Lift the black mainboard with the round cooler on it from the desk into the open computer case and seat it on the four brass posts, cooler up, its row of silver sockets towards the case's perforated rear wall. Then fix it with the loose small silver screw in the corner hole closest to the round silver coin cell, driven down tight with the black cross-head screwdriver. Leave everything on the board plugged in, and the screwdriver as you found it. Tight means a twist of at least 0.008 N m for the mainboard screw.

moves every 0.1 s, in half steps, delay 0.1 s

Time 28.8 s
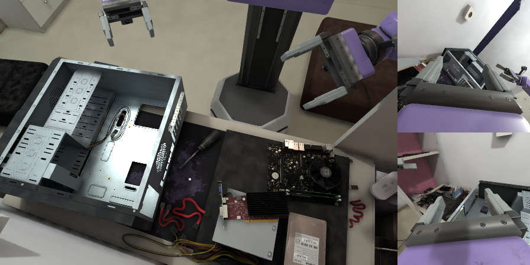C563 R449603371531515406406493468094e439602506 L539592325408510461461461583094e667579378

hold
R507498496497500499500 L502496499500498500500
R517496489495502498500 L507490496499494498500
R537490476490506498500 L516478491498488496500
R559482462483508498500 L526464489498482492500
R577480454478510498500 L533458489497478490500
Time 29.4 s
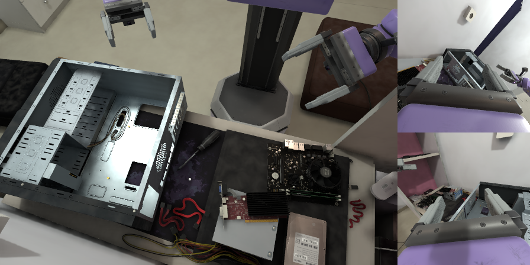C563 R452602369529512405405492470094e437601504 L540590324410511458457462582094e667575380

R584480453478508498500 L536458490498478488500
R586482454481506499500 L537462494499478485500
R596486451484504500500 L539466497500478479500
R610492443489502501500 L544468506501478472500
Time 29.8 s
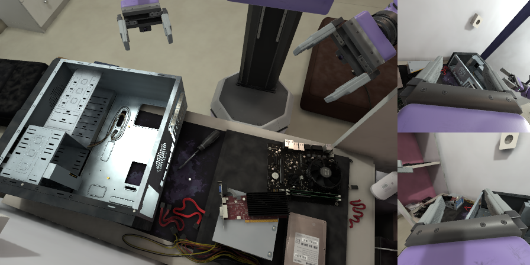C563 R463599362525502403404490475094e433594498 L545584323415515449447465577094e668566384

R614502441495500503500 L548468508500478470500e494414574
R607506445500496504500 L546474514502482470500e511468551
R599510452503494505500 L541484521504486469500e523510526
R604512449504492507500 L538496532506494465500e525526514
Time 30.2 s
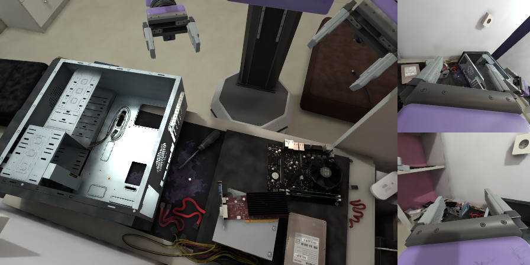C563 R482598352526498403404488475094e426594475 L553579324427528438432475569094e668554396

R616514445507490510500 L537500544509498461500e523528508
R624518440510488510500 L534502555511504458500e522526507
R628522438514484513500 L533504562510508456500e516522505
R630526437516482514500 L530506565511512458500e511516503
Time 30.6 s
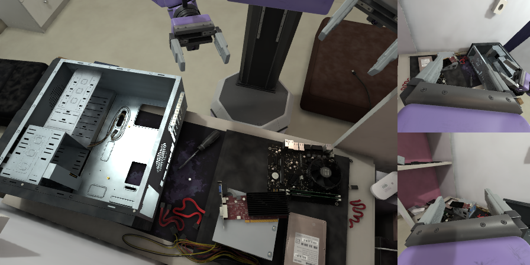C563 R500601343531502405406485469094e426599453 L559579331435546439427487567094e672558397

R630528437519480515500 L528506565509514461500e508512502
R630532437520480516500 L522506554509514470500e505508502
R628534438523478517500 L515504542507510478500e504506498
R625538437526476518500 L509502525504506486500
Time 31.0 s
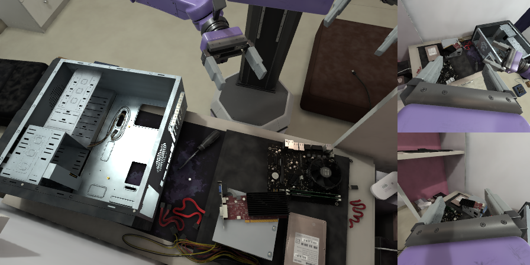C563 R519605334539513409411482459094e431599436 L563580340442560445430497571094e673560398

R624540438527474517500
R622542439530472518500
R618542441530470518500
R612542442533470519500
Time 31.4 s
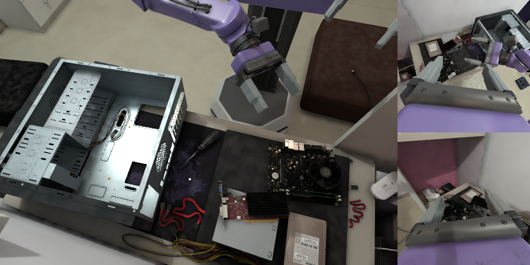C563 R539611324549530418419481444094e443591416 L564580343444564448432500573094e673560398

R606542443533470519500e619416422
R600540444533470519500e622438432
R593536445532470517500e623482437
R590532447532470517500 L500500500
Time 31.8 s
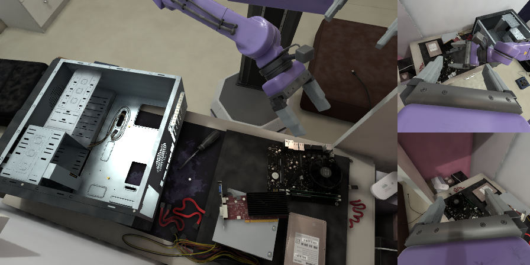C563 R557619315557550435432484428094e461578403 L564580343444564448432500573094e673560398

R587532451532468517500
R581530457531468515500
R571528462527472513500
R555522471523478508500
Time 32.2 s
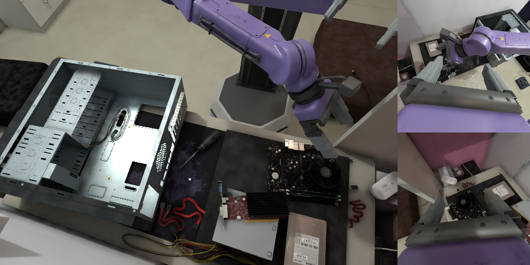C563 R573625306561567458449494414094e487585392 L564580343444564448432500573094e673560398

R539516479515484508500
R521508489509490504500
hold
R501500497
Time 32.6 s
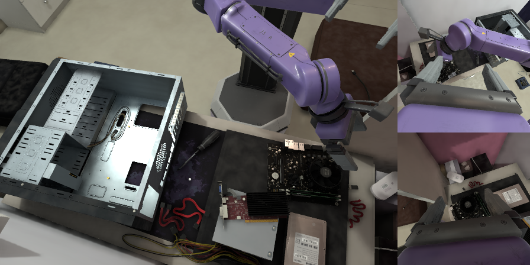C563 R579628303562573470457500410094e501588391 L564580343444564448432500573094e673560398

hold
hold
hold
R500502500 L500502500
R500508500e500508500 L500508500e500510500
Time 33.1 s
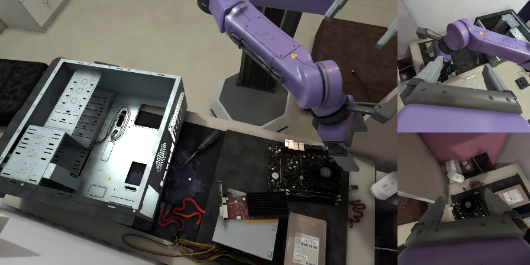C563 R579628303562573471457500410094e503588392 L564580343444564448432500573094e673560398

R500522500e500522500 L500522500e500522500
R500538500e500538500 L500538500e500540500
R500554500e500552500 L500554500e502552499
R500568500e497562499 L500568500e501560497
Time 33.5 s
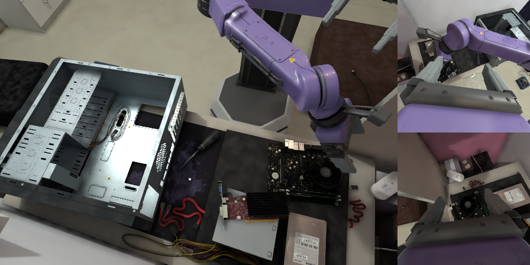C563 R579632303562573471457500410094e503590391 L564584343444564448432500573094e673563398

R500568500e497562499 L500568500e502560499
R500562500e500558500 L498562501e502558499
R500556500e500556500 L498556501e500556500
R500554500e500556500 L500554500e500556500
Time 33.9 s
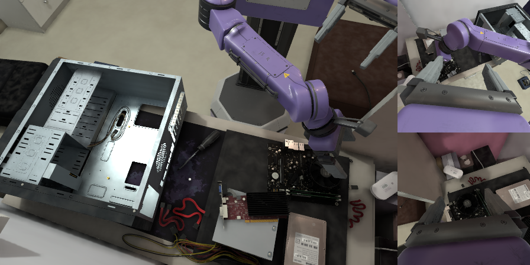C563 R580643303562573471457500410094e503602391 L564596343444564448432500573094e673574397

R498554501e500556500 L500554500e500556500
R498558501e500556500 L500556500e500558500
R500558500e500558500 L500556500e500558500
R500556500e500556500 L500556500e500556500
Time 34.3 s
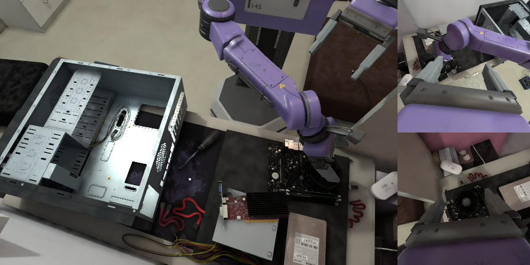C563 R579653303562573471457500410094e503611391 L564605343444564448432500573094e673584397

R500552500e500554500 L500554500e500554500
R500552500e500552500 L501552502e500554500
R500544500e500550500 L499544503e498550501
R500532500e500540500 L498532501e498542501
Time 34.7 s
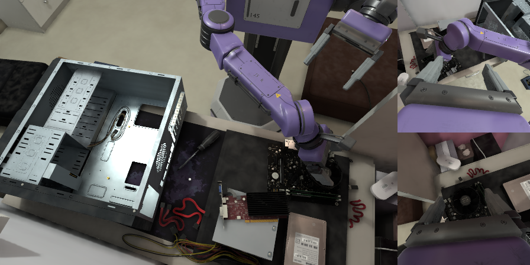C563 R579661303562573471457500410094e503620391 L564613343444564448432500573094e673592397

Le496524502
hold
hold
hold
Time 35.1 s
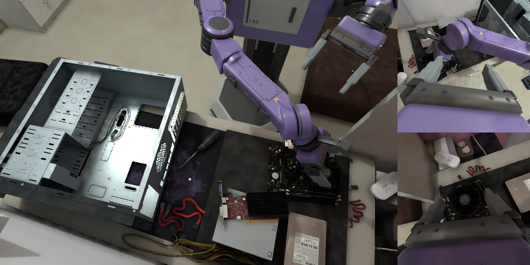C563 R580663303562573471457500410094e503623392 L564615343444564448432500573094e673595398

hold
R500510500
R503522501
R504536500
R508546498
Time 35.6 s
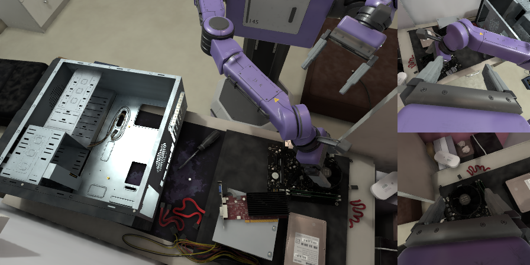C563 R580665303562573471457500410094e503624391 L564615343444564448432500573094e673595398

R508548498
R510544497
R507538496
R505532497
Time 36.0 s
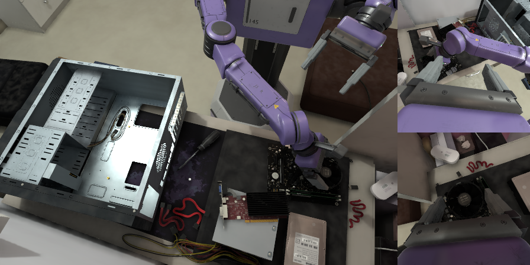C563 R581672303562573471457500410094e506628392 L564615343444564448432500573094e673595398

R505524497
R504518498
hold
hold
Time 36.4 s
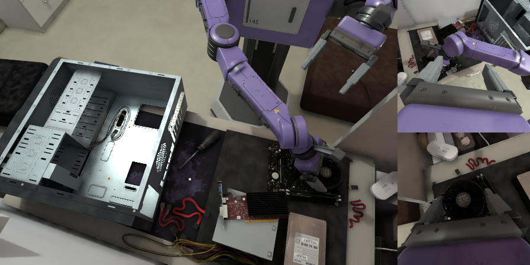C563 R582676302562573471457500410094e508630392 L564615343444564448432500573094e673595398

hold
hold
R500502500500500500460
R500502500500500500460
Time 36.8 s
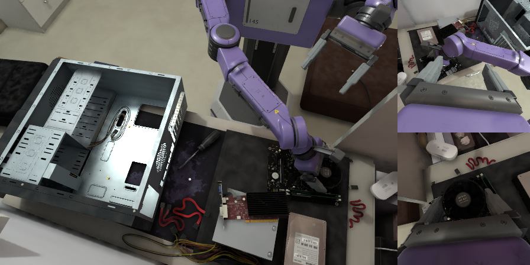C563 R582676302562573471457500410087e508630392 L564615343444564448432500573094e673595398

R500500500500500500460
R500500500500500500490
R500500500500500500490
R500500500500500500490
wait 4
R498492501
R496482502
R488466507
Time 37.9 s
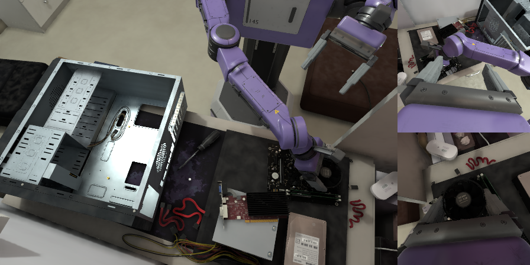C563 R582676302562573471457500410087e508630392 L564615342444564448432500573094e673595398

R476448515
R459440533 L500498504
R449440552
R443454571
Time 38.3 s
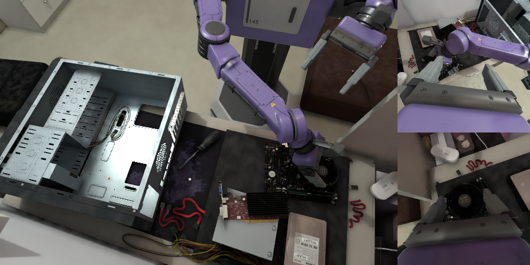C563 R577668306561573470457499410088e495624391 L564615343444564448432500573094e673595398

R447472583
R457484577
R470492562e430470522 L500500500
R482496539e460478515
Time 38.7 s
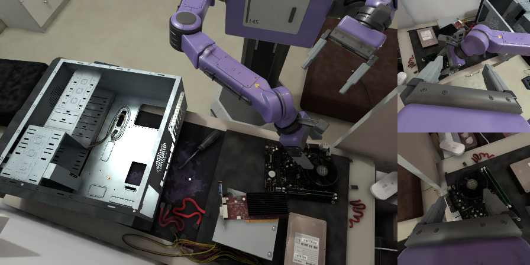C563 R570664317562573470457499410088e480620394 L564615343444564448432500573094e673596398

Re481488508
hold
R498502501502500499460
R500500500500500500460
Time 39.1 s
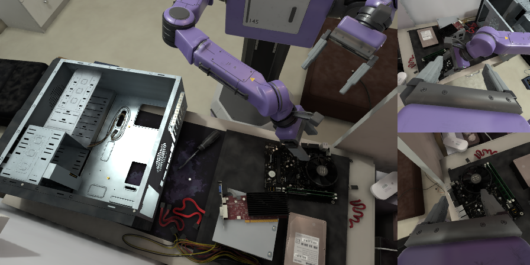C563 R569663320562573471457500410060e475617395 L564615343444564448432500573094e673595398

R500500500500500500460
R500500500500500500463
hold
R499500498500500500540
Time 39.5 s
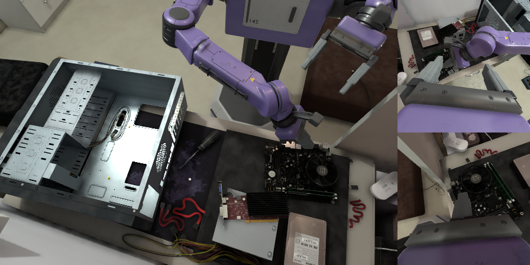C563 R569663320562573471457500410000e475617395 L564615343444564448432500573094e673595398

R503500494500500500540
R507500487500500500540
R515498476500500500540
R521498464501500502540
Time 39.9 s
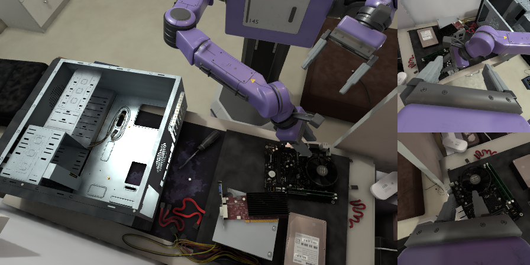C563 R569663319562573471457500410054e476617395 L564615343444564448432500573094e673595398

R530498450501500502525
R533498444
R533498444501500502500
R530500450
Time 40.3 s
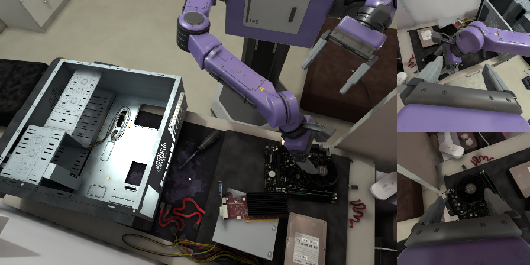C563 R574663310561574472457500410094e489620392 L564615343444564448432500573094e673595398

R523500463
R515500474
R509498486
hold
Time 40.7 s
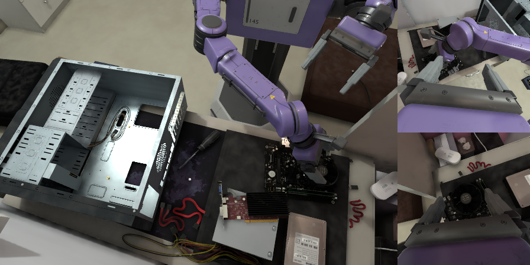C563 R577663305561574472457501410094e499622391 L564615343444564448432500573094e673595398

hold
hold
R500502500
R502510499
R502520499
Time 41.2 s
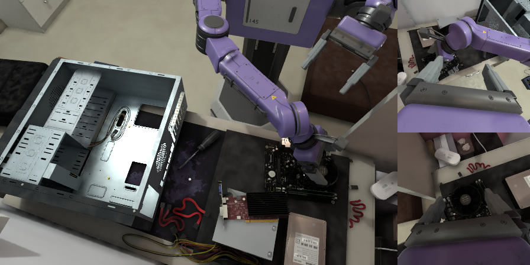C563 R578663305561574471457500410094e500622391 L564615343444564448432500573094e673595398

R504532498
R504542495
R507546496
R507544496
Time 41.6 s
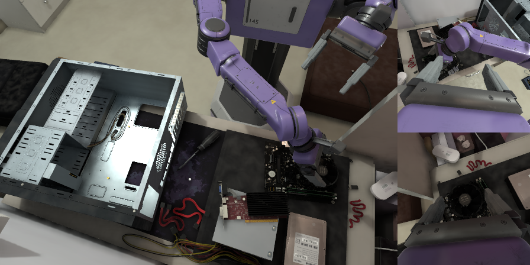C563 R578669304561574472457500410094e501625391 L564615343444564448432500573094e673595398

R507538496
R505532497
R505524497
R504518498
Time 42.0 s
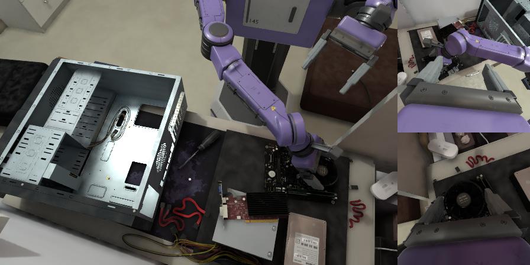C563 R579674304561574472457500410094e503628391 L564615343444564448432500573094e673595398

hold
hold
hold
hold
R500500500500500500460
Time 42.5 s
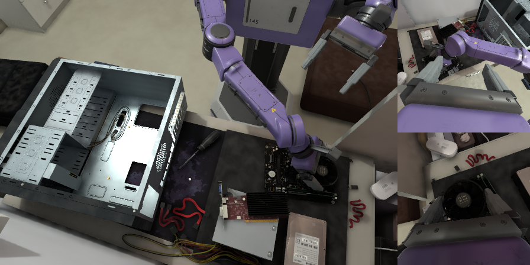C563 R580676303561574471457500410094e504629391 L564615343444564448432500573094e673595398

R500500500500500500460
R500500500500500500460
R500500500500500500490
R500500500500500500490
R500500500500500500490
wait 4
R500496500
R500488500
R498476501
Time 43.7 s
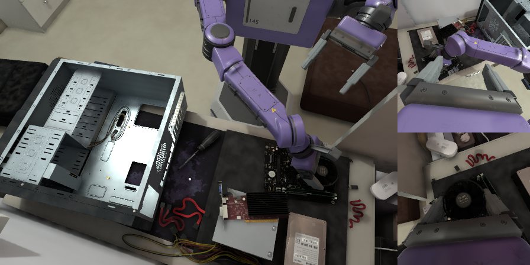C563 R580676303561574471457500410088e504629391 L564615343444564448432500573094e673595398

R495462503
R486452512
R476444522
R465448537499500503500
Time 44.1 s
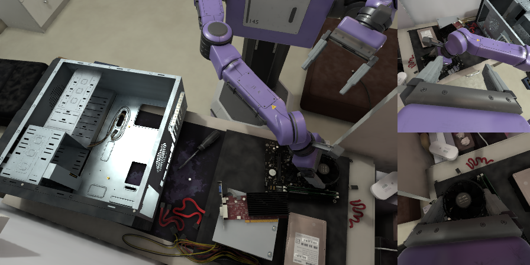C563 R578670304561574471457500410088e500626391 L564615343444564448432500573094e673595398

R458454552
R456464567
R457474573
R466482564
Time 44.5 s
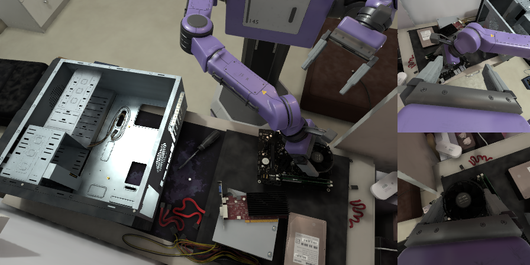C563 R572664313560574470457499410088e484619393 L564615343444564448432500573094e673595398

R476488549
R487492530
hold
hold
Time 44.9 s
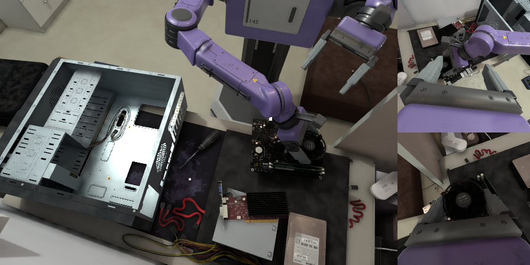C563 R569663319560574471457499410088e477617395 L564615343444564448432500573094e673595398

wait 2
R498492501e501488502 L501496502
R498480501e503476501 L501484502e500486500
R498464501e503460501 L499466503e500468500
R499444503501500502500e501446502 L499448503e498452501
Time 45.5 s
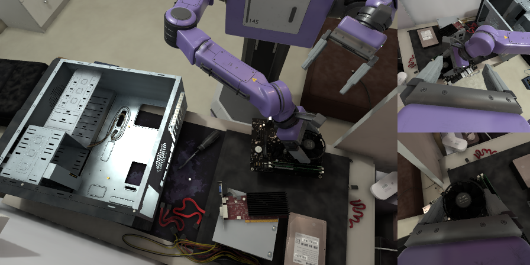C563 R569662319561574471457500410088e477615395 L564614342444564448432500573094e673594398

R499432503e501440502 L499436503e498442501
R499430503e501436502 L499434503e498440501
R498432501e500438500 L500436500e500442500
R498436501e500438500 L500440500e500442500
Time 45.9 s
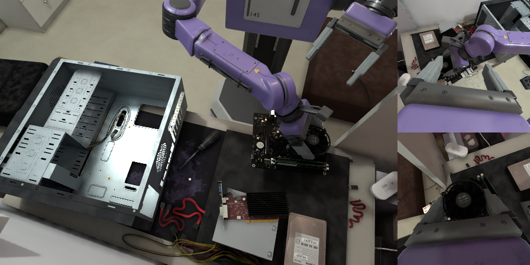C563 R569652319560574471457500410088e477605395 L564605343444564448432500573094e673584398

R499438503e498440501 L500442500e500442500
R499438503e498440501 L499442503e500442500
R499442503e500442500 L499446503e500444500
R498454501e500446500 L499456503e502450499
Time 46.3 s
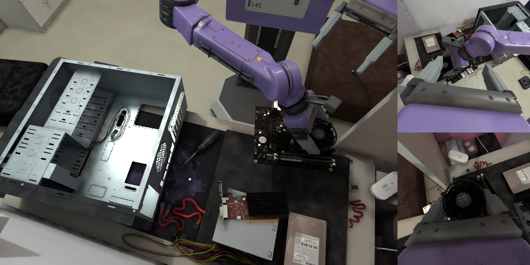C563 R569643319560574471457500410088e477596395 L564595342444564448432500573094e673575398

R498472501 Le502466499
hold
R499494503
hold
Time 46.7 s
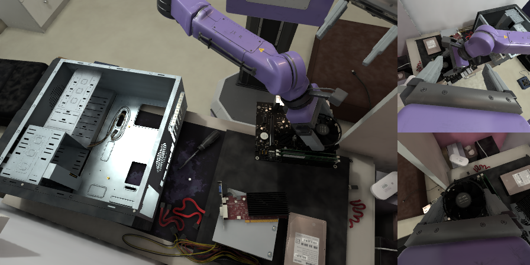C563 R569639319560574471457500410088e477592395 L564591343444564448432500573094e673571398

hold
hold
R487490500501504502500
R472486499501510502500
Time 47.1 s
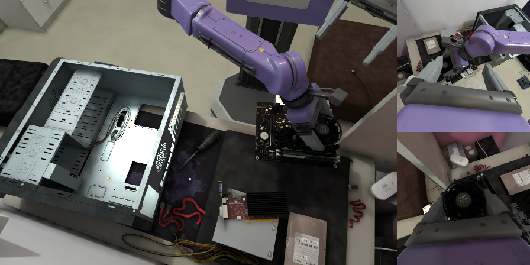C563 R569639319560574471457500410088e477592395 L564591342444564448432500573094e673571398

R443478494500518500500
R415470493500526500500
R386462491500534500500
R370456490501540502500
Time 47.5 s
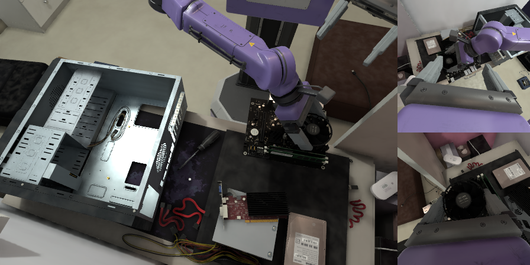C563 R560636318557574465448500415088e472589397 L564591342444564448432500573094e673571398

R358456490501544502500
R356454489501546502500 L499500503
R353460488500546500500 L494506501502500499500
R350466487500546500500 L482518501503500496460e484488483
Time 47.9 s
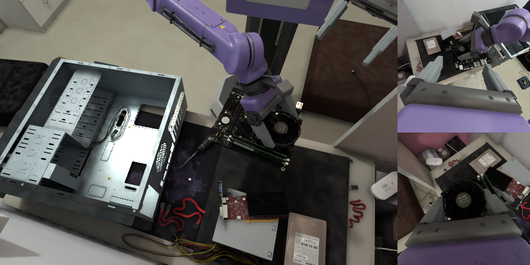C563 R535629316545574451427500432088e457581408 L564591342444564448432500573094e673571398

R347476489501546502500 L464536497507500492460e468478465
R346484487501546502500 L446556493510498488460e448472446
R345490490501546502500 L426576490513498486490e425462431
R344494488500546500500 L414590487517498484500
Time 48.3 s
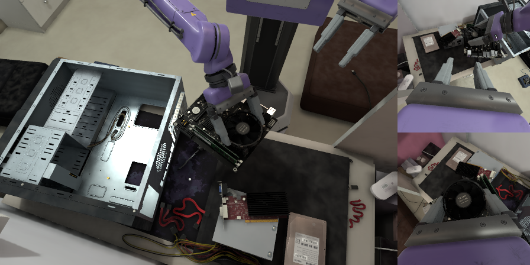C563 R514626314533574442413500450088e450579414 L558597341447569450431500573048e669568393

R343494491500546500500 L405598487518500483500
R343496491501548502500 L403600488517500482500
R343496491501548502500 L403602488517500482500
R346496492501548502500 L403600488517498482500
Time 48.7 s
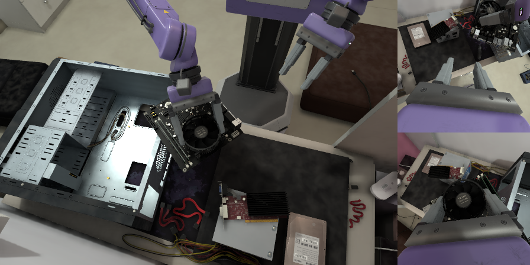C563 R486626312515574435403500477088e442578424 L541615339456579458431500572048e647559379

R344496493500546500500 L405600487517498482500
R344494493500546500500 L403600488517498482500
R344494493500546500500 L403600488517498482500
R345494495501548502500 L405600487516498483500
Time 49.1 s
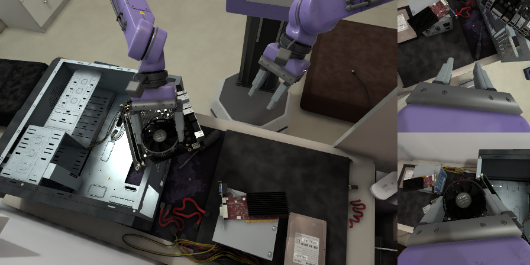C563 R461626310498574433400500503088e439578428 L525631337465587466430500571048e624560370

R348498495503548501500 L405598487517500484500
R353500497501546502500 L406598485515500485500
R369516497500546500500 L406596485512500489500
R393536499500544500500 L403596484507500492500
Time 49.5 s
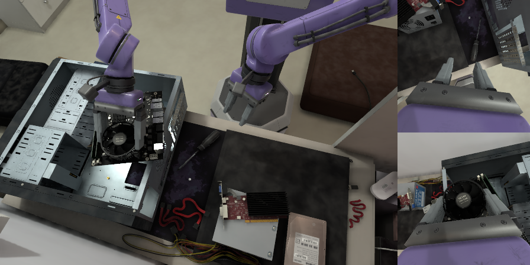C563 R439627309483574435403500525088e439579428 L512645335473592473430500571048e608566365

R426568501500540500500 L406598485504498495500
R457592500501534502500 L412598484
R485616501503526501500 L429594486
R501626502503518501500 L446584488
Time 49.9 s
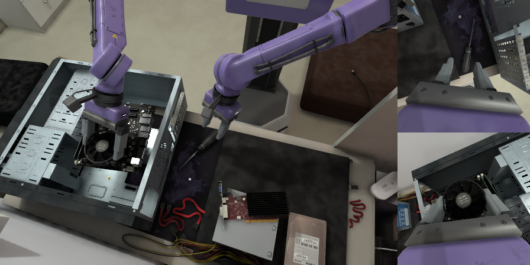C563 R426638309469574440411500546088e440582425 L497661332476594476429500571048e589579364

R514628501 L468566492
R521622500 L484548495
R527606499 L495526496
R529588498
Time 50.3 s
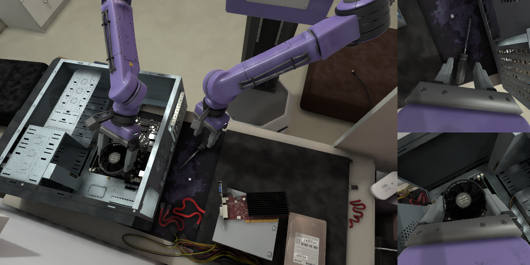C563 R428661308465574442414499551088e442591419 L491673331476594476429500571048e580590365

R529564498 L502502499
R525544500
R516524500
R510512502
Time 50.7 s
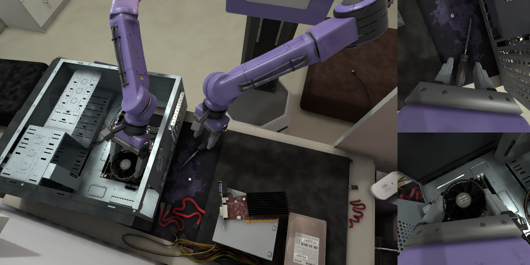C563 R431670308465574442414499551088e444595416 L491673331476594476429500571048e580591365

R505502502
hold
R504496503501500497500
hold
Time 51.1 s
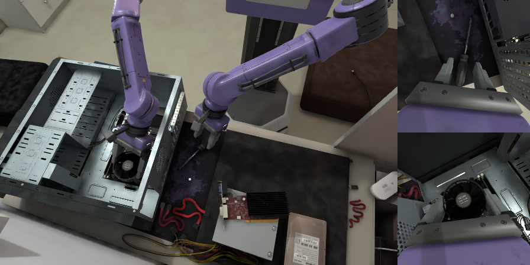C563 R432671308465574442414499551088e444595415 L491673331476594476429500571048e580591365

hold
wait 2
R502494504
R503492505
L504496503
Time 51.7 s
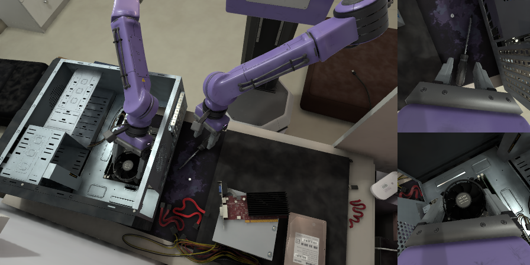C563 R432671308466574442414500551088e444595416 L491673331476594476429500571048e580591365

hold
hold
L501498502
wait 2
R504496503 L501508502
R505500502 L502518504
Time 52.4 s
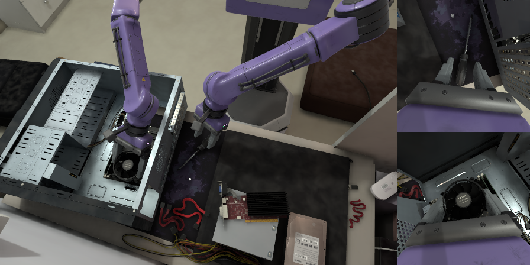C563 R432671308466574442414500551088e443595416 L491673331476594476429500571048e580590365

R507504501 L504534503500502500500
R509508500500500500500 L504544503
R509508500 L504546503
R507506501 L502542504
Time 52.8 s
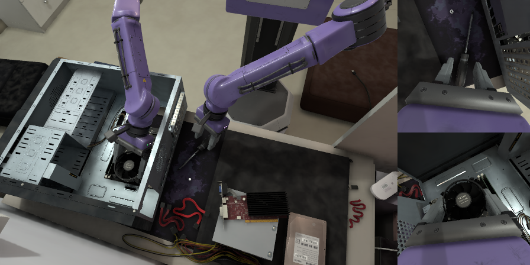C563 R433672308466574442414500551088e444596415 L491677331476594476430500571048e580593365

R504502503 L501530502
R502500504 L501520502
L503512501
hold
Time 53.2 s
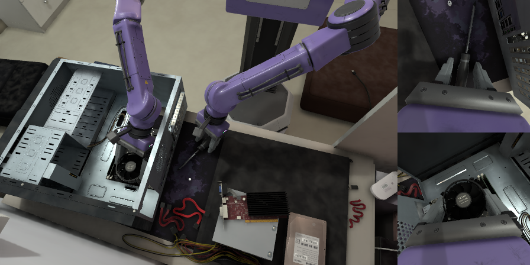C563 R433674308466574442414500551088e444597415 L491684331476594476430500571048e579597365

hold
hold
L501498502498500501460
L501498502498500501460
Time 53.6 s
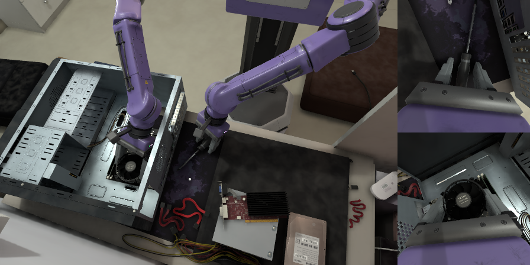C563 R433674308466574442414500551088e444597415 L492684331476594476430500571048e579597365

L501498502500500500466
R503496501 L500498500500500500500
hold
hold
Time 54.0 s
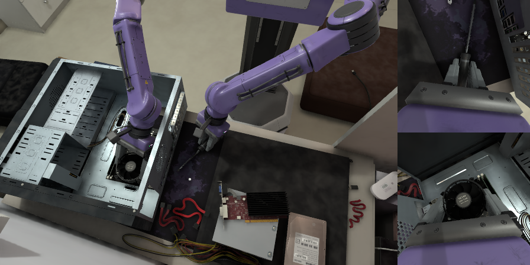C563 R433674308466574442414500551088e444597415 L492684331476594476430500571026e579597365

hold
R503494501
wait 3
R501494502
R501496502
hold
hold
R501498502500500500510
hold
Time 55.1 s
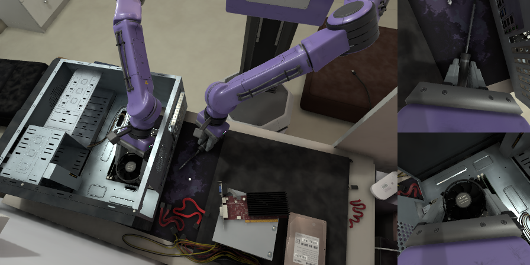C563 R433674307466574442414500551088e444597415 L491684331476594476430500571026e579597365

R501500502 L501498502
R501504502500500500500
R500502500 L500498500
R500494500 L500490500
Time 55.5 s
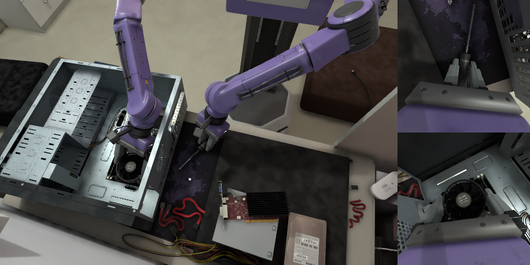C563 R433674307466574442414500551094e444597415 L492684331476594476430500571026e578597365

R501482502 L501480502
R499464503 L503462501502498499500
R496444505 L504444500504496500500
R490422507 L508422498511490499500e510454502
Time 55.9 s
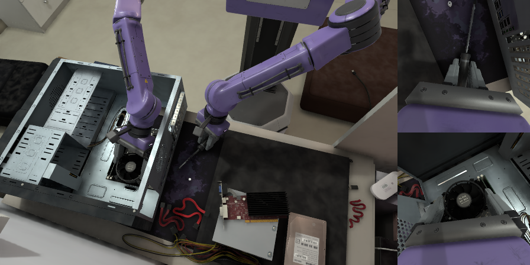C563 R433672307466574442414500551094e444596415 L492682332476594476430500571026e579595365

R486402512502498499460 L511404499517484498500
R485386515505496497460 L516390500526476497500
R488378516511494494460 L521384500530470497500
R501378511517492493470 L521380498534468495500
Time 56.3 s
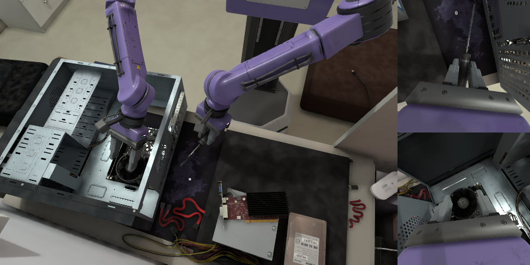C563 R431655309467575443413500550052e441587421 L493666331479596483423494564026e582586365

R519388506520492491500 L523378497536466495500
R548410497524490489500 L521378498537466496500
R576436493524488489500 L522378499537466496500
R606462486526488489500 L522378499537466496500
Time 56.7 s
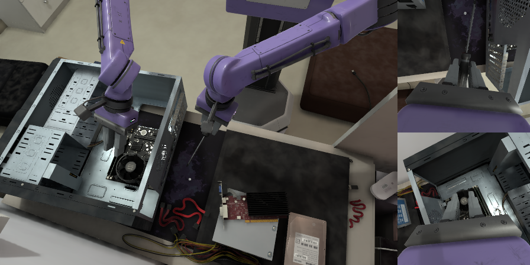C563 R434638310473582450411499546024e445580420 L497646331483598498412485546026e582581366

R627482482526488489500 L522378499537466496500
R639496480526488489500 L524384498537466496500
R643502480526488489500 L530396500534466495500
R642508481526488489500 L535418511534468495500
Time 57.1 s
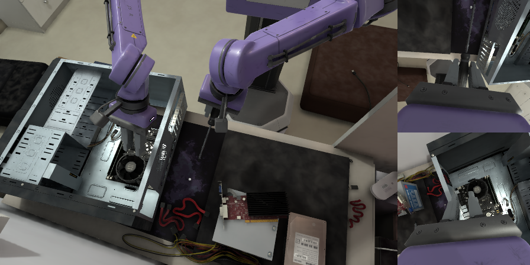C563 R454635307482590461408499540024e455578411 L501627330483598514405480525026e579578369

R634516483526488489500 L538440525534468495500
R613538487524488489500 L535464540532472496500
R588562491522488490500 L527482551528474497500
R556592495519490492500 L517492552521480498500
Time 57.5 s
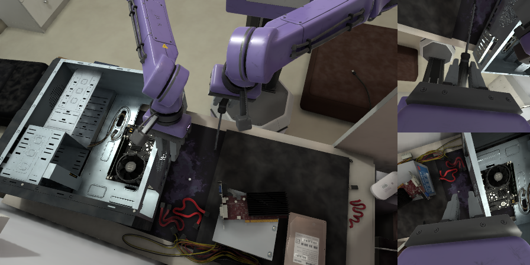C563 R475638305489596473406499533024e467582401 L506618334482594529402479505026e585575368

R529616498514492492500 L507498544514486497500
R512632501 L502498529
R503638501
R500632500
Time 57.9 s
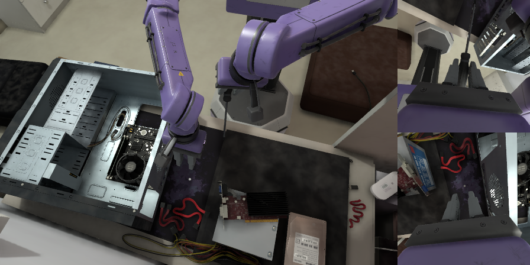C563 R480657304494598480404500529024e471592397 L508617341481592534402481496026e590573366

R500620500
R501596502
R501572502
R500544500
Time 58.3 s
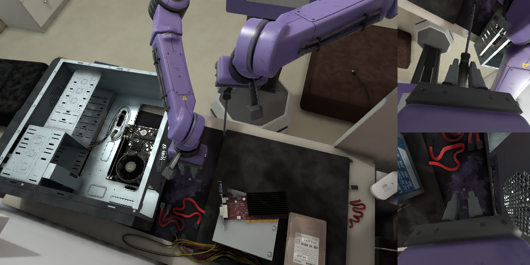C563 R480675304494598480404500529024e472602396 L508617341481592534402481496026e590573366

R500524500
R500510500
hold
hold
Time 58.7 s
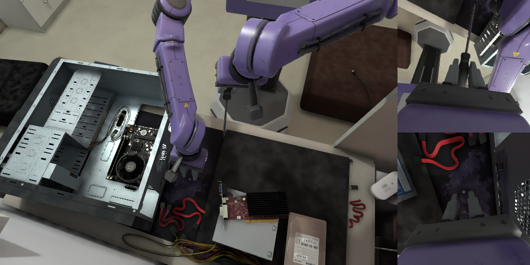C563 R480680304494598480404500529024e472604396 L508617341481592534402481496026e590573366

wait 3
R499500498 L500500500
L499500498
hold
hold
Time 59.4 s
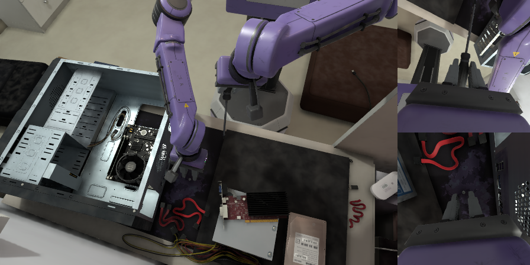C563 R480680304494598480404500529024e473604395 L508617341481592534402481496026e589573366

R500500500 L500500500
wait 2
R500504500
R500508500
R500514500
R499520498
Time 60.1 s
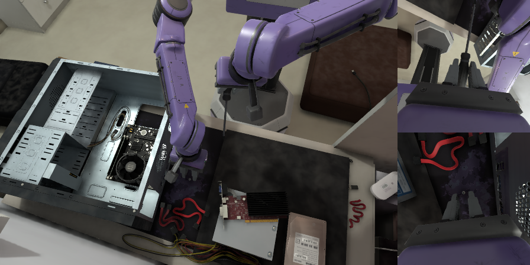C563 R480681304494598480404500529024e473605395 L508618341481592534402481496026e589573366

R499522498
R499520498
R500514500
R500510500
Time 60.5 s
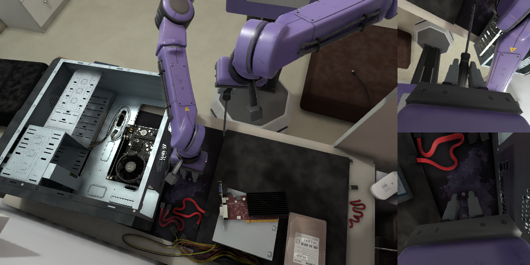C563 R480684304494598480404500529024e474607395 L508618341481592534402481496026e589573366

hold
hold
hold
R500500500500500500476
hold
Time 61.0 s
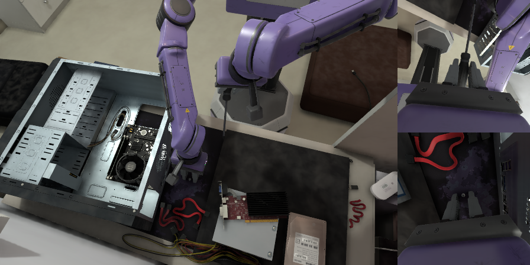C563 R480685304494598480404500529024e475608395 L508617341481592534402481496026e589573366

hold
hold
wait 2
R500492500
R501482502
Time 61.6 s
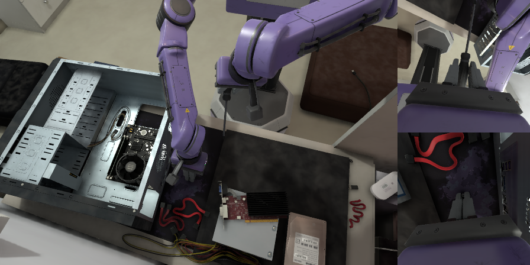C563 R480685304494598480404500529006e475608395 L508618341481592534402481496026e589573366

R500456500
R501432502
R500402500
R501380502500498500500
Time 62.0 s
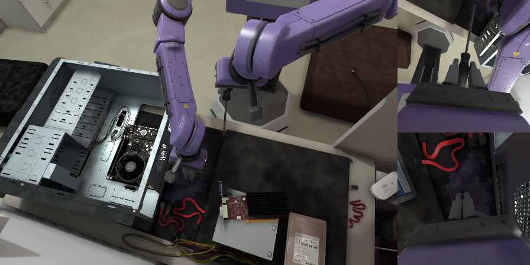C563 R480678304494598480404500529006e473604395 L508618341481592535402481496026e589573366

R500364500
R501358502
R496360505502498499500
R488370511
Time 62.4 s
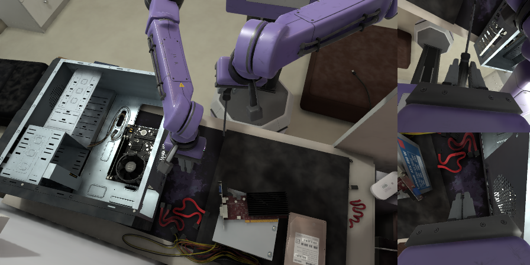C563 R480654304494598479404500528006e470590398 L508618341481592534402481496026e589573366

R469394528502496499500e473434530
R451420544
R426452565
R409474580500498500500
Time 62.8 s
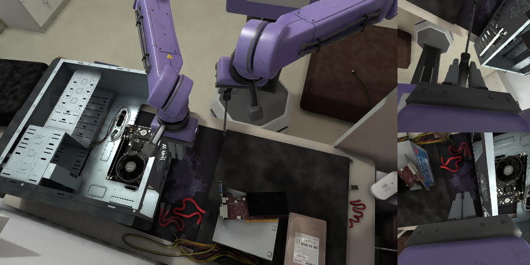C563 R473639309495598480404500526006e464580404 L508618341480592535402481496026e589573366

R398490589
R393498593
R392502594503498501500
R393506593
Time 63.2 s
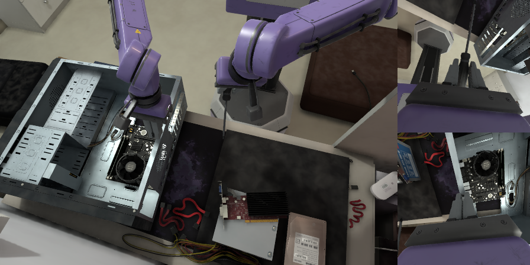C563 R456638324495598479403500526006e448576418 L508618341481592535402481496026e589573366

R397516592503496501500
R401534587
R411558579
R418580571500498500500
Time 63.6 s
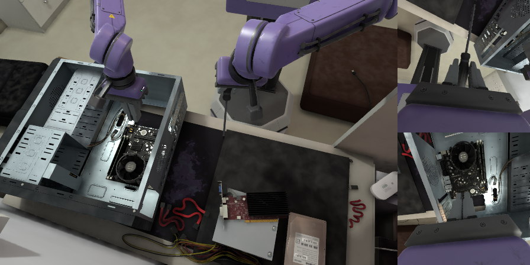C563 R440642338495598480403500524006e437578432 L508617341481592534402481496026e589573366

R426598565
R431608562500498500500
R441610554
R450610547500498500500
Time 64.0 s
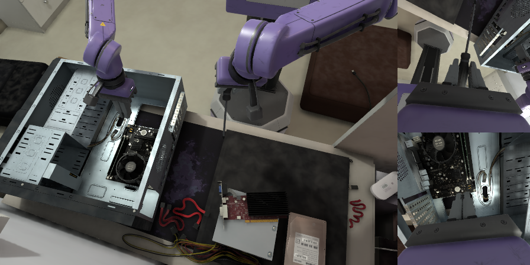C563 R430656347495598480403500523006e432583439 L508618341481592534402481496026e589573366

R463598533
R476586522
R488566511
R496548505
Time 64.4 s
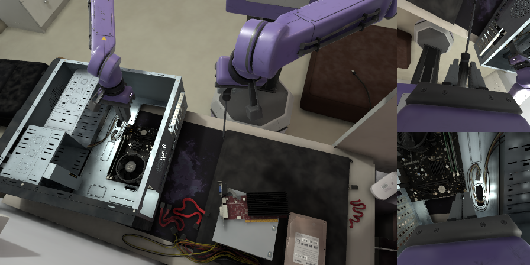C563 R424673352495598480403500522006e429591442 L508618341481592534402481496026e589573366

R498528501
R500514500
hold
hold
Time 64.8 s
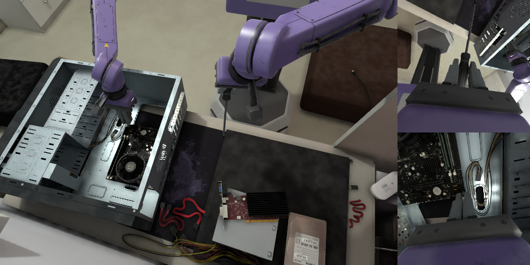C563 R424677352495598480403500522006e429592442 L508618341481592534402481496026e589573366

hold
R500502500
R500506500
R499512498
R499516498
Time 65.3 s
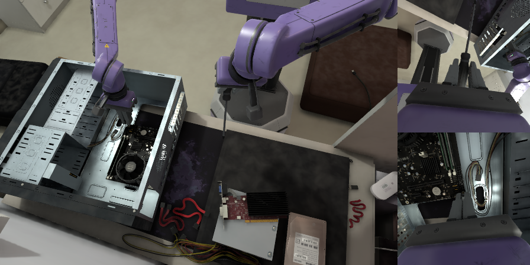C563 R424678352495598480403500522006e429593441 L508618341481592534402481496026e589573366

R499516498
R500514500
R502510499
R502508499
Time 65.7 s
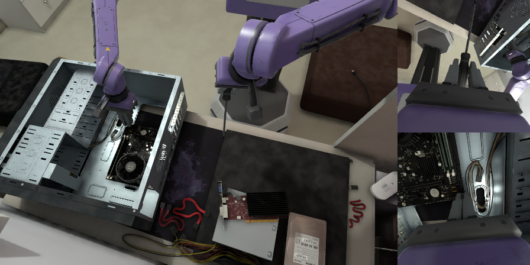C563 R424680352495598480403500522006e429593440 L508618341481592534402481496026e589573366

R502506499
R500504500
hold
hold
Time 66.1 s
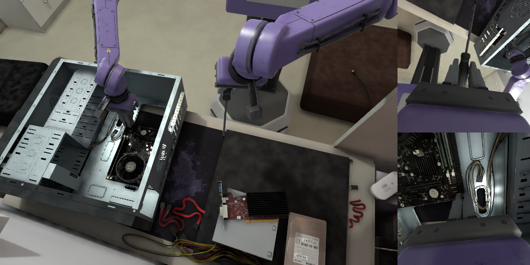C563 R424681352495598480403500522006e429594440 L508618341481592534402481496026e589573366

R500500500500500500510
R500500500500500500507
hold
hold
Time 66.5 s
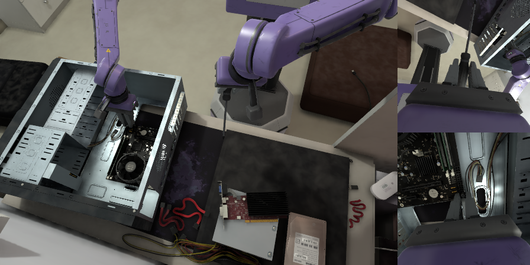C563 R424681352495598480403500522013e429594440 L508618341481592534402481496026e589573366

R500498500
R500492500
R500482500
R501466502
R503450501
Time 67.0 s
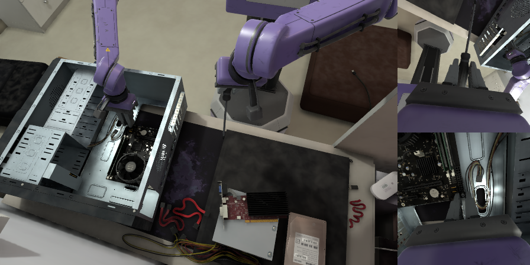C563 R424679352495598480403500522013e429593441 L508618341481592534402481496026e589573366

R513432502496500500500
R523420501493502499528
R545412503486504499500
R565410504479504500500
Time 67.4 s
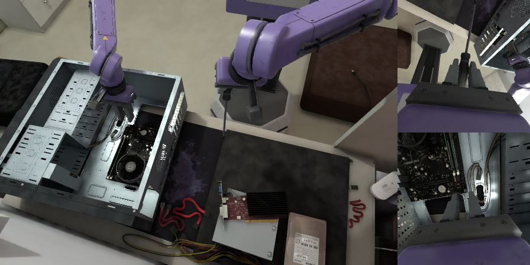C563 R426669352495597477403501523039e429590444 L508618341481592535402481496026e589573366

R587408506472504499500
R601408507470506498500
R608408508467506497500
R610408507467508497500
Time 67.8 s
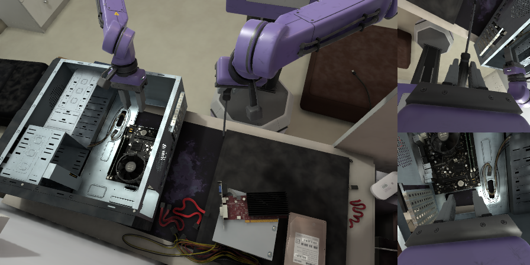C563 R441653353495592461403505526041e427588455 L508618341481592535402481496026e589573366

R610410507465506498500
R610410507465506498500
R608410508465506498500
R607410509467506497500
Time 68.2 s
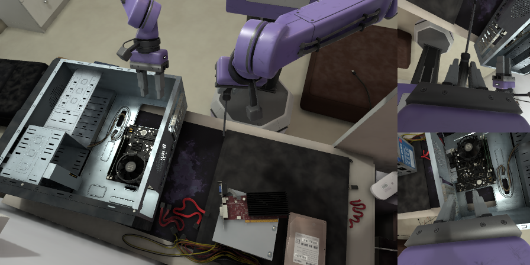C563 R459638354494583445405511528041e427587460 L508618341481592535402481496026e589573366

R607408509467506497500
R607410509468506499500
R607410509470506498500
R607410509474504498500
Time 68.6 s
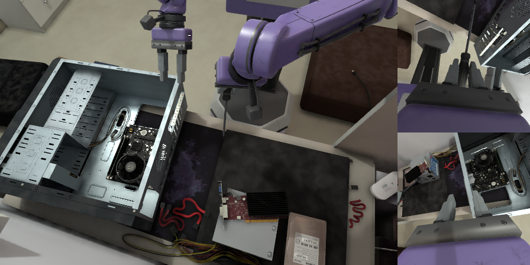C563 R474625355492573432406516529041e427584460 L508618341481592534402481496026e589573366

R606412511478504498500
R606414511486502499500
R608422510
R605432505
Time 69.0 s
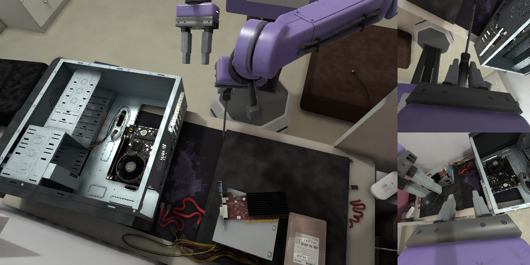C563 R493609357491565424406520529041e433571452 L508618341481592534402481496026e589573366

R597452498
R583472490
R561492488
R541502487
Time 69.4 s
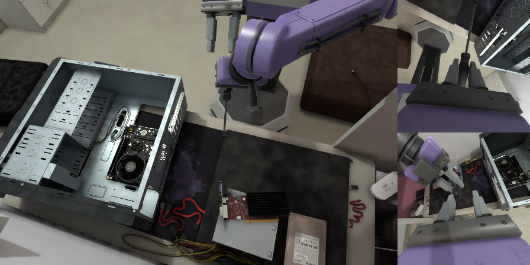C563 R506603357491564424406520529041e440562446 L508617341481592534402481496026e589573366

R520506491
hold
hold
R502500499
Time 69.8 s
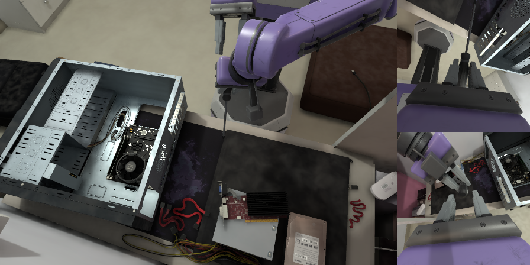C563 R509604355491564424406521528041e444560441 L508617341481592534402481496026e589573366

hold
hold
R500504496
R500508491
R499516480
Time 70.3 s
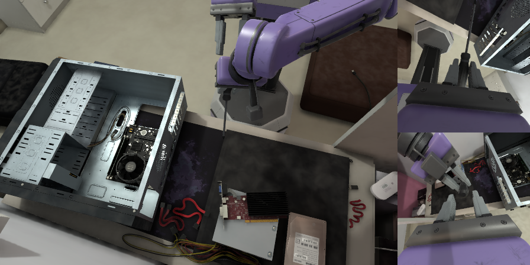C563 R509604355491564424406521528041e444560441 L508617341481592534402481496026e589573366

R497524472
R495530466499500498500
R495530466
R497526470
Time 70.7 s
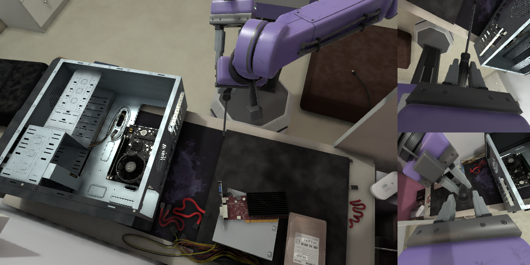C563 R509608350491564424406521528041e444561438 L508618341481592534402481496026e589573366

R497522474498500501500
R499516480
R500510487
hold
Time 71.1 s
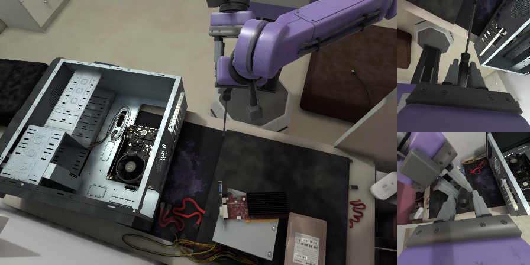C563 R509612346491564424406521528041e445562434 L508618341481592534402481496026e589573366

R499502498
hold
R500500500500500500460
hold
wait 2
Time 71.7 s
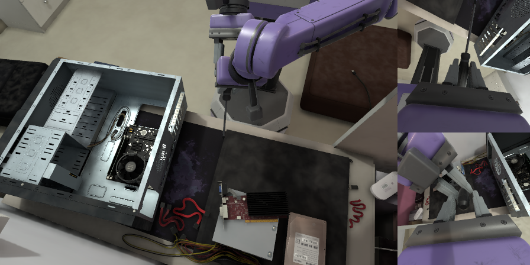C563 R509612346491564423406521528041e445562434 L508618341481592534402481496026e589573366

hold
hold
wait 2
L500500500501500502518
hold
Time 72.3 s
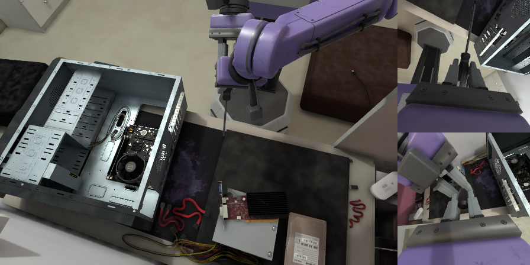C563 R509612346491564423406521528023e445562434 L508618341481592534402481496026e589573366

hold
L501500502500500500500
R499502503
R498508508
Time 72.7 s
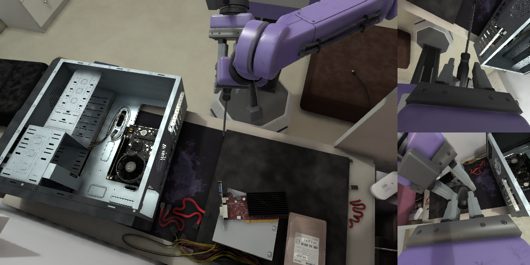C563 R509612346491564424406521528023e445562434 L508618341480592535402480496044e590573366

R495518516
R489526526502502499500
R481526533503506496500
R471518534503512494500
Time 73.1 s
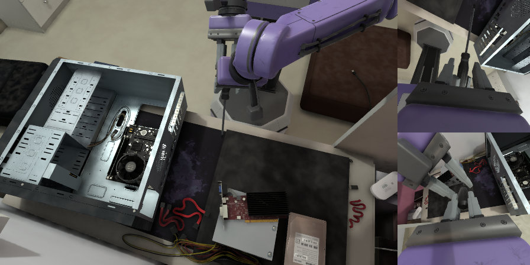C563 R507615349491564424407521529023e443564436 L508618341480592535402480496044e590573366

R460496526506520490500
R448470517508530485500
R440450507510538481500
R435436501512542480500
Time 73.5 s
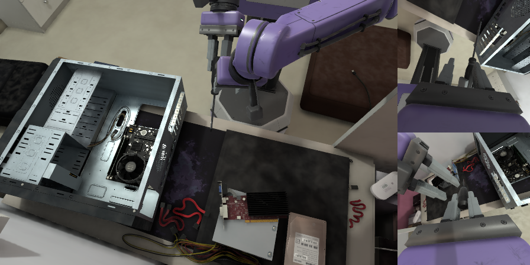C563 R500613352486568428414527543023e440564441 L508618341480592535402480496044e590573366

R432430500512544480500
R431428498514544479500
R432428500513544477500
R431432498511544478500
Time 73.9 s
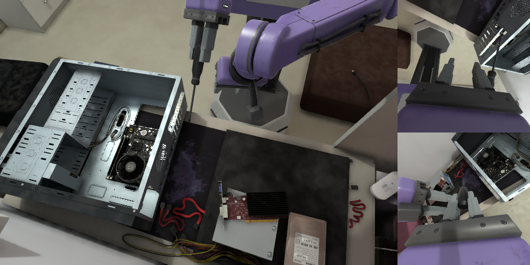C563 R489602352478575438430532564023e440562445 L508618341480592535402480496044e590573366

R427442498511544478500
R422456499512542480500
R417470497512542480500
R412484497512542480500
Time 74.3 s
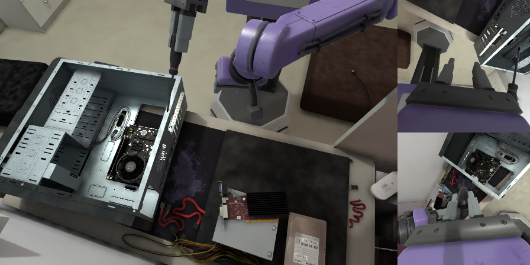C563 R478594352474581447449535578023e441561446 L508618341480592535402480496044e590573366

R408494497512544480500
R406500498512542480500
R405502496512542480500
R407504495512542480500
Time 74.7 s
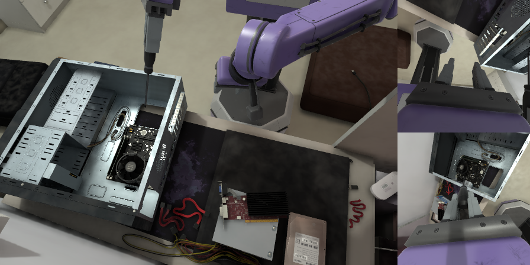C563 R461593351473588461476533591023e440562447 L508618341480592535402480496044e590573366

R410510496511544478500
R417520497511544478500
R422536499512544480500
R432552500512542480500
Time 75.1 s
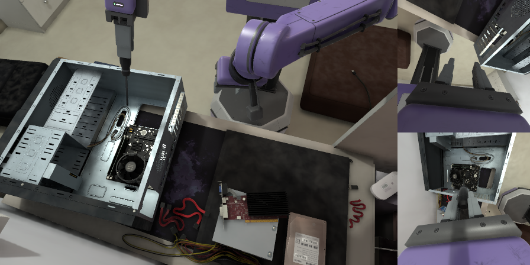C563 R448596351476593473502528596023e440564445 L508618341480592535402480496044e590573366

R436566500512542480500
R443574499512544480500
R445578500511544478500
R447582499511544478500
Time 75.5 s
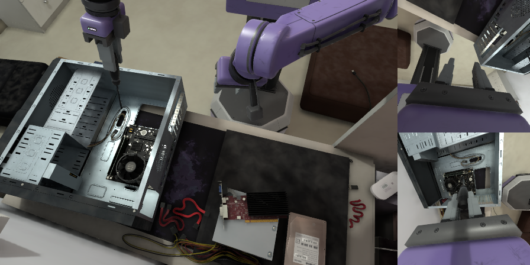C563 R438607351483597485528520594023e438568441 L508618341480592535402480496044e590573366

R447582499511544478500
R447582499514544479500
R450580500512542480500
R454580499510538481500
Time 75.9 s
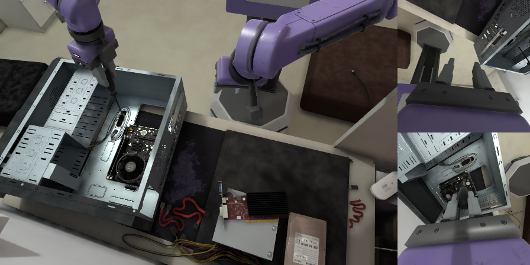C563 R429620350492600495552508585023e437573437 L508618341480592535402480496044e590573366

R462578500508532485500
R470576500507524487500
R482566501
R491554500503508496500
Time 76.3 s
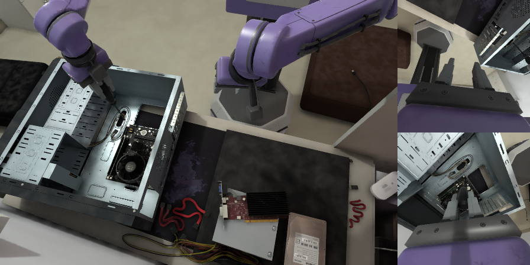C563 R424631350499600499564501577023e436578434 L508618341480592535402480496044e590573366

R498536501
R500522500
hold
hold
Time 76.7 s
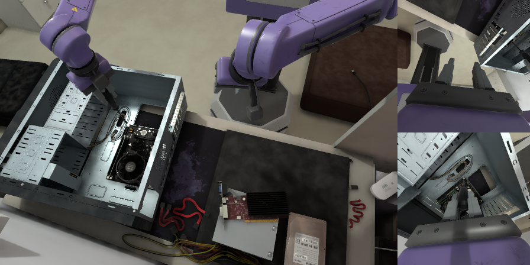C563 R423638350500600500566500575023e435581433 L508618341480592535402480496044e590573366

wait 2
R501502502
R501504502
R501508502
R500510500
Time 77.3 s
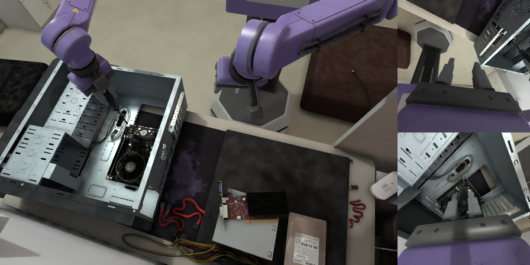C563 R423639350500600500566500575023e435582433 L508618341480592535402480496044e590573366

R500512500
R500510500
R500508500
hold
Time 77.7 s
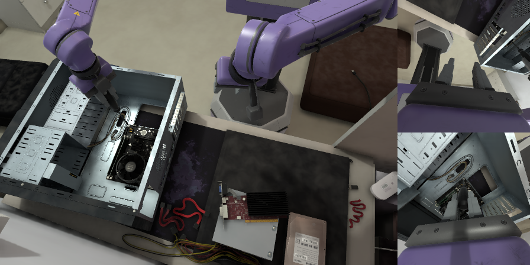C563 R423640350500600500566500575023e435582433 L508618341480592535402480496044e590573366

hold
R500502500
R500502500500504500500
R500502500500526500500
R500502500500556500500
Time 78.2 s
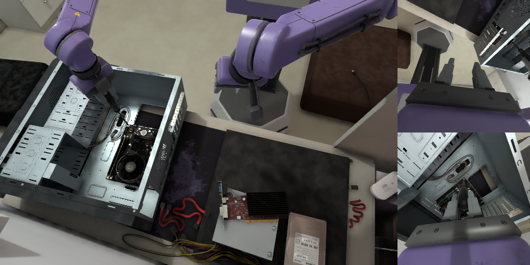C563 R423641350500600500567500575023e435582433 L508618341480592535402480496044e590573366

R500502500500588500500
R500502500500608500500
R500502500500620500500
R500502500500622500500
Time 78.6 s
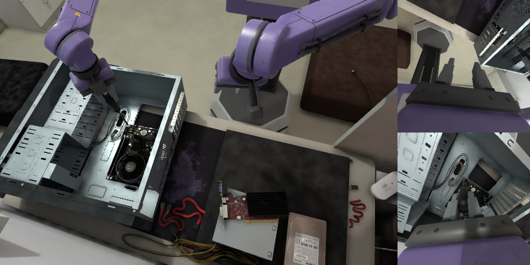C563 R423641350500600500593500537023e435583433 L508618341480592535402480496044e590573366

R500502500500616500500
R500502500500600500500
R500502500500568500500
hold
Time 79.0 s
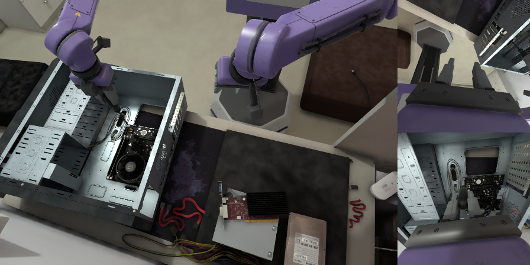C563 R423641350500600500597500476023e434584433 L508618341480592535402480496044e590573366

hold
hold
hold
hold
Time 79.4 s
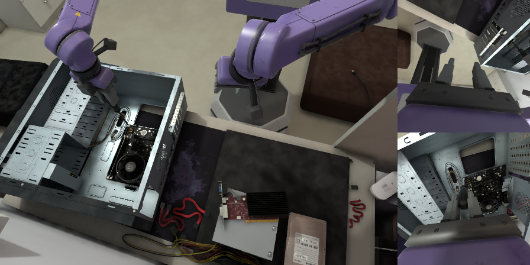C563 R423641350500600500594500466023e434584433 L508618341480592535402480496044e590573366

R500496500
R500490500500494500500
R500488500500468500500
R500490500500434500500
R501494502500398500500
R501498502500374500500
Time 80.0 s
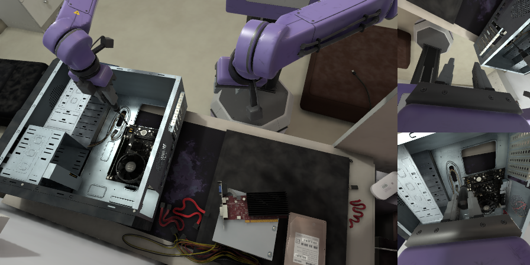C563 R423639350500600500598500479023e434583433 L508618341480592535402480496044e590573366

R500498500500360500500
R500500500500354500500
R500498500500350500500
R500500500500350500500
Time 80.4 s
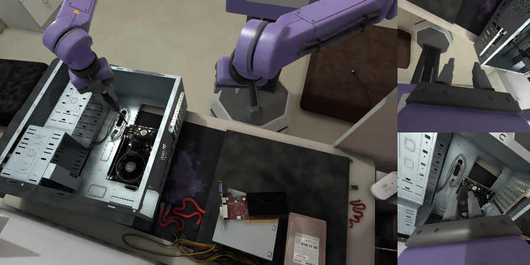C563 R423639350500600500587500549023e435582434 L508618341480592535402480496044e590573366

R500498500500350500500
R500500500500350500500
R500500500500350500500
R502498499500350500500
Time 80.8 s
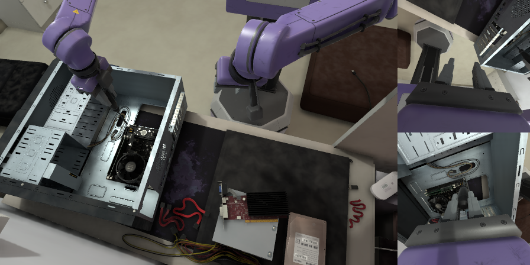C563 R423639350500600500522500597023e435581433 L508618341480592535402480496044e590573366

R502498499500352500500
R500498500500352500500
R501500502500350500500
R501500502500350500500
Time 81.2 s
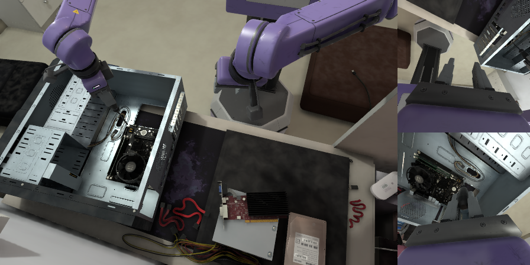C563 R423639350500600500436500577023e436580433 L508618341480592535402480496044e590573366

R501500502500350500500
R500498500500350500500
R500498500500350500500
R500498500499350498500
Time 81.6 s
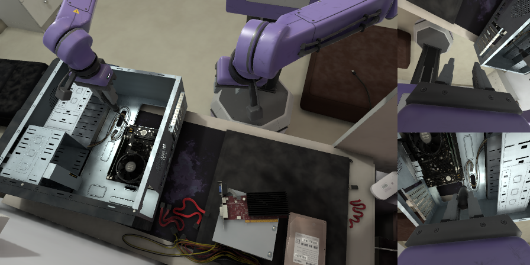C563 R423639350500600500400500504023e436579433 L508618341480592535402480496044e590573366

R500498500499352498500
R500498500500354500500
R500500500500364500500
R500500500500382500500
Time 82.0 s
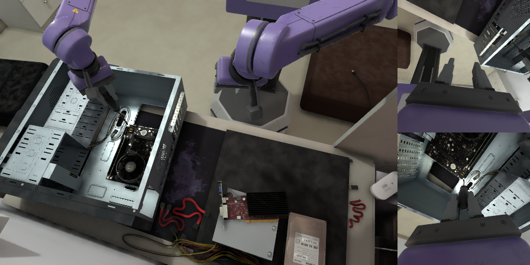C563 R423639350500600500429500430023e436579433 L508618341480592535402480496044e590573366

R500500500500420500500
R500498500500456500500
hold
hold
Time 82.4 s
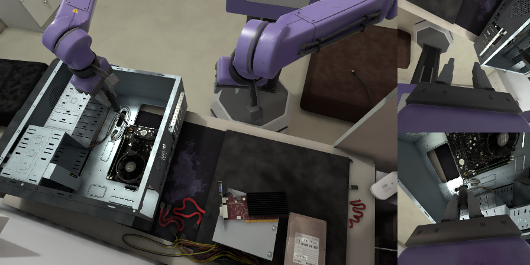C563 R423639350500600500465500406023e436579433 L508618341480592535402480496044e590573366

hold
hold
R500502500
R501504502
R501508502
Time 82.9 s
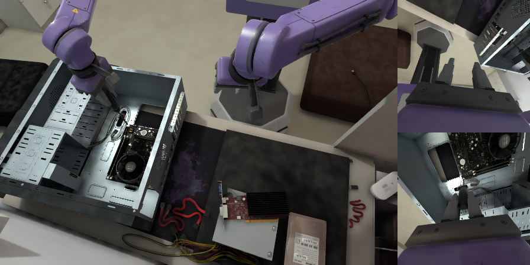C563 R423639350500600500466500406023e436579433 L508618341480592535402480496044e590573366

R501508502500506500500
R500508500500532500500
R500504500500566500500
R500502500500602500500
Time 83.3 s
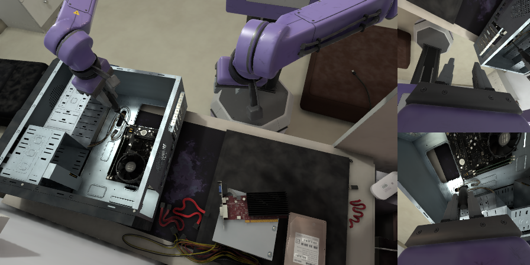C563 R423641350500600500459500409023e436579433 L508618341480592535402480496044e590573366

R502502499500626500500
R500502500500640500500
R500502500500646500500
R500502500500648500500
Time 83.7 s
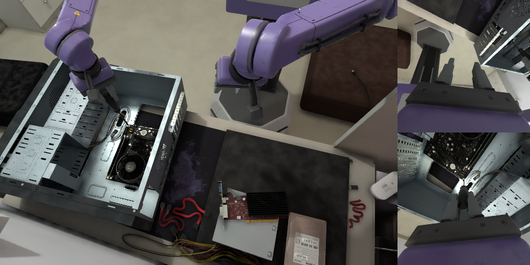C563 R423641350500600500411500455023e436580433 L508618341480592535402480496044e590573366

R500502500500650500500
R500502500500650500500
R500502500500650500500
R500502500500650500500
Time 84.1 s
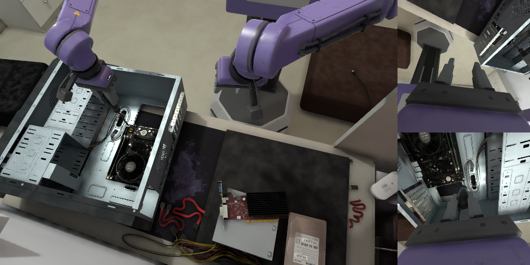C563 R423641350500600500406500535023e436580433 L508618341480592535402480496044e590573366

R502502499500650500500
R500502500500650500500
R500502500500650500500
R500502500500650500500e496512500
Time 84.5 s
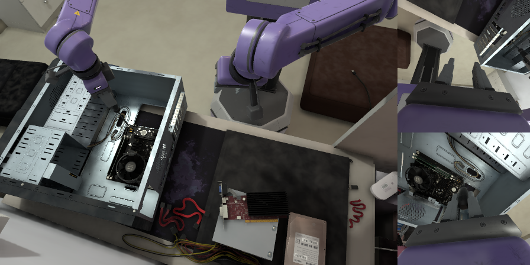C563 R423641351500600500472500596023e435581434 L508618341480592535402480496044e590573366

R500502500500650500500
R500502500500650500500
R500502500500648500500
R500502500500648500500
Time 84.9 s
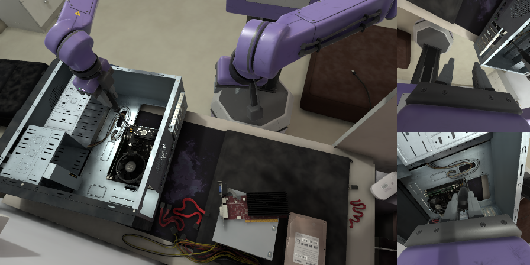C563 R423641351500600500552500585023e435582434 L508618341480592535402480496044e590573366

R500502500500650500500
R499502498500650500500
R499502498500648500500
R500502500500636500500
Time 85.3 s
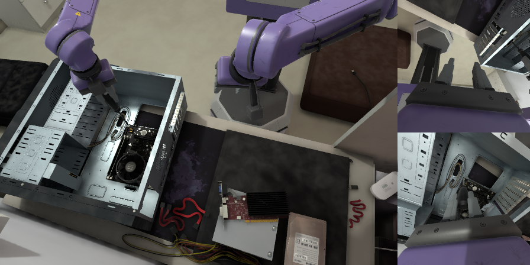C563 R423641350500600500598500520023e434583433 L508618341480592535402480496044e590573366

R500502500500618500500
R500502500500580500500
hold
hold
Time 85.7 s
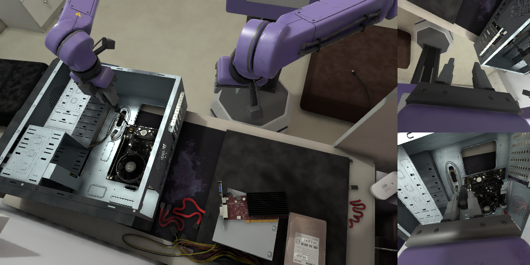C563 R423641350500600500595500470023e434584434 L508618341480592535402480496044e590573366

hold
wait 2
R500496500
R500490500500494500500
R500488500500468500500
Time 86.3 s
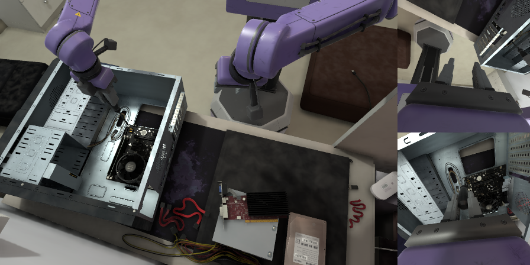C563 R423641350500600500594500466023e434584434 L508618341480592535402480496044e590573366

R500490500500434500500
R501494502500398500500
R500498500500372500500
R500498500500360500500
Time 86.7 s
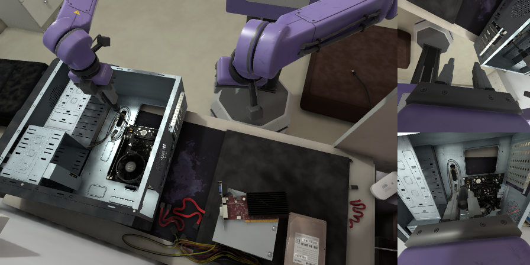C563 R423639350500600500600500494023e435583434 L508618341480592535402480496044e590573366

R500500500500354500500
R500498500500352500500
R502498499500350500500
R500498500500350500500
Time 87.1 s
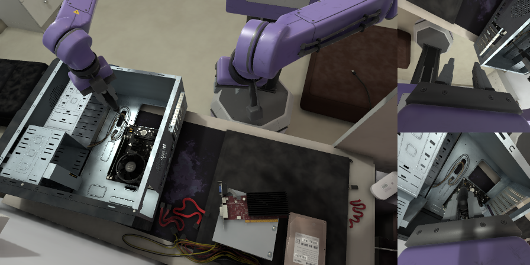C563 R423639350500600500568500574023e435582433 L508618341480592535402480496044e590573366

R500500500500350500500
R501500502500350500500
R503500501500350500500
R502498499500350500500
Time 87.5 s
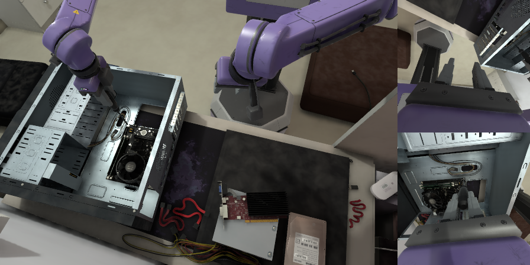C563 R423639350500600500492500600023e435581433 L508618341480592535402480496044e590573366

R500498500500352500500
R500498500500352500500
R500500500500350500500
R500500500500350500500
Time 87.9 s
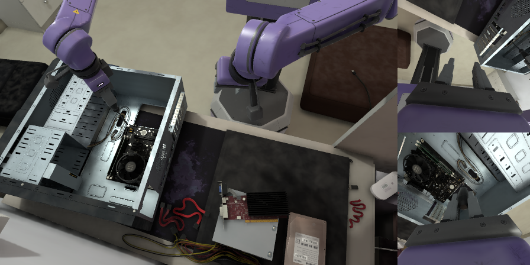C563 R423639350500600500421500562023e436580433 L508618341480592535402480496044e590573366

R500500500500350500500
R500498500500350500500
R500498500499350498500
R500498500499350498500
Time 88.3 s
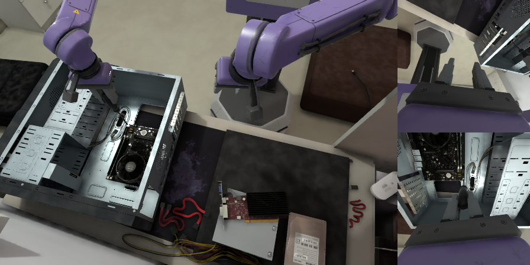C563 R423639350500600500401500483023e436579433 L508618341480592535402480496044e590573366

R501498502500354500500
R501500502500364500500
R501500502500384500500
R500506500500420500500
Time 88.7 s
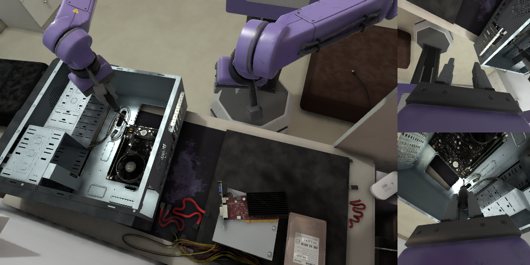C563 R423639350500600500436500424023e436579433 L508618341480592535402480496044e590573366

R500510500500462500500
R500510500500514500500
R500508500500560500500
R500502500500602500500
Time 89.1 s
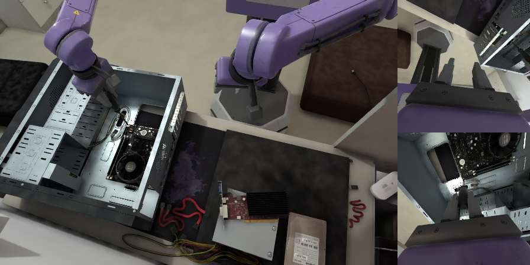C563 R423641350500600500462500407023e436579433 L508618341480592535402480496044e590573366

R500502500500628500500
R500502500500642500500
R500502500500646500500
R500502500500648500500
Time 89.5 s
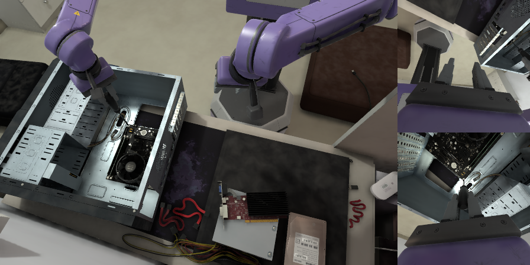C563 R423641350500600500410500456023e436580433 L508618341480592535402480496044e590573366

R500502500500648500500
R500502500500650500500
R500502500500650500500
R500502500500650500500
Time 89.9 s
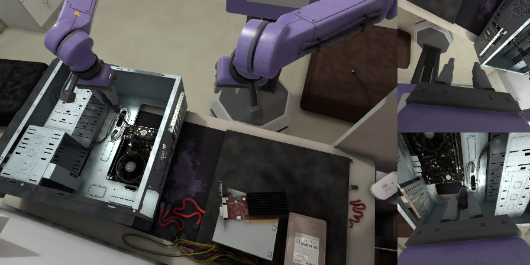C563 R423641350500600500406500535023e436580433 L508618341480592535402480496044e590573366

R502502499500650500500
R502502499500650500500
R502502499500650500500
R500502500500650500500
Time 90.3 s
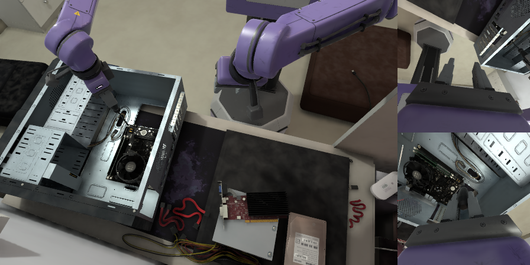C563 R423641350500600500463500593023e435581433 L508618341480592535402480496044e590573366

R500502500500650500500
R500502500500650500500
R500502500500648500500
R500502500500648500500e496512500
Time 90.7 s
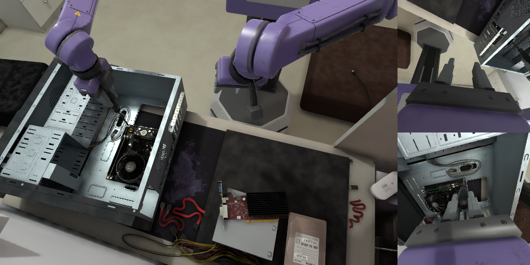C563 R423641350500600500543500590023e435581434 L508618341480592535402480496044e590573366

R500502500500650500500
R500502500500650500500
R500502500500648500500
R500502500500636500500
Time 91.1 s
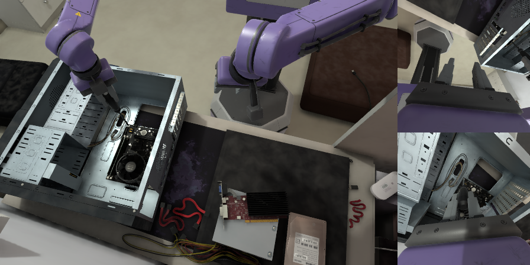C563 R423641350500600500596500530023e434583434 L508618341480592535402480496044e590573366

R500502500500618500500
R500502500499580498500
hold
hold
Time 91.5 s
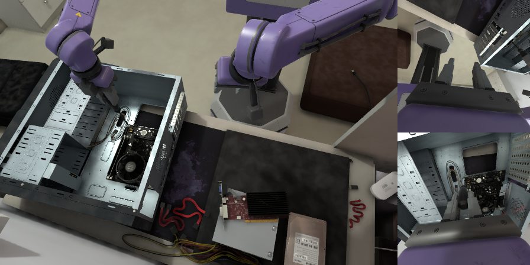C563 R423641350500600500595500470023e434584434 L508618341480592535402480496044e590573366

R500502500500504500500
hold
hold
hold
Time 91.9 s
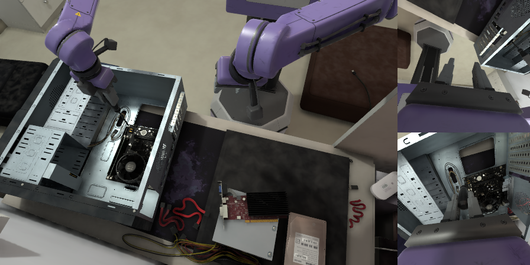C563 R423641351500600500594500465023e434584434 L508618341480592535402480496044e590573366

R500496500
R500490500500494500500
R499488498500466500500
R502490499500434500500
R502494499500396500500
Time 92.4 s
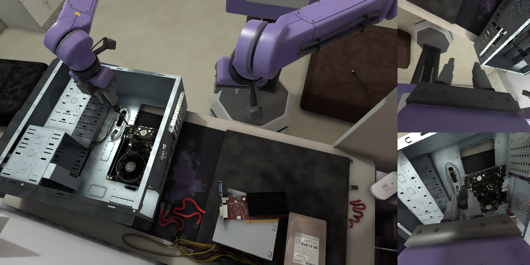C563 R423640350500600500596500474023e434583434 L508618341480592535402480496044e590573366

R500498500500372500500
R500498500500358500500
R500498500500354500500
R500498500500352500500
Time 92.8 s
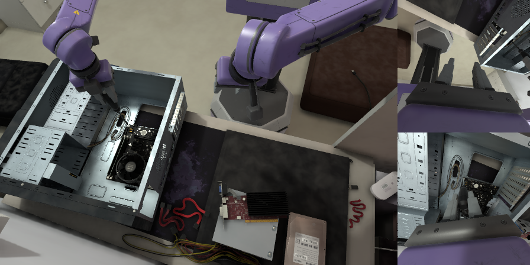C563 R423640350500600500595500531023e435582434 L508618341480592535402480496044e590573366

R500500500500352500500
R500500500500350500500
R501500502500350500500
R503500501500350500500
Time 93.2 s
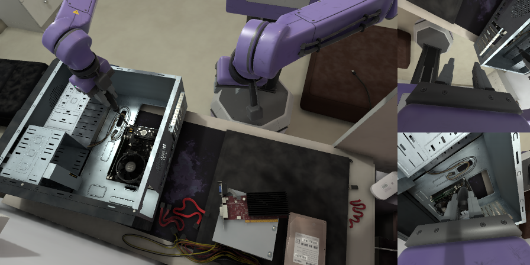C563 R423639350500600500542500591023e435582433 L508618341480592535402480496044e590573366

R503498501498350501500
R502498499498350501500
R500498500500350500500
R498500501500352500500
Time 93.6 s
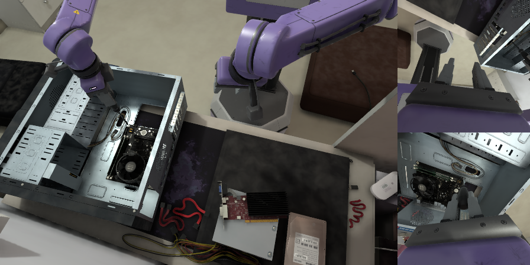C563 R423639350500600500462500592023e435581433 L508618341480592535402480496044e590573366

R500500500500352500500
R500500500500352500500
R500498500500350500500
R500498500500350500500
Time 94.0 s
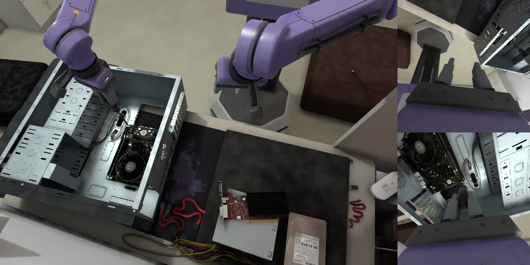C563 R423640350500600500406500535023e436580433 L508618341480592535402480496044e590573366

R500498500500350500500
R500498500500350500500
R500498500500352500500
R500500500500364500500
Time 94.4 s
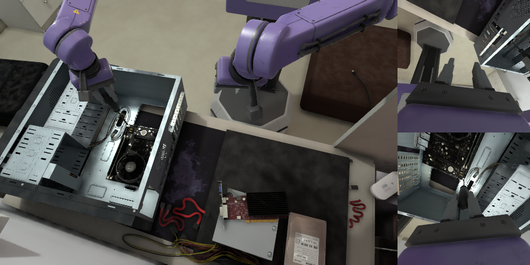C563 R423639350500600500416500445023e436579433 L508618341480592535402480496044e590573366

R501500502500382500500
R501506502500420500500
R501510502500462500500
R500510500502516499500
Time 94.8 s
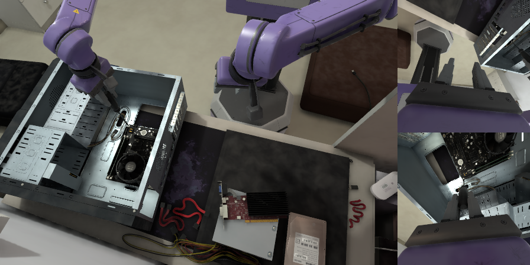C563 R423640350500600500459500409023e436579433 L508618341480592535402480496044e590573366

R500508500502562499500
R500502500500602500500
R500502500500626500500
R500502500500640500500
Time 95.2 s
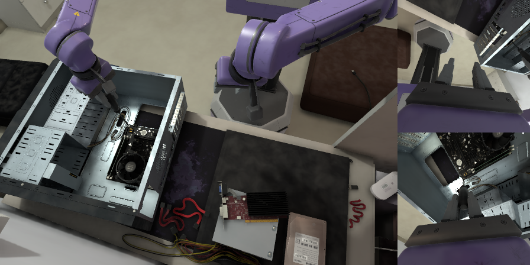C563 R423641350500600500441500419023e436579433 L508618341480592535402480496044e590573366

R500502500500646500500
R500502500500648500500
R500502500500648500500
R500502500500650500500
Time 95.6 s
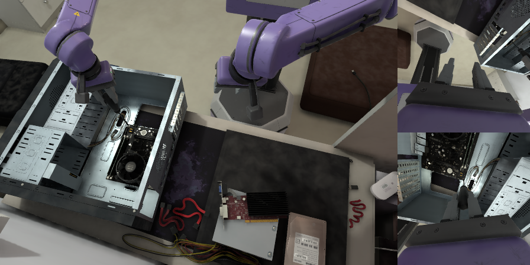C563 R423641350500600500400500495023e436580433 L508618341480592535402480496044e590573366

R500502500500650500500
R502502499500650500500
R502502499500650500500
R502502499500648500500
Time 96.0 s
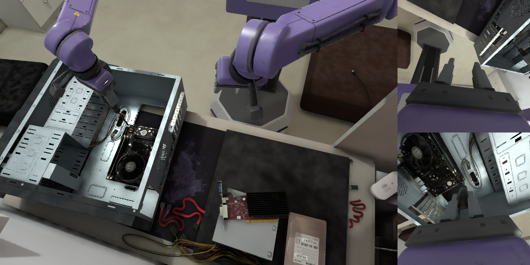C563 R423641350500600500428500570023e435581433 L508618341480592535402480496044e590573366

R500502500500648500500
R500502500500648500500
R500502500500650500500
R500502500500650500500
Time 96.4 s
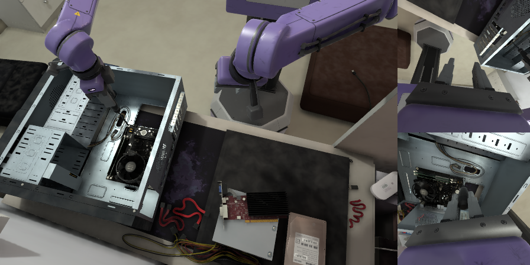C563 R423641350500600500502500600023e435581433 L508618341480592535402480496044e590573366

R500502500500650500500
R500502500500650500500
R500502500500650500500
R500502500500650500500e496512500
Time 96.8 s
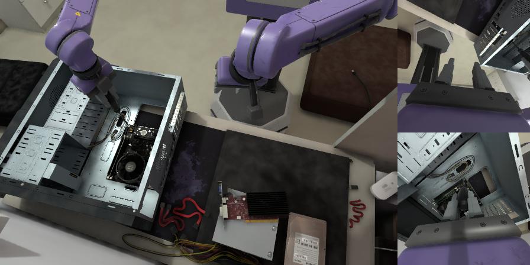C563 R423641350500600500568500573023e435582434 L508618341480592535402480496044e590573366

R500502500500646500500
R500502500500634500500
R500502500500616500500
R500502500500580500500
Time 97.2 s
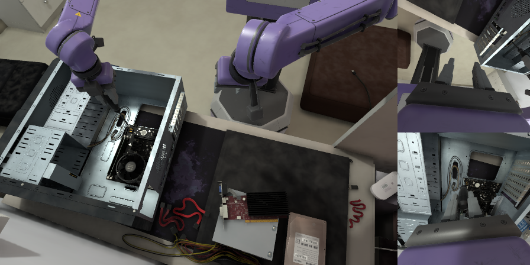C563 R423641350500600500600500502023e434583434 L508618341480592535402480496044e590573366

hold
hold
hold
hold
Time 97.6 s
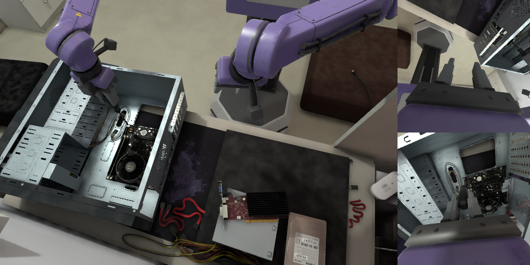C563 R423641350500600500595500467023e434584434 L508618341480592535402480496044e590573366

hold
R500496500
R500490500500494500500
R500488500500468500500
R500490500500434500500
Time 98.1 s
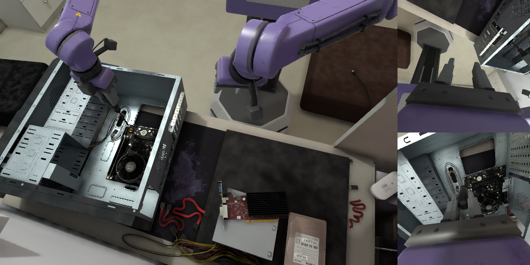C563 R423641350500600500595500468023e434583434 L508618341480592535402480496044e590573366

R500494500500398500500
R500498500500372500500
R500498500500360500500
R500500500500354500500
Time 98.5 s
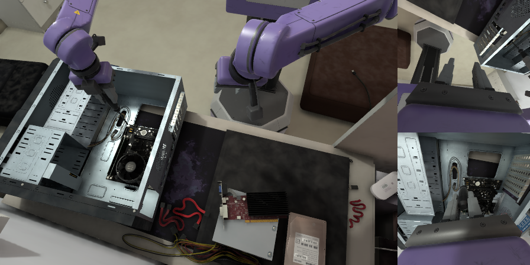C563 R423640350500600500597500522023e435582434 L508618341480592535402480496044e590573366

R502498499500352500500
R502498499500350500500
R500498500500350500500
R500500500500350500500
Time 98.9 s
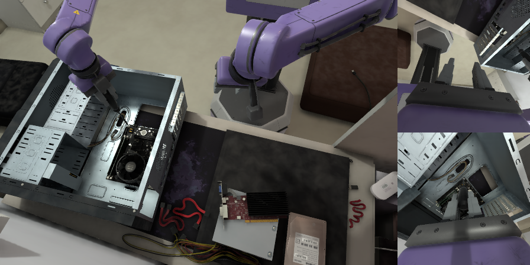C563 R423640350500600500550500586023e435581433 L508618341480592535402480496044e590573366

R500500500500350500500
R500498500500350500500
R500498500500350500500
R501498502500352500500
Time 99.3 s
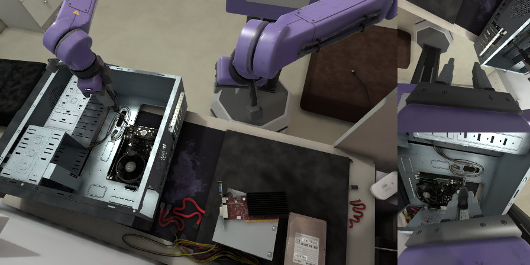C563 R423640350500600500471500596023e436581433 L508618341480592535402480496044e590573366

R501500502500352500500
R501500502500350500500
R500500500500350500500
R500500500500350500500
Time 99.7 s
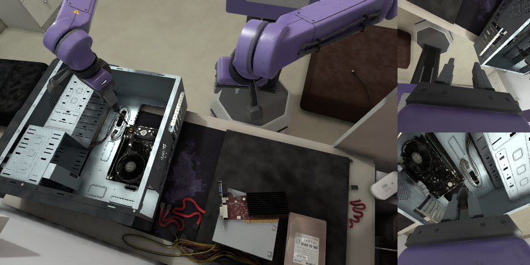C563 R423640350500600500410500543023e436580433 L508618341480592535402480496044e590573366

R500498500499350498500
R500498500499350498500
R500498500499350498500
R500498500500354500500
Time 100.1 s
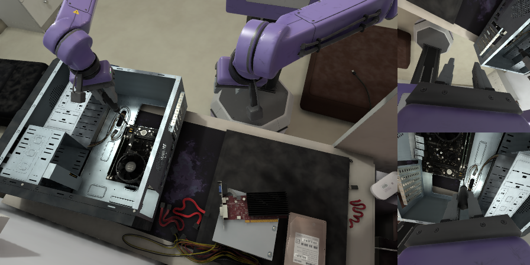C563 R423640350500600500407500463023e436579433 L508618341480592535402480496044e590573366

R500500500500364500500
R500500500500384500500
R500506500500420500500
R502510499500462500500
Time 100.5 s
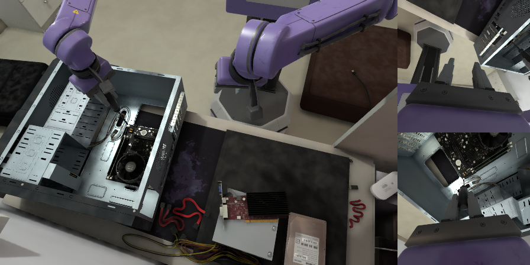C563 R423640350500600500449500414023e436579433 L508618341480592535402480496044e590573366

R503510501500514500500
R503508501500560500500
R500502500500600500500
R500502500500628500500
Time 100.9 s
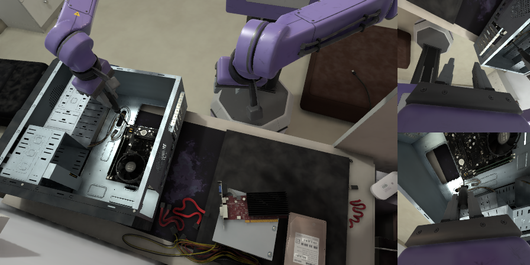C563 R423641350500600500449500414023e436580433 L508618341480592535402480496044e590573366

R500502500500642500500
R500502500500648500500
R500502500500648500500
R500502500500648500500
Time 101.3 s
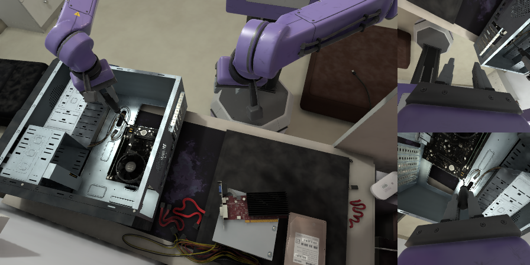C563 R423641350500600500403500474023e436580433 L508618341480592535402480496044e590573366

R500502500500650500500
R500502500500650500500
R500502500500650500500
R500502500500650500500
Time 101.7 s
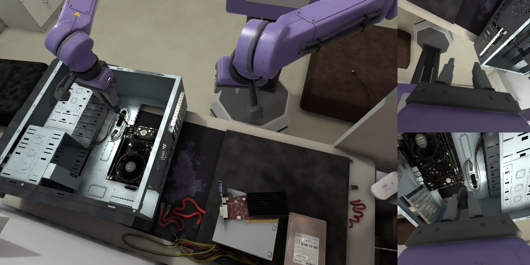C563 R423641350500600500415500553023e436581433 L508618341480592535402480496044e590573366

R500502500500650500500
R500502500500650500500
R500502500500650500500
R500502500500650500500
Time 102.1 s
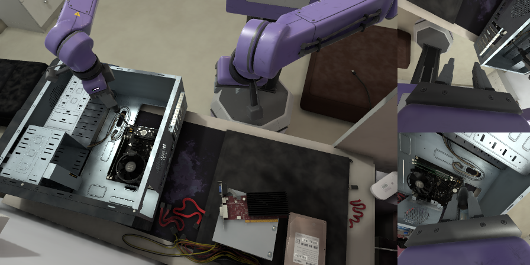C563 R423641350500600500472500596023e435581433 L508618341480592535402480496044e590573366

R500502500500648500500
R500502500500648500500
R500502500500650500500
R500502500500650500500
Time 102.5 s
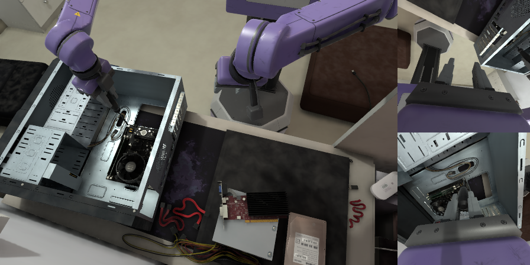C563 R423641351500600500560500580023e435582434 L508618341480592535402480496044e590573366

R500502500500650500500
R500502500500648500500
R500502500500636500500e496512500
R500502500500618500500
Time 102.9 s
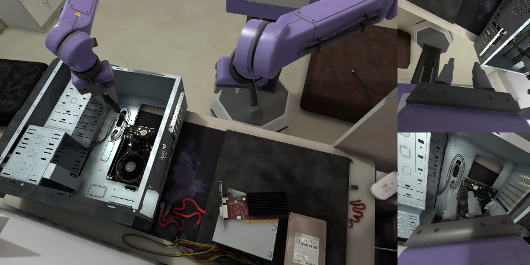C563 R423641350500600500599500511023e435583434 L508618341480592535402480496044e590573366

R500502500500580500500
hold
hold
hold
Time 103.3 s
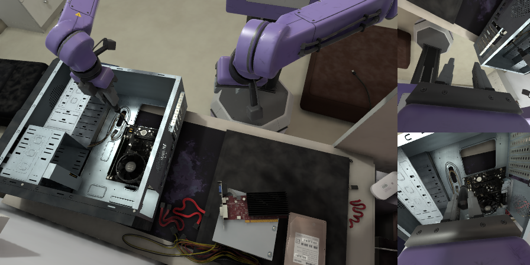C563 R423641350500600500595500468023e434584434 L508618341480592535402480496044e590573366

hold
hold
R499496498
R499490498500494500500
R500488500500466500500
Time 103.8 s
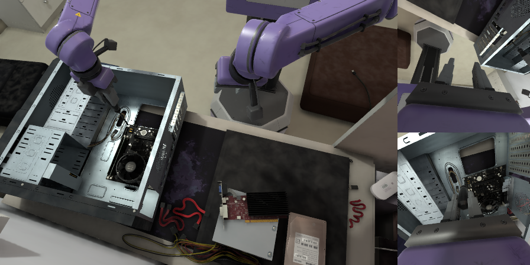C563 R423641350500600500594500467023e434584434 L508618341480592535402480496044e590573366

R500490500500434500500
R503494501500398500500
R502498499500374500500
R500498500500358500500
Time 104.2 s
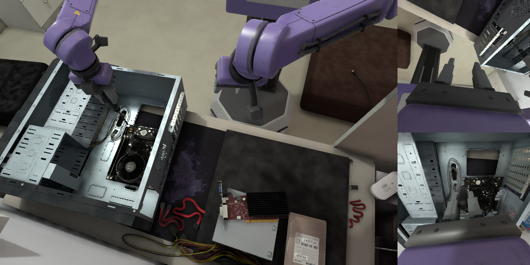C563 R423640350500600500599500512023e435583434 L508618341480592535402480496044e590573366

R500500500500352500500
R500498500500352500500
R500498500500352500500
R500498500500352500500
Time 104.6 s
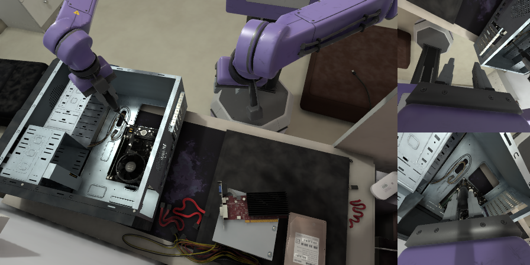C563 R423640350500600500559500581023e435582433 L508618341480592535402480496044e590573366

R501500502500350500500
R501500502500350500500
R501500502500350500500
R500498500500350500500
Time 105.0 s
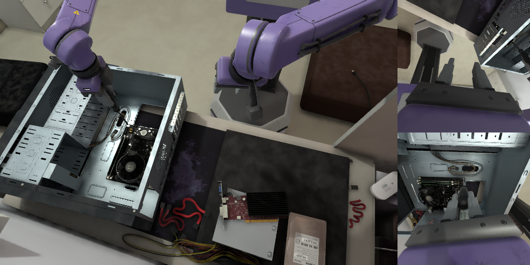C563 R423640351500600500481500598023e435581433 L508618341480592535402480496044e590573366

R500498500500350500500
R502498499500350500500
R502500499500350500500
R500500500500350500500
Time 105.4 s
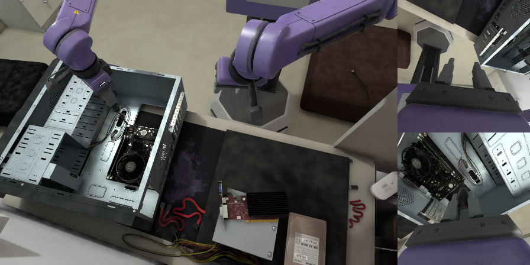C563 R423640350500600500421500561023e436580433 L508618341480592535402480496044e590573366

R500500500499350498500
R500498500499350498500
R500498500499352498500
R500498500500352500500
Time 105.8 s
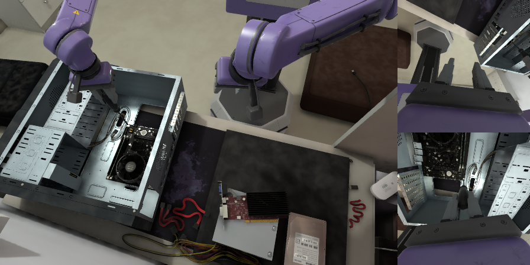C563 R423640350500600500404500473023e436580433 L508618341480592535402480496044e590573366

R500498500500354500500
R500500500500364500500
R500500500500382500500
R500506500500420500500
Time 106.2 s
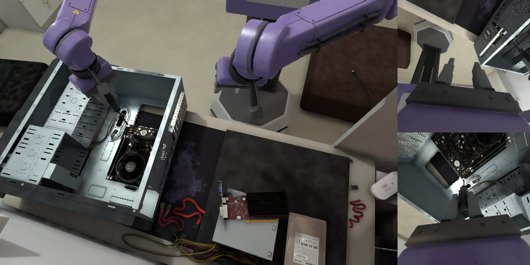C563 R423640350500600500443500418023e436579433 L508618341480592535402480496044e590573366

R501510502500462500500
R501510502500516500500
R501508502500560500500
R500502500500600500500
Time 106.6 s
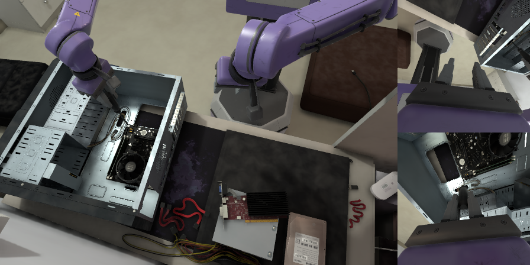C563 R423641350500600500454500411023e436579433 L508618341480592535402480496044e590573366

R500502500500626500500
R500502500500640500500
R500502500500646500500
R500502500500648500500
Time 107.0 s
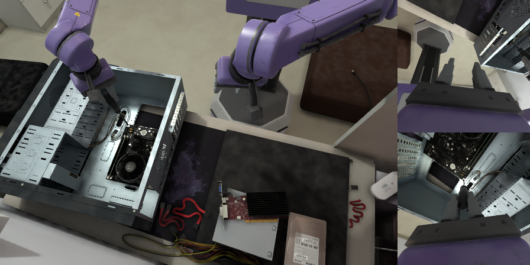C563 R423641350500600500411500454023e436580433 L508618341480592535402480496044e590573366

R500502500500650500500
R500502500500650500500
R500502500500650500500
R500502500500650500500
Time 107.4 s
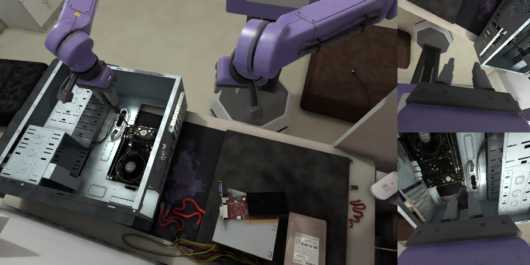C563 R423641350500600500410500544023e436580433 L508618341480592535402480496044e590573366

R500502500500650500500
R500502500500650500500
R502502499500650500500
R502502499500650500500
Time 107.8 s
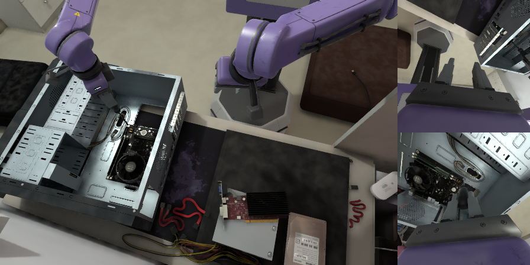C563 R423641351500600500462500592023e435581433 L508618341480592535402480496044e590573366

R502502499500650500500
R500502500500648500500
R500502500500648500500
R499502498500650500500
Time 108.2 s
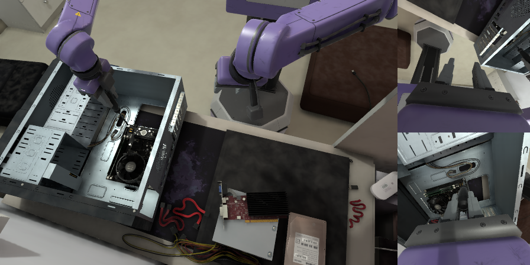C563 R423641350500600500542500591023e435581434 L508618341480592535402480496044e590573366

R499502498500650500500
R500502500500650500500
R500502500500646500500
R500502500500636500500
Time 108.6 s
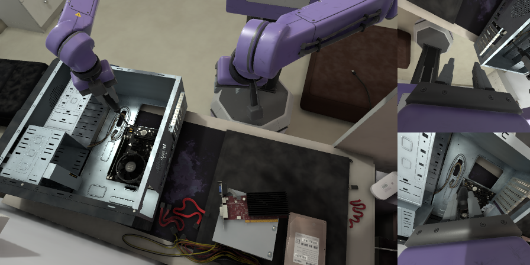C563 R423641350500600500598500521023e435582433 L508618341480592535402480496044e590573366

R500502500500618500500
R500502500500580500500
hold
R500502500499516498500
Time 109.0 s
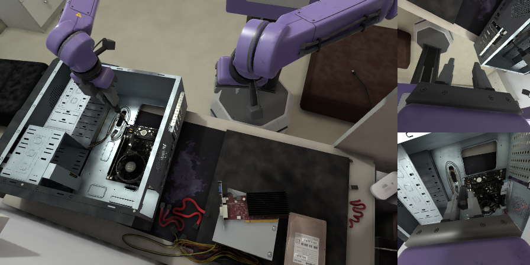C563 R423641350499600500595500469023e435583433 L508618341480592535402480496044e590573366

hold
hold
hold
R500496500
R500490500500494500500
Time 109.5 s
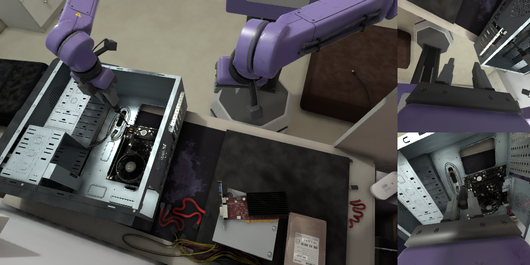C563 R423641350500600500594500467023e435583434 L508618341480592535402480496044e590573366

R500488500500470500500
R500490500500440500500
R502494499500408500500
R500498500500386500500
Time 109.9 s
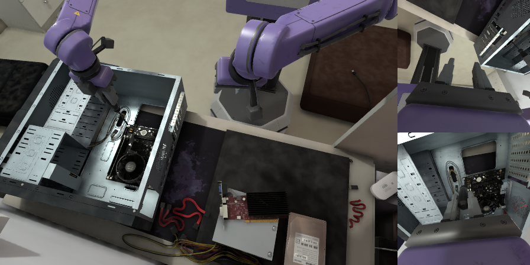C563 R423640350500600500599500485023e435582434 L508618341480592535402480496044e590573366

R500500500500372500500
R500500500500366500500
R500498500500366500500
R502498499500366500500
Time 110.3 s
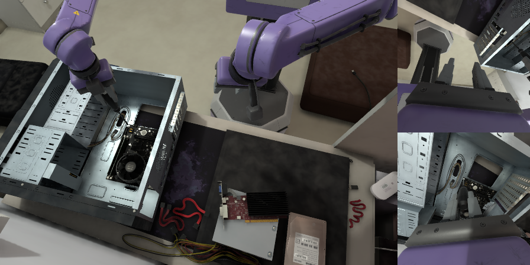C563 R423640350500600500590500543023e435582433 L508618341480592535402480496044e590573366

R502498499500366500500
R500500500498364501500
R500500500498364501500
R501498502498364501500
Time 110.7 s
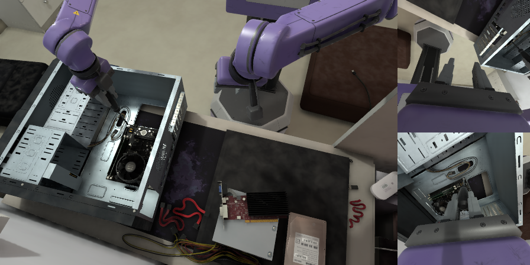C563 R423640350500600500528500596023e435581433 L508618341480592535402480496044e590573366

R501498502500364500500
R501498502500364500500
R500500500500366500500
R500500500500368500500
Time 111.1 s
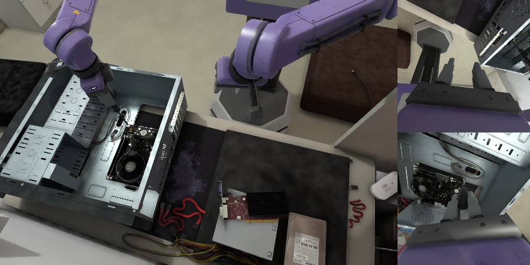C563 R423640350500600500455500589023e436580433 L508618341480592535402480496044e590573366

R500500500500378500500
R500498500500394500500
R500498500500428500500
R500498500500460500500
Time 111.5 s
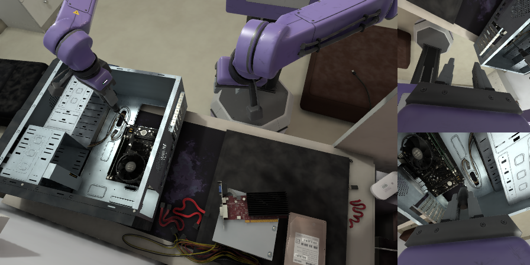C563 R423640350500600500410500543023e436580433 L508618341480592535402480496044e590573366

hold
hold
hold
hold
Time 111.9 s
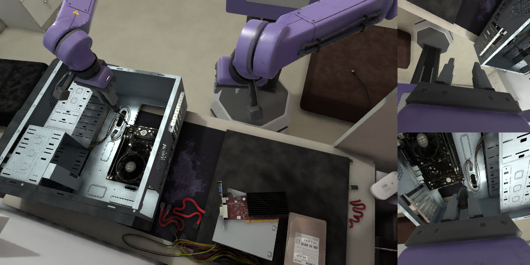C563 R423640350500600500406500533023e436580433 L508618341480592535402480496044e590573366

R502500499
R502504499
R502506499
R502510499500504500500
R500508500500524500500
R500506500500552500500
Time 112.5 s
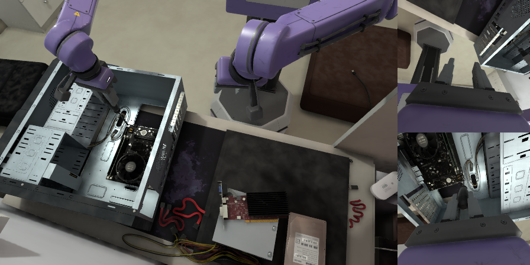C563 R423641350500600500407500536023e436580433 L508618341480592535402480496044e590573366

R500506500500580500500
R500506500500600500500 L499500498
R498506501500612500500
R498506501500616500500
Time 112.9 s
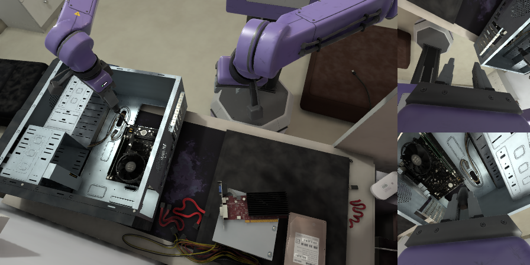C563 R423641350500600500428500569023e436580433 L508617341480592535402480496044e590573366

R498506501500618500500
R498506501500616500500
R498506501500608500500
R498506501500594500500
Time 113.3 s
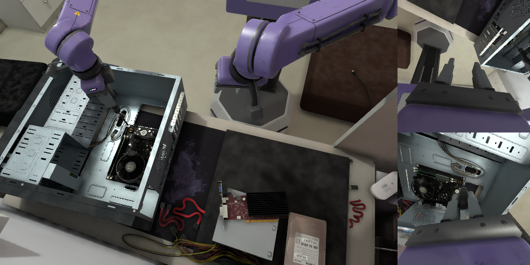C563 R423641350500600499484501599023e435581433 L508617341480592535402480496044e589573366

R498506501502564499500
hold
R500506500503514501500
hold
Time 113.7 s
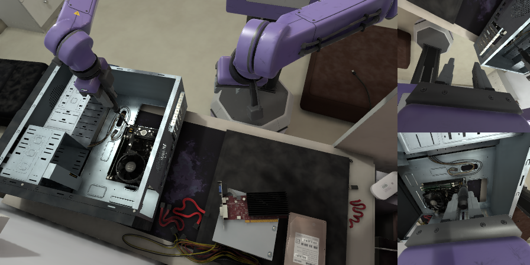C563 R423641350500600499518501598023e435581433 L508617341480592535402480496044e589573366

hold
hold
R499500503
R499492503500496500500
R498492501500472500500
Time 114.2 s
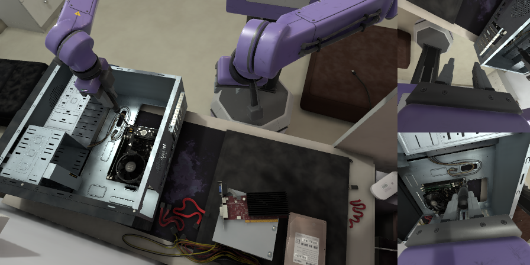C563 R423641350500600500519500598023e435581433 L508618341480592535402480496044e589573366

R500492500500444500500
R502496499500412500500
R501498502500390500500
R500498500500378500500
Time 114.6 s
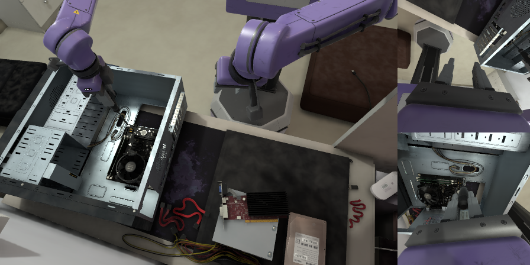C563 R423640350500600500479500598023e436580433 L508617341480592535402480496044e589573366

R500498500500374500500
R500498500500372500500
R500498500500374500500
R500500500500384500500
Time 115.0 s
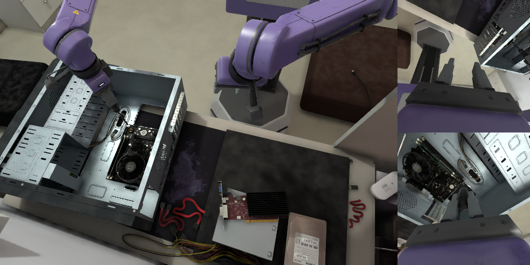C563 R423640350500600500421500562023e436580433 L508617341480592535402480496044e589573366

R500500500500400500500
R500500500500432500500
R500498500500462500500
hold
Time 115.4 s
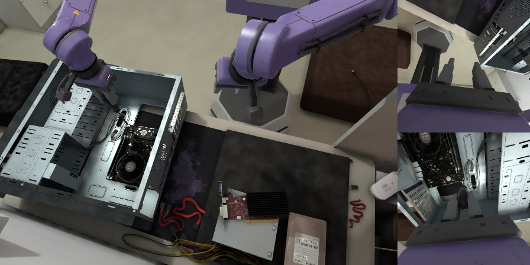C563 R423640350500600500402500521023e436579433 L508617341480592535402480496044e589573366

hold
R501500502
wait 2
R500500500
R500502500
R500506500
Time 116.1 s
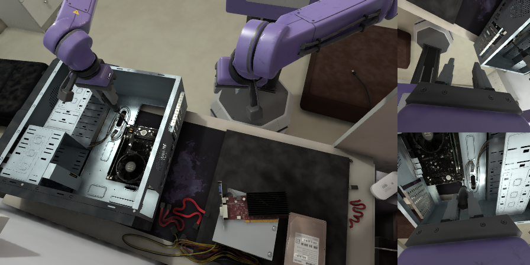C563 R423640350500600500402500519023e436579433 L508617341480592535402480496044e589573366

R500510500500504500500
R500510500500526500500
R500506500500552500500
R502502499500582500500
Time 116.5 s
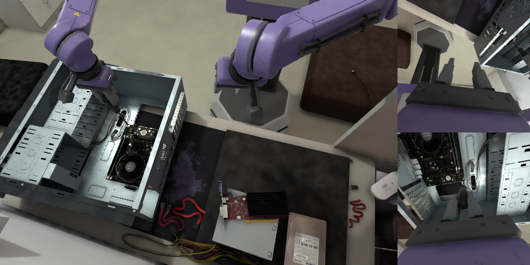C563 R423641350500600500403500526023e436580433 L508618341480592535402480496044e589573366

R502502499500602500500
R500502500500614500500
R500502500500618500500
R500502500500610500500
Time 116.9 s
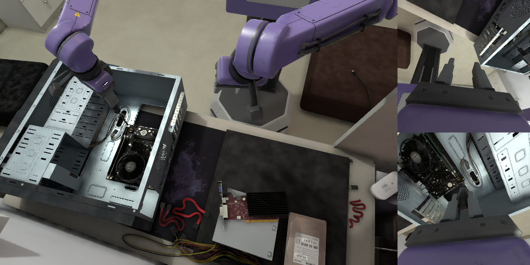C563 R423641350500600500425500566023e436580433 L508617341480592535402480496044e589573366

R500502500500596500500
R500502500500566500500
hold
hold
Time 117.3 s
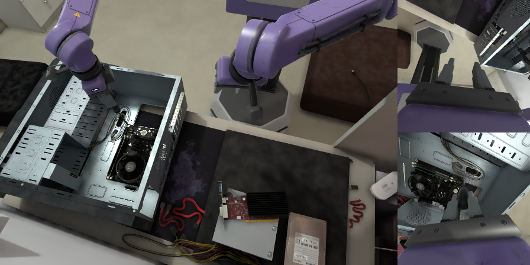C563 R423641350500600500474500596023e436581433 L508617341480592535402480496044e589573366

hold
hold
hold
R500494500
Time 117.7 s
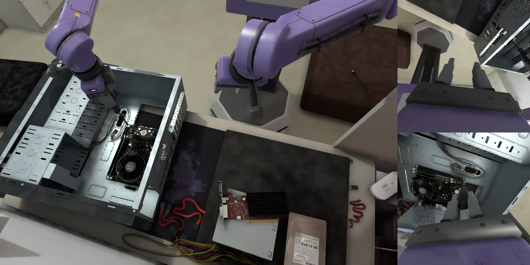C563 R423641350500600500477500597023e436581433 L508617341480592535402480496044e589573366

R500488500
R500482500
R502480499
R503486501
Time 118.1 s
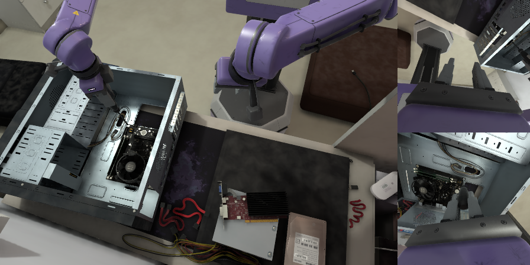C563 R423639350500600500477500597023e436580433 L508618341480592535402480496044e589573366

hold
hold
hold
R500494500
R500492500500496500500
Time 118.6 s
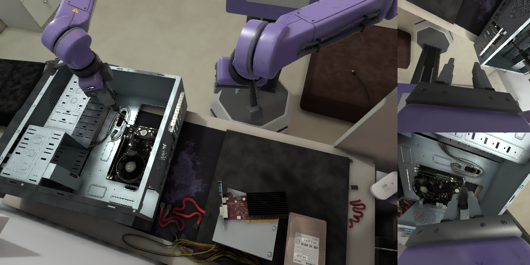C563 R423639350500600500477500597023e436579433 L508618341480592535402480496044e589573366

R500492500500472500500
R500496500500444500500
R500498500500412500500
R500498500498390501500
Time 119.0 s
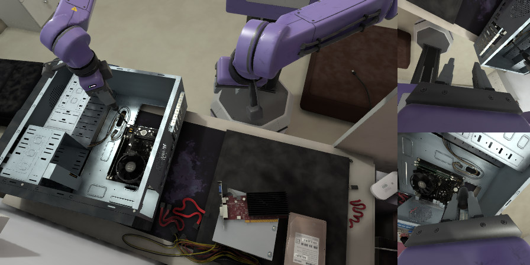C563 R423638350500600500454500589023e436579433 L508618341480592535402480496044e589573366

R500498500498378501500
R501498502500374500500
R501500502500372500500
R500500500500374500500
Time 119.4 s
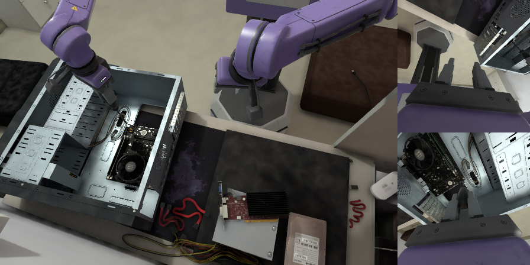C563 R423637350500600500412500548023e436579433 L508617341480592535402480496044e589573366

R500500500500382500500
R500498500500400500500
R500498500500432500500
hold
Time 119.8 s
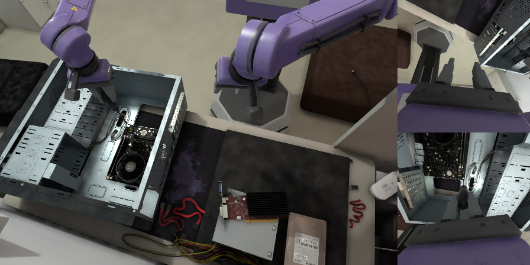C563 R423638350500600500401500483023e436578433 L508618341480592535402480496044e589573366

R502500499500486500500
hold
R503500501500498500500
hold
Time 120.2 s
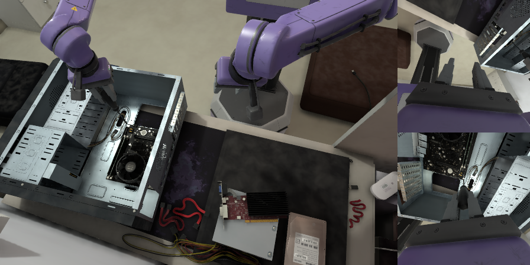C563 R423638350500600500403500477023e437578433 L508618341480592535402480496044e589573366

hold
R500500500
R500504500
R500516500
R500524500500504500500
R500524500500528500500
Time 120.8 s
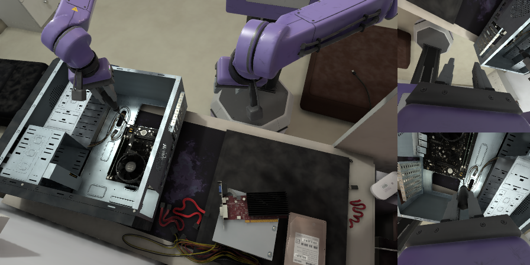C563 R423639350500600500403500477023e436579433 L508617341480592535402480496044e589573366

R500516500500558500500
R501506502500592500500
R500502500500614500500
R500502500500626500500
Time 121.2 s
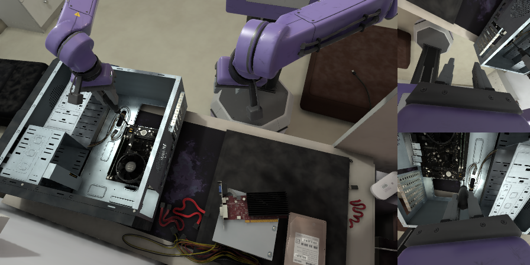C563 R423641350500600500400500501023e436580433 L508617341480592535402480496044e589573366

R500502500500630500500
R500502500500632500500e495510503
R500502500500634500500
R500502500500634500500
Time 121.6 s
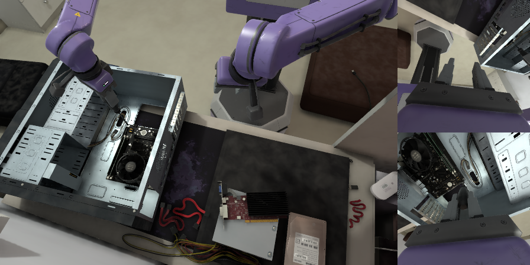C563 R423641350500600500424500565023e436580433 L508617341480592535402480496044e589573366

R500502500500634500500
R500502500500634500500
R500502500500632500500
R500502500500622500500
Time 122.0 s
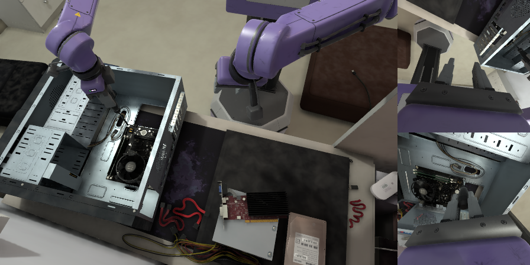C563 R423641350500600500497500600023e435582433 L508617341480592535402480496044e590573366

R500502500500604500500
R500502500500572500500
hold
hold
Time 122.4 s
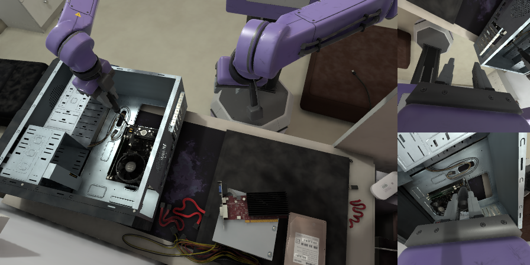C563 R423641350500600500549500587023e435582433 L508617341480592535402480496044e590573366

hold
hold
hold
R500494500
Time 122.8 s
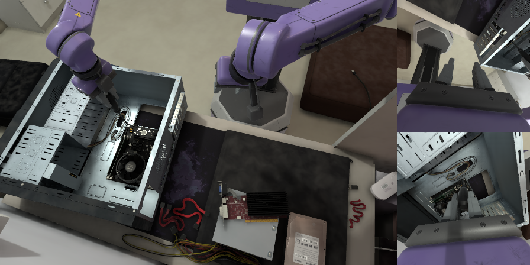C563 R423641350500600500553500585023e435582433 L508617341480592535402480496044e589573366

R500488500
R500482500
R500480500
hold
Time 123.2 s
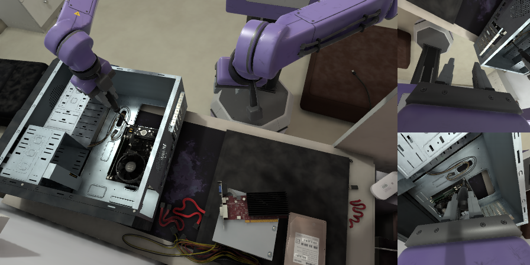C563 R423640350500600500552500585023e435581433 L507618341480592535402480496044e589573366

hold
hold
hold
R503480501
R506456499498498501500
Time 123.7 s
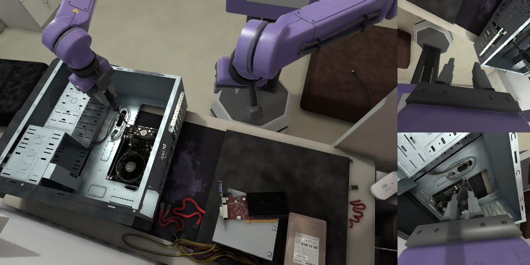C563 R423639350500600500552500585023e435581433 L508618341480592535402480496044e589573366

R518424499497490506500
R530404500493482513500
R542396502491472516500
R551398502488464520500
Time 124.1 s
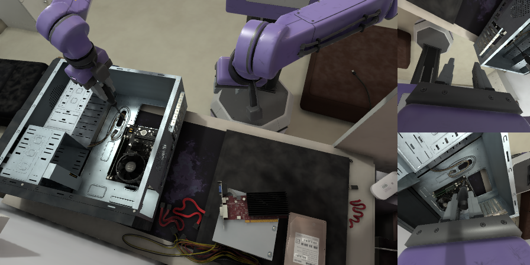C563 R426627350496600497547504588023e437575436 L507618341480592535402480496044e589573366

R556406504487460523500
R558410503487458523500
R557412501487458523500
R557412501487458523500
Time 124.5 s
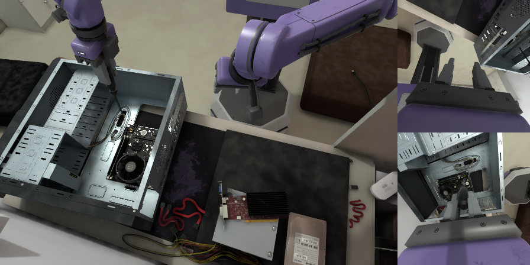C563 R435612351485598488526515595023e438568441 L508618341480592535402480496044e589573366

R560416502487458523500
R564422502486460521500
R572436502486460521500
R578450501486460521500
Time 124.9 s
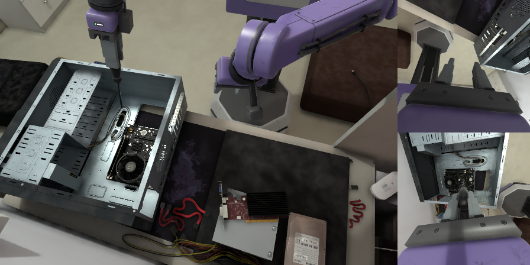C563 R443600351478595478504523597023e440564444 L508618341480592535402480496044e589573366

R585468502485458522500
R592482503486458521500
R598490504485458519500
R600496505485460519500
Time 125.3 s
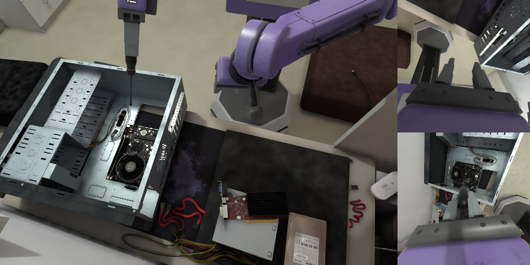C563 R458594351473589464476530592023e441561447 L508618341480592535402480496044e589573366

R600500505485460519500
R599506503486460521500
R595516504486458521500
R590530504486458521500
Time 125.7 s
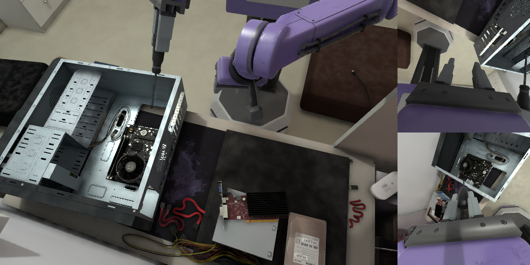C563 R472593352472583452456533583023e441560447 L508617341480592535402480496044e589573366

R583546503487458518500
R579558503487456518500
R576566502487456518500
R572570502486456521500
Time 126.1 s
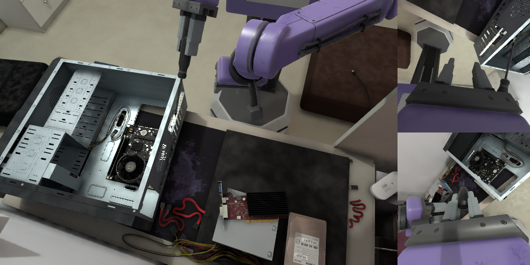C563 R487601352477576439432532566023e441561445 L508617341480592535402480496044e589573366

R572570502486456521500
R571568501488456520500
R571556494488458520500
R568540484490460519500
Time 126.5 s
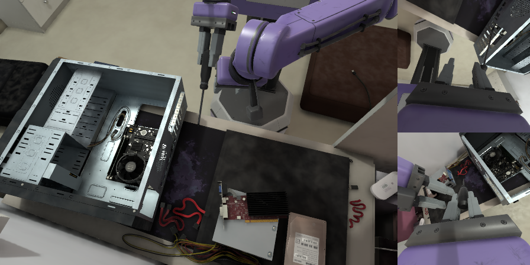C563 R499612352484568429415527545023e441563441 L508617341480592535402480496044e589573366

R557514472491470514500
R541490467496480509500
R524478469
R513478477498496501500
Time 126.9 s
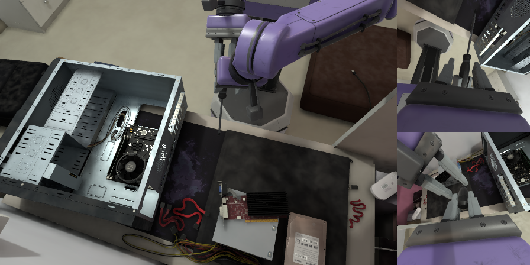C563 R508614348491565424407521529023e445562435 L508618341480592535402480496044e589573366

R505484488
hold
hold
hold
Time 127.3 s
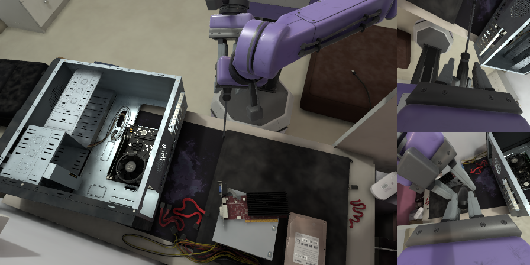C563 R509612346492564424406521528023e445562435 L508618341480592535402480496044e589573366

L500500500500500500460
L500500500500500500460
L500500500500500500468
hold
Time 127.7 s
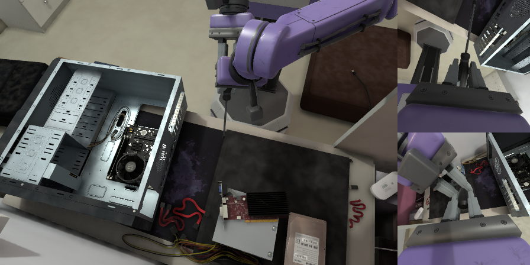C563 R509612346492564424406521528023e445562435 L508618341480592535402480496026e589573366

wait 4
R500500500500500500518
hold
hold
hold
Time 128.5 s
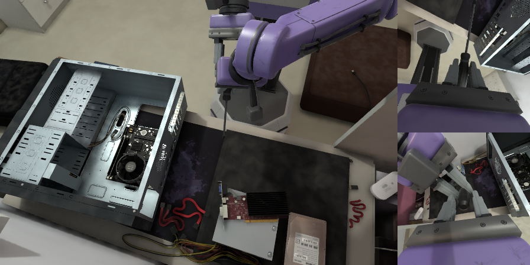C563 R508612346492564424406521528041e445562435 L508618341480592535402480496026e589573366

R502498504
R502494508
R503484519 L498498501
R501474531 L493498499496504500500
R493466542 L485500501491508500500
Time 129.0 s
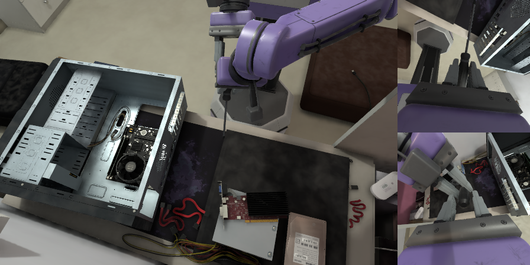C563 R509610348492564424406521528041e445561436 L507618341480592535402480496026e589573366

R480464552 L479500502485514501500
R459468554 L467502497479520502500
R434476551 L453504489472526503500
R417484544 L442516477470530503500
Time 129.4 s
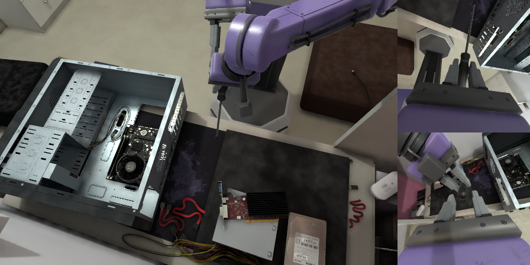C563 R504605356492564423406521528041e440563446 L503618340482595527402480508026e584573369

R411494537 L436534466466532505500
R421498526 L443560462466534505500
R440500519 L458588468464534505500
R463500511 L475612475464534505500
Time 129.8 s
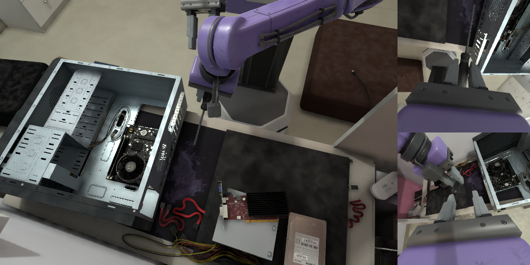C563 R490604361492564423406522528041e432572458 L493626335484598512406481529026e573579373

L489630483464534505500
L496638488464534505500e536518469
L499642494464534505500
L500642496464534505500
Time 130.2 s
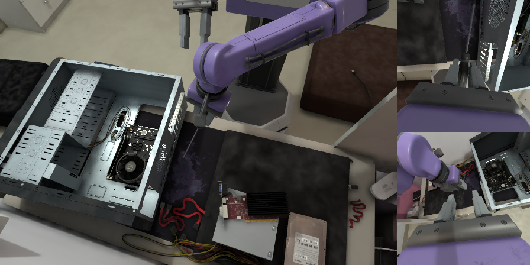C563 R488604362492564424406521528041e431574460 L492647333483598496414487549026e578583369

L500642496464534505500
L500636496466532505500
L500628496471530504500
L499610498477524503500
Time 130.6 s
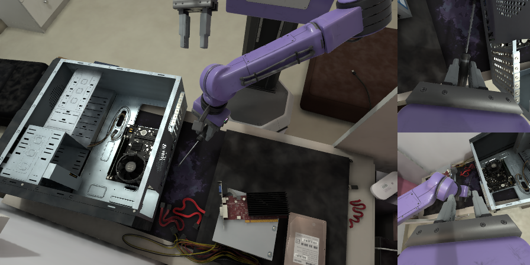C563 R488604362492564424406521528041e431574460 L492669331478596481425496566026e580589366

L500590500485516501500
L500568500491510500500
L502548499496504500500
L500532500
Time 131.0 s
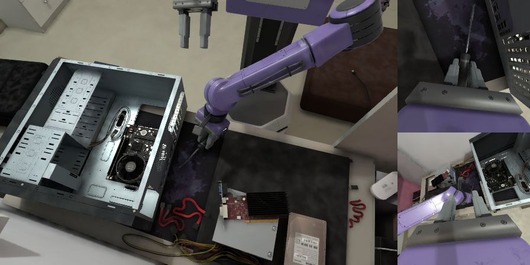C563 R488604362492564424406521528041e431574460 L492681331476594476430500571026e579594365

L500518500
hold
L500504500
hold
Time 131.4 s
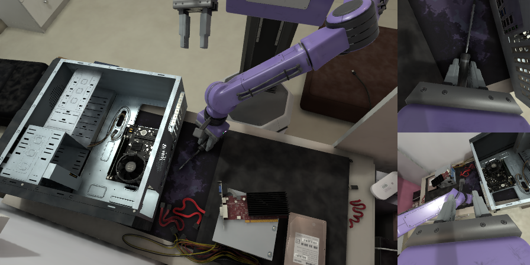C563 R488604362492564424406521528041e431574460 L491684331476594476430500571026e578597365

hold
hold
L500500500500500500522
hold
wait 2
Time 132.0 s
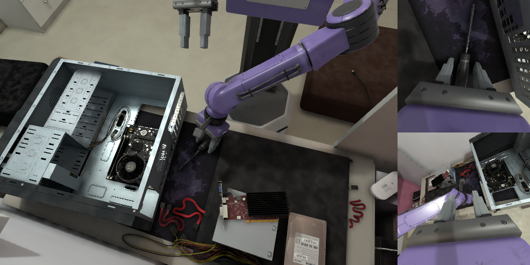C563 R488604362492564424406521528041e431574460 L491684331476594476430500571048e578597365

L501494502
L501486502
L502470499
L504452500
L512430496500500500540
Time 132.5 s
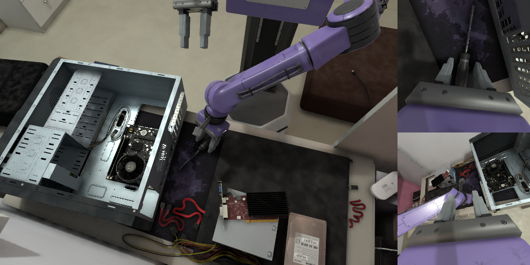C563 R488604362492564424406521528041e431574460 L492682331476594476430500571048e578595365

L523410492500500500540
L536400490500500500538
L544398488e552428495
L544412488e546436498
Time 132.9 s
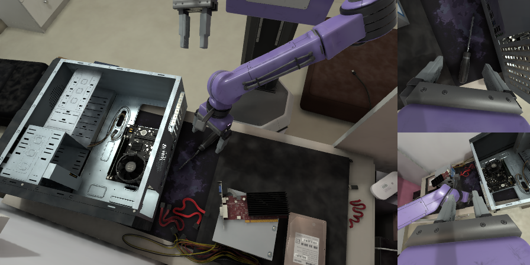C563 R488604362492564424406521528041e431574460 L495668330476594475430500571094e585584364

L537432489
L526458493
hold
hold
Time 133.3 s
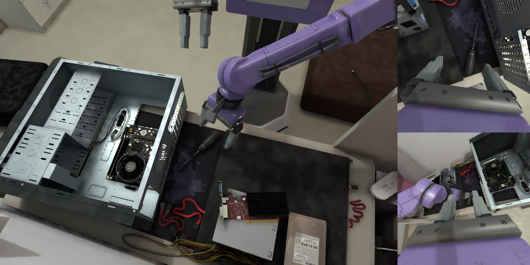C563 R488604362492564424406521528041e431574460 L501657329476594475430500571094e591578364

hold
hold
hold
L500500500
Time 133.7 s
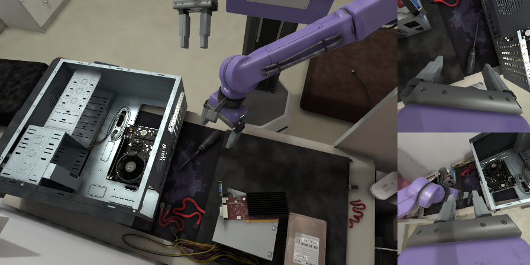C563 R488604362492564424406521528041e431574460 L501657328476594476430500571094e591578364

hold
hold
hold
hold
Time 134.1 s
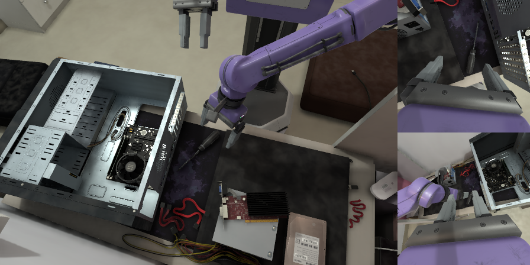C563 R488604362492564424406521528041e431574460 L501657328476594476430500571094e591578364

done
